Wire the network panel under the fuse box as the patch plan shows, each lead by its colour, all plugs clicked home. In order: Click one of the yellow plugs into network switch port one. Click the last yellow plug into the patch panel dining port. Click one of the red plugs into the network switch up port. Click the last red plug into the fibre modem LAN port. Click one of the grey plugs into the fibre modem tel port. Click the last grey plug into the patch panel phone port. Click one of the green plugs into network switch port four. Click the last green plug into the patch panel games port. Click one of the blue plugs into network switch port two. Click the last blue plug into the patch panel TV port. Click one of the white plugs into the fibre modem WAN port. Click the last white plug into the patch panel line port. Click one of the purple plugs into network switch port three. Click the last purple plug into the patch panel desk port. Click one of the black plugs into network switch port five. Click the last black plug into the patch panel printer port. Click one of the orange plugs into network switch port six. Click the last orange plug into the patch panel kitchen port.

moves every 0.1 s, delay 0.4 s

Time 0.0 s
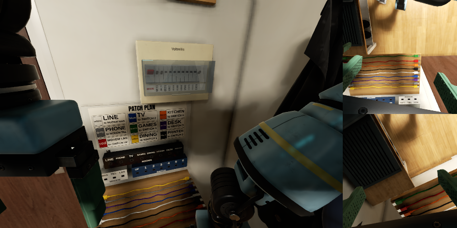C520 R529613297500600499400500501110e572496280 L464539277500600501400500500110e390505270 E500520

hold
B500501500
B502505501
B503509502
B505514504
B507518505
B508523506
B509526506
B510529507
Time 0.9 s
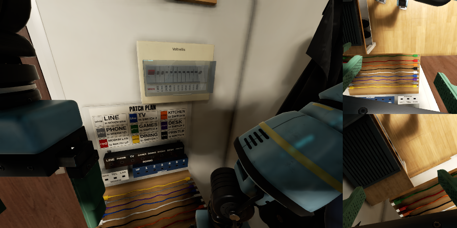C520 R529613297500600499400500501110e572496280 L464539277500600501400500500110e389505270 E500520

B511532508
B512535508
B513536509
B513537509
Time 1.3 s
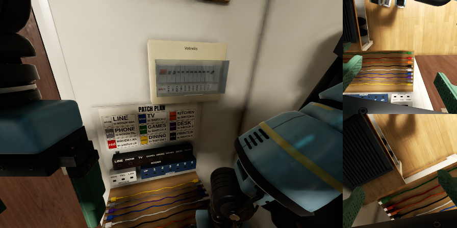C520 R529613297500600499400500501110e572496280 L464539277500600501400500500110e390505270 E500520

B513538510
B513538509
B513537509
B512536509
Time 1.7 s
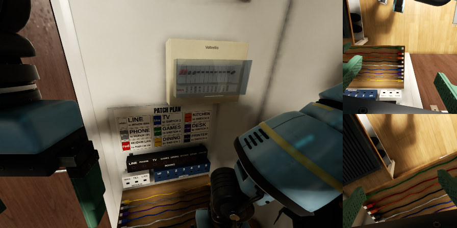C520 R529613297500600499400500501110e572496280 L464539277500600501400500500110e390505270 E500520

B512534509
B511532508
B510529507
B509526506
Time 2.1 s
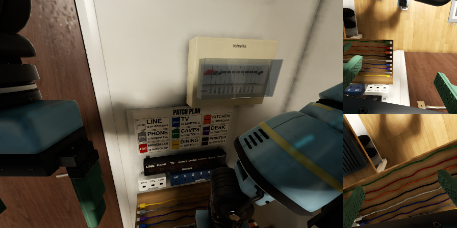C520 R529613297500600499400500501110e570496281 L464539277500600501400500500110e388505270 E500520

B508522505
B507518505
B505514504
B503510502
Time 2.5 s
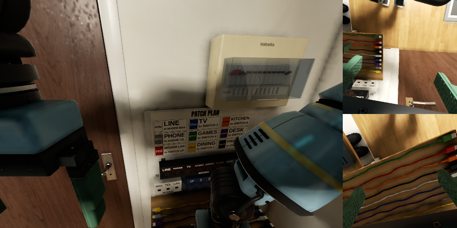C520 R529613296500600499400500501110e572496280 L464539277500600501400500500110e390505269 E500520

hold
hold
hold
hold
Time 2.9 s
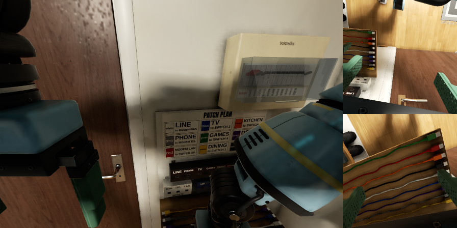C520 R529613296500600499400500501110e573496280 L464539277500600501400500500110e390505269 E500520

hold
hold
hold
hold
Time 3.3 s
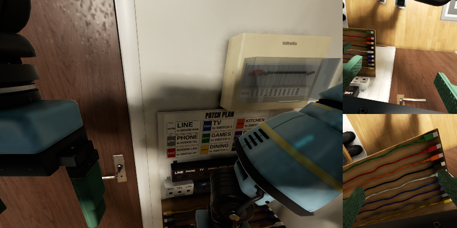C520 R529613297500600499400500501110e572496280 L464539277500600501400500500110e390505270 E500520

hold
hold
hold
hold
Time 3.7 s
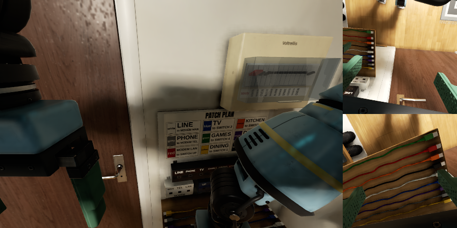C520 R529613296500600499400500501110e572496280 L464539277500600501400500500110e390505270 E500520

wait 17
R497501498499501502500
R490502494497505506500
R482504490494510511500
R473503487491514515500
R466501484487519520500
R460497485484524524500
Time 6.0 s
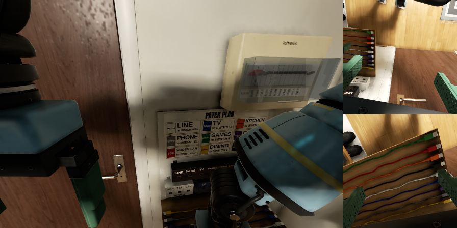C520 R528614296498600498400498502110e574497281 L464539277500600501400500500110e390505270 E500520

R458491489481530526500
R458484497478535527500
R463479506475539528500
R471477518473543528500
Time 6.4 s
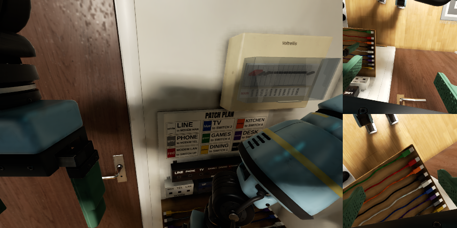C520 R516614290471595487407476528110e584507286 L464539277500600501400500500110e390505270 E500520

R484478530471544526500
R497482540469546524500
R512489547468547522500
R527498549469546520500e540547479
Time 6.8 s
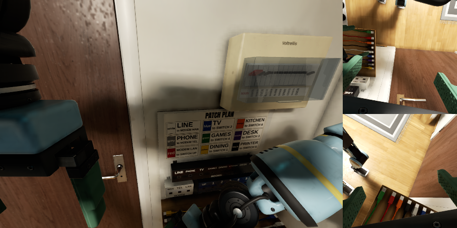C520 R500608289434574484442464574110e596520289 L464539277500600501400500500110e390505270 E500520

R539508547470544517500e538545474
R547517541472542514500e532538472
R550521534475539512500e527530472
R550525525478534509500e523525473
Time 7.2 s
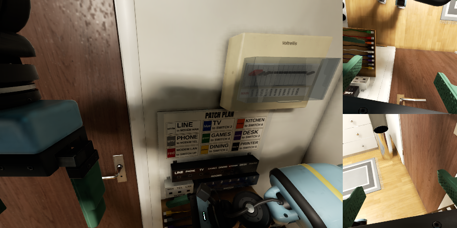C520 R498601305412545513513497599110e613539286 L464539277500600501400500500110e390505270 E500520

R545524517481528507500e517518477
R538520511485522505500e513512481
R529516507490516503500e509508486
R518511503494510501500e506505491
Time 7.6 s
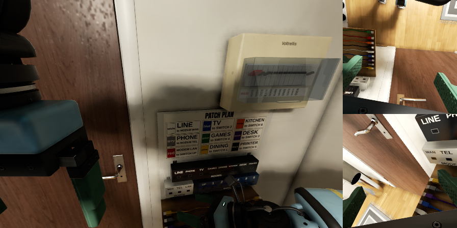C520 R517607323423540549563542565110e627555275 L464539277500600501400500500110e390505270 E500520

R508504501
hold
R499500500500500500500
hold
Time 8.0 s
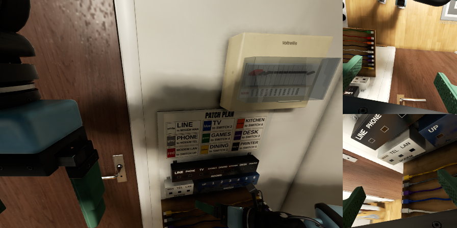C520 R534616328440548564576559527110e633561265 L464539277500600501400500500110e390505269 E500520

R500500500500500500460 L500501500500500500460
R509501501499503498460 L501508501499498499460
R521503504498507496460 L502519502497494497460
R535506507496513493460 L507531507494488493460
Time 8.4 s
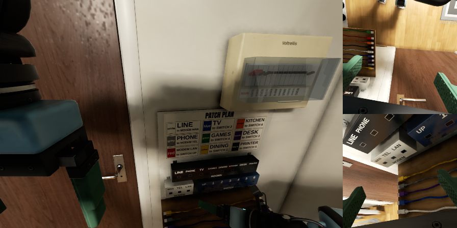C520 R535617328441549564576560525110e634561265 L464539277500600501400500500110e390505270 E500520

R547508508494518489460 L512539514491483490460e489522509
R554507510494521487460 L516542521490480488460e490525511
R555507510494522487467 L518540524490479488471e491526512
R555506511493523487500 L519537527490479488500e495526513
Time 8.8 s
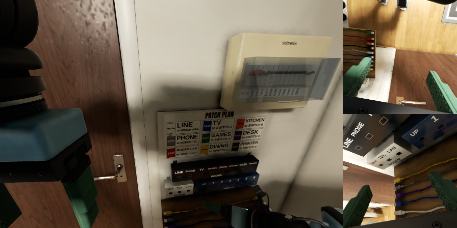C520 R539618329446551567579558520082e635560264 L464543277502600499400502496077e389507271 E500520

R556506511493523487500 L521536529489479487500e495528513
R555505513493523487500 L521535531490479487500e497527512
R553505515493522487500 L520534532490479488500e497525511
R550505519493522487500 L520534532490479488500
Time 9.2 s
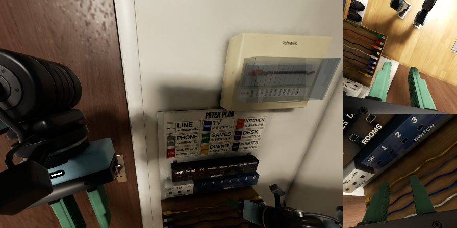C520 R561621333476564573589544491024e637556259 L471560285520597488407515467020e385517276 E500520

R547505525494523487500 L520534533490479487500
R538512529494522488500 L518535533490479488500
R529519531494520488500e468502542 L517535533490479488500
R518524527496514491500 L516536533490478488500
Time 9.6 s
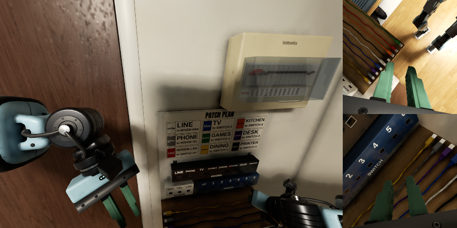C520 R585623338513573568587524458020e636553261 L479575298542589482425523438019e384529281 E500520

R507525520498507496500 L514537532490478487500
R502522512 L513539530490479487500
R499514507 L511539529490479488500e503532504
R499508503 L509540529490479488500e504533503
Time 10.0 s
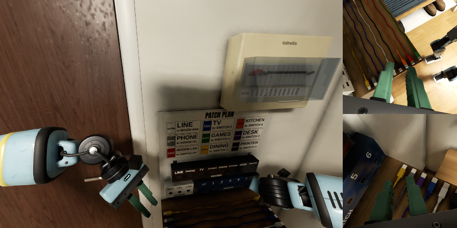C520 R603630351548572550571502429020e624554278 L488593314564576486456521413019e385545287 E500520

L507542529490479488500
L505542527492482490500
L503543524494486493500
L502540520497492496500
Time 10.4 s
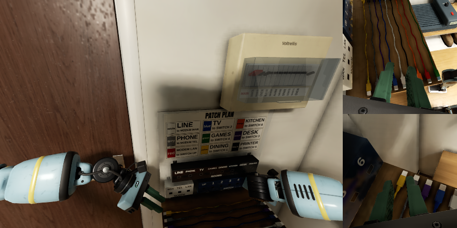C520 R604637356551572547568500427020e621558281 L493608325578563496484513402019e386556288 E500520

L501533515500497498500
L500523509
L499516505
L500508503
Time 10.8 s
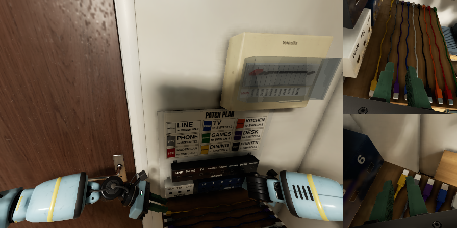C520 R604638356551572547568500427020e621558282 L495628337585551510512500401019e390576288 E500520

L500503502
hold
hold
E500501
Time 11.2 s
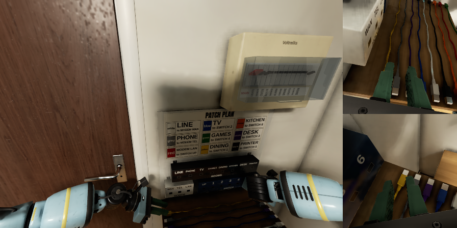C520 R604638356551572547568500427020e621558282 L495637340586550511513500401019e393582287 E500520

E497514
E490539
E484563
E482571
E486556
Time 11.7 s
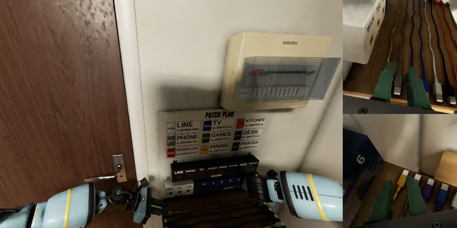C520 R604638356551572547568500427020e621558282 L495638341586550512513500401019e393583287 E500520

hold
hold
hold
hold
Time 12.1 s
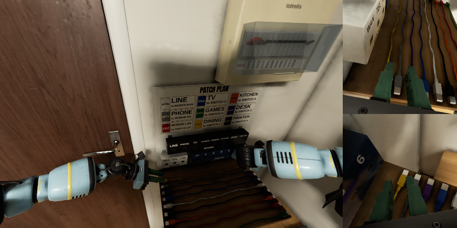C534 R596633363548572550572500431020e617553290 L488633341585550517519500402019e390578282 E496534

hold
hold
L495506504
L490512508
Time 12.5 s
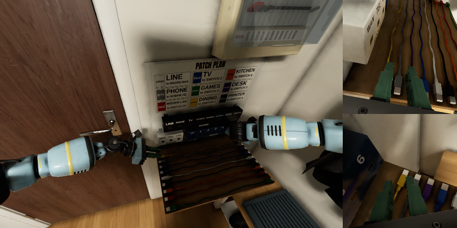C538 R593632365547572551574500432020e616552293 L486631341585550519521500402019e389577280 E495538

L488515510
L488514511
L490512509
L493508505
L496503503
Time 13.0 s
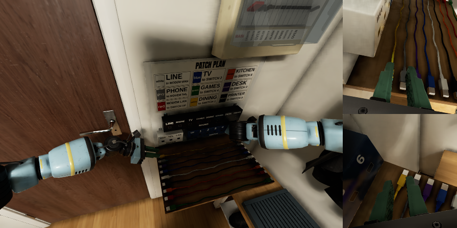C538 R593632365547572551574500432020e616552293 L483635344585550518521500402019e389579279 E495538

hold
hold
hold
L504505497500498500500
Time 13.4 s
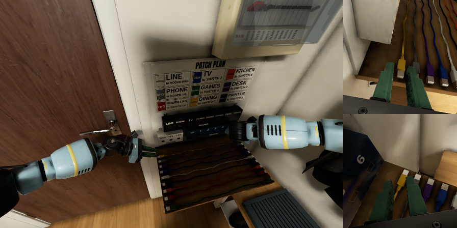C538 R593632365547572551574500432020e616552293 L479639347585550518521500402019e391583279 E495538

L508509495
L507512496499499500500
L504512500
L503511501500499500500
L502509500
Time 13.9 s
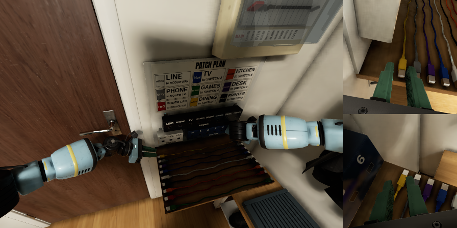C538 R593632365547572551574500432020e616552293 L480641346584550520523500403019e392584278 E495538

L501505501
hold
hold
L500500500500500500481
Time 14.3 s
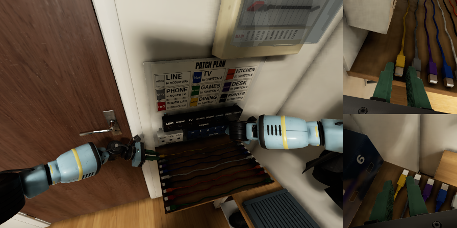C538 R593632365547572551574500432020e616552293 L482645346584550520524499403019e394587278 E495538

hold
hold
hold
hold
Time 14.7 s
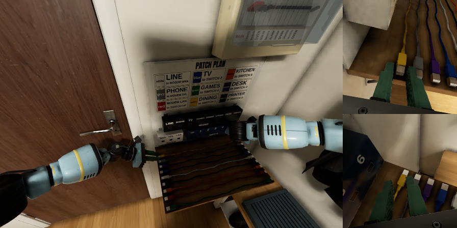C538 R593632365547572551574500432020e616552293 L482646346584550521524500403019e394588278 E495538

hold
L498489497
L495477494
L494464489500501500500e479472498
L496456481500501499500e475466496
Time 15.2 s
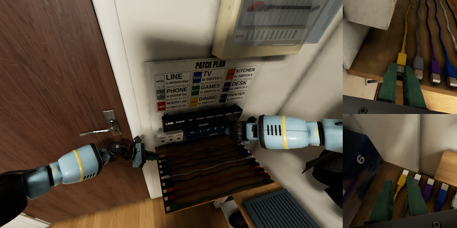C538 R593632365547572551574500432020e616552293 L482646346584550521524500403010e394588278 E495538

L502456472
L510465464
L519473459500501499500
R500500500 L524481456
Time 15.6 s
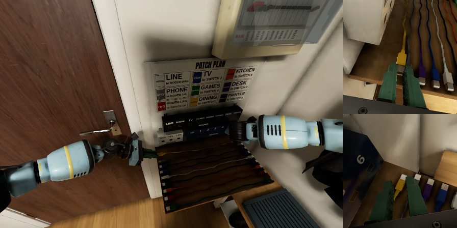C538 R593632366547572551574500432020e616552293 L481632341584550521524500403010e386577277 E495538

R498503499500499500500 L527489455
R496506499500498500500 L528494454
R494510499500497500500 L527502454499501500500
R493511499500496500500 L525509456e538473527
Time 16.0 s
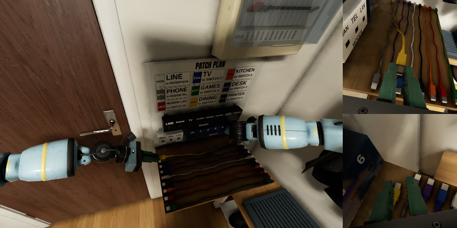C538 R593632366547572551574500432020e616552293 L486621327585549520523500403010e380566276 E495538

R492512498500495500500 L522518458500501500500e532501520
R490512498500495500500 L520524460e524523514
R491510498500495500500 L515526468e512535506
R494508498 L510524477e503538499
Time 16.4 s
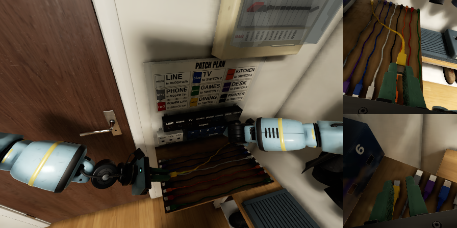C538 R591636365545572553577500436020e615554294 L500620305585548519522499403010e393545289 E495538

R496504500501498500500 L505518486e498530495
R497504500 L502514491e498521496
R499503499500499500500 L501507496e499510498
hold
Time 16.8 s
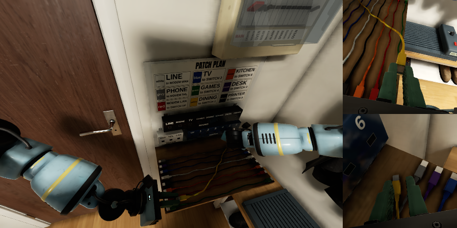C538 R588640364541572556580500441020e614555294 L506629291586548519522500402010e400553293 E495538

hold
hold
R495506502500504500500
R491511503499507500500
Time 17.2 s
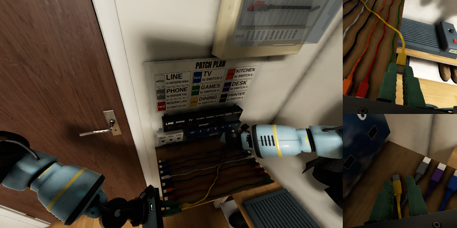C538 R587641364540572557581500442020e614556294 L507634288586548519522500402010e400563291 E495538

R493514503499505500500
R499513503
R502511502
R502508502 L500500500
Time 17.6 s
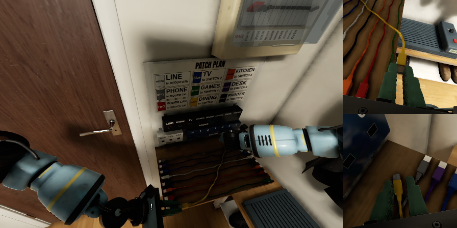C538 R585643364542572555579500439020e612557295 L507634288586548519522500402010e399562291 E495538

R501505501
hold
R501504501500500500480
hold
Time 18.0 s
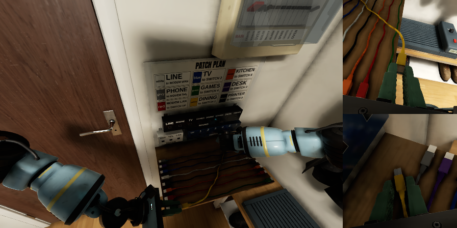C538 R585647366544572553577500437020e608561298 L507634288586548519522500402010e399562291 E495538

hold
hold
hold
hold
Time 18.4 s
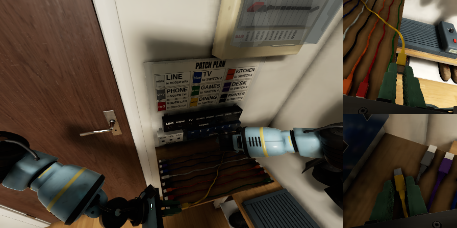C538 R585648366545571553577499436014e608561298 L507634288586548519522500402010e399563291 E495538

R497493500500496501500e505491498 L501491501
R494481498500491501500e512483495 L502482500500501500500
R487472495500486501500 L501482500500504500500
R480472490499483501500 L499489499500508500500
R473473488499481500500 L496493502501510499500
R469479486500481500500 L493496505500510499500
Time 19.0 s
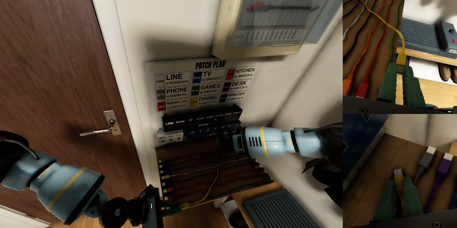C538 R584645365543572555579499439013e610558297 L507632288586548519522500402010e400559292 E495538

R466484484500480500500 L491499507500510500500
R466486483500480500500 L491501507500510500500
R465487483499480500500 L491504506500510500500
R464489484499481500500e503499497 L490505506500510500500
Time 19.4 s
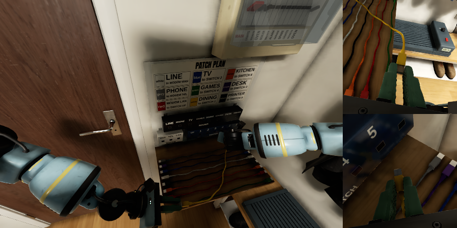C538 R575634361527573563592500462013e616551293 L506627289587548509510500401010e394557289 E495538

R463490487499481501500 L490505505500510500500
R463492490500481501500 L490505505500510499500
R467496497500483500500 L491505503500510499500
R473499503500487500500 L492503501500510500500
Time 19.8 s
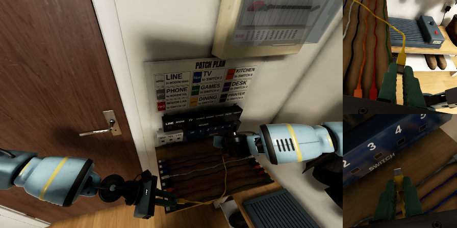C538 R562628355509573568599500487013e617548292 L503628291588548497497500400010e389562285 E495538

R482502508500492501500 L495501499500510500500
R490504509500495501500 L497501498500509500500
R496503506 L498501499500506500500
hold
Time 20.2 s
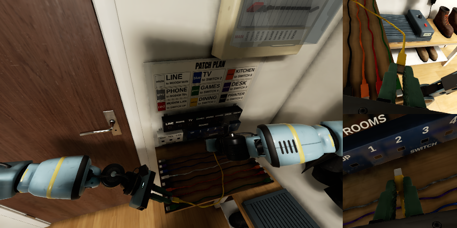C538 R546625351490573567599500514013e616548293 L498630293586548484482500402010e385571279 E495538

L500500500
hold
hold
R499500504
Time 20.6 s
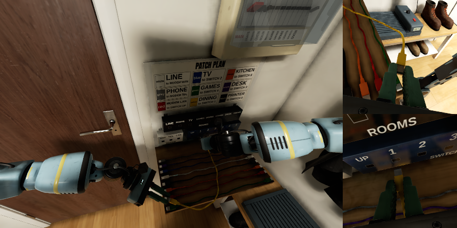C538 R541626354484573566597501522013e613548295 L496631293584548474470500405010e386573279 E495538

R498500508
R497500509
R498499508
R498499508
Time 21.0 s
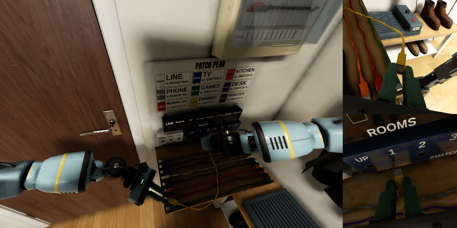C538 R541626354484573566597501522013e613548295 L496631293583548473470500405010e386573279 E495538

R498500508
R498500510500500500500
R497500514
R496500517
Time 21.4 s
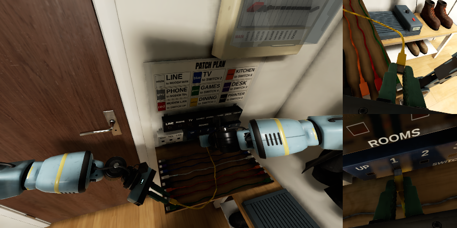C538 R540626358484573566597501522013e611548297 L496631293583548473470500405010e386573280 E495538

R496502516
hold
R498501509
hold
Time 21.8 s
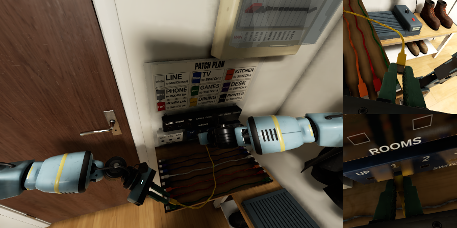C538 R539626361485574565597501522013e609547298 L496631293583548473470500405010e386573280 E495538

hold
R499501504
R500501499
hold
R500501499
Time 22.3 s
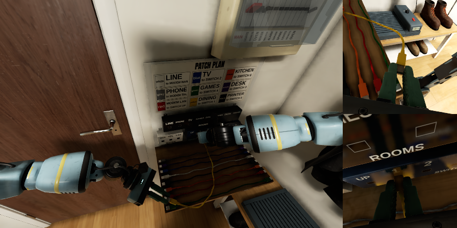C538 R539626362484574565597501522013e609547299 L496630293583548473470500405010e386573280 E495538

hold
hold
R500500499500500500510
R500500499500500500507
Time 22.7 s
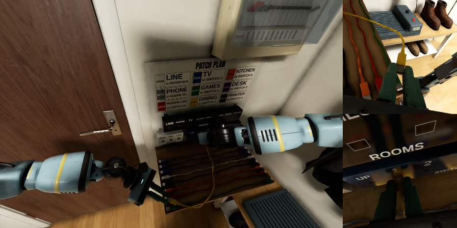C538 R540626361484573566597501522013e610548297 L496631293583548473470500405010e386573279 E495538

R500500499
hold
R500499499
R500494492499497500500
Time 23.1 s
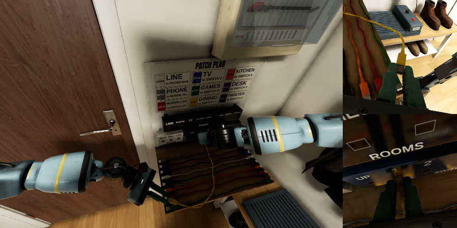C538 R540626361484573566597501522023e610548297 L496631293583548473470500405010e386573279 E495538

R499487482500493500500
R494485469500488500500
R487486459500483500500e516488487
R482491455500481500500
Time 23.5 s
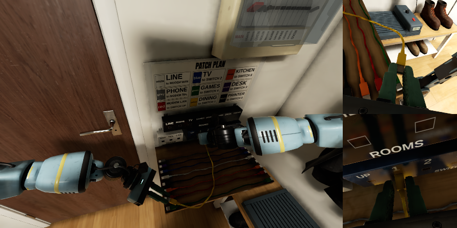C538 R539625359483573566597501524020e611547297 L496631293584548473470500405010e386573279 E495538

R478495454500481500500
R476499455500481500500
R475501455500480500500
R475502455500481500500
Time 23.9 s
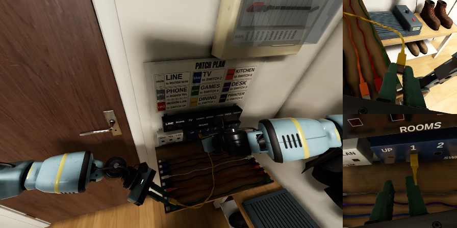C538 R536619346471573562591501542020e616544293 L496630293584548473470500405010e386573279 E495538

R475502454499481500500
R475503454499480500500
R474503455500480500500
R474505455500480500500
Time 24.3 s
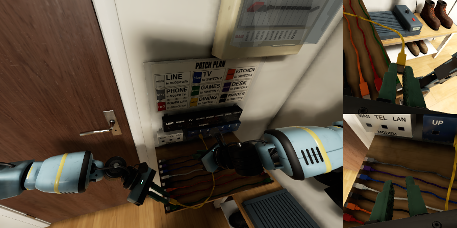C538 R525618326454573551575501566020e619543290 L496630293583548473470500405010e386573279 E495538

R475507457500481500500
R478510463500484500500
R482511473500488500500
R487510484499493500500
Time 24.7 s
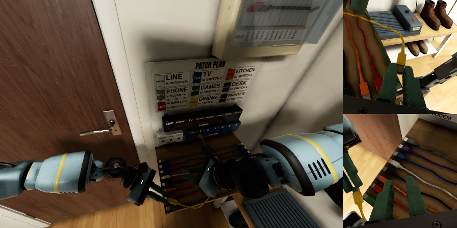C538 R513620304440573534550501587020e614545294 L496630293583548473470500405010e386573279 E495538

R491509491499497500500
R496506497500499500500
hold
hold
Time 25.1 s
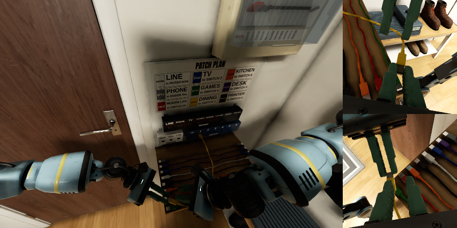C538 R505624292435573522533501594020e607549299 L496630293583548473470500405010e386573279 E495538

R500500500
hold
R498504496
R497509494
R496512496500501501500
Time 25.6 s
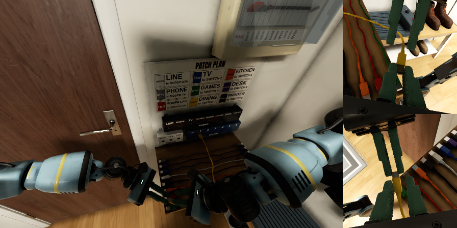C538 R504625291435573521532501595020e605551300 L496630293583548473470500405010e386573279 E495538

R497513499
R498512500500500500500
R498509501
hold
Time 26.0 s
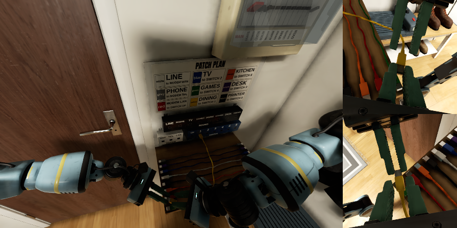C538 R503628289435573521532501595020e605554301 L496630293583548473470500405010e386573279 E495538

R499501500
R500500500500500500481
hold
hold
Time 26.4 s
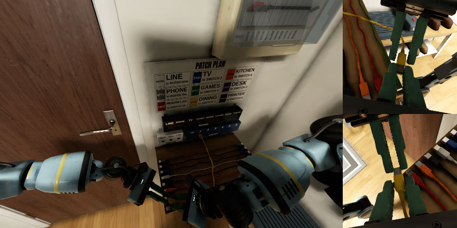C538 R502632289435573521533501594020e603559301 L496630293583548473470500405010e386573279 E495538

hold
hold
hold
L500500500500500500510
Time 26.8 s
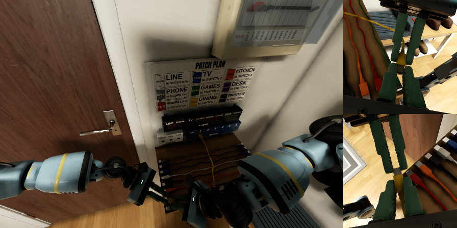C538 R502633289435573521533501594013e603559301 L496630293583548473470500405010e386573279 E495538

L500500500500500500509
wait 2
R504496502500501500500 L497500501500498500500
R510488506500504500500 L492500502500495500500
R518480515500509500500 L486500501500491501500
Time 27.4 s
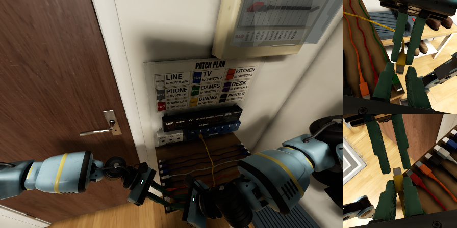C538 R502632289435573521533501594013e603559301 L496630293583548473470500405019e386573279 E495538

R526476528500515500500 L481500499500487501500
R531476537500518500500 L479500497500484501500
R532478540500519500500 L479500496500484501500
R532479542500520500500 L478500495500484500500
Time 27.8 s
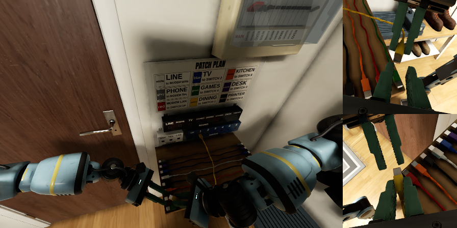C538 R505629291436573524537502593013e605557300 L494630293585548478475500403019e384573278 E495538

R532481543500519500500 L478499495500484500500
R533482544501520499500 L480499494500485501500
R533482543501520499500e510484488 L484498496500488501500
R533481544500520500500 L488498498500491500500
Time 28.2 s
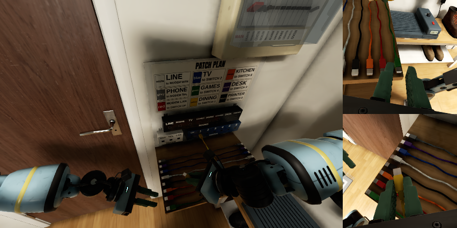C538 R518619307444573540560502580013e617548292 L485630292587550497497500400019e375568270 E495538

R532481543500519500500 L493498501500494500500
R531483543500519500500 L497499502500497501500
R530484545500520500500 L499499501
R525488542501518499500 L500499500500500500500
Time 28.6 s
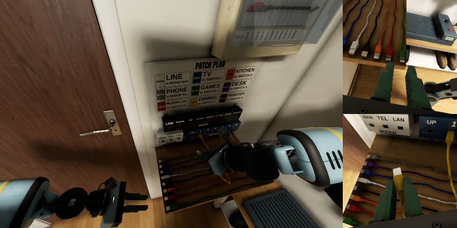C538 R534610328461573556583501556013e625539284 L477630290585550517519500402019e368561263 E495538

R518493536501514499500
R510498528500509500500
R505501520500505500500
R502502511
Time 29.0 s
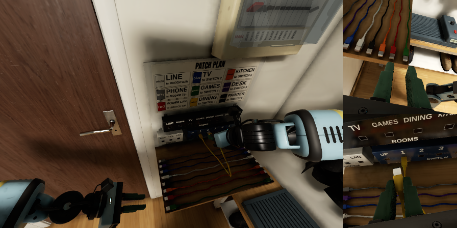C538 R545604345476573564594501534013e625536283 L476629290584550519522500402019e368559263 E495538

R500501504
L500500500
hold
hold
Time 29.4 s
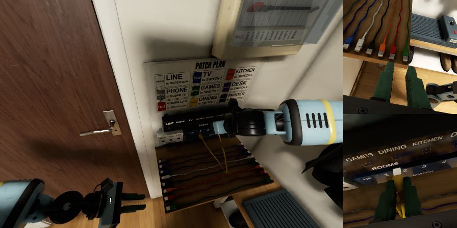C538 R550604356485573566598500522013e622536286 L476629290584550519522500402019e368559263 E495538

R500499504e497496502
R499499507
R498499508
R497499508
R498500508
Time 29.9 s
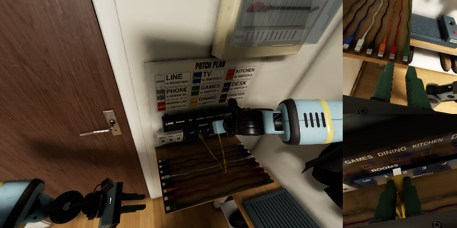C538 R550604357485573567598500522013e621535287 L476629290584550519522500402019e368559263 E495538

R498500508
R498500509
R497500513
R497500516
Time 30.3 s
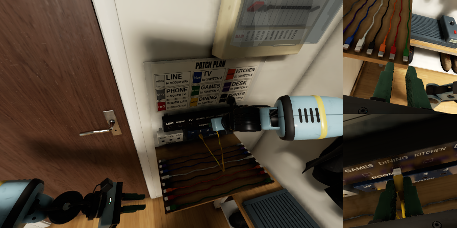C538 R549604360485573567598500522013e620534288 L476629290584550519522500402019e368558263 E495538

R496500519
hold
hold
R497498518
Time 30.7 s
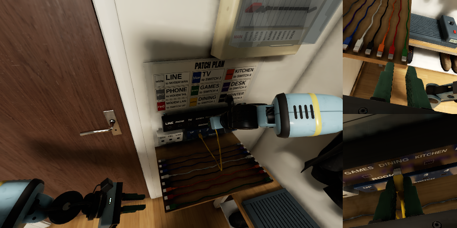C538 R548604362485574565597500522013e618534291 L476629291584550519522501402019e368559264 E495538

hold
hold
hold
R500497502506501501500
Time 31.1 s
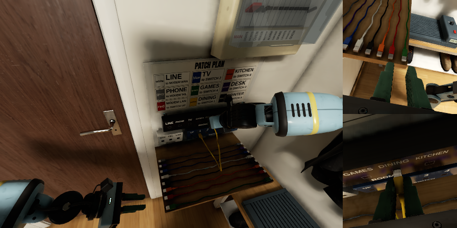C538 R548604362485575564597500522013e617534291 L476629291584550519522501402019e368558264 E495538

R503497489507501501500
R503500486504500501500
hold
hold
hold
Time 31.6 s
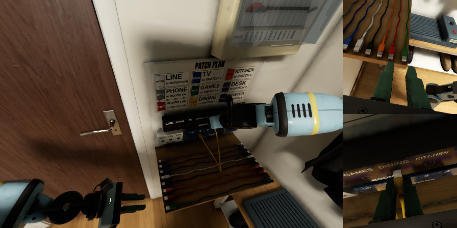C538 R548604362485573566598500522013e618534290 L476629290584550519522501402019e368558264 E495538

hold
hold
hold
hold
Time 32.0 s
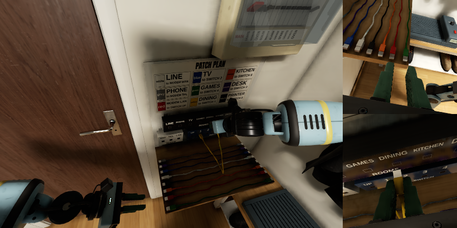C538 R549603358484571569598500522013e621536287 L476629290584550519522500402019e368558263 E495538

R499503503498501500500
R498505506497501499500
R498504508
R498502508
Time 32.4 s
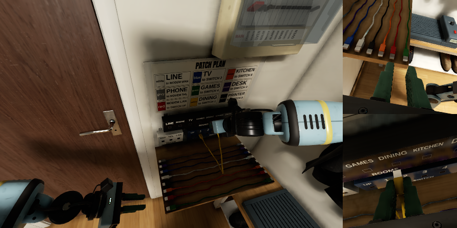C538 R549603357484571569598500522013e621536287 L476629290584550519522500402019e368558263 E495538

R498500508499500500500
R498500508
R498500509500500500500
R498499511
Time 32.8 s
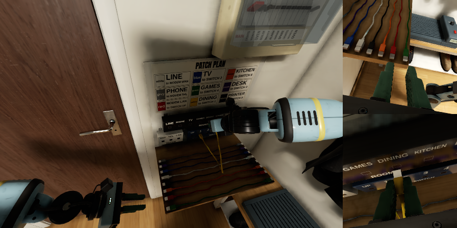C538 R549605360486573567598500521013e619535289 L476629290584550519522500402019e368558263 E495538

R498499511
R497499513e493497505
R497499513
hold
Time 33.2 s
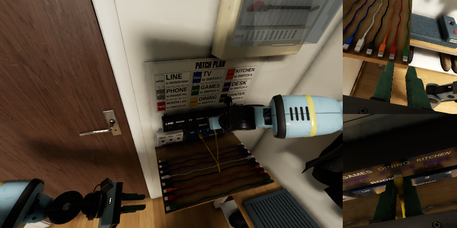C538 R548605363486574566598500521013e617535291 L476629290584550519522500402019e368558263 E495538

hold
hold
hold
R499499504
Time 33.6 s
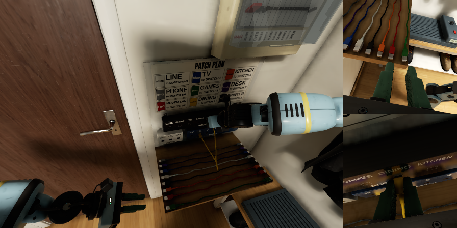C538 R547605365486574565598500521013e615534292 L476629291584550519522501402019e368559264 E495538

R500499499
R500499499
R500499499
hold
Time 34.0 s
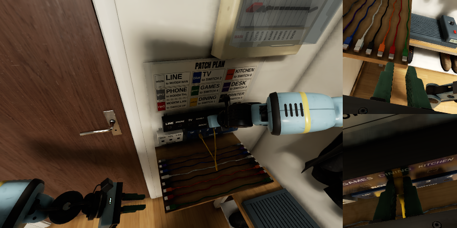C538 R548605365486574566598500521013e616534292 L476629291584550519522500402019e368559263 E495538

hold
R500499499501500500510
R500499499501500500507
hold
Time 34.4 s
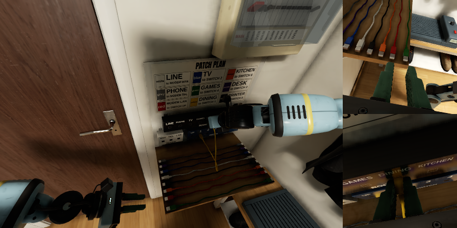C538 R548605364486573566598500521013e616534291 L476629290584550519522500402019e368559263 E495538

hold
R501499499500501500500 L500501501
R502494492500503500500 L504503503
R504487484500507500500 L509506505
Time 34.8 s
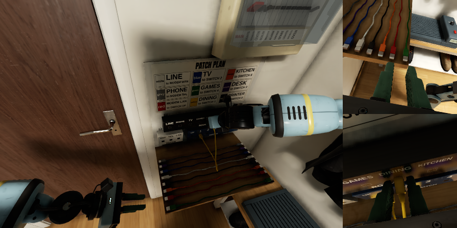C538 R548605364486573567598500521020e617535291 L476629290584550519522500402019e368559263 E495538

R507485477500512500500 L514510509
R510489472500517500500 L517513512
R513496470500519500500 L519514512
R517504470500519500500 L519514512
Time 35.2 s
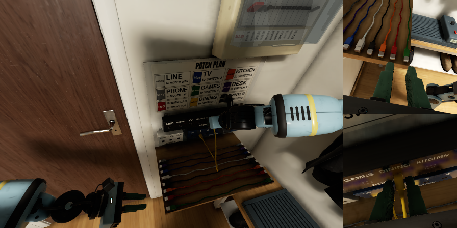C538 R548603362488573568598500518020e617534290 L477630291584550519522500402019e369559264 E495538

R523511474500519500500e502503499 L516512510
R527514478500519500500 L513510507
R529515482500519500500 L509506505
R531516484499519500500 L506504503
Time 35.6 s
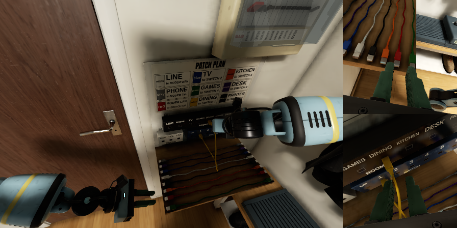C538 R553599350505572569600500494020e619533288 L485635296585550519521500402019e375563272 E495538

R532517485499519500500 L503502502
R532517486500519499500
R531517487500518499500
R531517488500518500500
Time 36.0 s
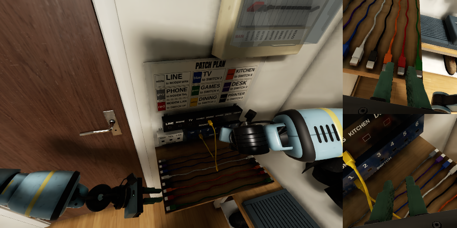C538 R565605340523572565594500466020e621535287 L490639299584550519522500402019e381567277 E495538

R532518488500519500500e504509496
R531518488500519500500e503508497
R529518487500519500500e503508497
R529520486500519500500
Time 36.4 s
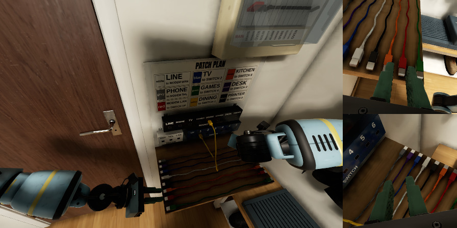C538 R578612334540572556581500442020e624540285 L490639299584550519522500402019e382567278 E495538

R528521487501519500500
R526523486500519500500
R523524487500518500500
R520525488500518500500
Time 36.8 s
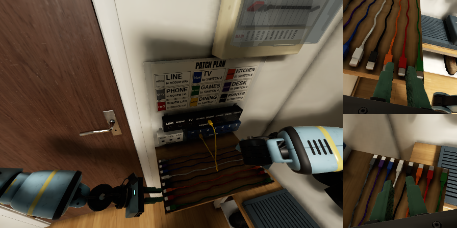C538 R593621328556572541559500419020e626545283 L490639299584550519522500402019e382567278 E495538

R516525490500515500500
R511523493500512500500
R505519496500507500500
R501514498500504500500
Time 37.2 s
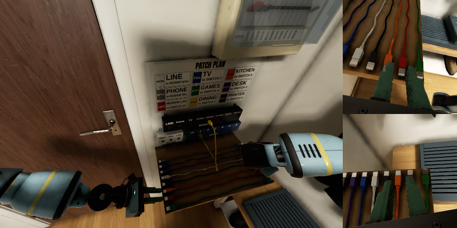C538 R603632322565572524534500406020e627551282 L490640299584550519522500402019e382567278 E495538

R500508500
hold
R500500500
hold
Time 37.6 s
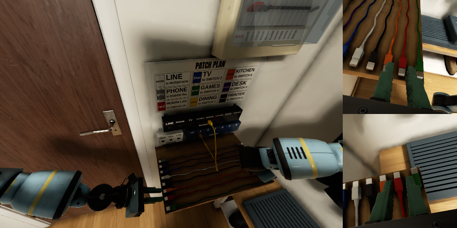C538 R606639320568572516523500403020e626555283 L490639299584550519522500402019e382567278 E495538

R500500500 L501501499
R501504503500499500500 L505504497499499500500
R502509506500498500500 L509508496
R503512505 L508511498500499500500
R503513503 L505513499
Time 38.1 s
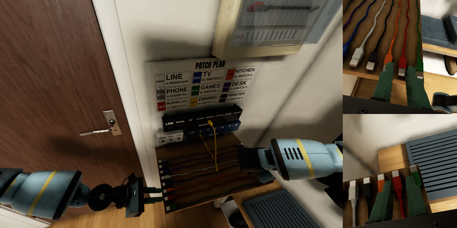C538 R606641320568572515522500402020e625556284 L490640299584550519522500402019e382568278 E495538

R503511501 L502512500
R502509500e501509497 L502509500
hold
L501501500
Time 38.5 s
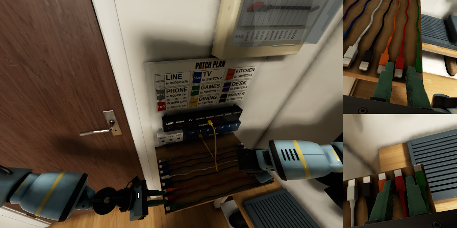C538 R607645322568572516523500403020e624557285 L493643298584550520523500403019e385569280 E495538

hold
R500500500500500500481 L499501500500500500480
hold
L500500500
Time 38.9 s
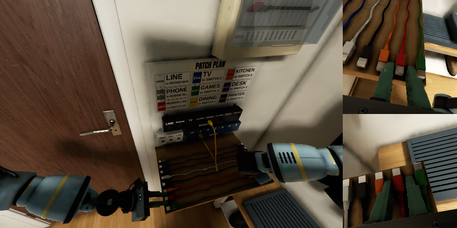C538 R608648322568572516523500403020e624561284 L494646298584550520523500403019e386573279 E495538

hold
hold
hold
R499489500500497500500 L501488501
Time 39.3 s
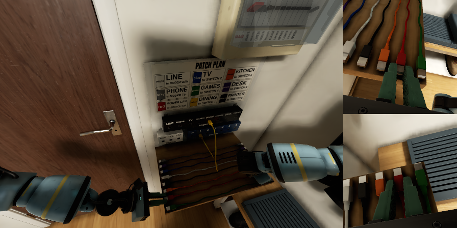C538 R608648322568572516523500403013e624561284 L494647298584550520523500403010e386574279 E495538

R497477501500494500500 L502475501
R492465502500489500500 L501463500500503500500
R487458502499484500500 L500458499500505500500
R480456503499482500500 L500456499500506499500
R474458503500481499500 L500458498500506499500
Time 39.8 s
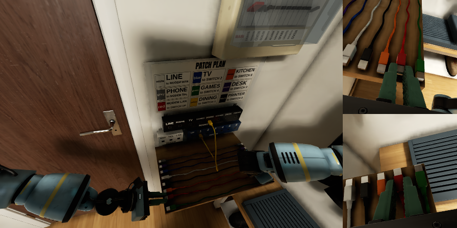C538 R608644322567572519526500404013e625560283 L494643299584550520523500403010e386572280 E495538

R469462504500481499500e500483501 L500462498500506500500
R465465505500481500500e496483505 L500467498500506500500
R462469505500481500500e492485509 L500477498499507499500
R459472504500481500500e488485513 L499487498500506499500
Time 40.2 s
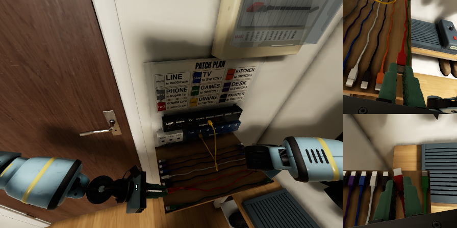C538 R601627324561572533548500412013e630552279 L494625298586550514516500401010e385556283 E495538

R456476505499481500500e485487516 L499495498500506499500
R454478506500481500500e484488517 L499498498500506499500
R453483507500481500500e480489519 L498500497500506500500
R452487508500481500500e477489520 L497500496500506500500
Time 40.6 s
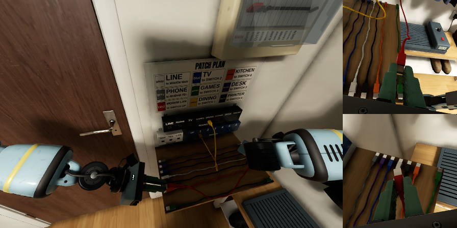C538 R585613326549572549571500430013e628546280 L494613297587549506507499400010e382547281 E495538

R451491510500481500500 L495500495500506500500
R449495512499480500500 L493501494500506499500
R451504514499481500500 L492506492500506499500
R453511517500481501500 L490511491500506500500
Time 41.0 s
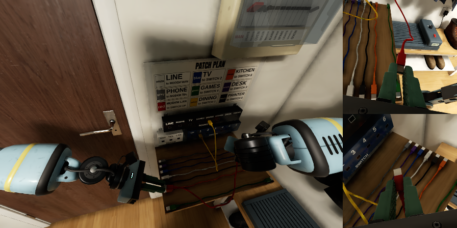C538 R563603329531572562590499455013e619539290 L493612296587549497497499400010e379551278 E495538

R459520519500480501500 L491513492500506500500
R466528521500480501500e487511509 L493514494500506500500
R478535522500481501500 L495514496500506500500
R488538523500481500500 L495514497500506500500
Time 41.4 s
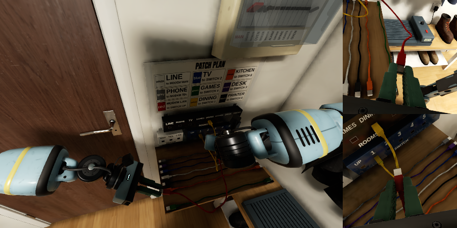C538 R542604335513573568598499483013e608539298 L490615293587549489488500401010e376556274 E495538

R495534524500484500500 L496513497500506499500
R498526522500489501500 L497513497500506499500
R499516517500494501500 L498513498500506500500
R500510513 L499513498500505500500
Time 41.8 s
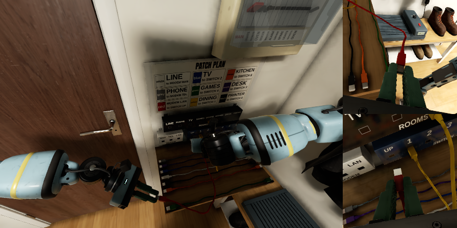C538 R531616343495573568600499508013e604543301 L487620291586549483480500402010e376561273 E495538

R500504507500499500500 L500508499500503500500
hold
hold
R501500500
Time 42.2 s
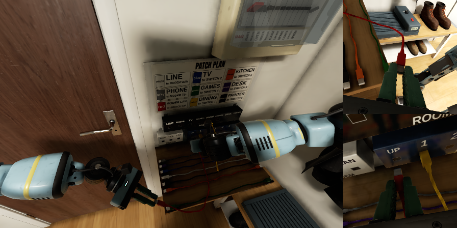C538 R530626352485573567598500522013e604549301 L486626289584548474471500404010e377567273 E495538

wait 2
R500500503
R499499506
R498499507
R498499507
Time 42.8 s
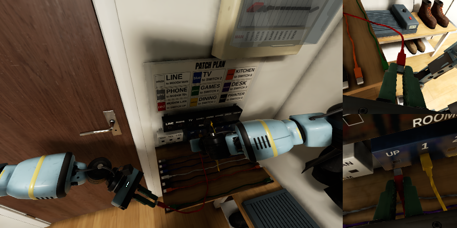C538 R530627352485573567597500523013e604549301 L486627290584548474470500405010e378568273 E495538

R498500507
R498500508
R498501509 L500501500
R497500511
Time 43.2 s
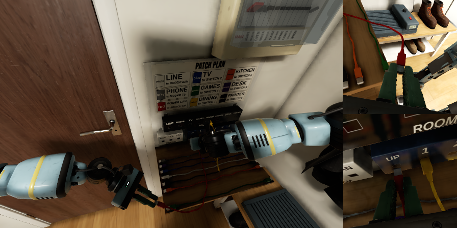C538 R530626354485573567597500523013e603548302 L486627289584548474470500405010e378568273 E495538

R497500512
R497501513
R498501511
hold
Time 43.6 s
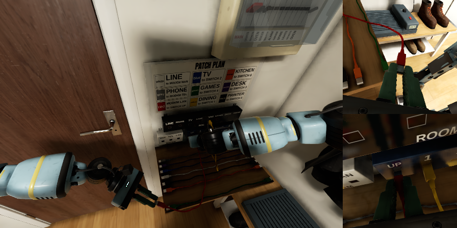C538 R529626358485573566597500523013e601548303 L486627290584548474470500405010e378568274 E495538

hold
R499500504
R500500500
R500500499
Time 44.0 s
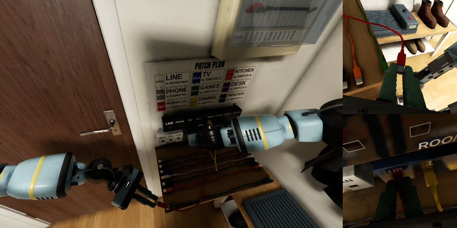C538 R528626359485574566597500523013e600548304 L486627290584548474470500405010e377568274 E495538

hold
hold
R500500499500500500510
R500500499500500500507
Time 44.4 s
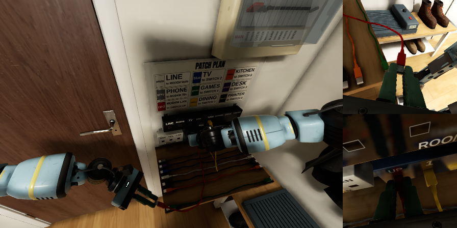C538 R529626358485573566597500523013e601548302 L486627289584548474470500405010e378568273 E495538

hold
hold
R500497495500499500500
R500490487500496500500e508490496
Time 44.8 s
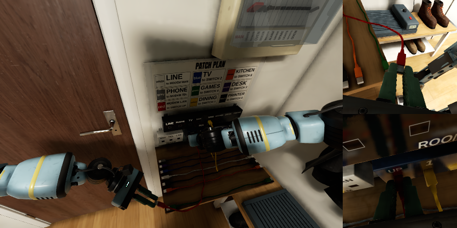C538 R529626358485573567597500523013e602548302 L486627289584548474470500405010e378568273 E495538

R498483476500491500500e514485492
R494481464500485500500e519485488
R487483457500481500500
R481491454500480500500
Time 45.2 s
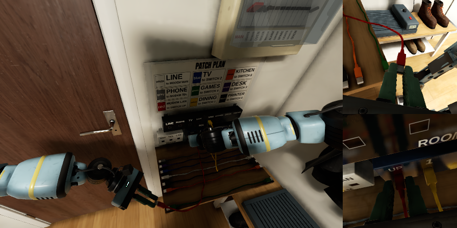C538 R528625357484573566597500524020e603547302 L486627289584548474470500405010e378568273 E495538

R476496454500480501500
R475498454500481501500
R474499454500481500500
R474500454499481500500
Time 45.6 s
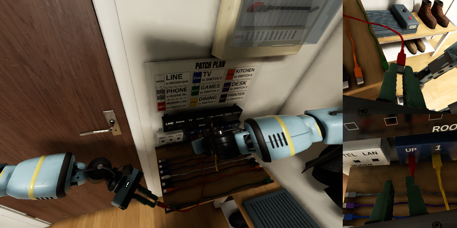C538 R525618341469573561589500545020e609542297 L486627290584548474470500405010e378568273 E495538

R474500453499480500500
R474501454500480501500
R474502454500480501500
R473504454500480500500
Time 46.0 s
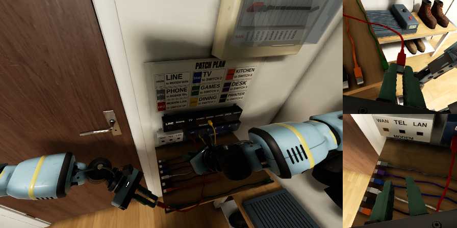C538 R515616324454572552575500566020e609542298 L486627289584548474470500405010e378568273 E495538

R475505459500483500500
R479507467499486501500
R484508477499490501500
R489510487500495500500
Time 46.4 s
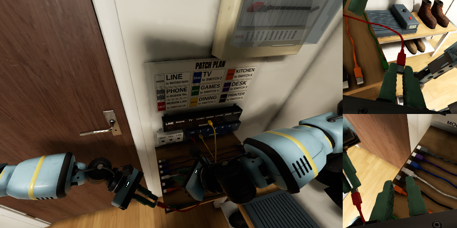C538 R502617301439572534549501587020e601544302 L486627289584548474470500405010e378568273 E495538

R494508494500498500500
hold
hold
hold
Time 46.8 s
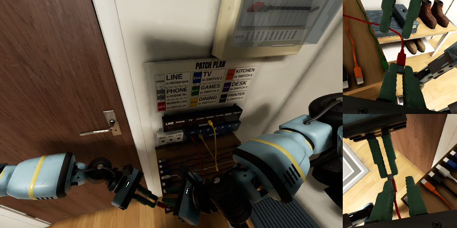C538 R495619289434572522533502594020e595547305 L486627289584548474470500405010e378568273 E495538

hold
R499505497500499499500
R498509495
R497512496
R497513499
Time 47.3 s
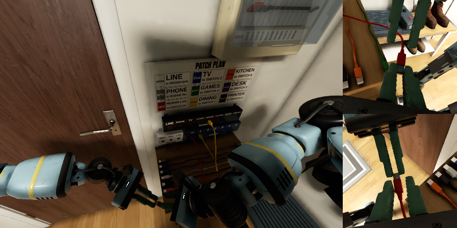C538 R493621287433572521531502595020e593549306 L486627289584548474470500405010e378568273 E495538

R497512501
R498509501
R499505500
hold
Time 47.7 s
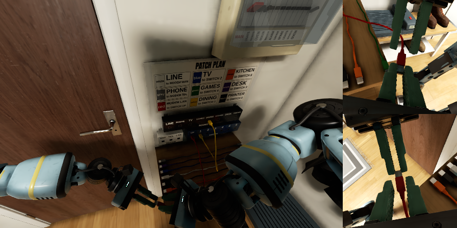C538 R492625286434572520531502595020e591552307 L486627289584548474470500405010e378568273 E495538

hold
R500500500500500500481
hold
hold
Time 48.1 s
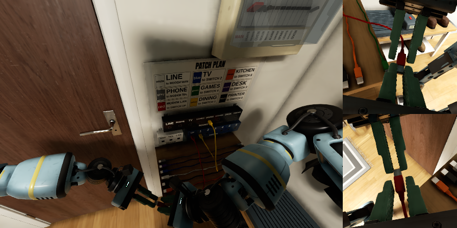C538 R491629286434572520531502595020e590556307 L486627289584548474470500405010e378568273 E495538

hold
hold
hold
L500500500500500500510
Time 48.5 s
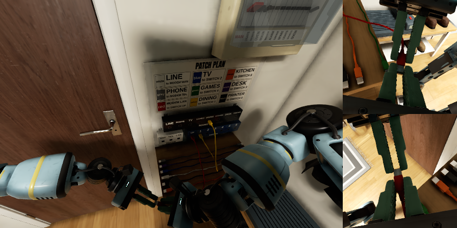C538 R491629286434572520531502595013e590556307 L486627289584548474470500405010e378568273 E495538

L500500500500500500509
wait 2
R503496503500502500500 L494500501500499500500
R508490509500505500500 L484500503500496500500
R512487518500510500500 L475501514500491500500e484494483
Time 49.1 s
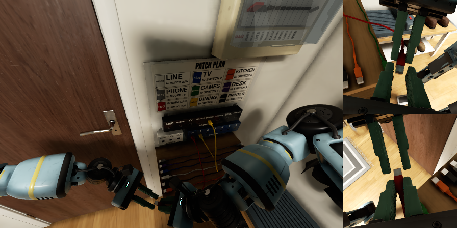C538 R491629286434572520531502595013e590556307 L486627289584548474470500405019e378568273 E495538

R514489528500515499500 L471502530500487501500
R515492537500518499500 L474503544500484501500
R515495540500519500500e509493496 L480503552500483501500
R514497540500519500500 L484504554500484501500
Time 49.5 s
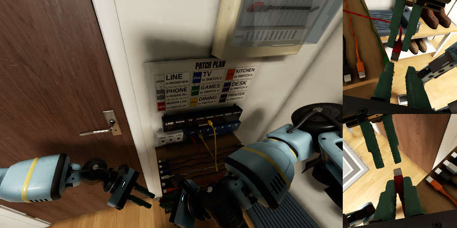C538 R494626289435572524536502593013e592554306 L481627291585548477474500403019e375567271 E495538

R514498540500519500500 L487502555500484501500
R514499539500519500500 L490502550500485501500
R514499540500520500500 L493502542500487501500
R513500540501520499500 L494502531501491500500
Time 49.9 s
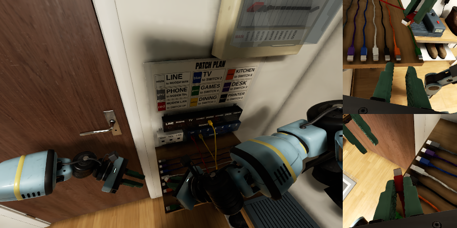C538 R501623307446573542562501579013e598550304 L470628313587549500500500400019e372567267 E495538

R513500539501519499500 L496501521501494500500e504499506
R512501538500519500500 L498501512
R512502539500519500500 L500500505
R509504536500518500500 L500500501500499500500
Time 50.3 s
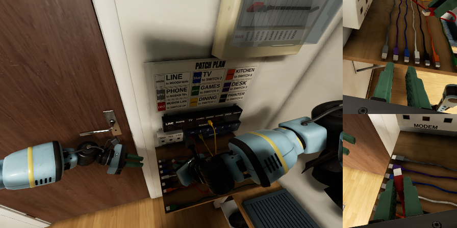C538 R506623322458573554580501560013e599550304 L467629330585550515517499402019e374568269 E495538

R504506529500514500500
R501506523501510500500
R500505517501506499500
R500504510
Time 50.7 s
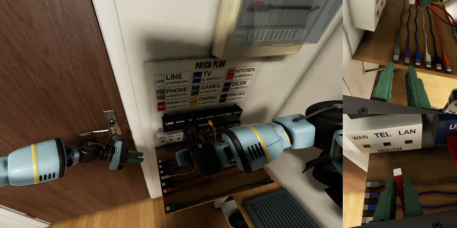C538 R512624340477573564594501533013e594552305 L466629334585550519521500402019e376567271 E495538

R499502504500501500500
hold
hold
hold
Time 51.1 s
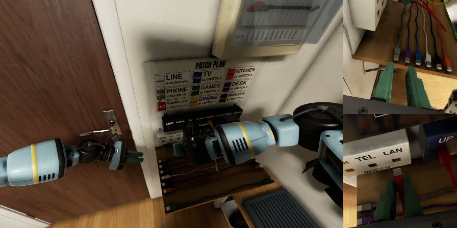C538 R512626348485573567597500523013e590554307 L466629334585550519522500402019e376567271 E495538

R500500503
R500500506
R499500507
R498500506
R498500507
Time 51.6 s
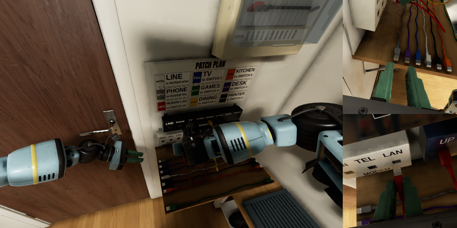C538 R512626348485573567597500522013e590554307 L466629334585550519522500402019e375567271 E495538

R498500508
R498500509
R498500511
R497500511e495496502
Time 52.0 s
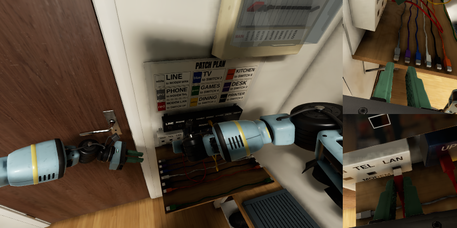C538 R511626352485573567598500522013e589554307 L466629334585550519522500402019e375567271 E495538

R497500513
hold
hold
hold
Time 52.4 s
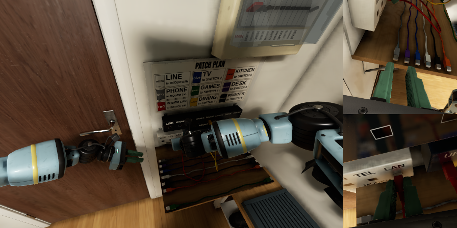C538 R511626354485574566598500522013e588554308 L466629334585550519522500402019e375567271 E495538

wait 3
R500500504
R501500499
hold
hold
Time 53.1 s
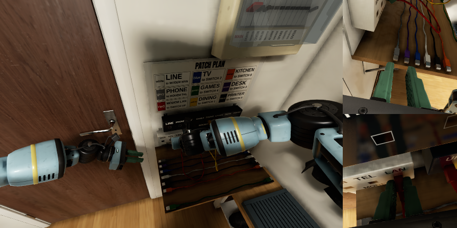C538 R510626355485574566597500522013e587553309 L466629334585550519522500402019e375567271 E495538

R500500499
hold
R500500499500500500510
R501500499500500500507
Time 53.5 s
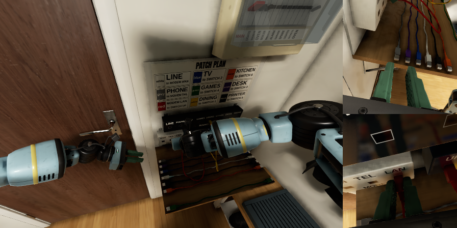C538 R511626354485573567597500522013e588553307 L466629334585550519522500402019e376567271 E495538

R501500499
hold
R500499499
R501491494500502500500 L504503502
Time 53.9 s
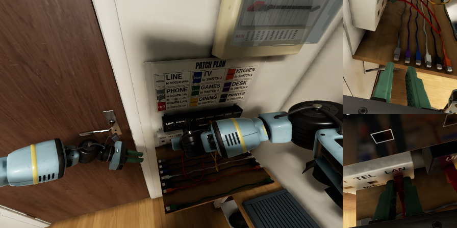C538 R511626354485573567597500522019e588553308 L466629334585550519522500402019e375567271 E495538

R502480489500505500500 L509506504
R504466487500510501500 L515510506500501500500
R507456489501515502500 L518513508
R515452497501518502500 L521515509
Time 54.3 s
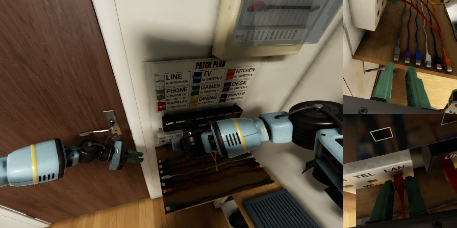C538 R511626354485573567598500522020e588553308 L466629334585550519522500402019e375567271 E495538

R525456505500519501500 L520514509
R537466510501519501500e514480493 L518512507
R546477513501519501500e521486490 L514509505500501501500
R551487514501519501500e525494489 L510506504
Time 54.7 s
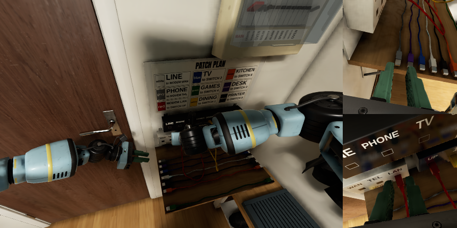C538 R515608349497572570600502502020e589545307 L474635338585550518521500402019e382572276 E495538

R554493514501519502500e526498488 L506504502500500500500
R555500513501519501500 L503503500
R554500512501519501500
R554504511501519501500
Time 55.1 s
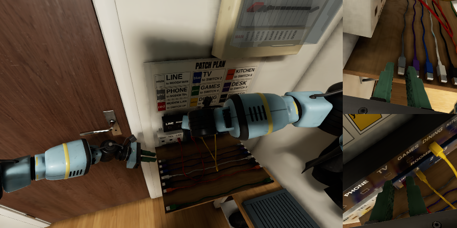C538 R533597355516571569596504474020e598539304 L480639341585550517520500402019e388576280 E495538

R553507511501519502500
R553509510501519502500e518505488
R553510510502519501500e514504490
R553513509502519501500
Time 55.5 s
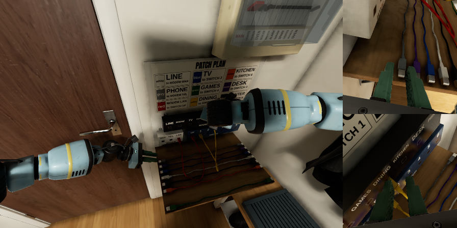C538 R554596359531571564587506451020e606539299 L481639340585550517520500402019e389576280 E495538

R551517507501519501500
R549520506501519501500
R546526505501519501500
R536536501501518502500
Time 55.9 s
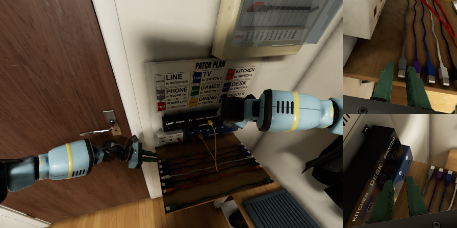C538 R577601363546570554569509428020e614542295 L481639341585550517520500402019e389576280 E495538

R524544496501518502500e492519506
R508548492501517501500e485521511
R495548490501515501500e480524513
R490542490501510501500
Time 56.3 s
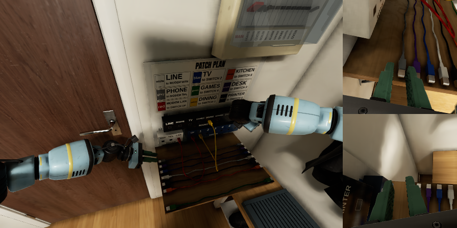C538 R599613365559571538543512410020e617550292 L481639340585550517520500402019e389576280 E495538

R491531494501505501500
R495524496500502500500 L500500500
R497516498
R498507500
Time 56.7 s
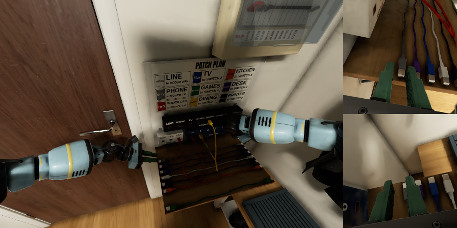C538 R600631362565571526524513404020e612557296 L481640340585550517520500402019e389576280 E495538

hold
R500500500
hold
R501501501 L501501499
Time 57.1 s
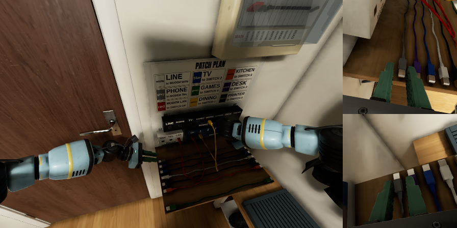C538 R598640360566571524521514403020e607563298 L481639341585550517520500402019e389576280 E495538

R501505505500495500500 L504504497500498500500
R500510509500491500500 L506508495500496500500
R502513508500494500500 L506511496
R502513505 L505513498
R502511502 L503512501
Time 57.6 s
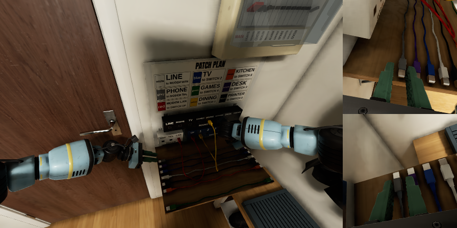C538 R598641361565571525522514403020e607564298 L481640340585550518520500402019e389576280 E495538

R502508501 L502509501
R501504501
hold
L500500500
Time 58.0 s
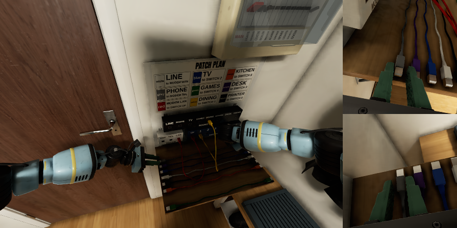C538 R599646364563572530529514405020e606566298 L484645339584550520523500403019e390579280 E495538

R500501500500499500481 L500500500500500500481
hold
hold
hold
hold
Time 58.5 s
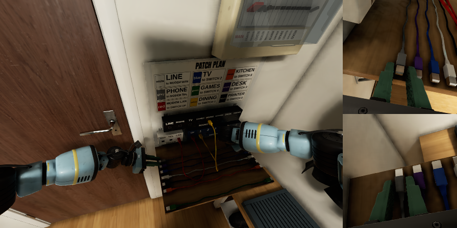C538 R599648364563571530529514405020e606567298 L484646339584550520523500403019e391581280 E495538

hold
R501491496 L502490497
R502481490 L504480491
R506476477e522482489 L506476476
R509479462e530482482 L509479461
R511484453e532487476 L510484453
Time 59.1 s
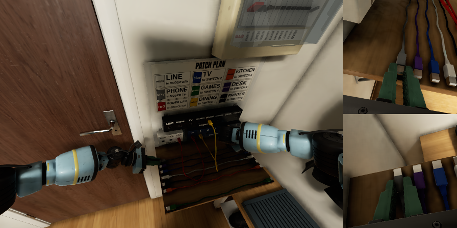C538 R599648364563571530530514406013e606567298 L484646339584550520523500403010e391581280 E495538

R512491451e530493474 L510490451
R512494450e527496473 L511493451
R512496450e526497472 L511495451
R509488458500499499500e522493474 L509487458
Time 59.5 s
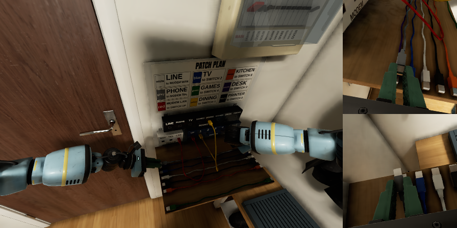C538 R601639354563571531530514406013e615561292 L487637329584550521524500403010e386572279 E495538

R505480467500496499500 L507479466
R493468481499491499500 L504468482500503500500
R481460492498486498500 L501461493500505500500
R470459500499483498500 L497462497500506500500
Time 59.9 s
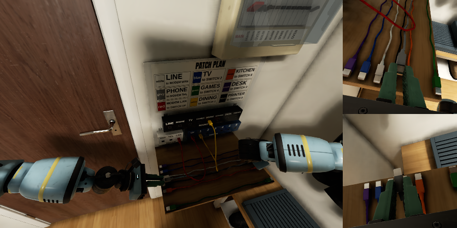C538 R606635333563572531530514406013e628558280 L492634308584550521524500403010e383565279 E495538

R462464503499482498500 L495468497500506500500
R457471504499481498500 L493482496499507500500
R453475505499481498500e484488523 L491493494499507499500
R451480506499481498500e479488527 L488499493500506499500
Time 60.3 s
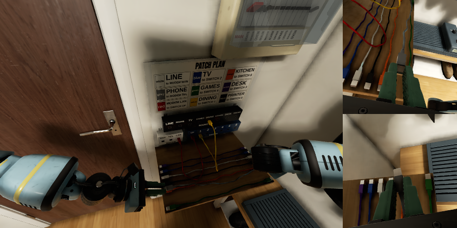C538 R603623323559571538542513410013e634553272 L493621299585550518520500402010e383552281 E495538

R448484506499481498500e475490529 L485500492501506499500
R447489506498482499500e471492530 L483500490500506500500
R447493507499482499500 L483500490500506500500
R447499507499481499500 L482500490500506500500
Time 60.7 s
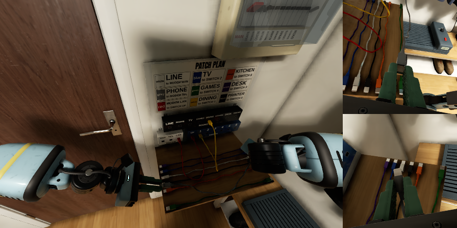C538 R585609325549570552565510425013e630549278 L490612297586550509511500401010e379545278 E495538

R446503508499481499500 L482499490500506499500
R446507508499481499500 L481500490500506499500
R448510508499482498500e466501521 L481501490500506500500e489501483
R449512508499482498500e467502518 L481500491500506500500e491499484
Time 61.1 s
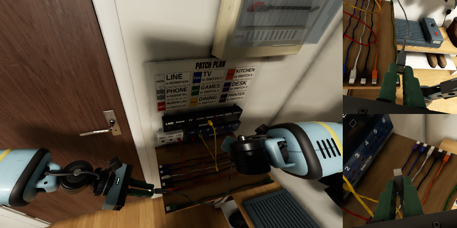C538 R560604328532570564586507449013e615545294 L483612292587549501501500400010e371547268 E495538

R449516508499481499500e468505515 L481500491500506500500
R450519509499481499500 L481503491500506500500
R451521510499481499500 L481505491500506499500
R454523513499481499500 L481508492500506499500
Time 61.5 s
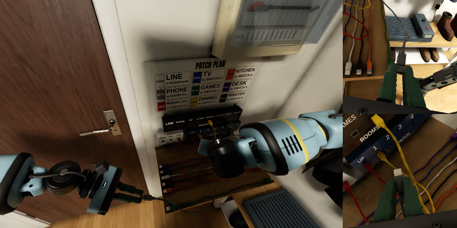C538 R540607331518571568596504471013e603546301 L475612288587549494493500400010e366549262 E495538

R459526516499482499500 L482511493500507500500e495510489
R469523519499486499500 L485510494500507500500
R479518519499490500500 L488507495499506500500
R489512516500494500500 L492504496500506500500
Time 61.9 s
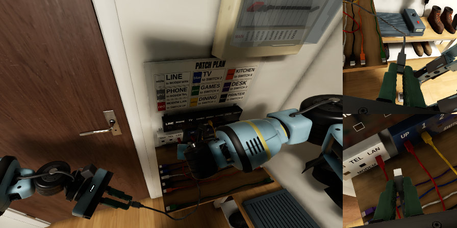C538 R515616336498572570600501502013e587550308 L466614284586548486483501401010e362551253 E495538

R496508512500497500500 L495503498500505500500
R499504507 L497502499500503500500
hold
hold
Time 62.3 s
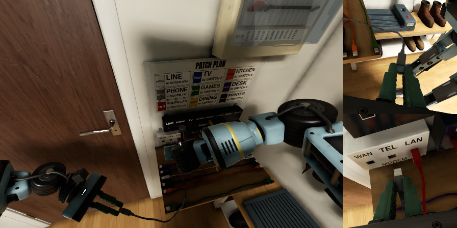C538 R503624343486573567598500520013e582553309 L460617281585548478475500403010e361553251 E495538

hold
R499499503
R498498506
R498498507
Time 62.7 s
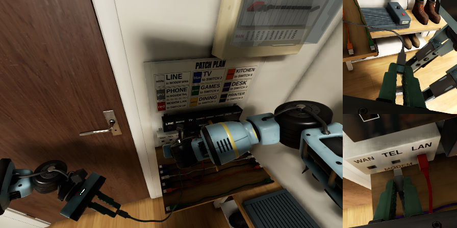C538 R502626346485573567597500522013e581554310 L458618281584548474470500404010e361553252 E495538

R499499507
R499500507
R498500507
R498500509
R497499511 L500500500
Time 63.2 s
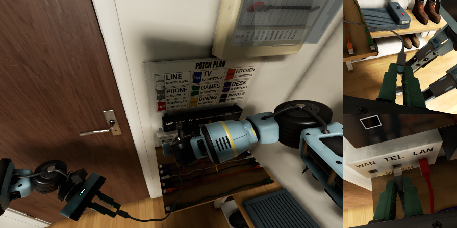C538 R501626348485573567597500522013e580554310 L458618281584548474470500404010e361553252 E495538

R497499512
R497499513
hold
hold
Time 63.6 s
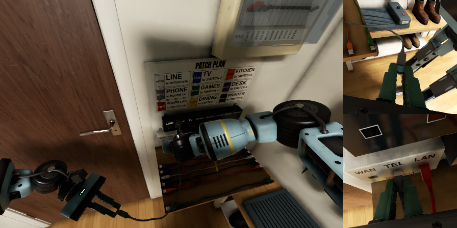C538 R501626351485573566598500522013e579554310 L458618281584548474470500404010e361553252 E495538

R499499503
R500499499
R500499498
R500499498
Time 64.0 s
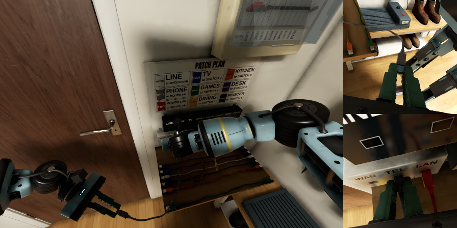C538 R500626353485574566597500522013e578554311 L458618281584548474470500404010e361554252 E495538

hold
hold
R500499498500500500510
R500499498500500500507e499496500
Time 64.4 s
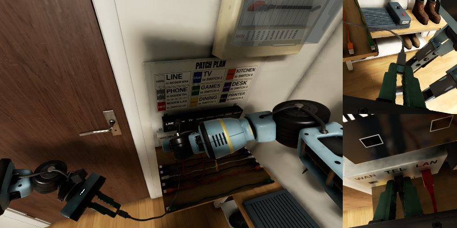C538 R501626352485573567597500522013e579554310 L458618281584548474470500404010e361553252 E495538

hold
hold
R500500499
R500493492500497500500
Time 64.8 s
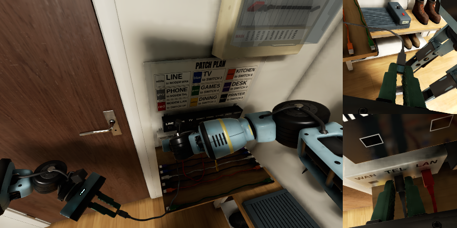C538 R501626352485573567597500522022e579554310 L458618281584548474470500404010e361553252 E495538

R499486481500494500500
R494481469500488500500
R488480460500483500500
R483484455500481500500
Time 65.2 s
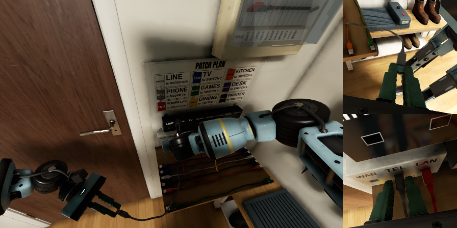C538 R501625350484573566597500524020e580553310 L458618281584548474470500404010e361554252 E495538

R479488453500480501500
R477490453500480501500
R476491453500480500500
R475492453500480500500e485491503
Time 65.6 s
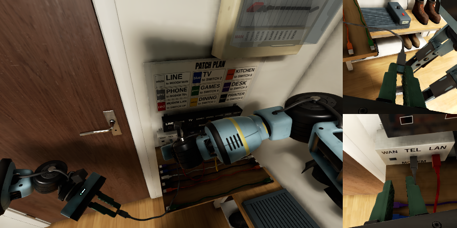C538 R496617334469573561589500545020e584547309 L458618281584548474470500404010e361554252 E495538

R475493453500481500500
R476493453500481500500
R475493452500480501500
R475495452500480501500
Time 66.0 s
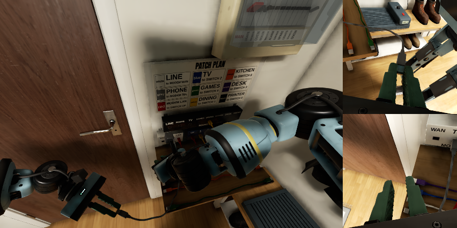C538 R487613316454572551575501567020e582546310 L458618281584548474470500404010e361554252 E495538

R475497453500481500500
R478500460500484500500
R482504470499488500500
R487507481499492500500
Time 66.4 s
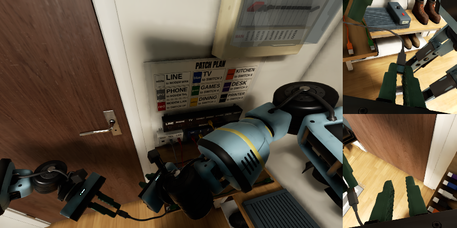C538 R475609293439572534549501587020e571543311 L458618281584548474470500404010e361553252 E495538

R491508490500496501500
hold
hold
R500500501
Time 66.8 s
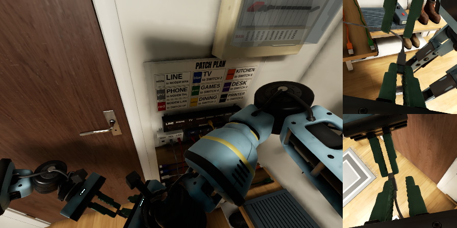C538 R468610280434572522533501594020e562543311 L458618281584548474470500404010e361553252 E495538

hold
hold
hold
R499506498500500499500
R498511496
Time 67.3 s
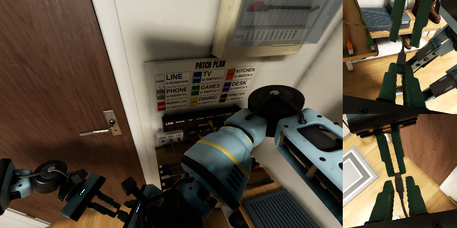C538 R466612279433571521531501595020e560545311 L458618281584548474470500404010e361553252 E495538

R497514497
R497513500
R497511501
R498509501
R499505500
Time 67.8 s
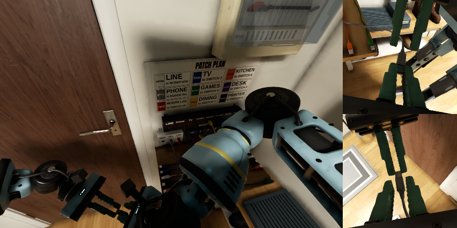C538 R465615278434572521531501595020e558549311 L458618281584548474470500404010e361554252 E495538

hold
hold
R500500500499500499481
hold
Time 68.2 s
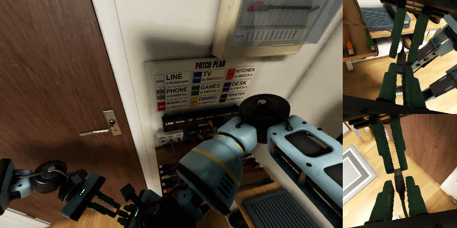C538 R464619278434572521531501595020e557551311 L458618281584548474470500404010e361553252 E495538

R500500500500500500500
hold
hold
hold
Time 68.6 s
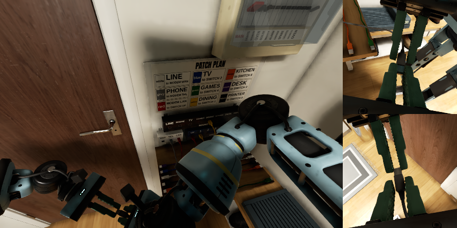C538 R464620278434573520531501595013e557551311 L458618281584548474470500404010e361554252 E495538

L500500500500500500510
L500500500500500500509
hold
hold
R503496503500501500500 L498500501500499500500
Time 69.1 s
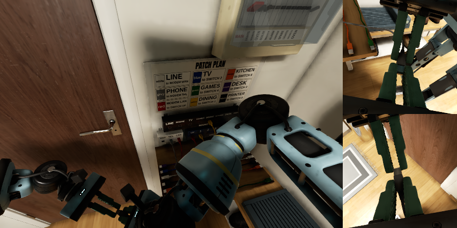C538 R464620278434572520531501595013e557551311 L458618281584548474470500404010e361553252 E495538

R509490507500503500500 L495500502500495500500
R517485515500507500500 L495502501500491500500
R524484527500513500500 L498505498500487500500
R529485534500516500500 L501509497500485501500
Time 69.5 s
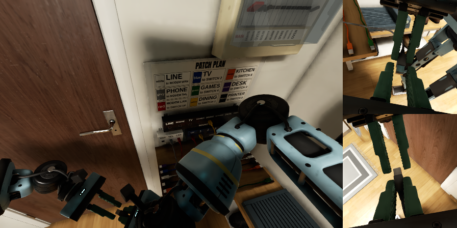C538 R465619278434572521531501595013e557551311 L458618281584548475471500404019e361553251 E495538

R530486538501517500500 L502512497500484501500
R530488539500518500500 L502513499500484501500
R529490540500518499500 L501514501500484501500
R529491540500518499500 L499513501499485500500
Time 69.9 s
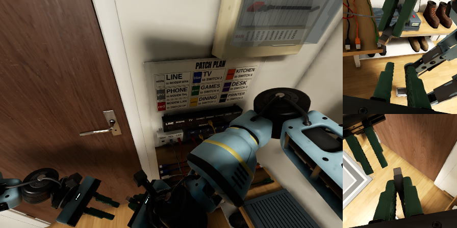C538 R474613289438572531547501589013e568546311 L457620281587549490488500401019e358554244 E495538

R529491540500517500500 L498511501500488500500
R529492540500517500500 L498509502500491501500
R529492540501517500500 L499506502500494501500
R529492540501518500500 L499504501500496500500
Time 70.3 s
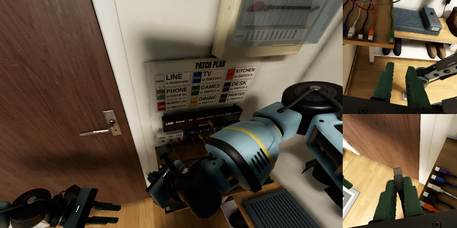C538 R487608305449573546568501573013e581541309 L457626281586549510511500401019e357557238 E495538

R529492540500518499500
R529493540500518499500
R527495541500517500500
R522498539500515500500
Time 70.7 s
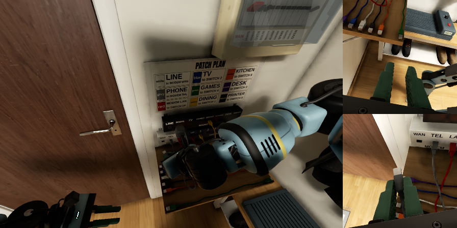C538 R498605321461572557583501556013e589539307 L457629281585550518521500402019e357558237 E495538

R515500533500512500500
R508502525500508500500
R502503517501504500500 L500500500
R500503509501502500500
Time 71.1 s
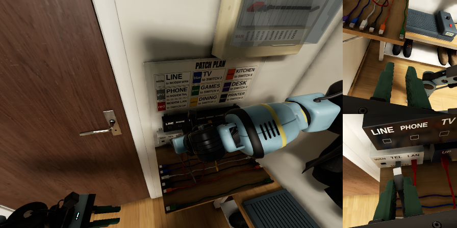C538 R510603338477573565594501533013e595538305 L457629281585550519522500402019e357558236 E495538

R500502504
hold
hold
hold
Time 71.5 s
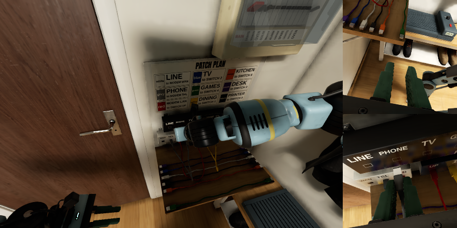C538 R513604348484572567597500523013e594539305 L457629281585550519522500402019e357558236 E495538

R499500503
R499500506
R498500507
R498499506e496496501
R498499506
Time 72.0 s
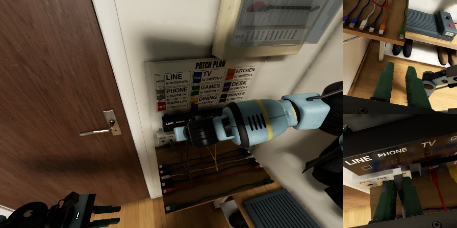C538 R513604348484572567597500523013e594539305 L457629281585550519522500402019e357558236 E495538

R498500508
R498500509
R497500511
R497500512
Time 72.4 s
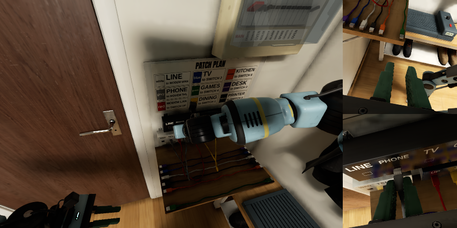C538 R512604352484572567597500523013e593538305 L457629281585550519522500402019e357558236 E495538

R497500512
R497500512
hold
hold
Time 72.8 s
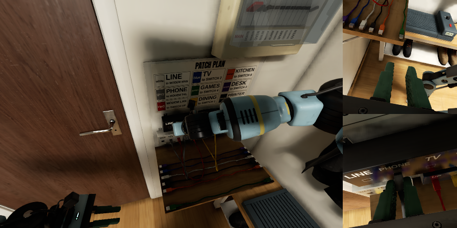C538 R512604354484573567597500523013e592538306 L457629281585550519522500402019e357558237 E495538

hold
R499499503
R500499499
R500499498
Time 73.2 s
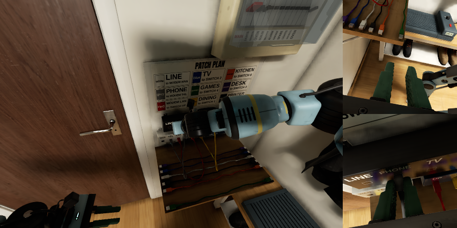C538 R511604355484573566597500523013e591538307 L457629282585550519522500402019e356558237 E495538

hold
hold
R500499498500500500510
R500499498500500500507
hold
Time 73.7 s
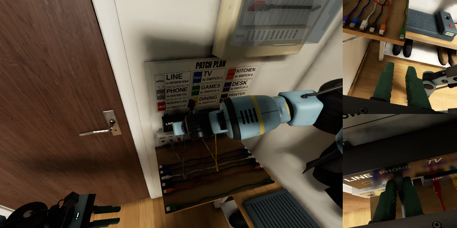C538 R512604354484572567597500523013e592538306 L457629281585550519522500402019e357558236 E495538

hold
R501497496500501500500 L503501501
R503490488500503500500 L509502502
R508487478500508500500 L516504504
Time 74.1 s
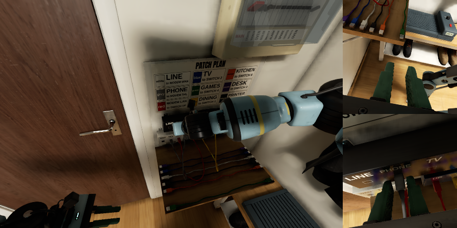C538 R512604354484572567597500523020e592538306 L457629281585550519522500402019e357558236 E495538

R516491468500515500500 L521505506
R526499466499518500500 L525506507
R536506471500519500500 L526507507
R543511477500520499500e512504496 L526507507
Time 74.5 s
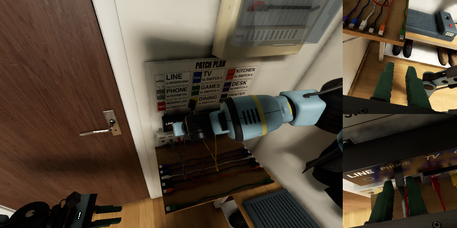C538 R512602352485572567598500521020e593537305 L458629282585550519522500402019e357559238 E495538

R546511481500520499500e515504494 L526507507
R547510483500520500500e519505492 L526507507
R548511484499520500500e521509490 L526507507500501500500
R549513484499520500500e523511488 L526508507
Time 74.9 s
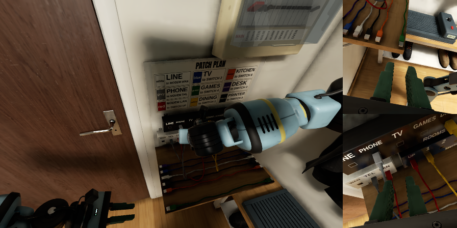C538 R525601337504572569600501493020e596537304 L470632285585550519521500402019e364563255 E495538

R548513486500520500500 L525507507
R547515487500520499500 L523508505
R546516487500520499500 L519507504
R545516487500519500500 L514505504
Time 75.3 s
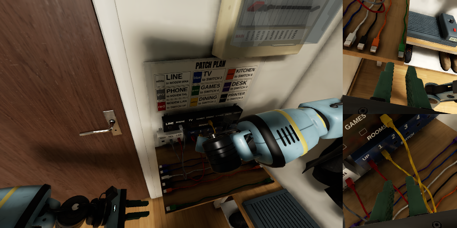C538 R545605330524573564594500465020e606540300 L482636288585550518521500402019e373567267 E495538

R545517488500519500500 L509503502
R545519488500519500500e521509482 L505502501
R544520488500519499500e519508483
R543521488500519499500e518510482
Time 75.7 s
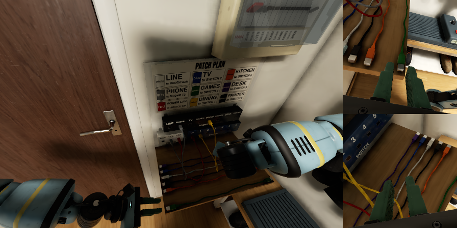C538 R565612324542572555579500439020e616546293 L491639291585550518521500402019e380571275 E495538

R542522489500520500500e516510482
R541524489500520500500
R539527489500519500500
R534527491500517500500
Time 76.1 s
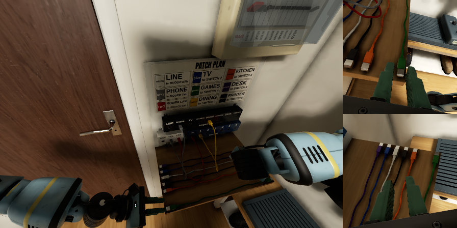C538 R584620319556572541559500419020e625550285 L493639291585550518521500402019e381571276 E495538

R527526493500513500500
R517522495500508500500
R509516497500504500500
R503511499500502500500
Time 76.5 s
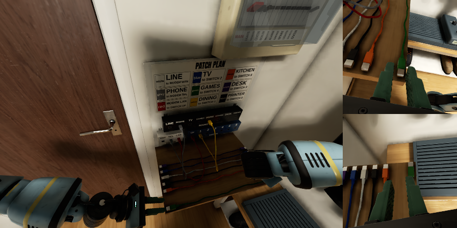C538 R600630314565572525536500407020e629554279 L493639291585550518521500402019e381571276 E495538

hold
hold
hold
R501505504 L504504498500499501500
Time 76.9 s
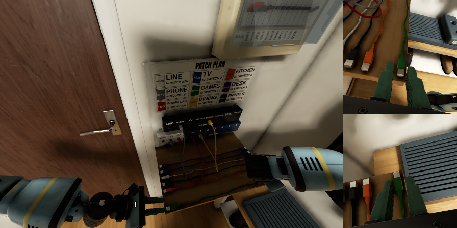C538 R608639312568572516523500403020e630558277 L493639291585550518521500402019e381571276 E495538

R502511507500499500500 L508509497500497501500
R503514506 L508512498
R503513503 L505513500
R502511501e497502503 L503511500
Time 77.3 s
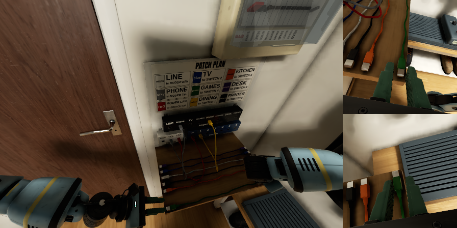C538 R609640312568572515522500402020e630558278 L493639291585550518521500402019e381571276 E495538

R501509501e498501503 L502509500
R501504501e499500502
hold
R500500500
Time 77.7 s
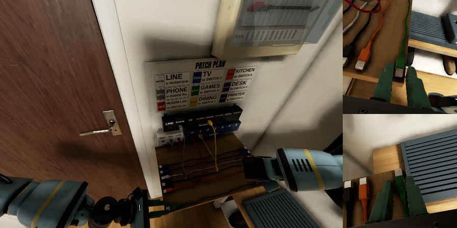C538 R610645314568572516523500403020e628560279 L496644290584550520523500403019e385575277 E495538

R500501500500500500481 L500500500500500500481
hold
R500500500
hold
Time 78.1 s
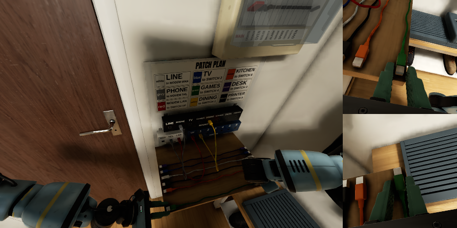C538 R610647314568572516523500403020e628560280 L496646290584550520523500403019e385577277 E495538

hold
hold
hold
hold
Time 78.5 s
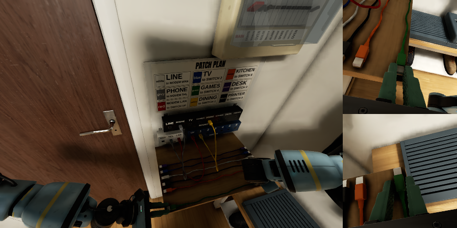C538 R610648314568572516523500403020e628561280 L496646290584550520523500403010e385577277 E495538

R499492502500496501500 L501493502
R497484504500492500500 L502485503
R494481508500487500500 L508481499501503500500
R491481512500484500500 L515483495502505500500
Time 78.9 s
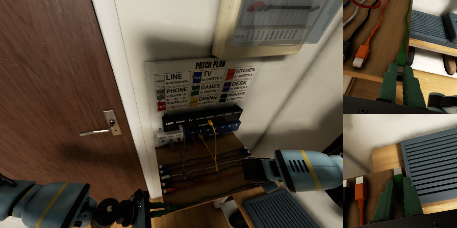C538 R610648314568572516523500403013e628560280 L496646290584550520523500403010e385577277 E495538

R489482515500482500500e507496490 L526486499503506500500
R487484517500481500500e506498491 L534489504503507500500
R486487518500481500500 L537494508503506499500
R485488519500482500500 L536496510503506499500
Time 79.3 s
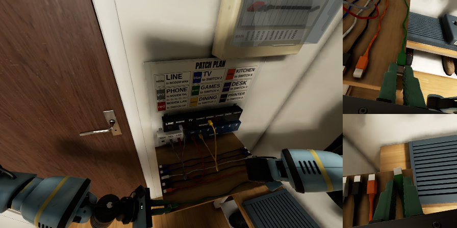C538 R608641317564572525537500407013e630558278 L499640290585550518521501402010e386572280 E495538

R484489519500482500500 L535497511503506499500
R483490519500481500500 L534498513503506500500
R483491520500481500500 L530500511503506500500
R484492520501482500500 L523500509503506500500
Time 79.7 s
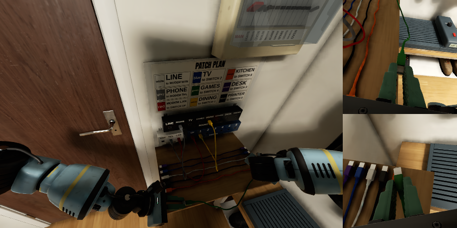C538 R602635324555572542561500421013e632556274 L513636292586549513512505401010e398569289 E495538

R483493519500482500500 L516500506503506499500
R482493519500482500500 L509499504503506499500
R482493519500482501500 L504500501503506500500
R483493518500481501500e503499495 L501500500503506500500
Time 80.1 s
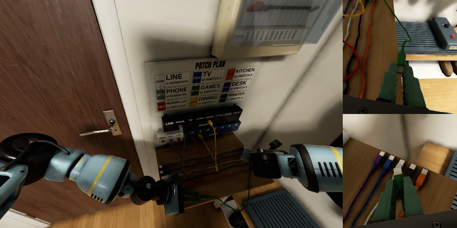C538 R595631333541573555580499440013e633553274 L527636297587548507502510400010e412569295 E495538

R483493518500481500500 L501500500503506499500
R483494518500482500500 L500500499502506499500
R482494521500482501500 L499500499503506499500
R483496520500482501500 L500500499503506500500
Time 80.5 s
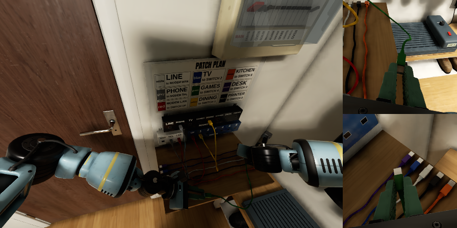C538 R588628341525573564593500464013e633552273 L530636298588548500493514401010e416570296 E495538

R484497520500481500500 L500500499503506500500
R485498519500482500500 L500499499503506499500
R487500518500485500500 L500500499503506499500
R490501516500488500500 L500500499503506500500
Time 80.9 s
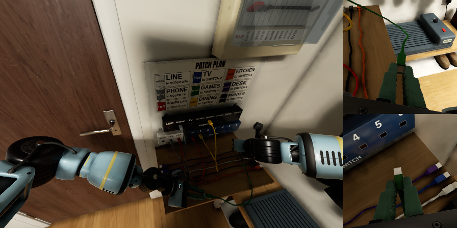C538 R579625351504573568600500495013e633550274 L530636298588547494483519403010e415572295 E495538

R493502513500492500500 L500500498502506500500
R496503510500495500500 L500500499502506499500
R498503506
R499501502 L500500500501501500500
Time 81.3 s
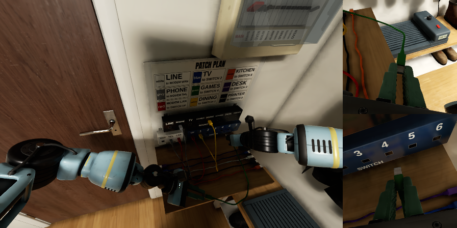C538 R574625358489573567599500516013e632549276 L530635298588547489476523406010e415573295 E495538

hold
hold
hold
hold
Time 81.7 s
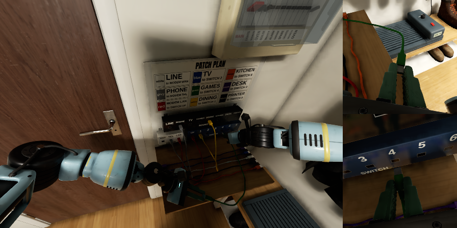C538 R573626361485573566597500522013e630548279 L530636297587547484470525408010e415575294 E495538

R499500503501499501500
R499500507502498501500
R499500508
R498500507
R498500507
R498500508
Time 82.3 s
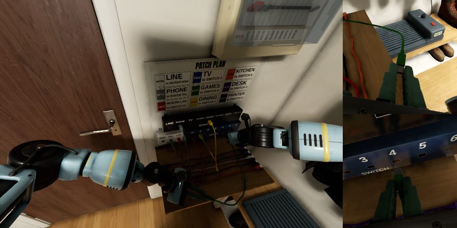C538 R572626362484572567597501523013e630549279 L530635297587547484470526408010e415574295 E495538

R498499509
R498499511
R498500512
R497500513
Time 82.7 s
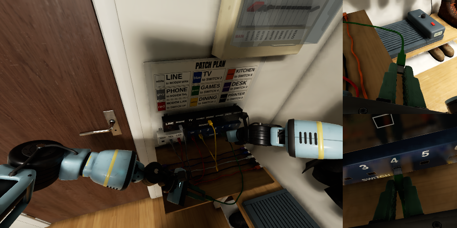C538 R571626365483572567597501524013e628549281 L530635297587547484470526408010e415574294 E495538

R498500511
hold
hold
R500500504
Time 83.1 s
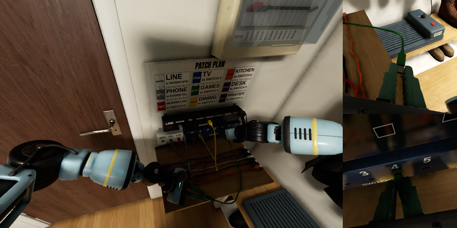C538 R571626368483572567597501524013e626548284 L530635297587547484470526408010e415575295 E495538

R500500499
R500499498
hold
hold
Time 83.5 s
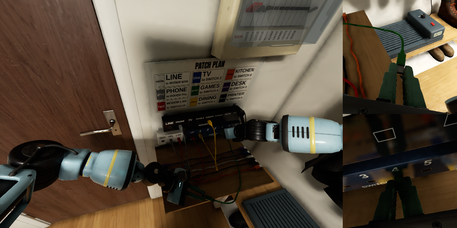C538 R571626369483573566597501524013e626548284 L530635297587547484470526408010e415575295 E495538

L499503501
R500499499 L499506503
L499508504
L499508504
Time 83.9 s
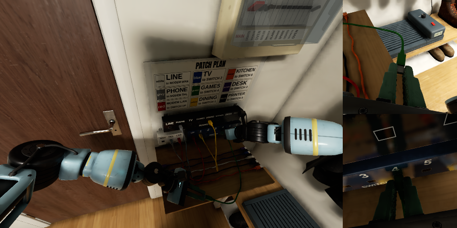C538 R571626368483572567597500524013e627549282 L530635297587547484470525408010e415574294 E495538

L500507503
L500505503
hold
hold
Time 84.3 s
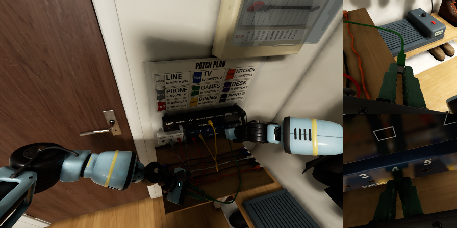C538 R571626368483572567597500524013e627549282 L530638298587547484469525408010e415577294 E495538

hold
R500499498500500501510
R500499498500500501507
R501500499
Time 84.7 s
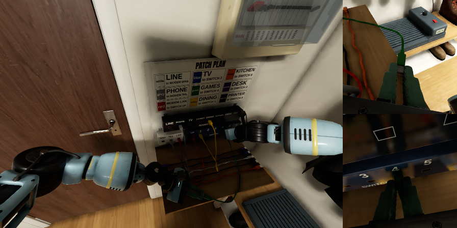C538 R571626368483572567597500524013e627549282 L530640300587547484469525408010e415579293 E495538

hold
R501497496500499499500
R502491488501497499500
R501485476502493499500
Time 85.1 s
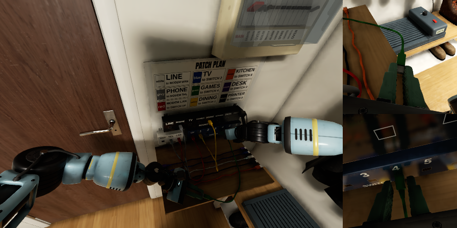C538 R571626367483572567597501524020e627549282 L530640300587547484470526408010e415579293 E495538

R499481463502488498500
R496480456502484497500e525497461
R494485453503482497500e523505458
R491489451503482497500e520506459
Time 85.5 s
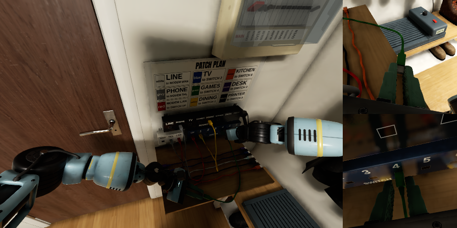C538 R571623364481571568596500527020e631547277 L530640300587547484470525408010e416579293 E495538

R489492451503482497500e515507462
R484497451503482496500
R479501453503482497500
R474509457502482497500
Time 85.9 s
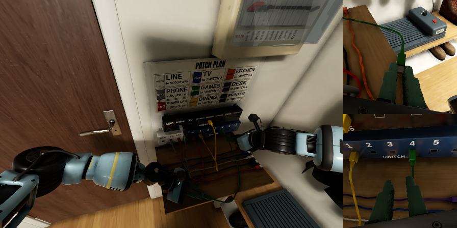C538 R569616345468570565587495548020e640548260 L530640300587547484470526408010e415579293 E495538

R469516465502483497500
R464522470502482497500
R462526472503482497500
R466525470503482497500
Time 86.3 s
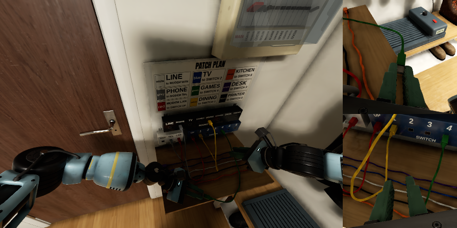C538 R563614327457569559573489567020e644550250 L530640300587547484470526408010e416579293 E495538

R472521463502483497500
R479517462502486497500
R486515468502491498500
R491514480501496500500
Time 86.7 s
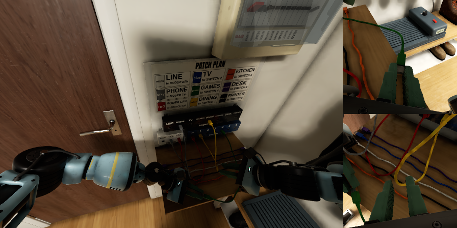C538 R548623313446569549553483583020e642553257 L530640300587547484470525408010e416579293 E495538

R493513492
R496509499499499500500
hold
R500501500500500500500
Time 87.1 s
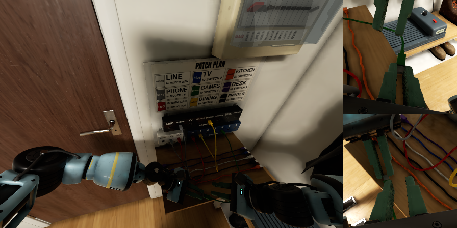C538 R539631298440569540534478591020e639558262 L530640300587547484470526408010e416579293 E495538

hold
hold
hold
R498506499500500499500
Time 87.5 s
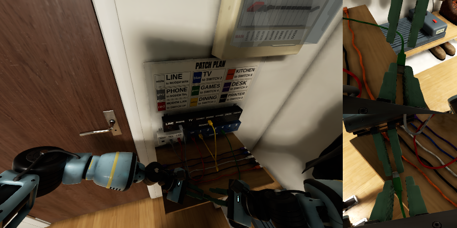C538 R537634296439569538533478592020e638560264 L530640300587547484470525408010e416579293 E495538

R496511498
R496514499500500499500
R497513502
R498511503
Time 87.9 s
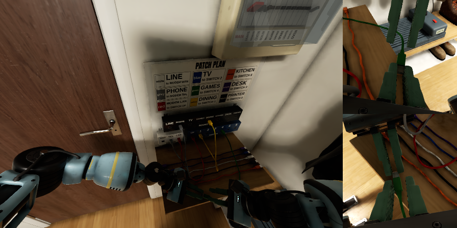C538 R537635296439570538533478592020e637561265 L530640300587547484470526408010e415579293 E495538

R499508503
R500505501
hold
R500500500
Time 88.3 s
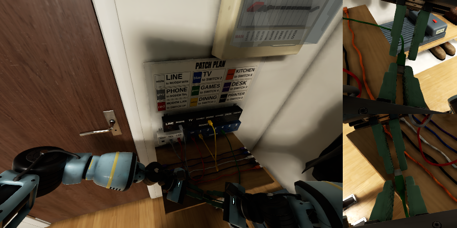C538 R535641296440570538533478592020e635565267 L530640300587547484470525408010e416579293 E495538

R500500500500500500481
hold
hold
hold
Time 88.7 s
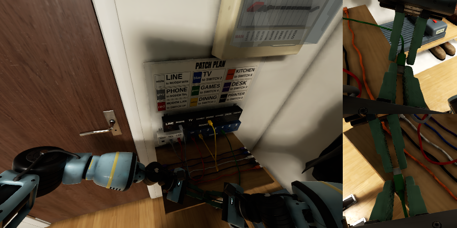C538 R535642296440570538533478592020e635566268 L530640300587547484470526408010e416579293 E495538

hold
hold
L500500500500500500510
L500500500500500500509
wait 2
R501494501500501500500 L494500500500499500500
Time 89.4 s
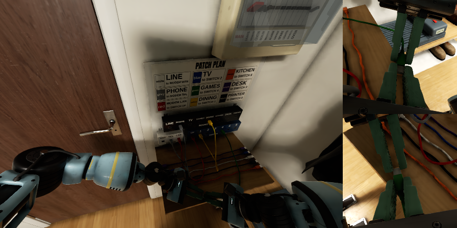C538 R535642296440570538533478592013e635566268 L530640300587547484469525408010e416579293 E495538

R502484504499504501500 L483500500499497500500
R502473511498509502500 L469499498497494500500
R500466521498515502500 L456499496495491501500
R497465530498518503500 L449498496494489501500
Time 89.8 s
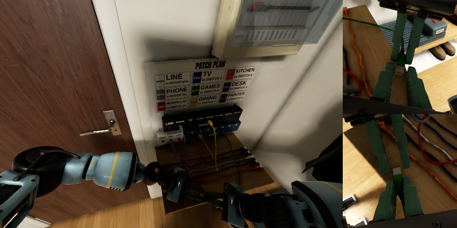C538 R535642296440570538533478592013e635566268 L530640300587547484469525408020e416579293 E495538

R494468536497519503500 L447497496494489501500
R493471538497519503500 L447497499494489501500
R494472540497519503500 L447495503495489500500
R495472540497519503500 L449493509495489500500
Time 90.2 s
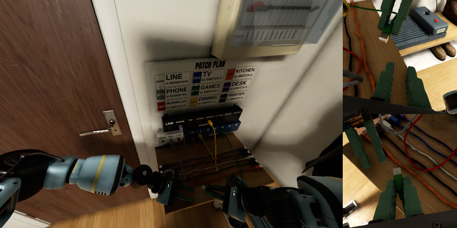C538 R536630303445570546548481586013e635561268 L515640299588547491480521404019e398576287 E495538

R498472540497519504500 L451491515494489501500
R503471538497519504500e488484517 L455489525494488501500
R509469535497519503500 L462487533494488500500
R513471534497519503500 L471487537495490500500e492485495
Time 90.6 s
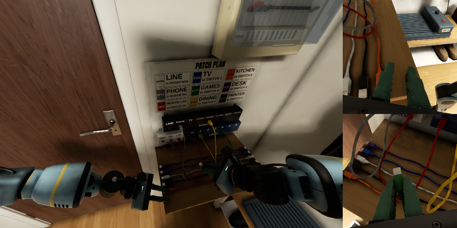C538 R533619317455570555568487572013e631558276 L494638299588547501494514401019e383574276 E495538

R513480536497519503500 L481490534496492501500
R508490537497517503500 L489492528497494501500
R501501533498514502500 L495495519498496500500
R497507525499510501500 L498496512
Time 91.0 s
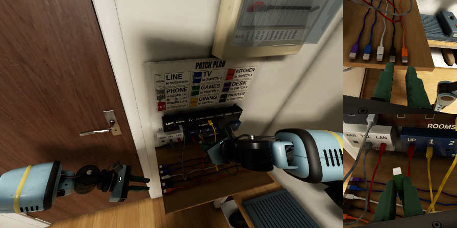C538 R535606334468571563586494550013e626552283 L475633309587549513512505401019e371568265 E495538

R496507517
R498505510500502500500
hold
hold
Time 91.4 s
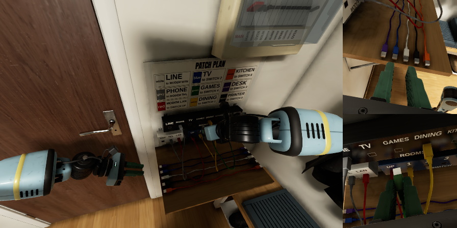C538 R538602349482573566596499527013e620549289 L469629320585550518521500402019e372564267 E495538

hold
R500499503
R500499507
R499499508
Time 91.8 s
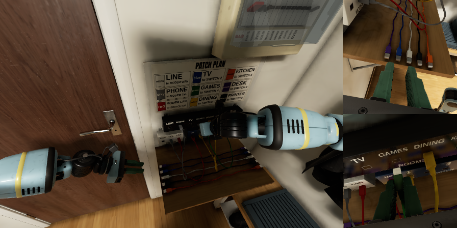C538 R537604354485573567597500522013e617551292 L469629322585550519521500402019e372563268 E495538

R499500507
R498500507
R498500508
R498499509
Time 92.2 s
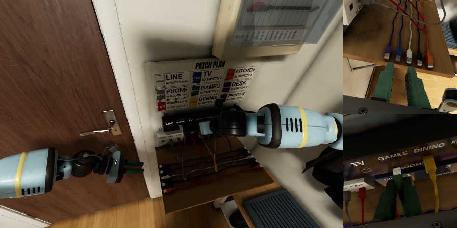C538 R537604356485573567597500523013e616551293 L469629322585550519521500402019e372563268 E495538

R498498511
R497498512
R497498513502500501500
R498498513
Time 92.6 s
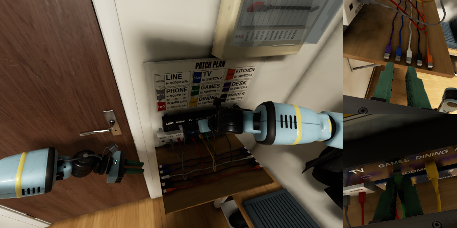C538 R536604359485574566597500523013e615551294 L469629322585550519521500402019e372564268 E495538

hold
hold
hold
R499498504
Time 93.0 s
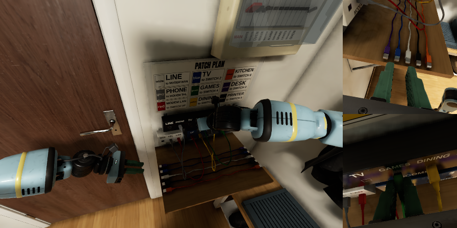C538 R536605361485574565597500523013e613550296 L469629322585550519521500402019e372564268 E495538

R500498499
R500498498
hold
hold
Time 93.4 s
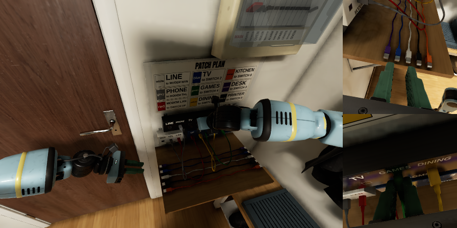C538 R536605361485574566597500523013e613551295 L469629322585550519521500402019e372564268 E495538

hold
R500498499500500500510
R500498498500500500507
hold
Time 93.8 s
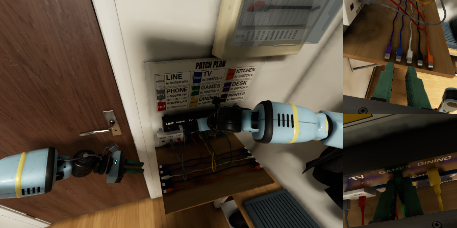C538 R536605360485573567597500523013e614551294 L469629322585550519521500402019e372563267 E495538

hold
R501499499 L501501501
R503493493500503500500 L504503502
R506486485501507500500 L509506503
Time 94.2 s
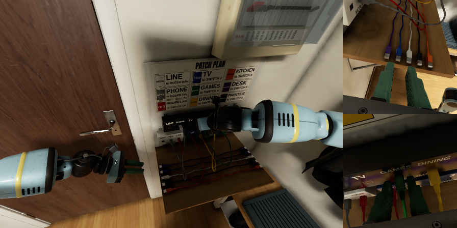C538 R536604360484573567597500523020e614551294 L469629322585550519521500402019e372563268 E495538

R513486477501512500500e505491496 L515510505
R522491474500517500500 L518513506500500501500
R532498480499519500500 L521514506
R540502488500519500500 L520514507
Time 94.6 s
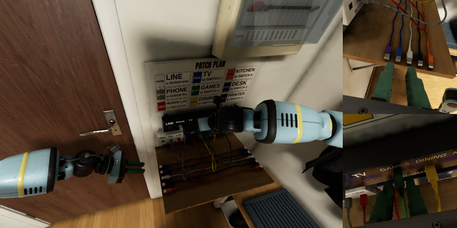C538 R537602358487573567598500520020e615550294 L470630322585550519521500402019e372564268 E495538

R544504493500519500500 L518512506
R545503495500520499500 L514509504
R544503497500520499500 L509506503500500500500
R544504497500519500500 L506504502
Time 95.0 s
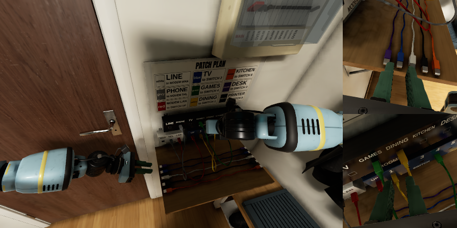C538 R550599348505572569600500492020e620548289 L479636325585550518521500402019e380569275 E495538

R543506498500519500500 L503502501
R544508499500520500500e509500489
R543510500500519500500
R541511500500519500500
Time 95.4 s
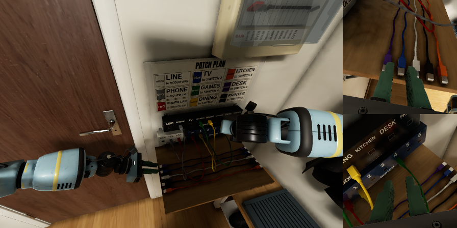C538 R567600347523572565594500467020e625549285 L484639326585550518521500402019e383572277 E495538

R539516501500519500500
R537520503500519500500
R535525504500520499500
R530528504500519499500
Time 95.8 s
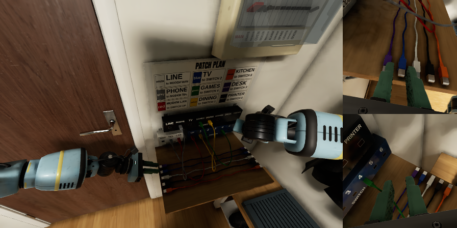C538 R588605346542572555579500439020e630551279 L484640327585550518521500402019e384572278 E495538

R524531505500519500500
R519534505500519500500e487512514
R511537504500519500500e482514518
R504538503500518500500e479518519
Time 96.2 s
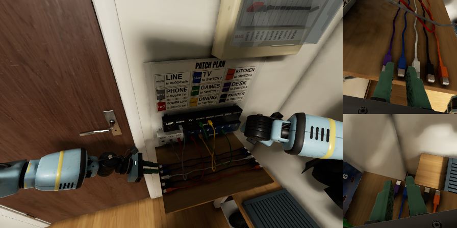C538 R601613347555572542561500421020e630554278 L484640327585550518521500402019e384572278 E495538

R496534501500515500500e479519517
R491527499501511500500e481516514
R489518498501507500500
R490512497500504500500
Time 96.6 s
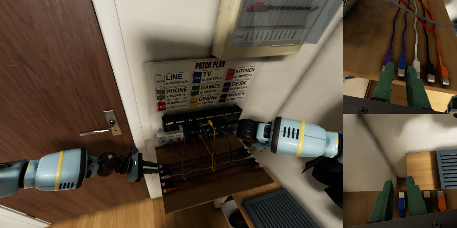C538 R608629349565572524536499407020e624560284 L484640327584550518521500402019e384572278 E495538

R495506499
R498502500
R500500500
hold
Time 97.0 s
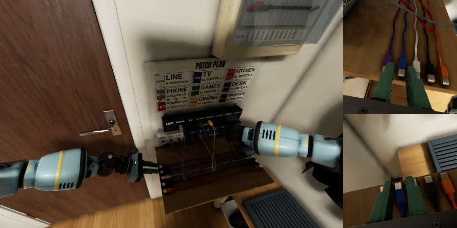C538 R605639349568571515521500402020e616567290 L484639327585550518521500402019e384572278 E495538

L500501500
R500502500 L500502500
Re495495499 Le505499497
Re491491498 L501501499e508497494
Re489488497 Le510496491
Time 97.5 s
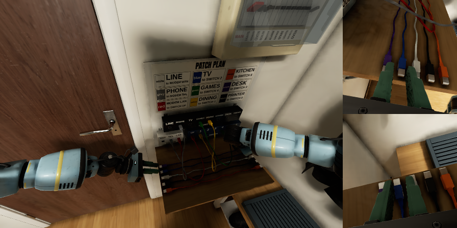C538 R604640348568571514521500402020e615568291 L484639327585550518521500402019e384572278 E495538

Re488491496 L500504497e511499490
R500500500e488490496 Le510497490
R500499500e490492496 L500500500e509497492
R500500499e494495497 L500500500e506498495
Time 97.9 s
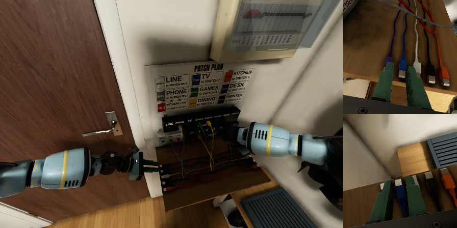C538 R604644352568571515521500402020e613570294 L484644330585550518521500402019e385576280 E495538

L500500500e502499498
hold
hold
R500498501
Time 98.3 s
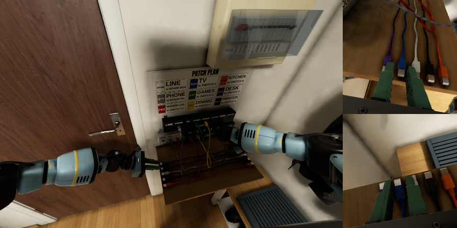C538 R603652359569571514521500402020e607573300 L483651337585550518521500402019e389582283 E495538

hold
R498502501 L502501499
R492508504500498501500 L505504498500498500500
R490513505 L507508497
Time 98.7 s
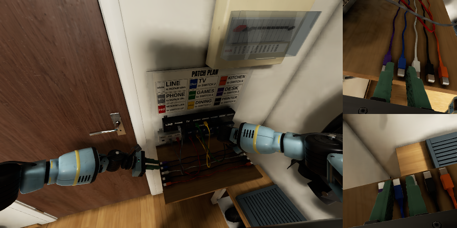C538 R603652359568571514521500402020e607573300 L483651338585550518521500402019e390582283 E495538

R495514503 L506511498
R501512502501499500500 L504512501
R502510501 L503510501
R501507500 L502506501
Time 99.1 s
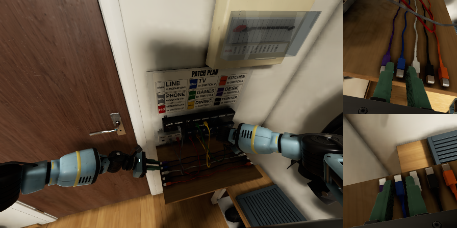C538 R601655360568572515522500403020e605574300 L485653337584550519523500403019e390583283 E495538

L501504500
R501501500
hold
R501500500500500499481 L500499500500499500481
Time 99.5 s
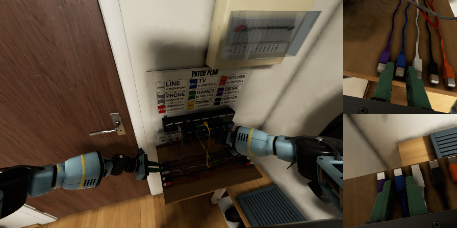C538 R601660361567572517523501403020e603577301 L486658337584550520523500403019e393587283 E495538

R500500500
hold
hold
hold
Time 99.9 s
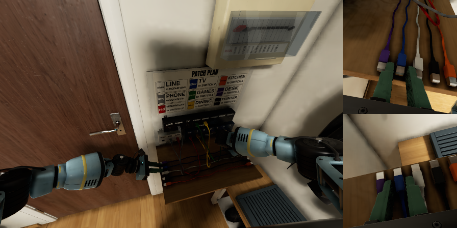C538 R601660361567572517523501403020e603578301 L487658337584550520523500403017e393588283 E495538

hold
R500490498 L501490498
R502479492 L503479493
R505474478 L506474478
R509477463 L509477463
R511484454499501500500 L510483453
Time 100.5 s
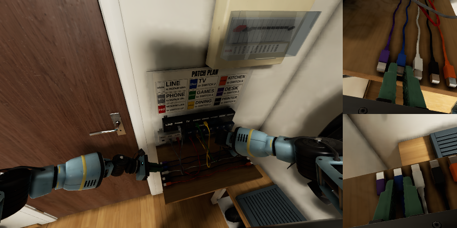C538 R601660361568572517523501403013e603577300 L487658337584550520524500403010e392587283 E495538

R512488452499500500500e532488476 L511487451
R511486456499497500500e530486475 L510484456
R509478465500494500500 L508479464500501500500
R500470481500489499500 L506485475500503500500
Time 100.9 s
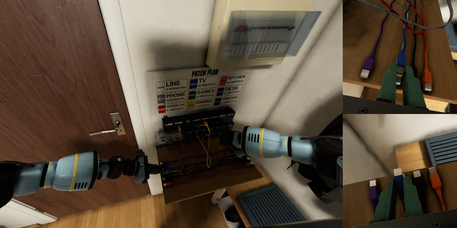C538 R603651352568572517524501403013e613572296 L489649328584550521524500403010e388580283 E495538

R489465497499484499500 L504494486500505500500
R482464507499482500500 L505497492500506499500
R479466511500481500500 L507497494500506499500
R477468511500481500500 L509497496500505500500
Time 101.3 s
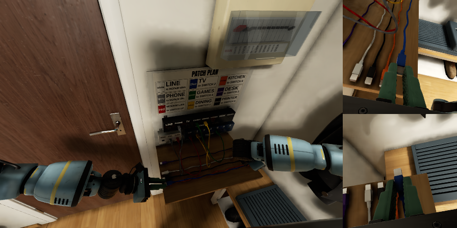C538 R607643334566572520528501404013e626566285 L493641309584550521524500403010e384573283 E495538

R476469511500482500500 L510496499500505500500
R475469512500482500500 L509496502500505500500
R473470513500481500500e499485503 L508496504500505500500
R472471513500481500500 L506497505500505500500
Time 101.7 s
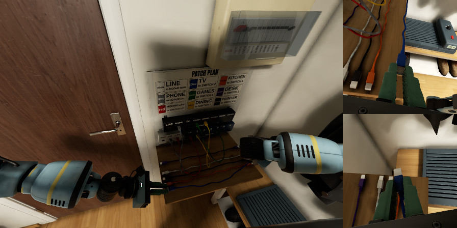C538 R601628335559572536552500415013e631560281 L496639304586550514516500401010e385571284 E495538

R471471514500481500500 L505499504500505500500
R471473514500481500500 L503500503500505499500
R469476515500481500500 L502500502500505499500
R467482518500482500500 L501500500500505500500
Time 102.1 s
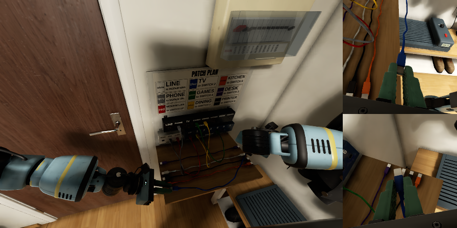C538 R588613341545572553576500435013e631553282 L500637305586550507508500400010e389569288 E495538

R467490521500481500500 L500499499500505500500
R472507522500481500500 L500500499500505500500
R480523520500481500500 L500500499500505500500
R487533517500481500500 L501500499500505500500
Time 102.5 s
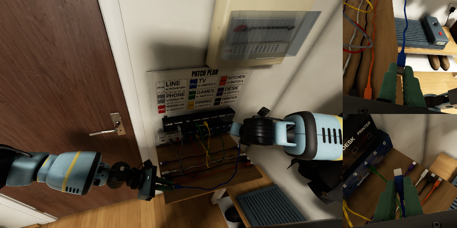C538 R577603346531572562590499456013e629550283 L501637306587549501501500400010e390570289 E495538

R492536514500481501500e503510496 L500500499500505499500
R496538513500481501500 L500500498500505499500
R497540513500482500500 L500500499500505500500
R497543514500485500500 L500500499500505500500
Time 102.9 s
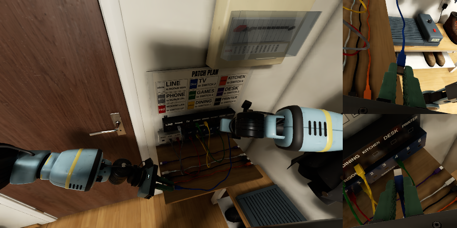C538 R565605355513573568598499483013e626550287 L501637306587549494493500400010e391570289 E495538

R497545516500488500500 L500500499500505500500
R496538518500493500500 L500500499500506500500
R494528517 L500500499500506500500
R486515509 L499500499500505499500
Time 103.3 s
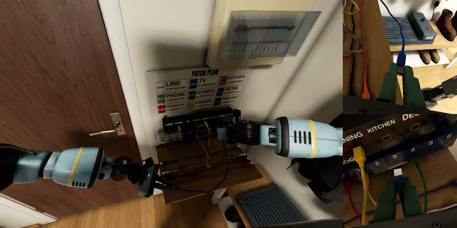C538 R561623362491573568599499513013e626557287 L501637305586549487485500401010e392571290 E495538

R479506500500500500500 L500500498500505499500e504498503
R479500497 L500500499500505500500
R484500497 L500499499500505500500
R492501499
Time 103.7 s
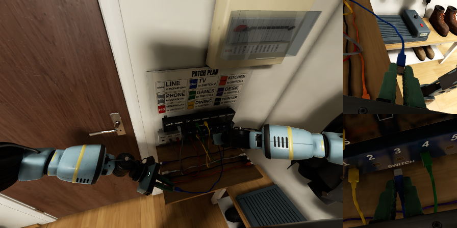C538 R559638369485573567598499522013e620563292 L501637305585549480477500403010e393571290 E495538

hold
hold
hold
hold
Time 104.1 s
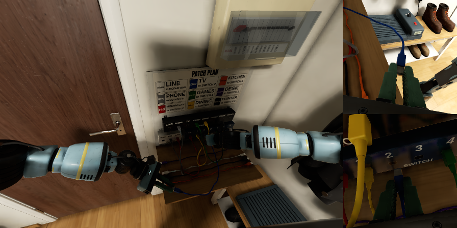C538 R551638369485573567598499522013e617564295 L501637304584548474470500405010e395570292 E495538

R500500500
hold
R499499503
R498499506
R498499507
R498500506
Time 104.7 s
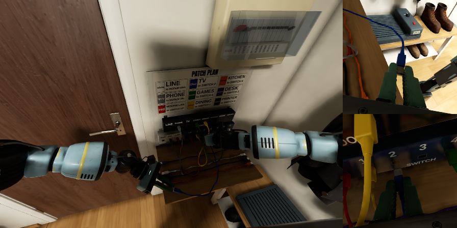C538 R550638368485573567598499522013e617564295 L501637304584548474470500405010e395570292 E495538

R498500507
R498500508
R498500509
R497500511
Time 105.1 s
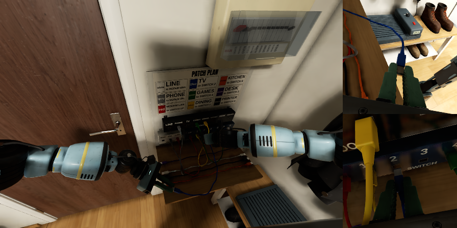C538 R550638371485573567598499522013e615564296 L501637304584548474470500405010e395570292 E495538

R497500512
R497500513
hold
R498500509
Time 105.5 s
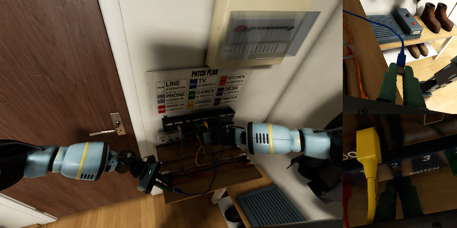C538 R549638373485573567598499522013e614564298 L501637304584548474470500405010e395570292 E495538

hold
hold
hold
R499500504
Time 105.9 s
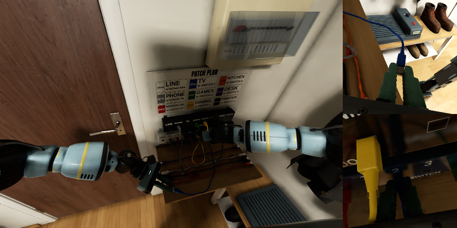C538 R549638375486573566598499522013e613564299 L501637304584548474470501405010e395571293 E495538

R500500499
R500499498
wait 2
R499499499500500500510
R499499498500500500507
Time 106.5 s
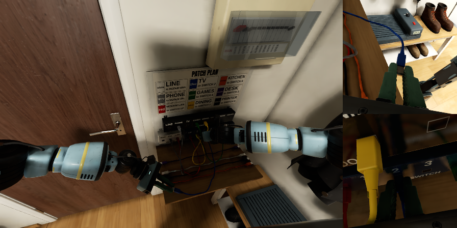C538 R549638374485573567598499522013e613564298 L501637304584548474470500405010e395570292 E495538

hold
R501501500
R501500499
R502493493e505493498
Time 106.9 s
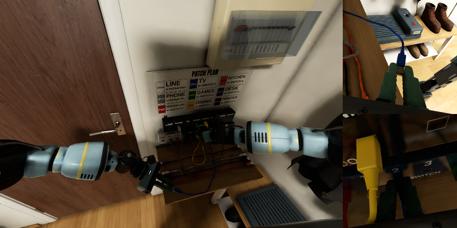C538 R549638374485573567598499522020e614564298 L501637304584548474470500405010e395570292 E495538

R503483486
R505470479
R507461473500499500500
R507458469500494500500
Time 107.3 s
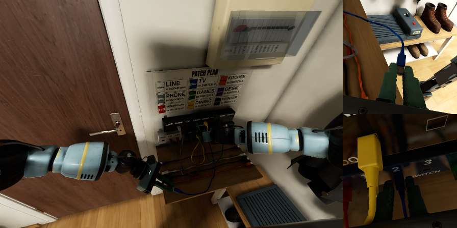C538 R549637373485573567598499522020e615563297 L501637304584548474470500405010e395571292 E495538

R507462466500489500500
R508471460500485500500
R507484454499482500500
R499499451499481501500
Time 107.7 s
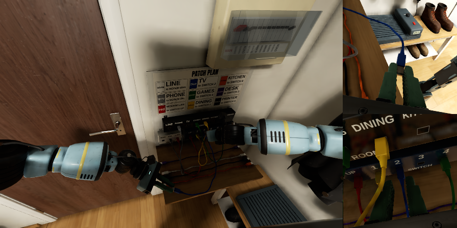C538 R551626365485573567597499523020e621557292 L501637304584548474470500405010e395570292 E495538

R488509450500480501500
R477514453500480500500
R468514457500481500500
R462514461500481501500e492504513
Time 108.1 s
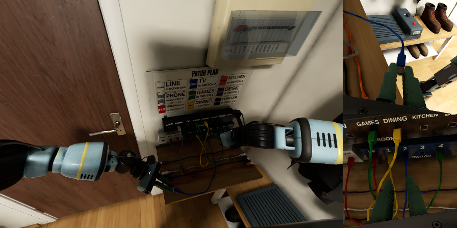C538 R554613348472573563591499542020e634551277 L501637304584548474470500405010e395570292 E495538

R459513464499481501500
R458511467499481500500
R456512467500481500500
R455513469500481501500
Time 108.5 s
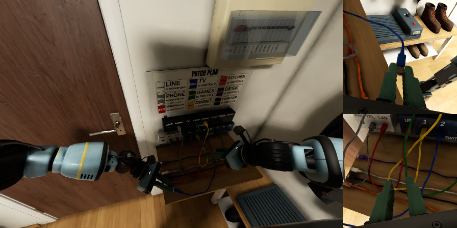C538 R545618328454572552575500566020e637553271 L501637304584548474470500405010e395570292 E495538

R456513471500482501500
R463514477500485500500
R472513484500490500500
R481512491500494500500
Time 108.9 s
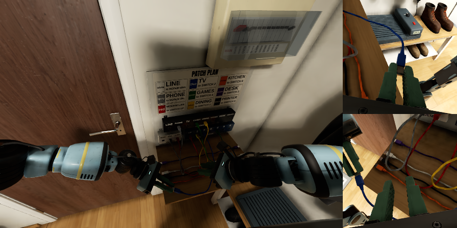C538 R524624311440572535550501586020e628557285 L501637304584548474470500405010e395570292 E495538

R489510496
R495506499
R499502500
hold
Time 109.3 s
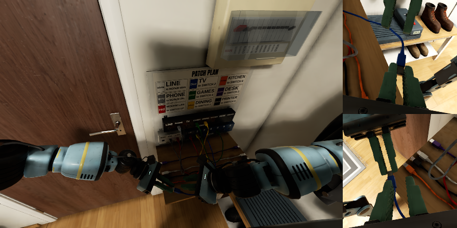C538 R510629302434572522533501594020e617563295 L501637304584548474470500405010e395570292 E495538

hold
hold
R499505497499499500500
R498510494
R498513496
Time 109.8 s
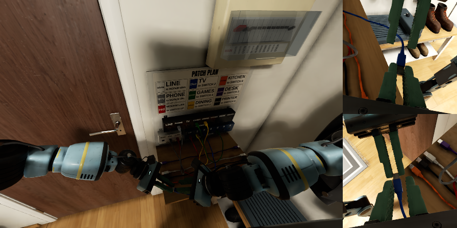C538 R508631302434572522532501595020e616564296 L501637304584548474470500405010e395570292 E495538

R497513499
R497512500
R498509501
hold
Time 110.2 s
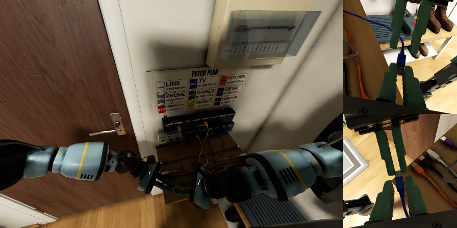C538 R507634300434572520531502595020e615566296 L501637304584548474470500405010e395570292 E495538

hold
R500500500
R500500500500500500481
hold
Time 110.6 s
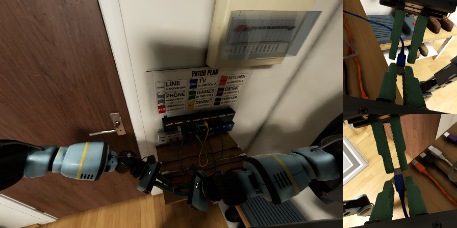C538 R506639300434572520531502595020e614570296 L501637304584548474470500405010e395570292 E495538

hold
hold
hold
hold
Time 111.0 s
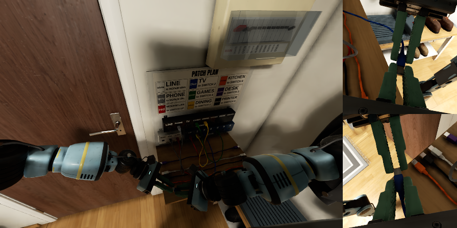C538 R506639300434572520531502595013e614570296 L501637304584548474470500405010e395570292 E495538

L500500500500500500510
L500500500500500500509
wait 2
R502496503500502500500 L495500500500498500500
R507488507500505500500 L486501501500496500500
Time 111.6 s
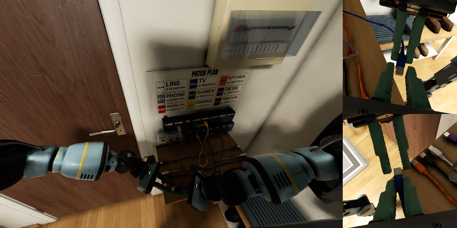C538 R506639300434572520531502595013e614570296 L501637304584548474470500405020e395570292 E495538

R510480515500510500500 L474501501500492501500
R513477525500515500500 L463501500500487501500
R514477533500519499500 L457502504500484501500
R513479537500520499500 L457504511499483500500
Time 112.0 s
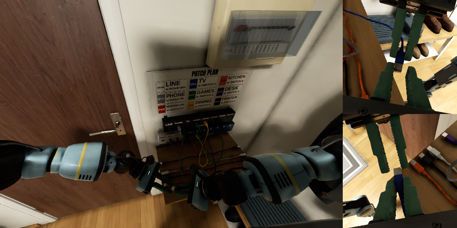C538 R507637301434572521533502595013e614570295 L499637304584548475472501404020e394570291 E495538

R512481538500519500500 L462505522500483500500
R513482540500519500500 L469506532500484501500
R513482540500519500500 L478505536500485501500
R512483540500520500500 L486505533500488501500
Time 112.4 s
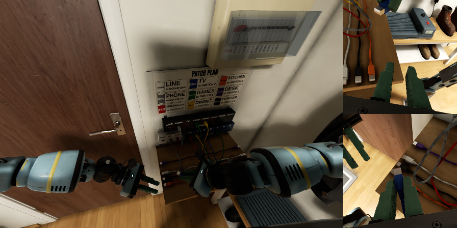C538 R513627315443573538557501582013e618564294 L481638307587549495494500400019e377569278 E495538

R512484539500520499500 L492504527500491500500
R512486540501519499500 L497503519500494500500
R510488541501519500500 L499502510
R509492541500519500500 L500500504500499500500
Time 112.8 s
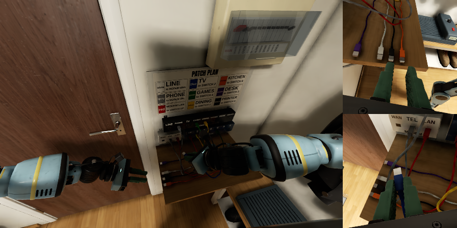C538 R518620330454573551575502566013e618561294 L471640319586550512514500401019e373570273 E495538

R507496539500518499500 L500500501500499500500
R504500533500515499500
R501503525500510500500
R500504517501506500500
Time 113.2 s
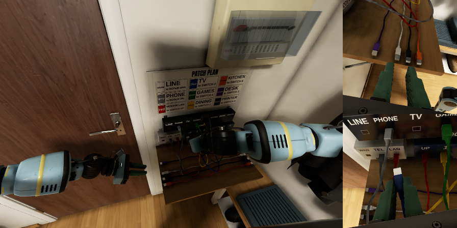C538 R523615350473573563592501538013e612559300 L470641326585550518521500402019e374572273 E495538

R499503510
hold
R500500501500500500500
hold
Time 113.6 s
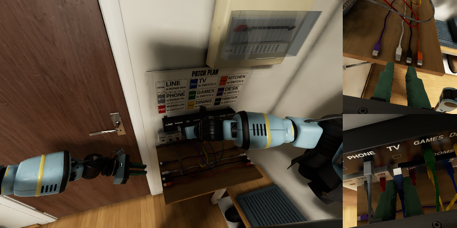C538 R524616361485573567597500522013e605560304 L470641326584550519522500402019e375572273 E495538

R500500500
R499499501
R499499504
R499499506
R499499506
R499499506
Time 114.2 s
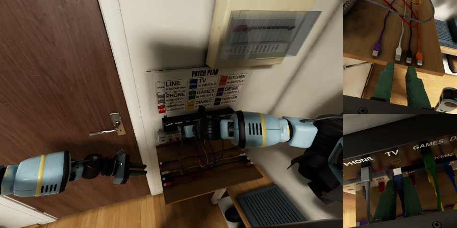C538 R524616362485573567598500522013e605560304 L470641326584550519522500402019e374572273 E495538

R498500507
R498500508
R498499510
R497499512
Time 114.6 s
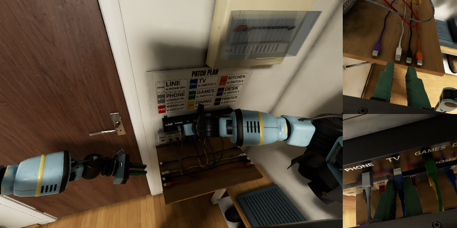C538 R524615365485573567598500522013e604560305 L470641326584550519522500402019e374572273 E495538

R497499512
R497499513
L499501502
hold
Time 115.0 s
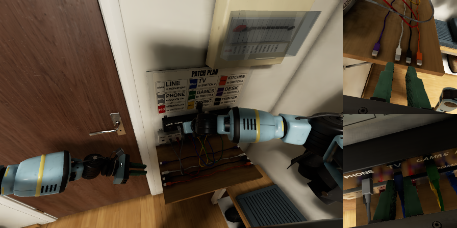C538 R523616368485574566598500522013e602560306 L470641326584550519522500402019e374572274 E495538

hold
hold
R499499504
R500499499
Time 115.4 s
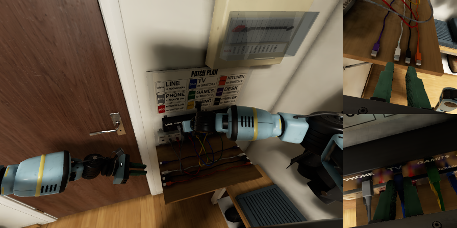C538 R523616369486574566598500522013e601560307 L470641326584550519522500402019e374572274 E495538

R500499498
hold
hold
R500499499500500500510
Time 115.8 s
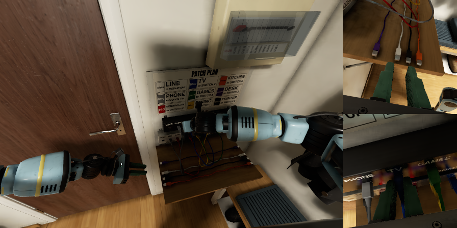C538 R523616369485573566598500522013e601560306 L470641326584550519522500402019e374572273 E495538

R500499498500500500507
hold
hold
R501499499
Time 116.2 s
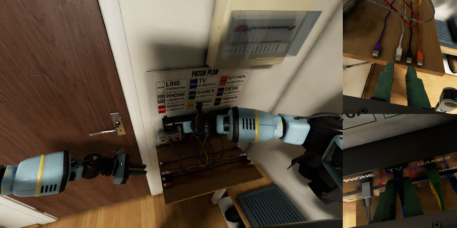C538 R523616368485573567598500522014e602560306 L470641326584550519522500402019e374572273 E495538

R503493493500502500500 L504503502
R507487485500506500500e505491498 L510506503
R518487479500512500500 L516510504500501500500
R531492478500517500500 L519513506
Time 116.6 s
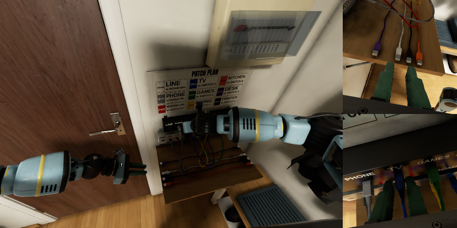C538 R523615368485573567598500522020e602560306 L470641326584550519522500402019e374572273 E495538

R541500483500518500500 L521514506500501500500e518511515
R546504489500519500500 L520513507
R548505492500520500500 L517511506
R548503493500520500500 L514509505
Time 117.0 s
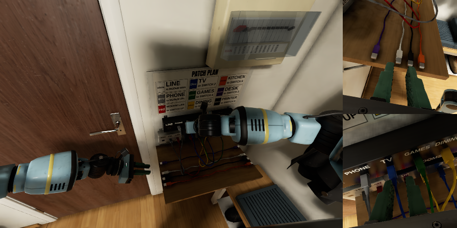C538 R529611361494573569600500509020e605558305 L475644328585550518521500402019e378574276 E495538

R548503494500519500500 L509506503
R548505494500519499500 L506504501500501500500
R547506495500519499500e515498486 L503502501
R547507496500519500500 L501501501500500500500
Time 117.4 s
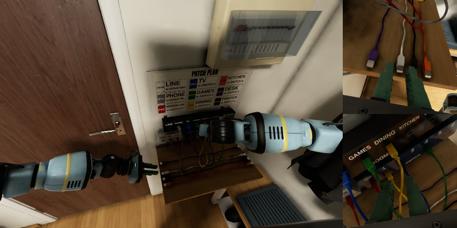C538 R548612356513572568598500481020e613559299 L483650330585550517520500402019e385579281 E495538

R547508496500519500500
R546512496499519500500
R545513498500519500500
R544517499500519500500
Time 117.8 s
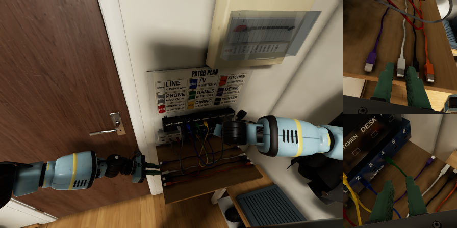C538 R571614354534572560587500451020e622559291 L485651331585550517519500402019e388581283 E495538

R541522500500519500500
R538526502500519500500
R533531503500519499500
R527535503500519499500e490512509
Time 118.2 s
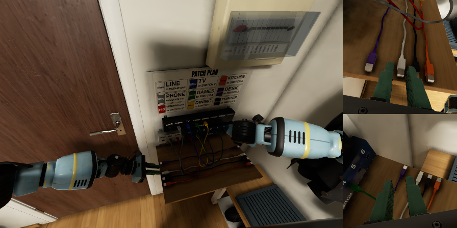C538 R589619352548572550572500431020e626561287 L485651331585550517520500402019e388581283 E495538

R519539503500519500500
R510540503501518500500
R500537500501515500500
R493530498500511500500
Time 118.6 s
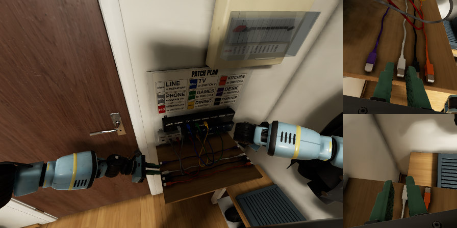C538 R606634353562572532546499411020e624566287 L485651331585550517520500402019e388581283 E495538

R490520498500506500500
R491512498500503500500
R495505499
hold
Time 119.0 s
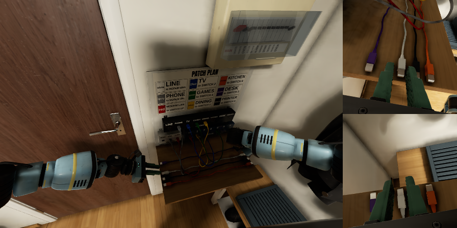C538 R608648353567572519527500404020e618573291 L485651331585550517520500402019e388581282 E495538

hold
hold
R494506502500500501500 L504504498500498500500
R489512505 L508508496500496500500
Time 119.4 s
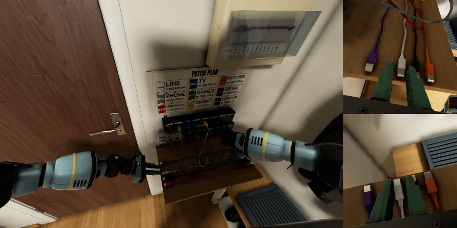C538 R605652353568572516522500403020e613577294 L485651331585550517520500402019e388581282 E495538

R492515504 L507511496
R499513502 L504512499
R502511501 L503511501
R502509501 L503509500
R501505500 L501505501
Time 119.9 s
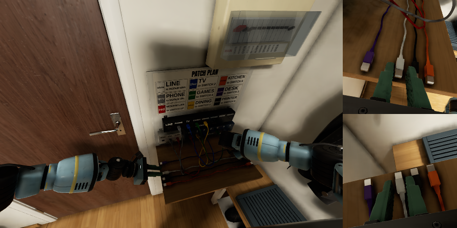C538 R602656354567572515522500403020e611579295 L487654330584550520523500403019e388583282 E495538

hold
hold
R501501499500499500481 L500500500500500500480
hold
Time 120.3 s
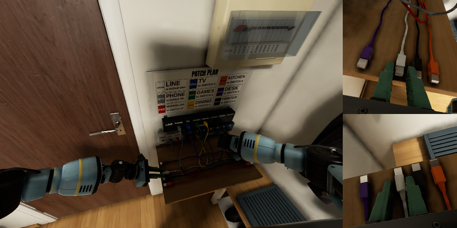C538 R602660354567572516522500403020e608581295 L488658330584550520523500403019e391587281 E495538

hold
R500501501
hold
hold
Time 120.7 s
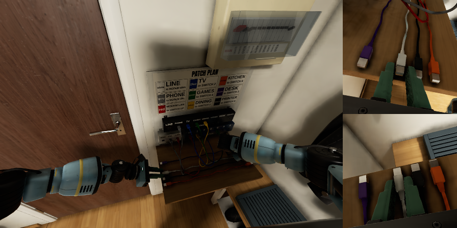C538 R603660354567572516523500403013e609581295 L488658330584550520523500403011e391587282 E495538

R501490499 L501489498
R502479494 L503479494
R505473480e523482490 L506473480
R508475465e529482483 L509475464
R510480457e530485477 L509479457
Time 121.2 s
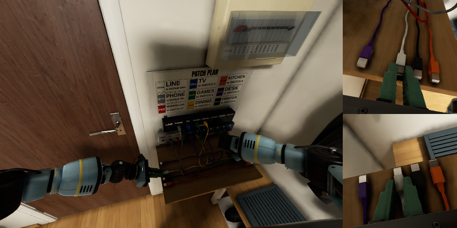C538 R603660354567572516523500403013e609581295 L488658330584550520523500403010e391587281 E495538

R509482458500499500500 L509481459
R499472472499495500500 L505472474500502500500
R487460489499490500500 L501462490500505500500
R473459500500486499500 L497460498500506500500
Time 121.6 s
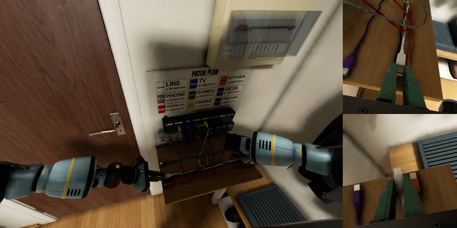C538 R605649344567572517524501403013e618575290 L491647319584550520523500403010e386579282 E495538

R463466503500483499500 L495467497499505500500
R455472505500481500500 L493476495499505500500
R451477506500481500500 L491485495500506499500
R450481506500482500500e481496523 L488493494500506499500
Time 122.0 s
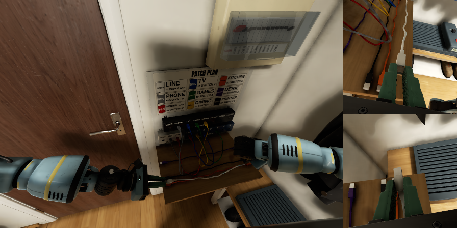C538 R602635334565573524534501406013e627569283 L493634310585550517519501402010e383568284 E495538

R448483506500481500500e478495524 L485497494500505500500
R447484505500481500500 L484499492500505500500
R448484504500482500500 L483499492500505499500
R448486503499482500500 L482501491500505499500
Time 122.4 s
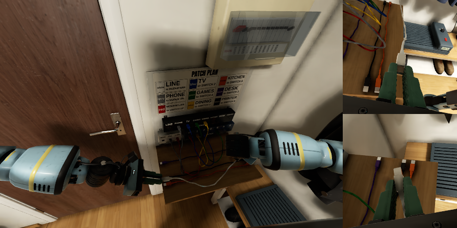C538 R580623336555572542561501421013e621566290 L488624307586549509511500401010e379557282 E495538

R447486503500481500500 L481501491500505500500
R447487502500481500500 L481500491500505500500e490494488
R446488502500481500500 L480500491500505500500
R446490502500481500500 L480500491500505500500
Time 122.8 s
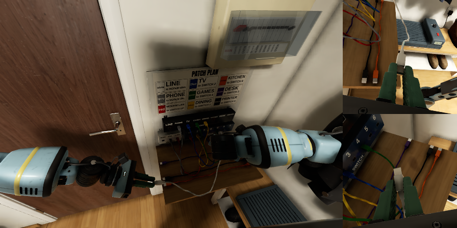C538 R560617338543573554578500438013e614564297 L482624304587549504504500400010e375556278 E495538

R445492502500482501500 L480500491500505500500
R445494502500482501500e468494514 L480500491500506500500
R445498503500481500500e468494512 L480500491500506499500
R446506504500481500500 L480500492500505499500e490504482
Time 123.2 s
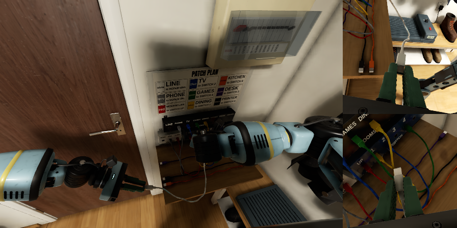C538 R537611339526573564593500462013e601563306 L473624300587549497497500400010e370555272 E495538

R448514506500481501500 L480500492500505500500e490504482
R455525509500481500500 L479500492500505500500e491504482
R465535512500482500500 L480501492500505500500e492504484
R475542516500486501500 L480506493500505500500e495505487
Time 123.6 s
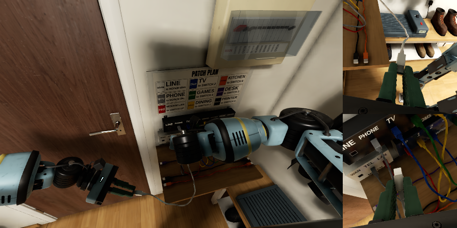C538 R513610340508573568599500489013e587561312 L465624296587548490489500401010e366554266 E495538

R485546518499490501500 L480511493499505500500e497505492
R492537520 L483508494500505499500
R496530518500498500500 L487506494500505500500
R498518515 L491503497500505500500
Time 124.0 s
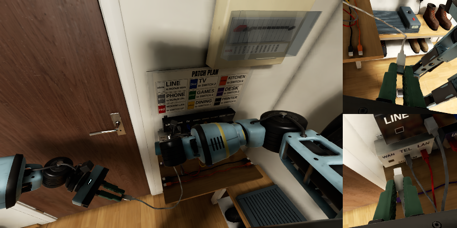C538 R494624346488573567598500517013e576567313 L455625292586549483481500402010e361556257 E495538

R500511511 L494502498500505500500
R500506506 L497501499500504500500
hold
hold
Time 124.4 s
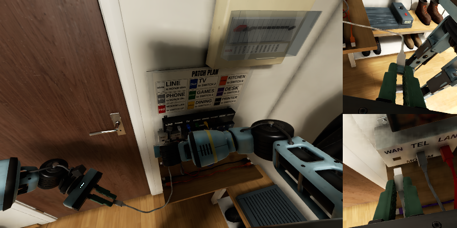C538 R491637353485573567597500522013e573573312 L448628290584548477474500404010e361557255 E495538

hold
hold
R500499503501500501500
R499498505502499501500
R499499506
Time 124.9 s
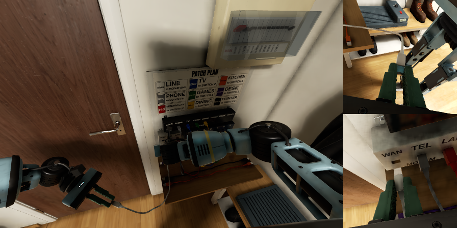C538 R491638355485573567597500522013e572573312 L448628290584548474470500405010e361557256 E495538

R499499506
R498500506
R498500507
R498500509
R498499512
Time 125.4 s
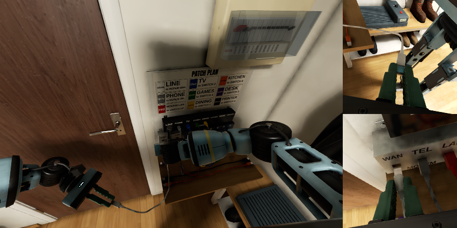C538 R491638356484572568597501523013e572573312 L448628290584548474470500405010e361557256 E495538

R498499512
R498499513
R498499512
hold
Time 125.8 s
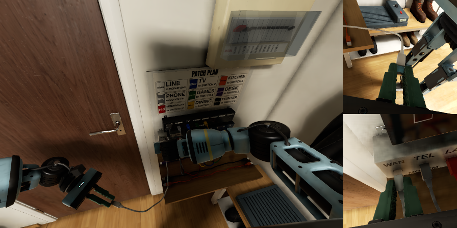C538 R490638359484572567597501523013e571573313 L448628290584548474470500405010e361557256 E495538

hold
R500499504
R501499499
R501499498
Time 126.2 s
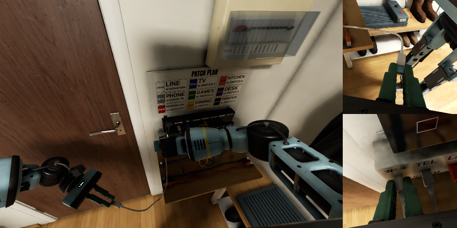C538 R490638361484573567597501523013e570573313 L447628290584548474470500405010e361557257 E495538

hold
hold
R501499499501500500510
R501499499500500500507
hold
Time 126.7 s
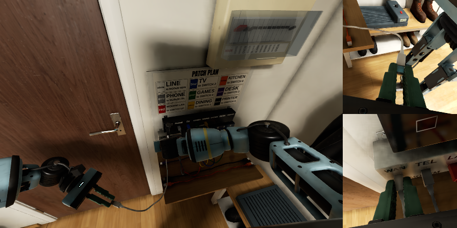C538 R490638360483572567597501523013e571573312 L448628290584548474470500405010e361557256 E495538

hold
R500500498
R500493491500498500500
R500485482500494500500
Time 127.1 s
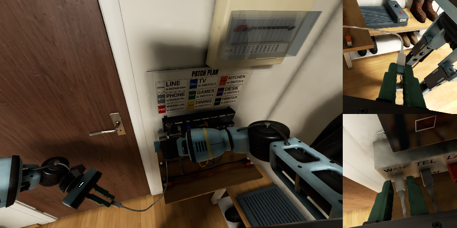C538 R490638360483572568597501523020e571573313 L448628290584548474470500405010e361557256 E495538

R496479470501488500500
R491478460500483500500
R484481455500480500500
R479487454500480500500
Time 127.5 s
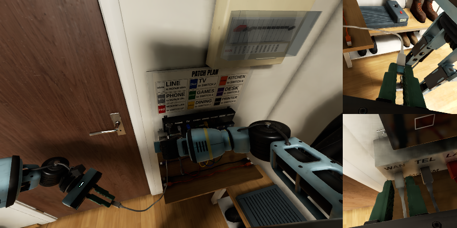C538 R490637358483572567597501524020e572573312 L448628290584548474470500405010e361557256 E495538

R475491453500480500500
R474490453500480500500
R473490453500480500500
R474491453500480500500
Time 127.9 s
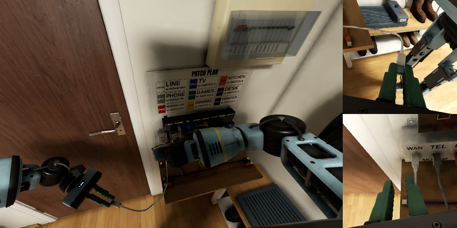C538 R485627340465571561587501549020e578567313 L448628290584548474470500405010e361557256 E495538

R475493453499480500500
R475494453499481500500
R473494452500480500500
R473496453500481500500
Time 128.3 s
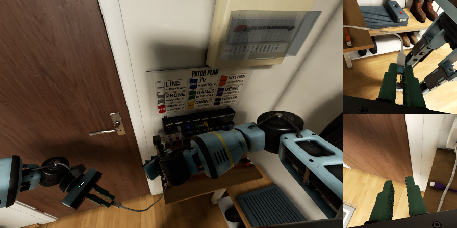C538 R474623320449571548569501572020e573565314 L448628290584548474470500405010e361557256 E495538

R477499461500484500500
R482503470500488500500
R487506481500493500500
R491507490499496500500
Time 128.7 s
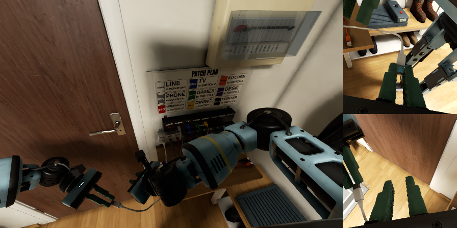C538 R464620302438571533548501588020e566563315 L448628290584548474470500405010e361557256 E495538

R495505496
hold
hold
hold
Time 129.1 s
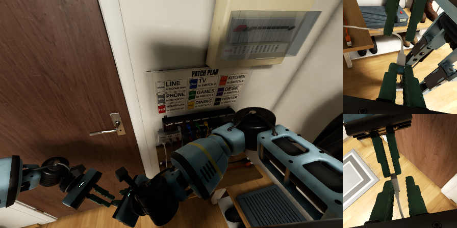C538 R456621289433571522531501595020e557564315 L448628290584548474470500405010e361557256 E495538

hold
R500504499500500499500
R499509497
R498513498500499499500
R497514500
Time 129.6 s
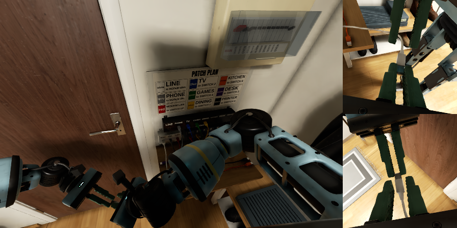C538 R455622288433571520530502595020e556564315 L448628290584548474470500405010e361557256 E495538

R498511500
R498508500
hold
R500502500
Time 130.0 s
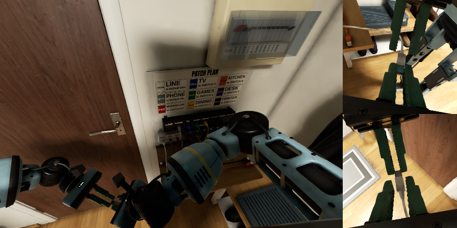C538 R454627287434572519529501596020e555567314 L448628290584548474470500405010e361557256 E495538

hold
R500500500500500500481
hold
R500500500
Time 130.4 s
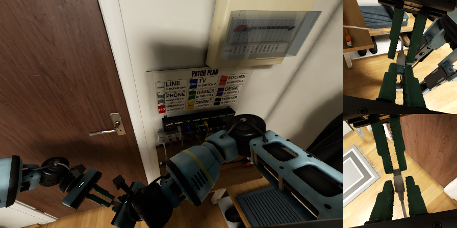C538 R454629287434572519529501596020e554569314 L448628290584548474470500405010e361557256 E495538

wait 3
L500500499500500500510
L500500499500500500509
L500500500
hold
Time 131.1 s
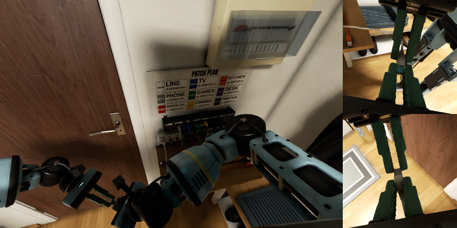C538 R454629287434572519529501596013e554569314 L448628290584548474470500404010e361557256 E495538

R503496502500502500500 L497501504500498500500
R509490506500504500500 L491503510500495500500
R518484514500508500500 L489507521500491500500
R526482525500513500500 L491512535500487501500
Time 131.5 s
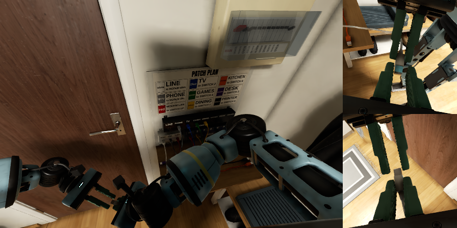C538 R454629287434572519529501596013e554569314 L448628290584548474470500404019e361557256 E495538

R530483534500516499500 L493515545500485501500e507507514
R532485538500518499500 L492516549500484501500e508508515
R531487538500518500500 L490515549500484501500e508509513
R531489537500518500500 L489514547500483501500e508510512
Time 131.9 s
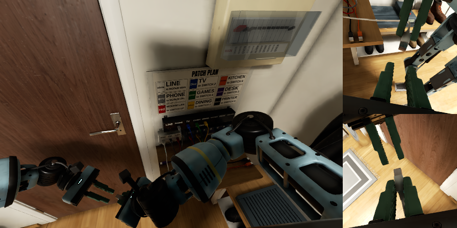C538 R459624292436572525538501593013e558566315 L444630296586548482480500402019e361558255 E495538

R531489538501518500500 L490512543500484501500
R531490539501518499500 L491510536501487500500
R531491540500518499500 L493508527501491500500
R530492540500517500500 L495505518500494501500
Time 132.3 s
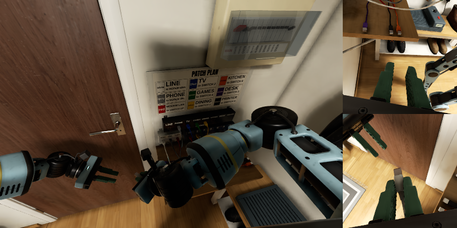C538 R473619307445573541560501580013e571562315 L440637317587549503503500400019e364562261 E495538

R530492540500517500500 L497502511
R529493540500518500500 L499501504500498500500
R527495541500518500500
R523499542500518500500 L499500499500500500500
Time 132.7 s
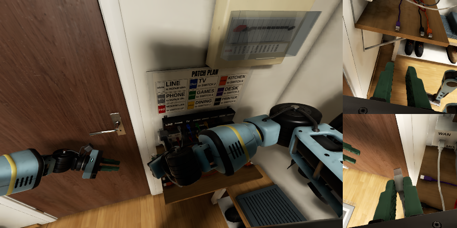C538 R488614327460573555581500558013e583558313 L437641332585550518521500402019e367566265 E495538

R515503540501516499500 L500500500
R504508534500512499500
R497509524500508500500
R497507516
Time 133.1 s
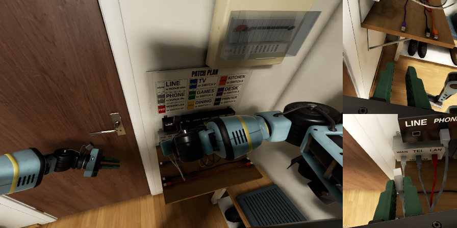C538 R498612342474573563592500538013e588556312 L436641333585550519522500402019e368567265 E495538

R498504509501502500500
hold
hold
hold
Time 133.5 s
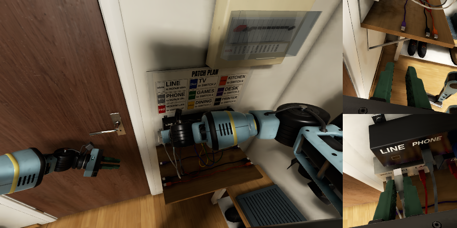C538 R500615355485573566597500522013e584558313 L436641333585550519522500402019e368567265 E495538

hold
hold
R499499503
R499499506
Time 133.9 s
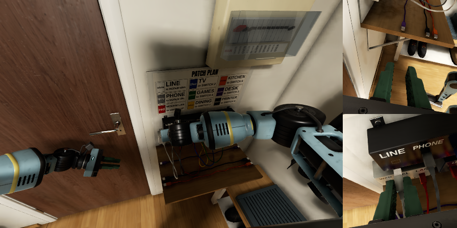C538 R500616357486573567598499521013e583559313 L436641333585550519522500402019e368567266 E495538

R498499507
R498500507
R498500507
R499500508
R498500509
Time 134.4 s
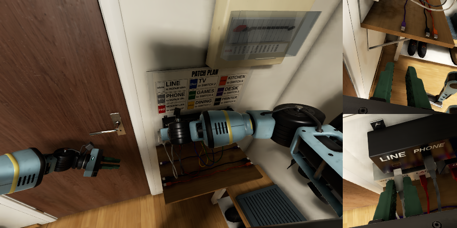C538 R499616359486573567598500521013e582559314 L436641333585550519522500402019e368567266 E495538

R497500513
R497500513
R497500513
hold
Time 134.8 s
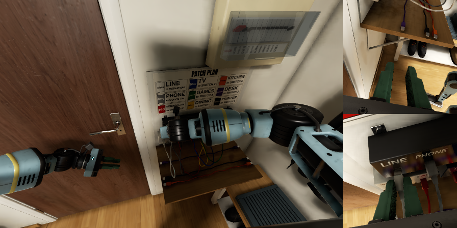C538 R499616361486573567598499521013e581559314 L436641333585550519522500402019e367567266 E495538

R498500509
hold
hold
hold
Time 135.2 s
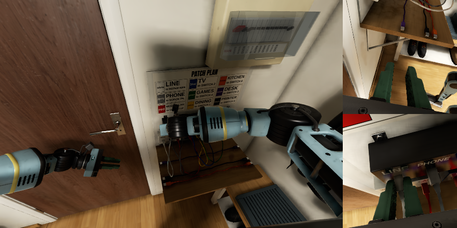C538 R498616364486574566598499521013e580558315 L436641333585550519522500402019e367567266 E495538

R499501504
R500501499
hold
R500500499
hold
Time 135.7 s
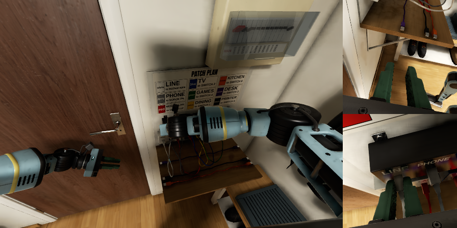C538 R498616364486574566598499521013e580558315 L436641333585550519522500402019e367567266 E495538

hold
R500500499500500500510
R500500499500500500507
R501499498 L501500500
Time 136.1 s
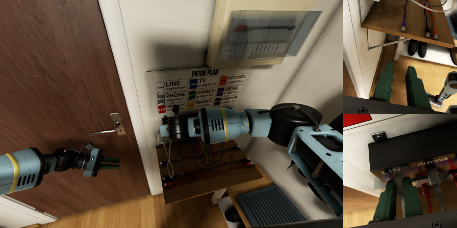C538 R499616363486573567598499521013e581559314 L436641333585550519522500402019e368567266 E495538

R503493493 L506501502
R507486488e509488499 L512502503
R523484490500504501500 L520504505
R539487495500508501500 L527505506
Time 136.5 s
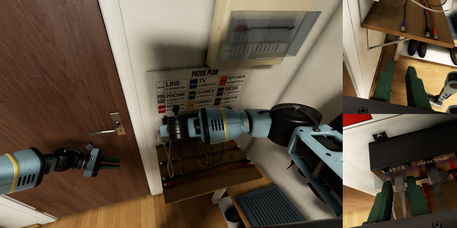C538 R499616363486573567598499522021e581559314 L436641333585550519522500402019e368567266 E495538

R548493502500512501500 L529505508e513504517
R551496507501516501500 L529504508
R552497509501518501500 L528505508
R553497508501518502500 L528506507500501500500
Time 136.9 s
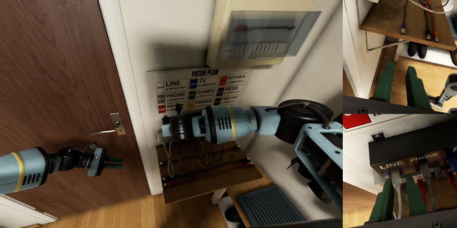C538 R506610359488572568598500518020e589555312 L443642335585550519522500402019e371569270 E495538

R552497507501518502500 L528506508
R553498506501518501500 L529506507
R553499506501518501500 L529506507
R553501506501518502500e522497485 L528506507
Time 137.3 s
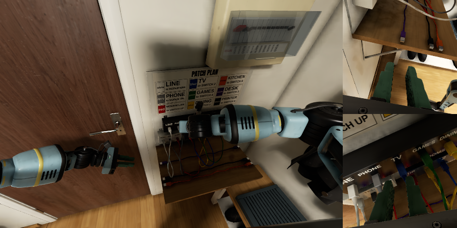C538 R527608361503571570600502494020e602554307 L455645338585550518521500402019e377571276 E495538

R552503506501518502500 L528507507
R551505505501518501500 L527507507
R552510505501518501500 L523507506
R551514505501518502500 L518506505
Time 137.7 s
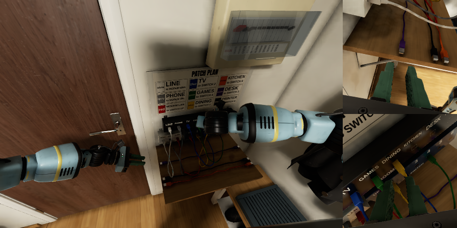C538 R548607363517571569596504471020e610555302 L466647341585550518521500402019e383574281 E495538

R548519504501518502500 L512504503
R545523504501518501500 L508503502500501500500
R542529504501518501500 L504502501
R539533504501518502500e499511499
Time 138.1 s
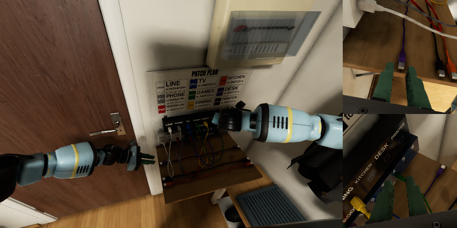C538 R570610366533570563584507447020e618555295 L478650344585550518521500402019e391578286 E495538

R535537503501518502500e495513503 L500500500
R529540502501518502500e491517505 Le500496502
R522545500501517501500e486521508
R514545500501517501500
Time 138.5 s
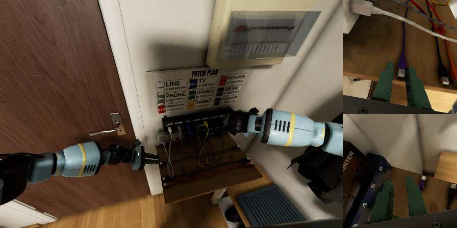C538 R592622368549571551564511424020e621561292 L482651345585550517520500402019e394579288 E495538

R504540497501513501500
R496531496501508501500
R492520496501504501500
R492512496500502500500
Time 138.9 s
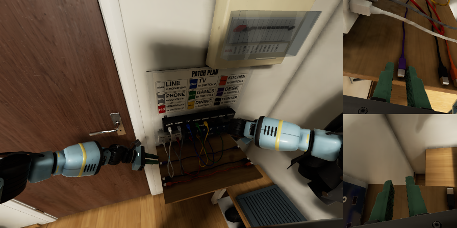C538 R604640368559571538542513410020e615569295 L482651345585550517520500402019e394578288 E495538

R495505498500501500500
hold
hold
hold
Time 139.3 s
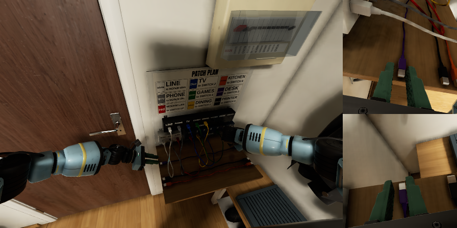C538 R603651367562571532531514406020e611575297 L482651344585550517520500402019e394578288 E495538

R494505501499498500500 L504504497500497500500
R489511502499497499500 L508509495500496500500
R493514502 L507512496500497500500
R500513503 L504513500
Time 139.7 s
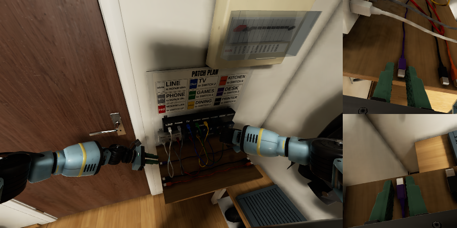C538 R602652366563571531530514406020e609576297 L482651344585550517520500402019e394578288 E495538

R503511502 L503511501
R502509501 L503508500
L501504501
L500502500
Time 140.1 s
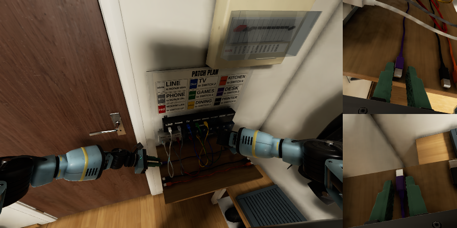C538 R599657367563571532533513407020e607578298 L484655343584550521524500403019e395581287 E495538

hold
R499501500500500500481 L500500500500500500481
hold
hold
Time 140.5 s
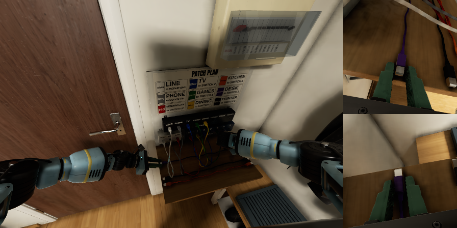C538 R600659368562571532533514407020e605580298 L485658344584550521524500403019e397584287 E495538

hold
hold
hold
R501491497 L502490497
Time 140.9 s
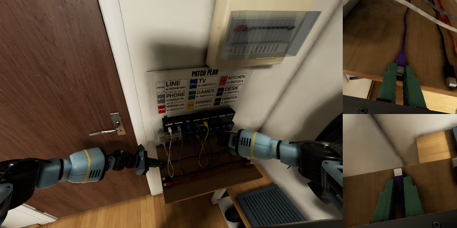C538 R600659368562571533533514407013e606580298 L485658343584550521524500403011e397584287 E495538

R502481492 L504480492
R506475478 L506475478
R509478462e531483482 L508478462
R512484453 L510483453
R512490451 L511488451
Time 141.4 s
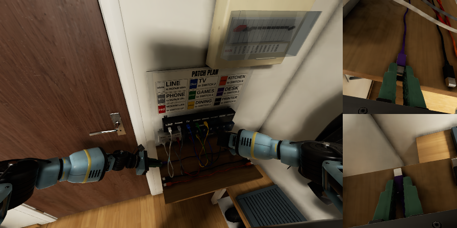C538 R600658367562571532533514407013e607579297 L485657343584550521524500403010e396583287 E495538

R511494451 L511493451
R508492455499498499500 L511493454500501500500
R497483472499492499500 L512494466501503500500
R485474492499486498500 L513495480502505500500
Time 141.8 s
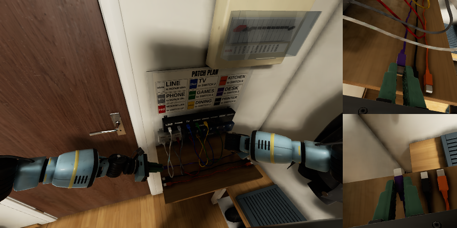C538 R603649351562571533533514407014e622572288 L489647327584550521524500403010e386576284 E495538

R479472503499482498500 L518496488502506500500
R478475506499482498500 L523496491502506499500
R478477507499482498500e503487500 L526496493503505499500
R478477508499481498500 L526496495503505500500
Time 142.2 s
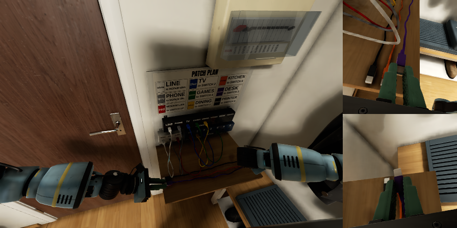C538 R605644336560571536538513409013e629569280 L494644311584550520523501403010e384577282 E495538

R477477509499481498500 L527496498503506500500
R477478509499481498500 L526497500503506500500
R477478510499482499500 L521498502503505500500
R476478510499482499500 L517498502502505500500
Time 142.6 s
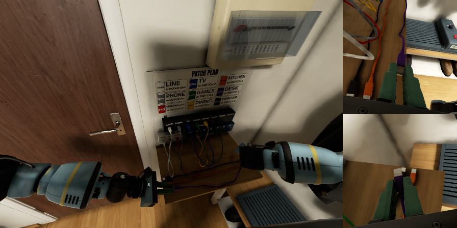C538 R594632338549570551564510424013e631563279 L504643306586548514514505401010e393577288 E495538

R475480510499481498500 L511499503502505499500
R475480512499481498500 L507500503503506499500
R475481515499481499500 L504500501503506500500
R476484517499482499500 L501499499503505500500
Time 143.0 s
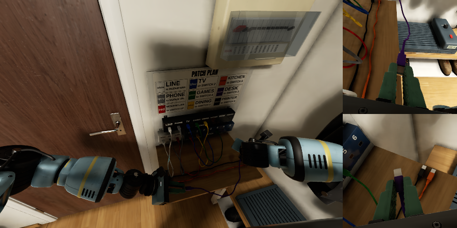C538 R585623342537570561581508442013e632560279 L514641306587548510506509401010e400576293 E495538

R477488520499482498500 L500500499503505500500
R478492524499481498500 L500501499503506499500
R482501525499481499500 L500500499502506499500
R486510525499481499500e496497506 L500500500502505500500
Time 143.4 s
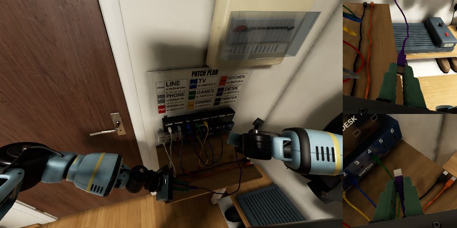C538 R575614347520570568594505467013e632557280 L517641307588547504498513401010e404576295 E495538

R490519522499481499500 L500499500503505500500
R494528518499482499500 L500500499503506500500
R497539512499487499500 L500500499503506500500
R498546509500492499500 L500500499503505499500
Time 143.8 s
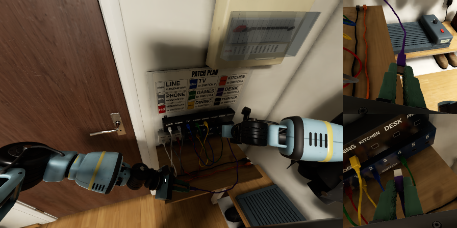C538 R565612357503571570600502494013e630555283 L517641306588547498489517402010e404576295 E495538

R498542509 L500500499502505499500e503498502
R498532511 L500500499502506500500
R498520511 L500499499503506500500
R498511509 L500500499502505500500
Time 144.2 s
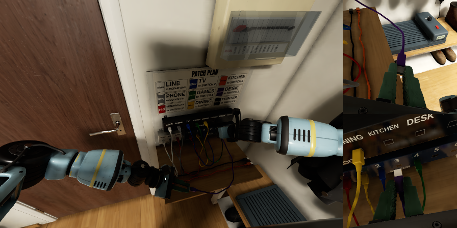C538 R562623365487573567598500519013e628557285 L517641306588547493481521404010e405575295 E495538

R499504505 L500500499
R500501502 L500500500501501500500
hold
hold
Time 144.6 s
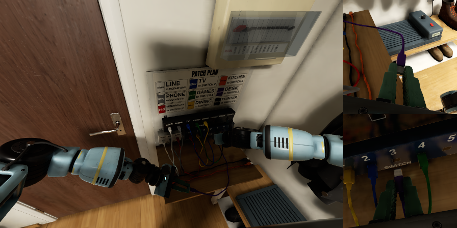C538 R561637369485573567598499522013e623563289 L517641305587547488474525407010e406574296 E495538

R499500503
R498499506
R498499507
R498499506
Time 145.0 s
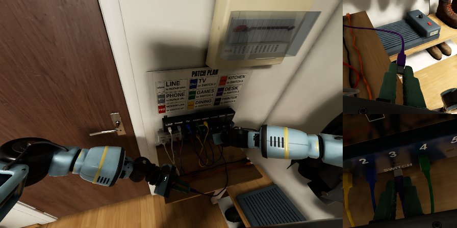C538 R561638371485573567598499522013e622564290 L517641305587547486471526408010e406574297 E495538

R499499507
R498499508
R498499509
R497499511
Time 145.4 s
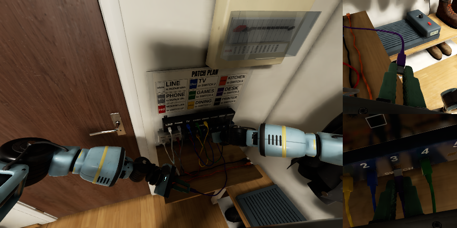C538 R560638373485573567598500522013e621564291 L517641305587547486471526408010e406574297 E495538

R497499512
R497499513
R497499513
hold
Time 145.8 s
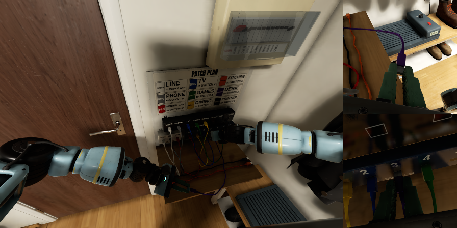C538 R560638376485573567598499522013e619563293 L517641305587547486471526408010e406574297 E495538

hold
hold
hold
hold
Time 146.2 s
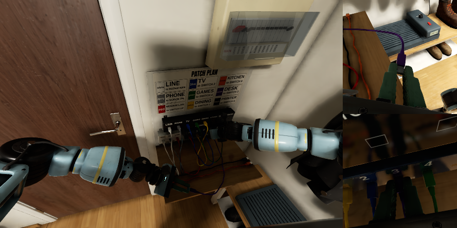C538 R559638378486574566598499522013e617563295 L517641306587547486471526408010e406574297 E495538

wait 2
R498499504
R499499499
R499499499
R499499499
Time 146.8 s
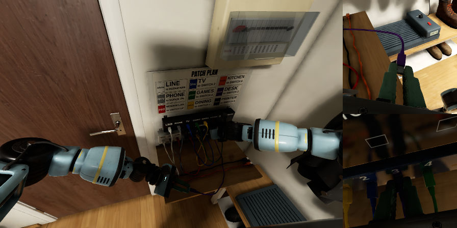C538 R559638378486574566598499522013e617563295 L517641306587547486471526408010e406574297 E495538

hold
hold
R499499499500500500510
R499499499500500500507
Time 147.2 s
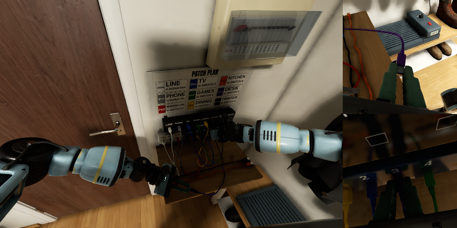C538 R559638377486573567598499522013e618563294 L517641305587547486471526408010e406574296 E495538

hold
hold
R501499499 L500500500
R502491493
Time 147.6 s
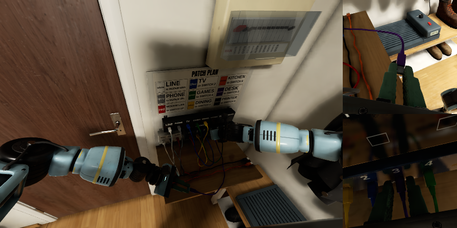C538 R559638377486573567598499522020e618563294 L517641305587547486471526408010e406574297 E495538

R503481487
R505468481500499500500
R506460477501497500500
R506456474501492499500
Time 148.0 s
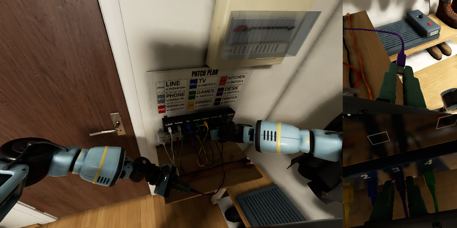C538 R560637375486573567598499522020e619563293 L517641305587547486471526408010e406574296 E495538

R505460470502487498500
R505475462503484497500
R503493454503482497500
R497508451503481497500
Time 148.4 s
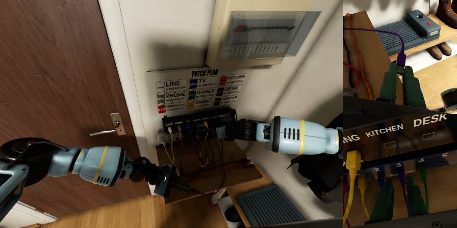C538 R561623368483572567597499525020e626557287 L517641305587547486471526408010e406574297 E495538

R489517451503481497500
R480519453503481497500e507504484
R474517454503481496500
R470514457504482497500
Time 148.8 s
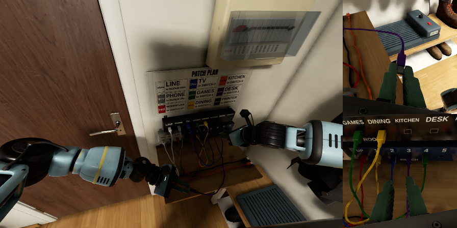C538 R562615348468570564586493551020e638553269 L517641305587547486471526408010e406574297 E495538

R468514458503482497500
R465514459503481497500
R463513460503481497500
R462513462503482497500
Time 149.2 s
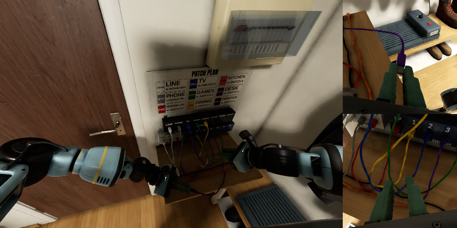C538 R554621330457569558571486569020e640554264 L517641305587547486471526408010e406574296 E495538

R462514464503483497500
R468514472502486498500
R474514481502490498500
R482513490501494499500
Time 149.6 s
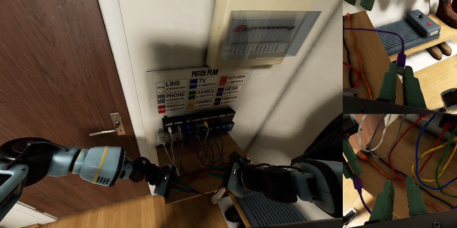C538 R536628311444568546545479587020e637560271 L517641305587547486471526408010e406574297 E495538

R490510496500497500500
R496505499
R499502500
hold
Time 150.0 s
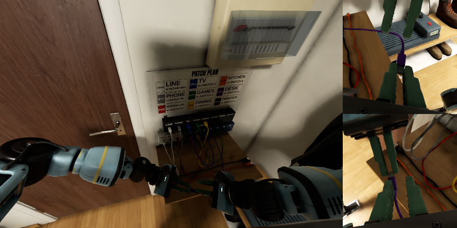C538 R525633302439569539531475592020e631566278 L517641305587547486471526408010e406574296 E495538

R500500500
R500501499
R500506498
R499511497500501499500
R498513499
R498513502e494506506
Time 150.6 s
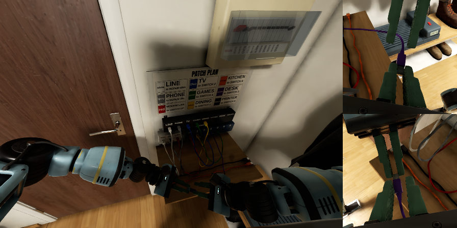C538 R524635301438569538530475592020e629568280 L517641305587547486471526408010e406574296 E495538

R498512503e495504505
R498509503
hold
hold
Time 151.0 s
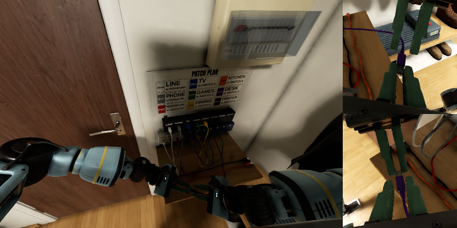C538 R523639301439569539530475592020e628571281 L517641305587547486471526408010e406574296 E495538

hold
R500500500500500500481
hold
hold
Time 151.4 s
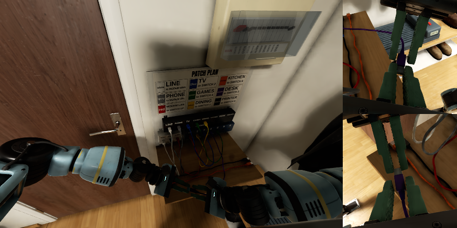C538 R522643302439569539530475592020e626573282 L517641305587547486471526408010e406574296 E495538

R500500500
hold
hold
L500500500500500500510
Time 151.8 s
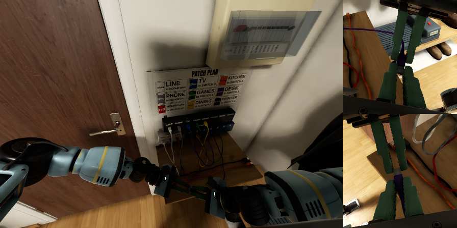C538 R522642302439569539530475592013e626573282 L517641305587547486471526408010e406574297 E495538

L500500500500500500509
hold
L500500500
R503495502500501500500 L495500500499499500500
R510487504500503500500 L486500500498496500500
R519480512499508501500 L474500499497493500500
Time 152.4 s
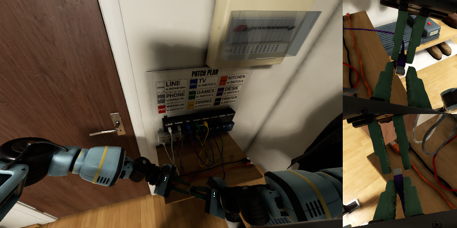C538 R522643302439569539530475592013e626572282 L517641305587547486471526408019e406574297 E495538

R528476523498513503500 L462500496495490500500
R533476532497516503500 L455500495493487501500
R534479538496518503500 L454500496493486501500
R533481541497518503500 L454500500493487501500
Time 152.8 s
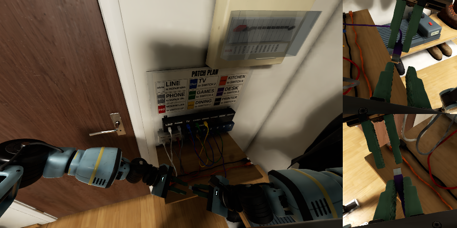C538 R525639303440569540533476591013e628570281 L513641305588547489475524406019e404574295 E495538

R533482541497517503500 L454501504493487500500
R532482541497517503500 L456500511493487500500
R531482541497517503500 L460500520493487501500
R531482542497518503500 L468500527494488501500
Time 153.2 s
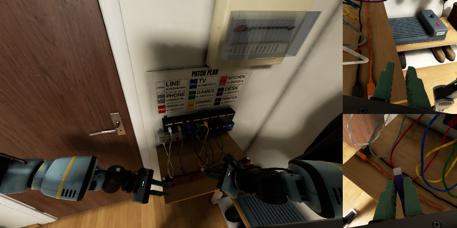C538 R539629317448569551555482581013e635562273 L494641304588547501493515401019e387573285 E495538

R530482543497518503500 L479501528495490500500
R529483542497517503500 L489501524496493500500
R529483542497517503500 L495500517498496501500
R529484543497517503500 L499500510499498501500
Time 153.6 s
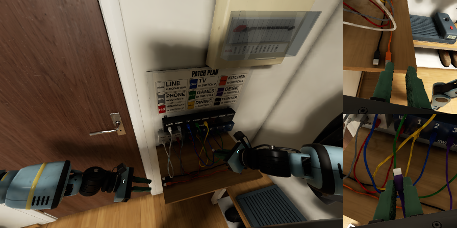C538 R555621338461570560577489562013e638555268 L474641312586549515515504401019e373569272 E495538

R529486544497518503500e492491515 L500500505500499500500
R522494540497516503500
R510505533498512502500
R502511525499508501500
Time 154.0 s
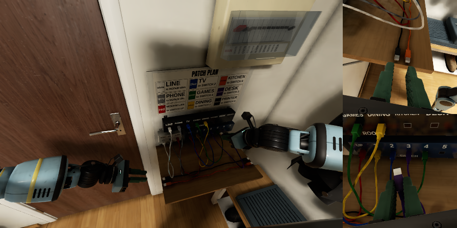C538 R566615354472571565590495544013e638553270 L471641319585550519521500402019e373569273 E495538

R498509517500504500500
R498505509
R499502503
R499500501500500500500
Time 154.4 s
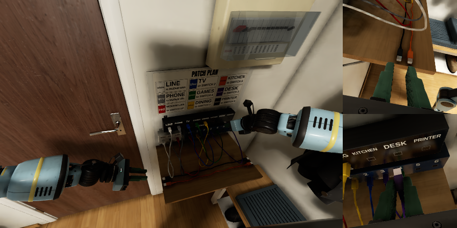C538 R573614370483573567597500524013e633551278 L471641320585550519522500402019e374569273 E495538

R499500500
hold
hold
R500500503
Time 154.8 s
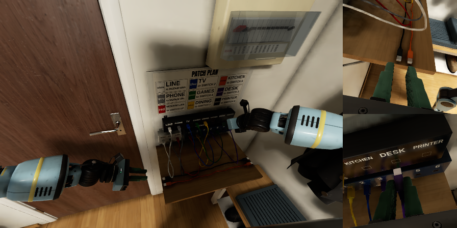C538 R573616374485573567597500522013e630552282 L471641320585550519522500402019e374569273 E495538

R500499506
R499499507
R499499506
R499500507
R498500508
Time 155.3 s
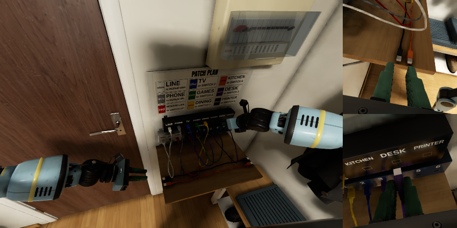C538 R573616374485573567598500522013e629552283 L471641320585550519522500402019e374569273 E495538

R498500508
R498499510
R497499512
R497499512
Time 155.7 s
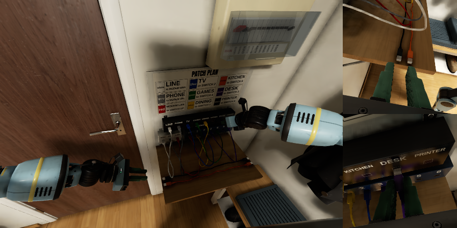C538 R572616377485573567598500522013e628552286 L471641320585550519522500402019e374569273 E495538

R498499512
hold
hold
hold
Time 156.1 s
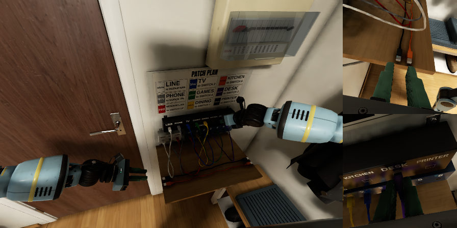C538 R571616380485574566598500522013e626552288 L471641320585550519522501402019e373569274 E495538

R500499503
R500499499
R500499498
hold
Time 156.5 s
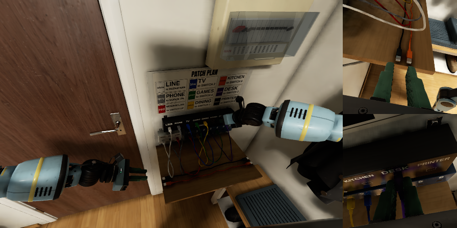C538 R571616381485574566598500522013e626552288 L471641320585550519522501402019e373569274 E495538

R500499499
hold
R500499499500500500510
R500499499500500500507
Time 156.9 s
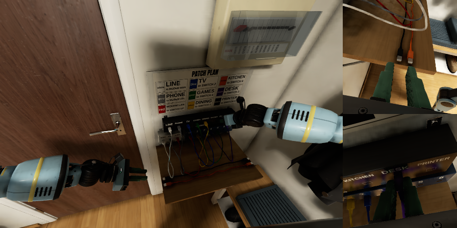C538 R572616380485573567598500522013e627552287 L471641320585550519522500402019e373569273 E495538

hold
hold
R501500499500501500500 L501501500
R503494493500504500500 L506504502
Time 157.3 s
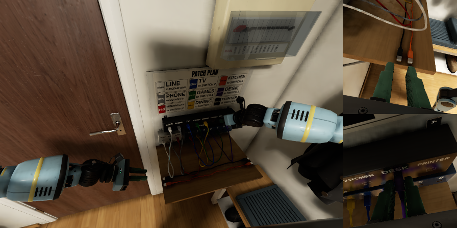C538 R571616380485573567598500522022e627552287 L471641320585550519522500402019e374569273 E495538

R505489487500507500500 L512509504
R508488481500512500500 L520514505500499500500
R512491478500517500500 L525518507
R515497478500519500500 L524517507499499500500
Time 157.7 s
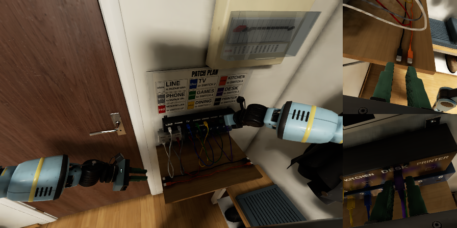C538 R572616379486573567598500521020e627552287 L472641320585550519522500402019e374569273 E495538

R519504479500519500500 L520513506
R522509481500519500500e504501495 L514508504500499501500
R525511485500519500500 L509506502
R526512488500518500500 L504503501
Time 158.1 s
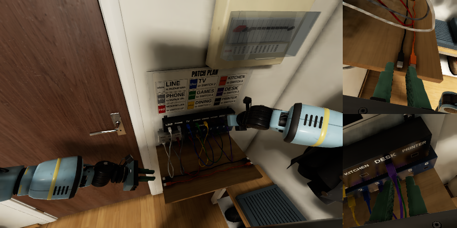C538 R577611370502573569600500497020e631552282 L482649323585550520523500403019e382577279 E495538

R527513489500518500500
R526514490500519500500
R525516491500519500500
R523518491500518500500
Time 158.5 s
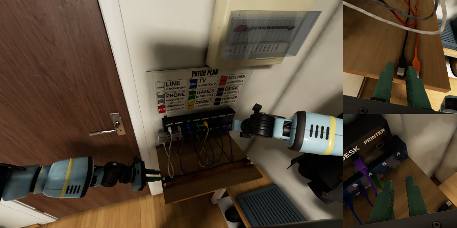C538 R587615362521572566595500470020e632553279 L486651324584550520523500403019e385579281 E495538

R523520491500519500500
R521520491500519500500
R519521491500518499500
R517523490500518499500
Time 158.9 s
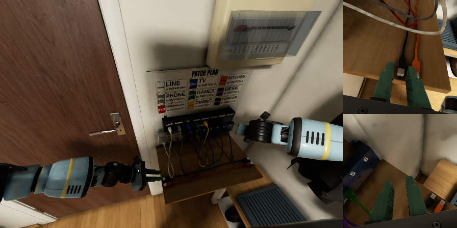C538 R597621359536572559585500448020e632555279 L486651324584550520524500403019e385579281 E495538

R515525489500519500500
R512525489500519500500e489510512
R508526490500518500500
R503526490500518500500
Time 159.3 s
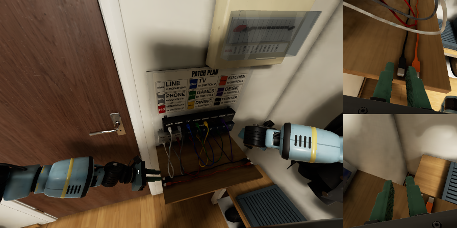C538 R606630355551572547568500426020e630559281 L486651324584550520524500403019e385579281 E495538

R499527489500518501500
R494523491500516500500
R492519493500512500500
R490514495500508500500
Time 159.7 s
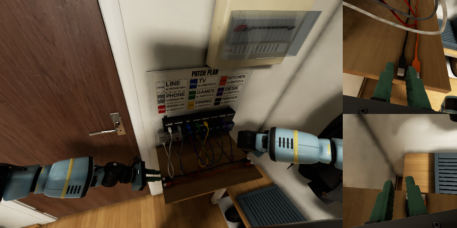C538 R610641350562572531545500411020e626564286 L486651324584550520524500403019e385579281 E495538

R492510496500505500500
R495505498
hold
hold
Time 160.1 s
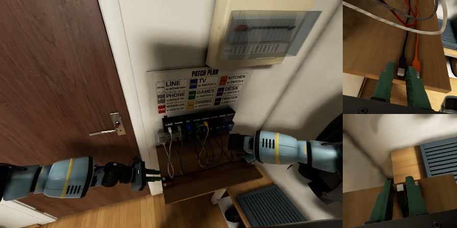C538 R608650346567572517525500403020e619571291 L486651323584550520524500403019e385579281 E495538

R494506503499499501500 L505504498500500499500
R490512506499498501500 L510509497
R493515505 L509513498
R500513502 L505512500
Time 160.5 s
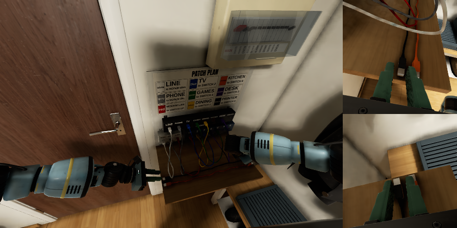C538 R606652346568572516522501402020e617573292 L486651324584550520524500403019e385579281 E495538

R502512501 L503511500
R502509501 L502508500
L501505500
hold
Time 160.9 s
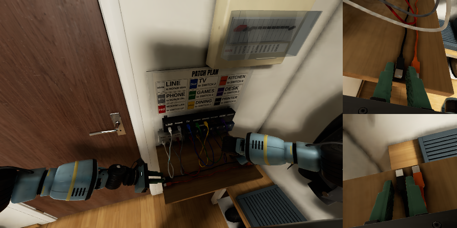C538 R604657347567572516523500403020e614575294 L489655323584550520523500403019e388583281 E495538

hold
R501501500500500500481 L500500500500501500480
hold
hold
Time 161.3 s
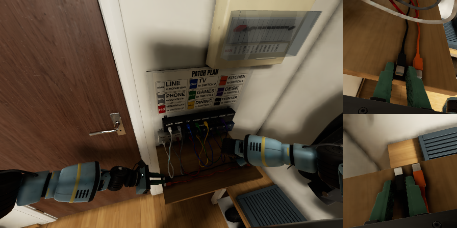C538 R604660347567572516523500403020e613577294 L490658323584550520524500403019e389586280 E495538

hold
hold
hold
R500490499 L502490499
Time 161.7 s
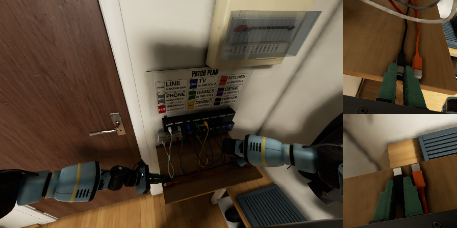C538 R604660347567572516523500403013e613577294 L490658323585550520523500403010e389586281 E495538

R501480496e509486498 L503479496
R505472483 L505472484
R507472470 L506472470
R507474469499496499500 L507474468
R505476476499491499500 L508477473
R502479490500487500500 L516486479501503500500
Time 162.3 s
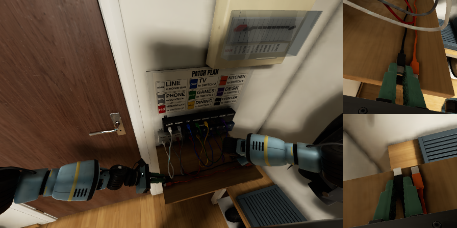C538 R604656346567572516523500403013e615574293 L491654322585550520523500403010e388583282 E495538

R499481503500484500500 L527495484502505500500
R496482511500482500500 L539500489503507499500e527511517
R495483514500482500500 L547501493503507499500e536513520
R494485517500482500500 L550502496503506500500
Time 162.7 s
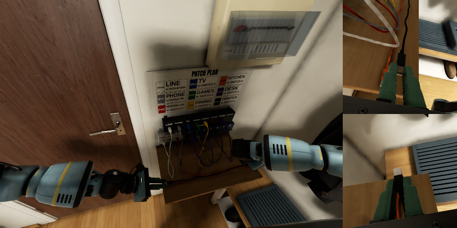C538 R607644335566572520530500405013e625567285 L494643310584550520523500403010e384575282 E495538

R492487519500481500500 L550501499503506500500
R491490519500481500500 L550501502503506500500
R491492520500482500500 L548501504503506499500
R490494520500482500500 L540501505503506499500
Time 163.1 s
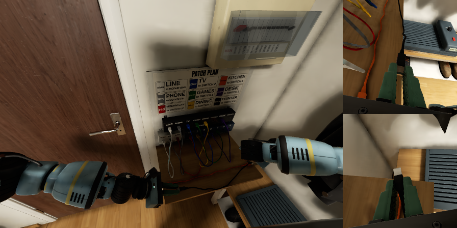C538 R606636338559572536553500415013e631562280 L509642305586548514514504401010e395578289 E495538

R489496520501482500500 L532501505503507500500
R488497520501482500500 L521500504503507500500
R487498520500482500500e501494500 L514500503503506499500
R487500519500482500500 L506500501503506499500
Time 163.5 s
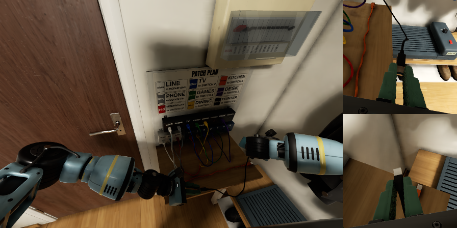C538 R602632347546573551574499433013e633560278 L531642305588548508505508400010e415580298 E495538

R486502519500481500500 L502500500503506500500
R485504517500481500500 L500500500503506500500
R485505516500482500500 L500500499503507499500
R485506516500482501500 L500500499503507499500
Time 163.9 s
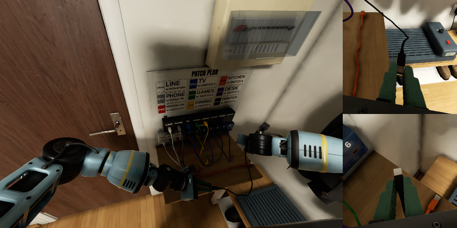C538 R597631355531572562589499455013e633558277 L541643307588547501495512401010e426579300 E495538

R485507516500482501500 L500500499503506500500
R486508516500482500500 L500499498503506500500
R488509515500482500500 L500500499503507499500
R490508514500485500500 L499500500503507499500
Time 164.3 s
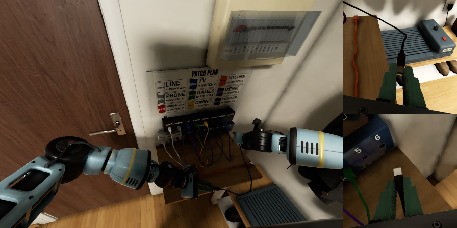C538 R590632363513572568598499482013e632558278 L542643307588546495485517403010e427578301 E495538

R493506513500488500500 L499500499503506500500
R494505511500492500500 L500500499503506500500
R496504509500495500500 L500500499503506500500
R498503505
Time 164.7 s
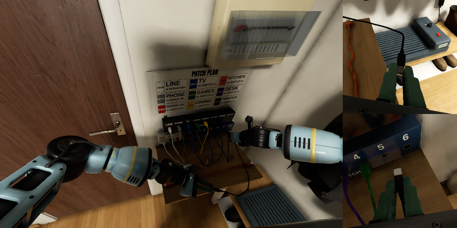C538 R585636370494573568600500509013e631558281 L542643306588546488476521405010e428578301 E495538

L500500500500501500500
L500500499
hold
hold
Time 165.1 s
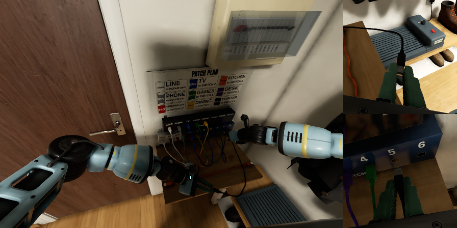C538 R582638375485573567598500522013e628558285 L542643306587547482468526409010e430577301 E495538

hold
R499499503
R498499506
R498499507
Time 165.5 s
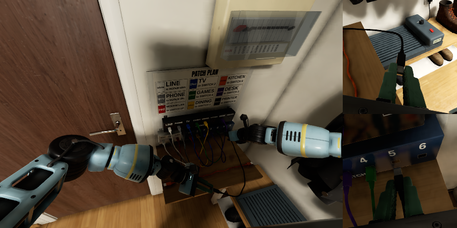C538 R582638375485573567598500522013e628558285 L542642306586547482467526409010e430577301 E495538

R498500507
R499499507
R498499508
R498500509
R497499512
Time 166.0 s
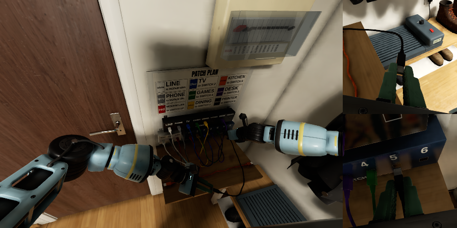C538 R581638377485573567597500522013e626558286 L542642306586547482467526409010e430577301 E495538

R497499512
R497499513e492497509
R498499512e494498507
R498499509e496500504
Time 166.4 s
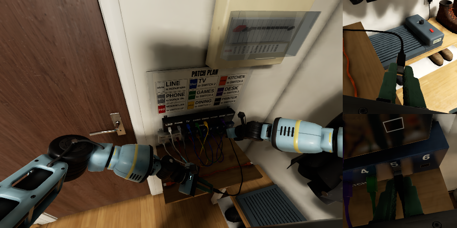C538 R581638380485573567597500522013e624557289 L542642306586547482467526409010e430577302 E495538

Re496501503
hold
hold
R499500504
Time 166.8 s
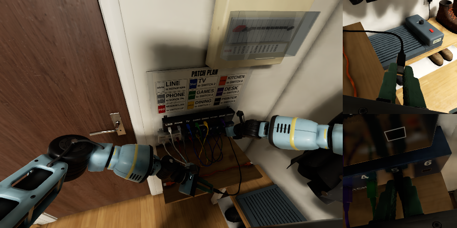C538 R580638382485573566597500523013e623556291 L542642306586547482467526409010e430577302 E495538

R500500499
R500500498
hold
hold
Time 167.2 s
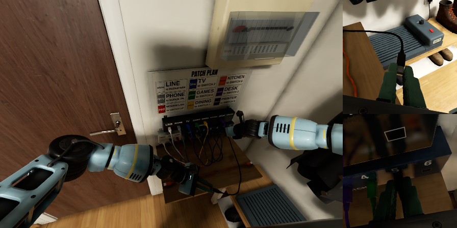C538 R580638382485574566597500522013e622556292 L541642306586547482467526409010e430577302 E495538

R500499499500500500510
R500499499500500500507
hold
hold
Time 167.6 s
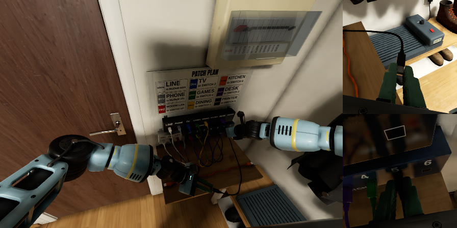C538 R581638381485573567598500522013e624557290 L542643306586547482467526409010e430577301 E495538

hold
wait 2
R500501500
R500500499
R502493493
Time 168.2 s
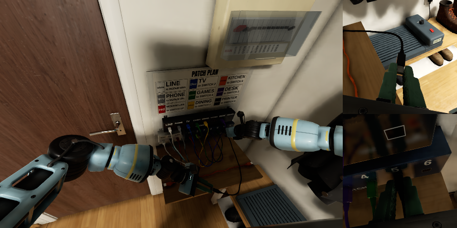C538 R580638381485573567597500522020e624557290 L542643306586547482467526409010e430577301 E495538

R505484485
R508475476500499500500
R510469469500498500500
R508467463501493499500
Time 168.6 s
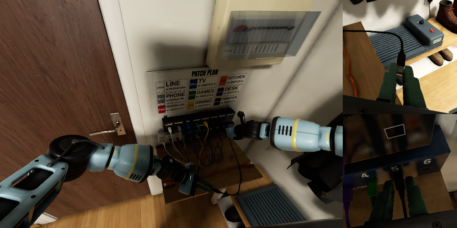C538 R580638381485573567598500522020e624557289 L542643306586547482467526409010e430577301 E495538

R503469460502488498500
R493476458503484497500
R483483457503482497500
R472493459503482497500
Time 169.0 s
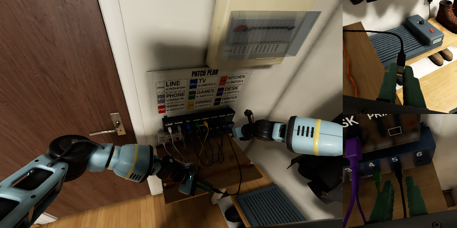C538 R583628372484573567597500523020e632552280 L542643306587547482467526409010e430577301 E495538

R465502462503482496500
R461508464503482496500
R461511465503482497500
R463513464503482497500
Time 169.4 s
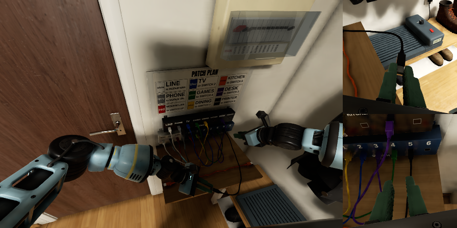C538 R581617354473571565590495544020e641549263 L542643306586547482467526409010e430577301 E495538

R466514461503482497500
R472515458503482497500
R477517455503482497500
R484518452503482497500
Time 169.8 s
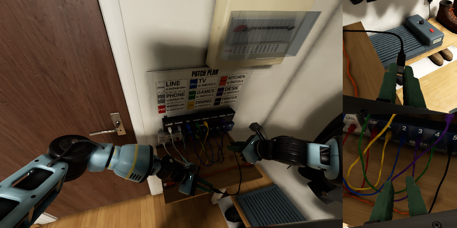C538 R563620336458569559573487568020e642552260 L542643306586547482467526409010e430577301 E495538

R489518454502483497500
R493518462502486498500
R496519472501490498500
R497517485501494499500
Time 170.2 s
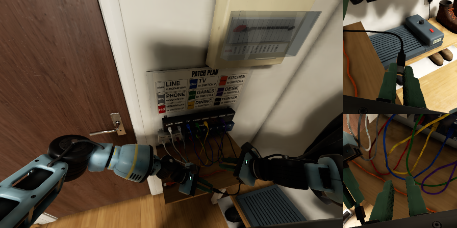C538 R552626320448569551554481582020e642554259 L542643306586547482467526409010e430577301 E495538

R497513495
R498507500500499500500
hold
hold
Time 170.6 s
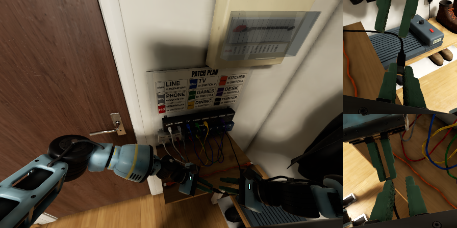C538 R549634302441569541535476591020e643557256 L542643306586547482467526409010e430577301 E495538

hold
R499506497499498499500
R497511495499496499500
R497514498
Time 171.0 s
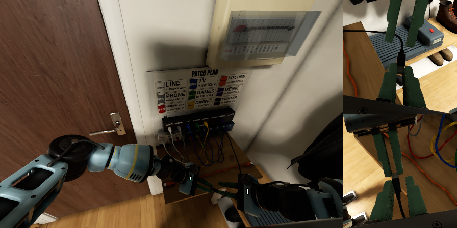C538 R548637302440569540533476591020e642558257 L542643306586547482467526409010e430577301 E495538

R497514502500499500500
R498511503
R498508503
R499504501
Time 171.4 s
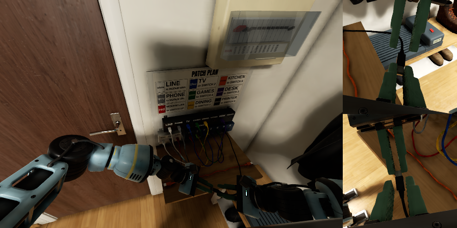C538 R547640301439570538530476592020e642558259 L542643306586547482467526409010e430577301 E495538

hold
hold
R500500500500500500481
hold
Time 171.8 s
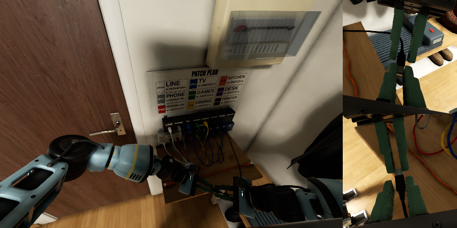C538 R546644302439570537529476593020e640561262 L542643306586547482467526409010e430577301 E495538

hold
hold
hold
hold
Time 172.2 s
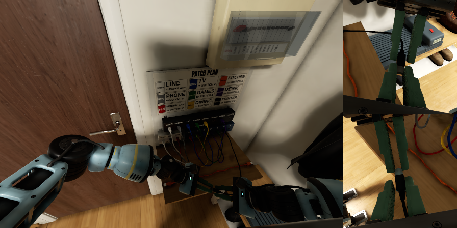C538 R547644302439570537529476593013e640561262 L542643306586547482467526409010e430577301 E495538

L500500501501500500510
L500500501501500500509
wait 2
R503496503500501500500 L494500499499499500500
R508488506500503500500 L484500499498497500500
R513481515499507501500 L470500498497494500500
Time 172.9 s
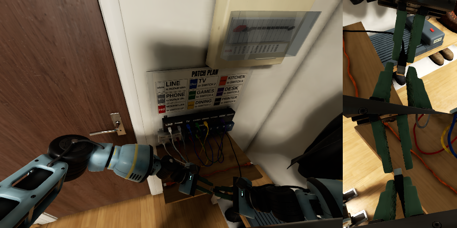C538 R546644302439570537529476593013e640561262 L542643306586547482467526409019e430577301 E495538

R518477527498513502500 L457500494496491500500
R521477537497516503500 L449500492495489501500
R521478542497517503500 L447499492494488501500
R521480544497517503500 L448499494494488501500
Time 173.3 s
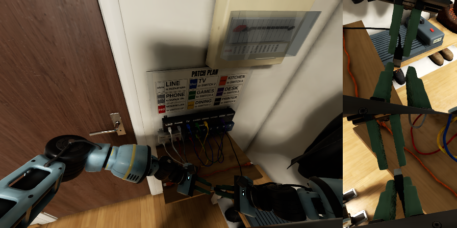C538 R549641304440570539532477592013e642558259 L537643306587547484470525408019e422577300 E495538

R521480544497518503500 L447500494494488501500
R521479543497518503500 L447500496494488500500
R520479542498518503500 L447500498494488500500
R521478541498518503500 L447499503494488501500
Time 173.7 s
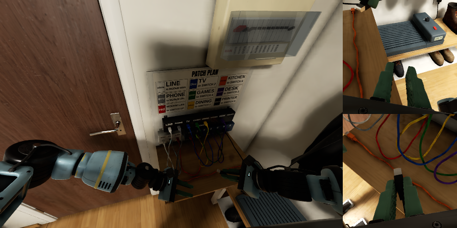C538 R558631320448570549554482582013e643554257 L515642303588547495486517403019e400576293 E495538

R523478541497518503500 L447499509494488501500
R524480541497517503500e495489513 L456498516495489501500e474488476
R526484541497517503500 L468499520496491500500e486489487
R527488542497518503500 L480499522497494500500e495492497
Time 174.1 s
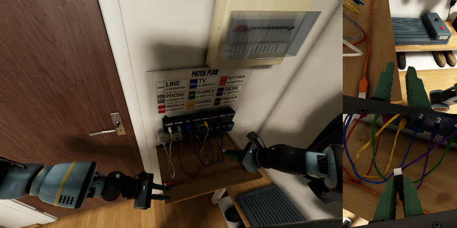C538 R565624336457570557572488568013e642552260 L495642301588547506502510400019e384575282 E495538

R526493543497518503500 L491498519498496500500
R521499540498515502500 L497500511
R513501535499512502500
R506505525499508501500
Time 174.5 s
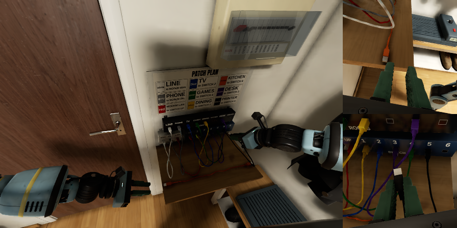C538 R578615356472571564589495544013e639548267 L475641308585549518519502402019e372569271 E495538

R501505517500504501500
R500503509
R500501504500501500500
hold
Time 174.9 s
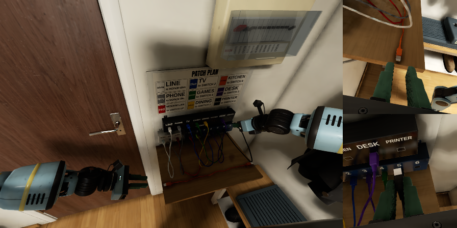C538 R585614371482573566596499527013e635547275 L473641312585549519522500402019e372568271 E495538

hold
hold
R499500502
R498500505
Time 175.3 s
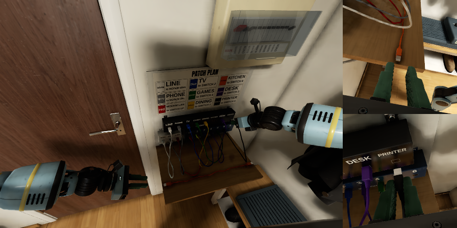C538 R585616376484573567597500523013e632547279 L473641312585549519521500402019e372568271 E495538

R497500507
R497500507
R498500507
R499500508
R498500509
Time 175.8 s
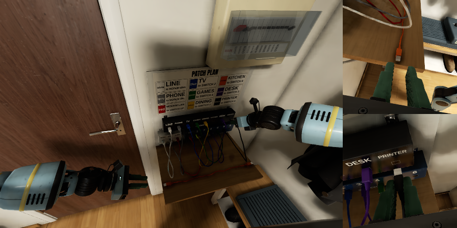C538 R585616377485573567597500522013e632547280 L473641312585549519521500402019e372568272 E495538

R497500510 L500500501
R497500511
R497500512
hold
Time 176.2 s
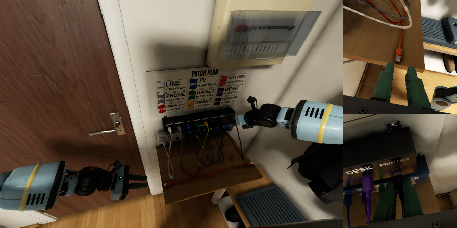C538 R584616380484573567597500522013e629547283 L473641312585549519521500402019e372569272 E495538

hold
hold
hold
R499500503
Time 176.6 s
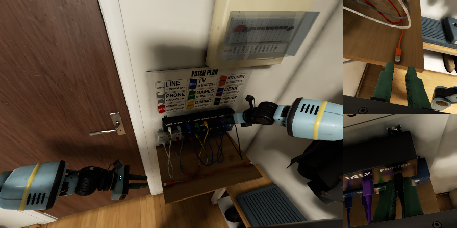C538 R583616383485573566598500522013e628547286 L473641313585549519521501402019e372569272 E495538

R500500499
R500500498
hold
hold
R499500498500499500510
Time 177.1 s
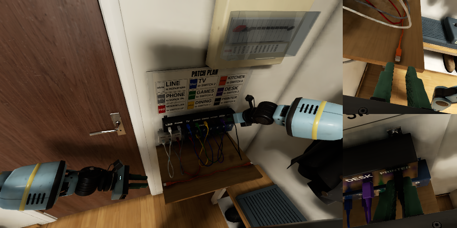C538 R583616383485573566597500522013e628547285 L473641312585549519521500402019e372568272 E495538

R499499498500499500507
hold
R500499500
R502497497499502500500 L503503501
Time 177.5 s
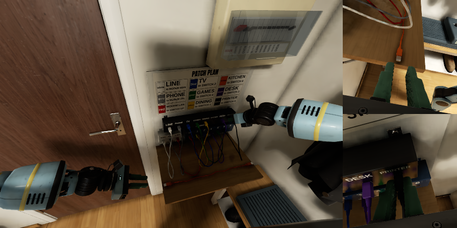C538 R584616382485573567597500522013e629547284 L473641312585549519521500402019e372568271 E495538

R504492491500506500500 L509507503
R506488484500510500500 L517511505500500501500
R508488479500515500500 L524517506
R510492477500518500500 L526518507
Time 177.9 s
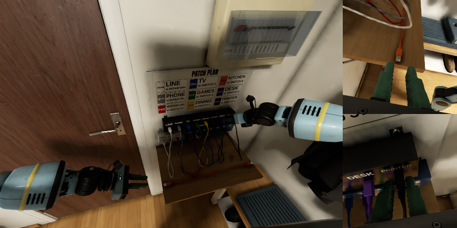C538 R583616382484573567597500523020e629547284 L473641312585549519522500402019e373569272 E495538

R511499476500519500500 L522515506
R514505476500519500500e505501492 L516511505
R516508477500519500500 L511507504500500500500
R518511480500519500500 L507504502
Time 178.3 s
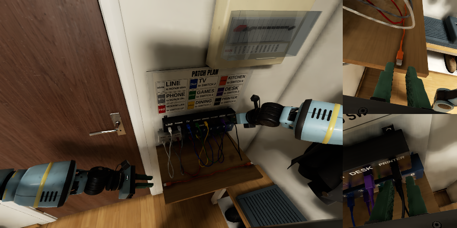C538 R586611374496572569600500505020e633547278 L481647315584550519521500402019e380575278 E495538

R519516482499518500500
R518518485500518500500
R518520485500519500500
R517521486500519500500
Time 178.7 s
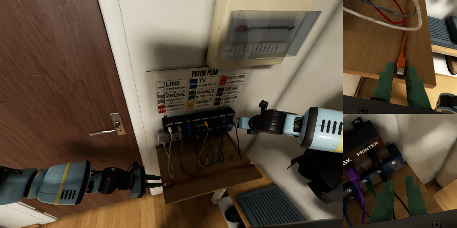C538 R592612366514572568598500480020e635547276 L487651317585550518521500402019e384579280 E495538

R516521486500519500500
R515521486500518500500
R514522486500518500500
R513522486499519500500
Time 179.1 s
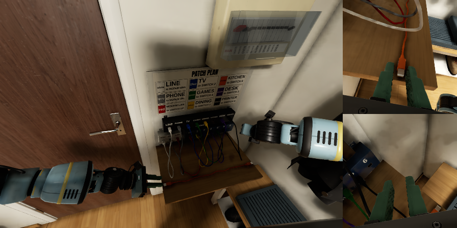C538 R600621357534572560587500451020e634552277 L488651317585550518521500402019e385579280 E495538

R512523485499519500500e491507512
R510524485500519500500
R508525485500519500500
R505525486500519500500
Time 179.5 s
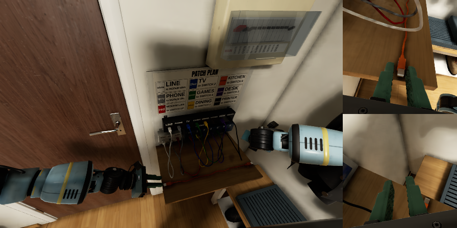C538 R606629352547572551573500432020e632555279 L488651317585550519521500402019e385579280 E495538

R501525486500518500500
R497523488500517500500
R494519490500514500500
R492515493500510500500
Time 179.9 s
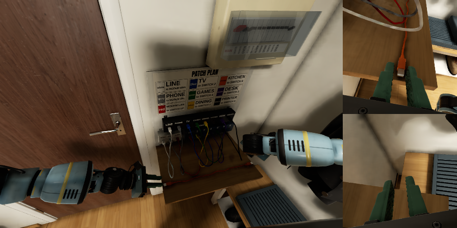C538 R611640345561572533548500412020e627560285 L488651317585550519521500402019e385579280 E495538

R492512495500506500500
R494508497500503500500
R497504498
hold
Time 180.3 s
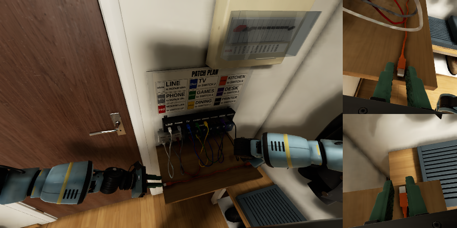C538 R610650340567572518526500403020e621566290 L488651317585550518521500402019e385579280 E495538

hold
hold
R494505503 L505505498500499500500
R490511505499499500500 L510510497500498500500
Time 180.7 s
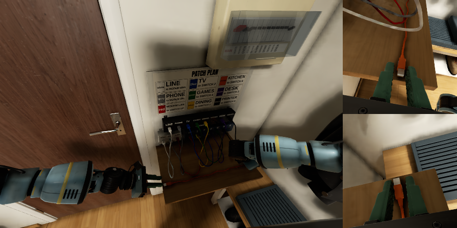C538 R608652339568572516522500402020e619568291 L488651317585550518521500402019e385579280 E495538

R493514504 L509513497
R500514502e494504504 L504512500
R503512501 L503511500
R502508501 L503509501
R501504500
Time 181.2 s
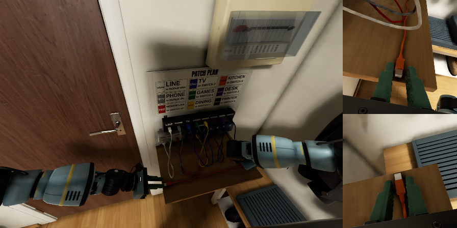C538 R605655340568572515523500403020e617570293 L490653316584550519522500403019e386582280 E495538

hold
hold
R500500500500500500481 L499501499499500500480
hold
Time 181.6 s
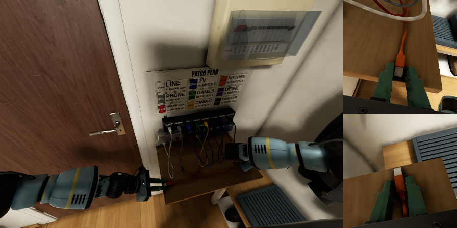C538 R606660340568572516523499403020e615572294 L492658316584550520523500403019e388587280 E495538

L500500500500500500500
hold
hold
hold
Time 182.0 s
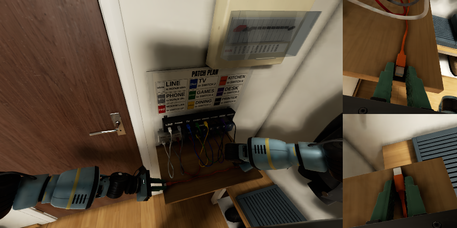C538 R606660340568572516523499403013e615572294 L492658316584550520523500403011e388586280 E495538

R500493501500496500500 L501493501
R500485502500492500500 L503485501
R501482505500488500500 L511480495501503500500
R500483507500484500500 L521480488502506500500
R500483510500482500500 L534481487503508499500
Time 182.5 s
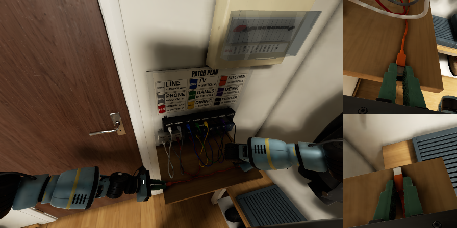C538 R606659340567572517525499403013e616571294 L492657316584550520523500403010e388586280 E495538

R500484511500481500500 L544482488503508499500
R500486513500481500500 L549485490503508500500
R499487514500481500500 L550487492503507500500
R499488515500482500500 L549490495503507499500
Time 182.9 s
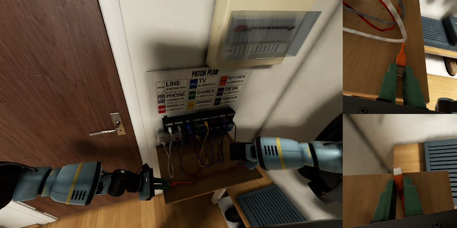C538 R606652343563572529543499410013e620567291 L498650313585550516517502402010e389581284 E495538

R499488517501482500500e510488491 L550491497503507499500
R499490517500482500500 L550492499503507499500
R498491518500481500500 L550493501503507500500
R497491517500481501500 L542495503503507500500
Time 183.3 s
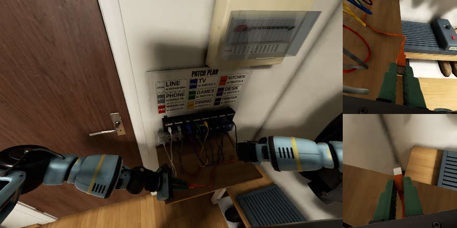C538 R605645349551572547569499427013e627561285 L522643309587548507504507400010e408578296 E495538

R496491517500481501500 L533497503503508499500
R494491516500482500500 L521498503503508499500
R491491516500482500500 L513499503503507499500
R489492516500482500500 L507500502504507499500
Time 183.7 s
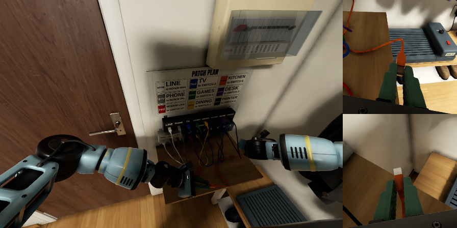C538 R605642356538572558584499446013e630558282 L541640309588547500495510401010e424576301 E495538

R489494515500482500500 L502500500503507499500e507497500
R488494515500481500500 L500500499503507500500
R488496515500481501500e500499500 L500499499503507500500
R488501515500482501500e498501503 L500501498503508499500
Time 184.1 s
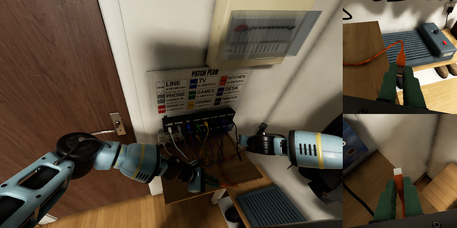C538 R602638363520573566596500471013e632555279 L549640310588547493484515402010e435576302 E495538

R490501515500482500500e496498507 L500500499503508499500
R491501514500484500500e495498508 L499500499503507500500
R494503512500488500500e494501508 L499501498503507500500
R496503511500492500500e493501508 L500499499503507499500
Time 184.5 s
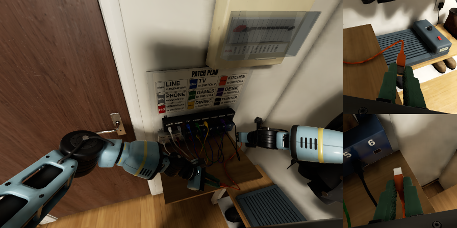C538 R596637370501573568600500498013e632554279 L550640310587547485474519406010e438574303 E495538

R497503510500495500500e493499509 L500499499502507499500
R498504505e495500507 L500501499501505500500
R499501502
hold
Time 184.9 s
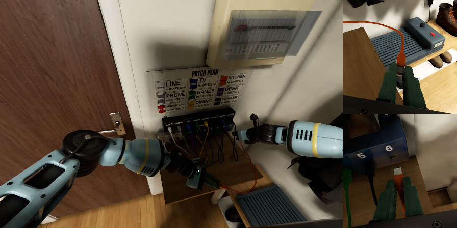C538 R593638376487573567598500519013e630553282 L549640309585547478463524410010e439574303 E495538

hold
hold
hold
hold
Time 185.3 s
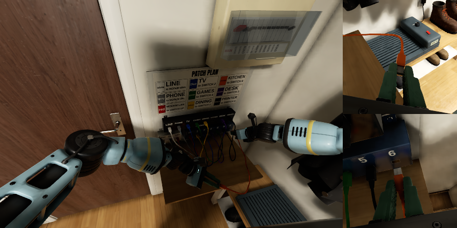C538 R592639378485573567597500522013e628553285 L549640309584547473458526413010e441574303 E495538

hold
R499499503
R498498506
R498499508
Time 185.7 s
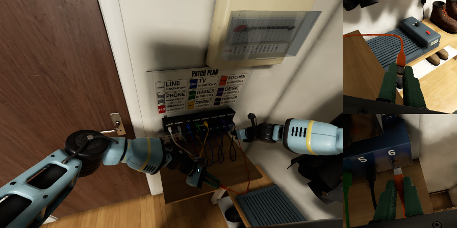C538 R592639378485573567597500522013e628553285 L549640309584547473458526413010e441574303 E495538

R498500508
R499500508e497504503
R498500508
R498500509
R498500511
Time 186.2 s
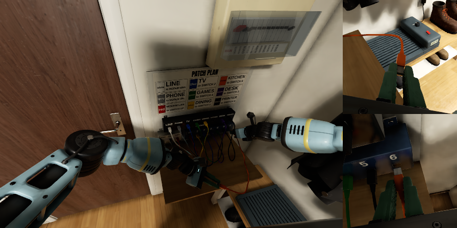C538 R592638380484573567597500522013e627553287 L549640309584547474458526413010e441574303 E495538

R497500512
R497500513e493504507
R497500512
hold
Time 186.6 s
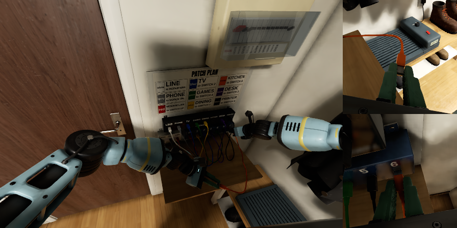C538 R591638383484573566597500522013e624553290 L549640309584547474458526413010e441574303 E495538

hold
R499500504
R500500499
R500500498
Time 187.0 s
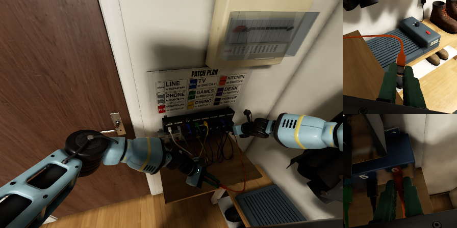C538 R591639385485574566597500523013e623554291 L549640310584547474458526413010e441574303 E495538

R500500499
hold
hold
hold
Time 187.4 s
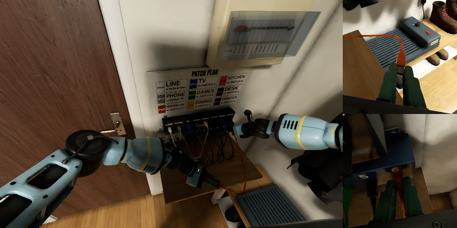C538 R591638384485573566597500522013e624554289 L549640309584547474458526413010e441574303 E495538

hold
hold
hold
hold
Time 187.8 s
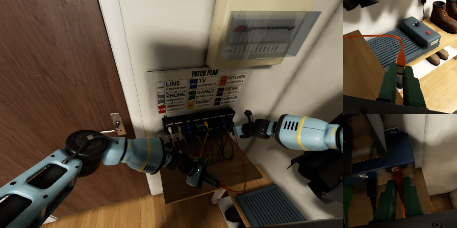C538 R591639384485573567597500522013e625555289 L549640309584547474458526413010e441574303 E495538

hold
hold
hold
hold
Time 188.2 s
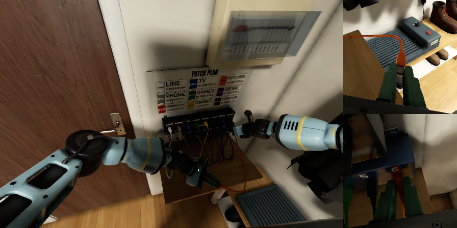C538 R591639384484573567597500522013e625555289 L549640309584547473458526413010e441574303 E495538

hold
R500500499500500500510
R500500499500500500507
hold
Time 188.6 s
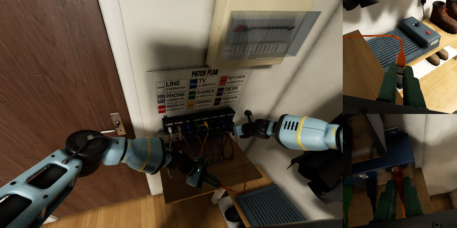C538 R591639384484573567597500522013e625555289 L549640309584547473458526413010e441574303 E495538

hold
R501498498
R502491493
R504482487
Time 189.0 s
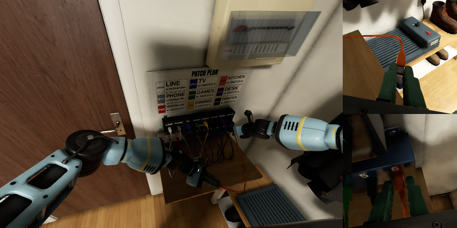C538 R591639384484573567597500523020e625555289 L549640309584547474458526413010e441574303 E495538

R506472479
R508464474e524489467
R506460472e524491463
R501461471
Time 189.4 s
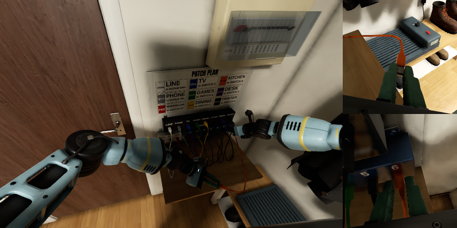C538 R591637382484573567597500522020e626554287 L549640309584547473458526413010e441574303 E495538

R493465468500497499500
R485473464501493498500
R475486463502488498500
R468498464503484497500
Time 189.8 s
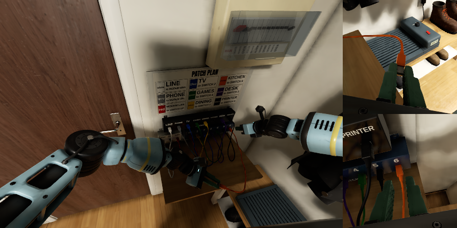C538 R594622372485573567598500522020e635549274 L549640309584547473458526413010e441574303 E495538

R464507466503483496500
R462513467503483496500
R462517467503483496500
R464518467503482496500
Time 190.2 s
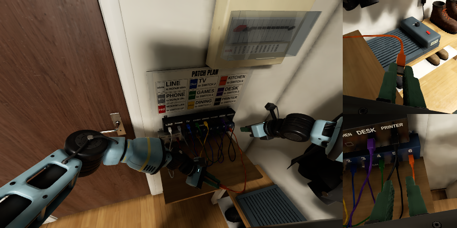C538 R586611355478571566594497534020e642549259 L549640309584547473458526413010e441574303 E495538

R467519466503482496500
R470520464503483497500
R474519461503483497500
R478518457503483496500
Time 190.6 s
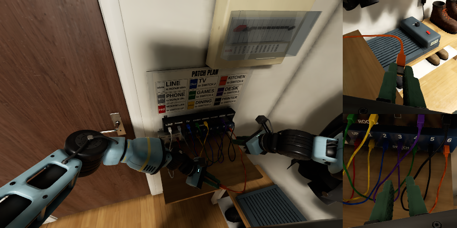C538 R572615343467570563584490554020e643551258 L549640309584547473458526413010e441574303 E495538

R486516454503483496500
R494515454503484497500
R499514462502487497500
R501514473501491498500
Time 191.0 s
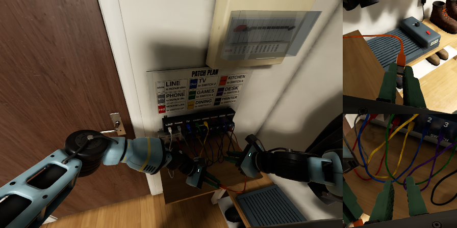C538 R558624325454569556564482575020e643554257 L549640309584547473458526413010e441574303 E495538

R501514486500495499500
R500512496500498500500
R499507500500499500500
hold
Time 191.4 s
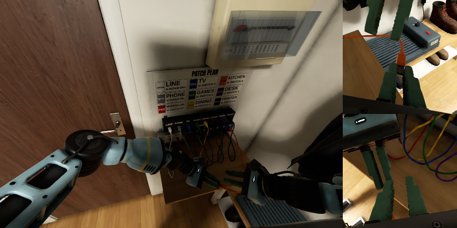C538 R555629308447570549547476585020e644555250 L549640309584547474458526413010e441574303 E495538

hold
R500501500
R499505498
R498510496500499500500
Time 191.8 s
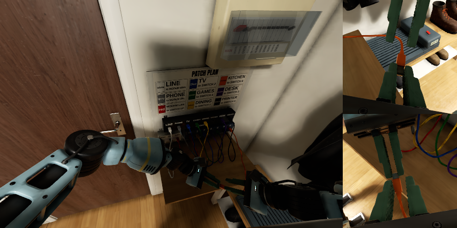C538 R555634305445570546542475587020e644556250 L549640309584547474458526413010e441574303 E495538

R497513499
R497513503
R498511504
R499509503
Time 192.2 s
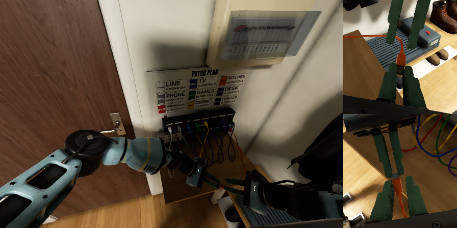C538 R555635304445570546542475587020e644556251 L549640309584547474458526413010e441574303 E495538

R500505501
hold
hold
R500500500500500500481
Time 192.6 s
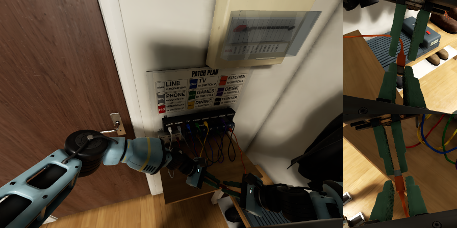C538 R554640305445570546542475588020e643558255 L549640309584547474458526413010e441574303 E495538

hold
hold
hold
hold
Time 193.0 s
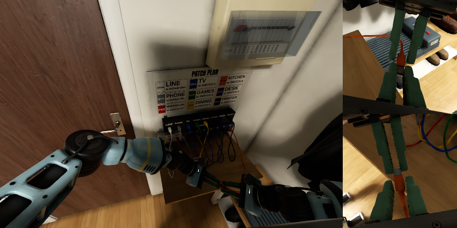C538 R554641305445570546542475588020e643559256 L549640309584547474458526413010e441574303 E495538

hold
L500500500500500500510
L500500500500500500509
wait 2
R501495502500501500500 L494500500500499500500
R505487506500504501500 L485500500499497500500
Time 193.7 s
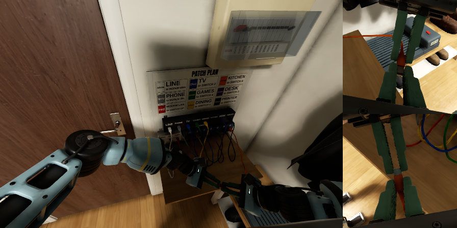C538 R554641305445570546542475588013e643559256 L549640309584547474458526413020e441574303 E495538

R508479516499508502500 L473500499498494500500
R513473531499515502500 L459503494496491501500
R509473537497517503500 L454500493495488501500
R507476540497517504500 L453500491495488501500
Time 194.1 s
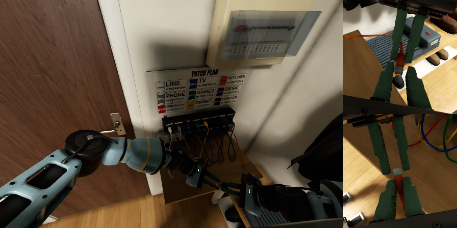C538 R554640305445570546542476587013e643558255 L548640309585547475460526412020e438574303 E495538

R506477542497517504500 L453500491495488501500
R506479543497517504500 L455500491495488501500
R506479543497517504500 L454500491495488501500
R507480543497517504500 L454501491495488501500
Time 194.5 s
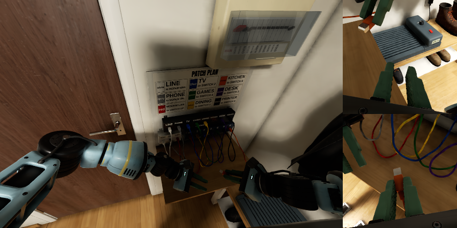C538 R558630318453569554560481577013e643555256 L531640307587546485473520406019e417574300 E495538

R506481543497518503500 L453501491495488501500
R506482543497518503500 L453501491495488501500
R503485544497517504500 L453501493495488500500
R499490544497517504500 L453501494495488500500
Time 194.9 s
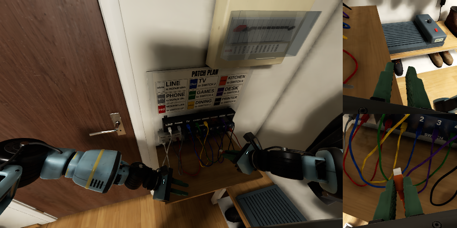C538 R560622334462570561577487563013e641554262 L513640304588547496488514402019e401573294 E495538

R496496541497515503500e477495535 L457501497495489501500
R494502534498512502500 L464501500496491501500
R496506525499508502500 L475501504497494500500
R498507517499505501500 L486501506498496500500
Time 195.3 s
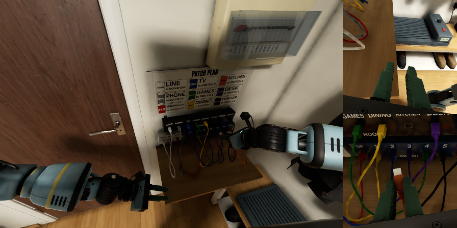C538 R563615353474571566591495541013e636552273 L493640300587548509507507400019e382573280 E495538

R499504510 L494501507
L498500504
hold
hold
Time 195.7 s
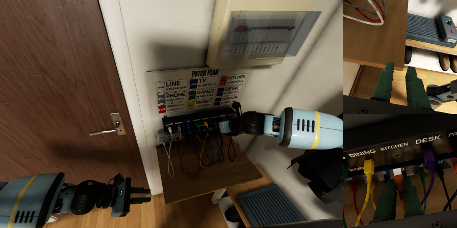C538 R561615368484573567597499524013e627551286 L477641300585549518520501402019e371571268 E495538

hold
hold
hold
R499499503
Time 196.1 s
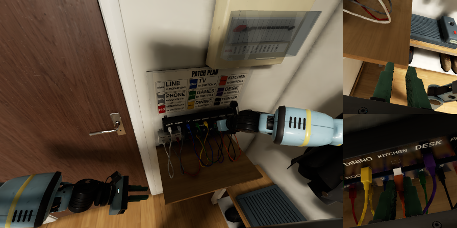C538 R561616371485573567597500522013e626552288 L475641301585550519522500402019e370570267 E495538

R498499505
R498499506
R498500506
R498499507
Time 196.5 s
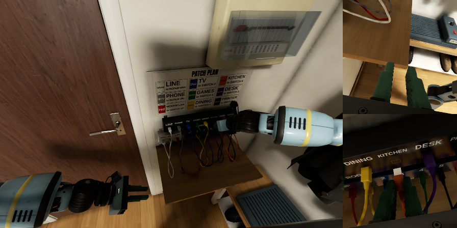C538 R561616371485573567597500522013e626552288 L475641301585550519522500402019e370570267 E495538

R498500508
R498500509
R497499511
R497499511
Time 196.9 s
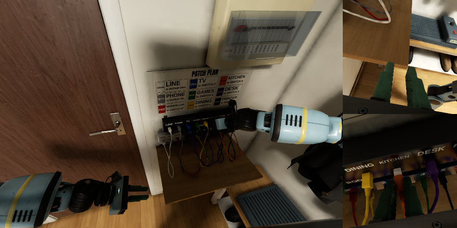C538 R560616374485573567597500522013e624551290 L475641301585550519522500402019e370570268 E495538

R497499512
R497499511
hold
hold
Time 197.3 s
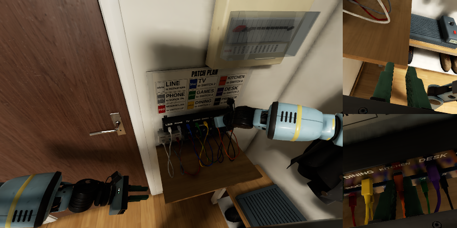C538 R559616377485574566598500522013e622551292 L475641302585550519522500402019e370570268 E495538

R499499503
R500499499
R500499498
hold
hold
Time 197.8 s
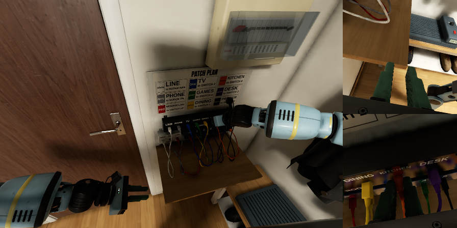C538 R559616378485574566597500522013e621551293 L475641302585550519522500402019e370570268 E495538

R499499499501500500510
R499499499501500500507
hold
hold
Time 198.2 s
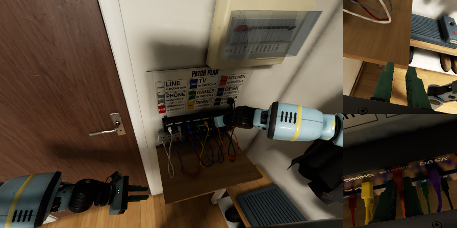C538 R559616377485573567597500522013e622552291 L475641301585550519522500402019e370570267 E495538

R502497495
R503490487
R503488474 L500500500
R502492460
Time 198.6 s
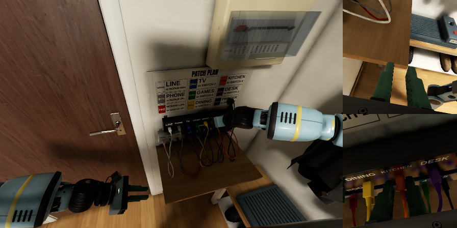C538 R559616377485572567597499522020e622552292 L475641301585550519522500402019e370570268 E495538

R500502452498500500500
R495512450496500499500
R490519451492500498500e504502495
R486520450486500497500e498498503
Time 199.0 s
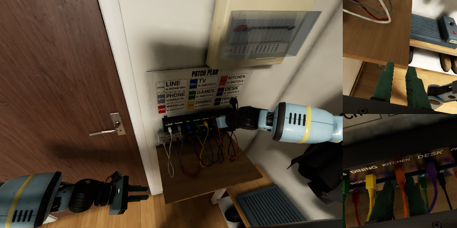C538 R560612371485572567597499522020e626551288 L475641301585550519522500402019e370570267 E495538

R485521450483500496500e493499509
R485523450482501496500
R486527449481501496500
R487526450481500496500
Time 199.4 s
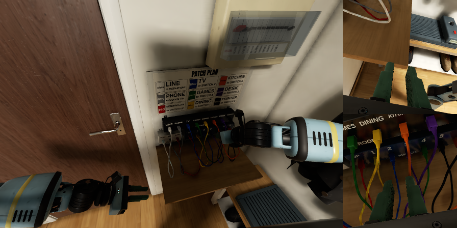C538 R558616349486576563598500522020e631552281 L475641301585550519522500402019e370570268 E495538

R489525456484500497500
R491521465489500498500
R494517475493500498500
R496512483
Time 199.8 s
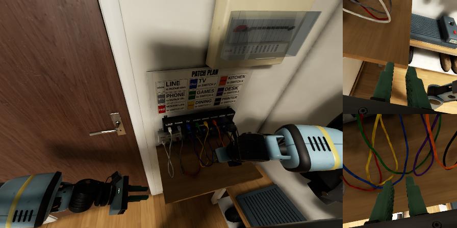C538 R551627325492592538598500521020e626554287 L475641301585550519522500402019e370570268 E495538

R497507491
R499503497
hold
hold
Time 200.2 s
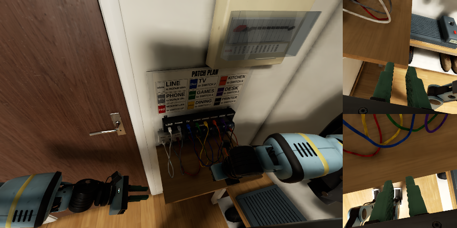C538 R548635311495597524598500521020e623558290 L475641302585550519522500402019e370570268 E495538

hold
hold
hold
hold
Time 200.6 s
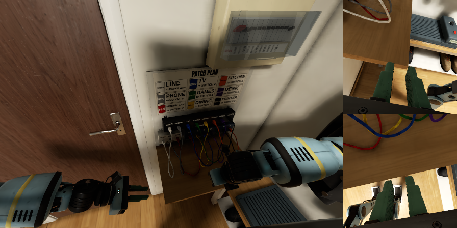C538 R547637310495597524598500521020e623558290 L475641302585550519522500402019e370570268 E495538

hold
hold
hold
hold
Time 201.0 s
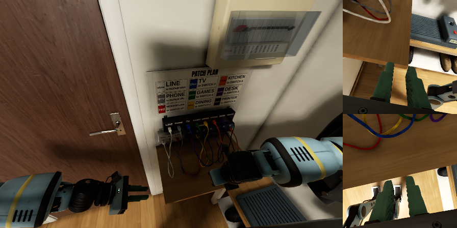C538 R547636310495597524598500521020e623558290 L475641302585550519522500402019e370570268 E495538

hold
hold
hold
hold
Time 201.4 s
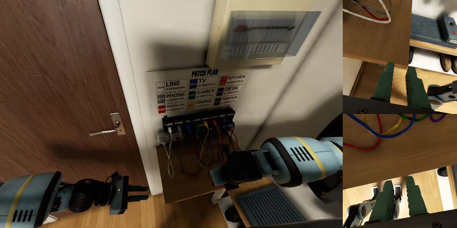C538 R547636310495597524598500521020e623558290 L475641302585550519522500402019e370570268 E495538

done
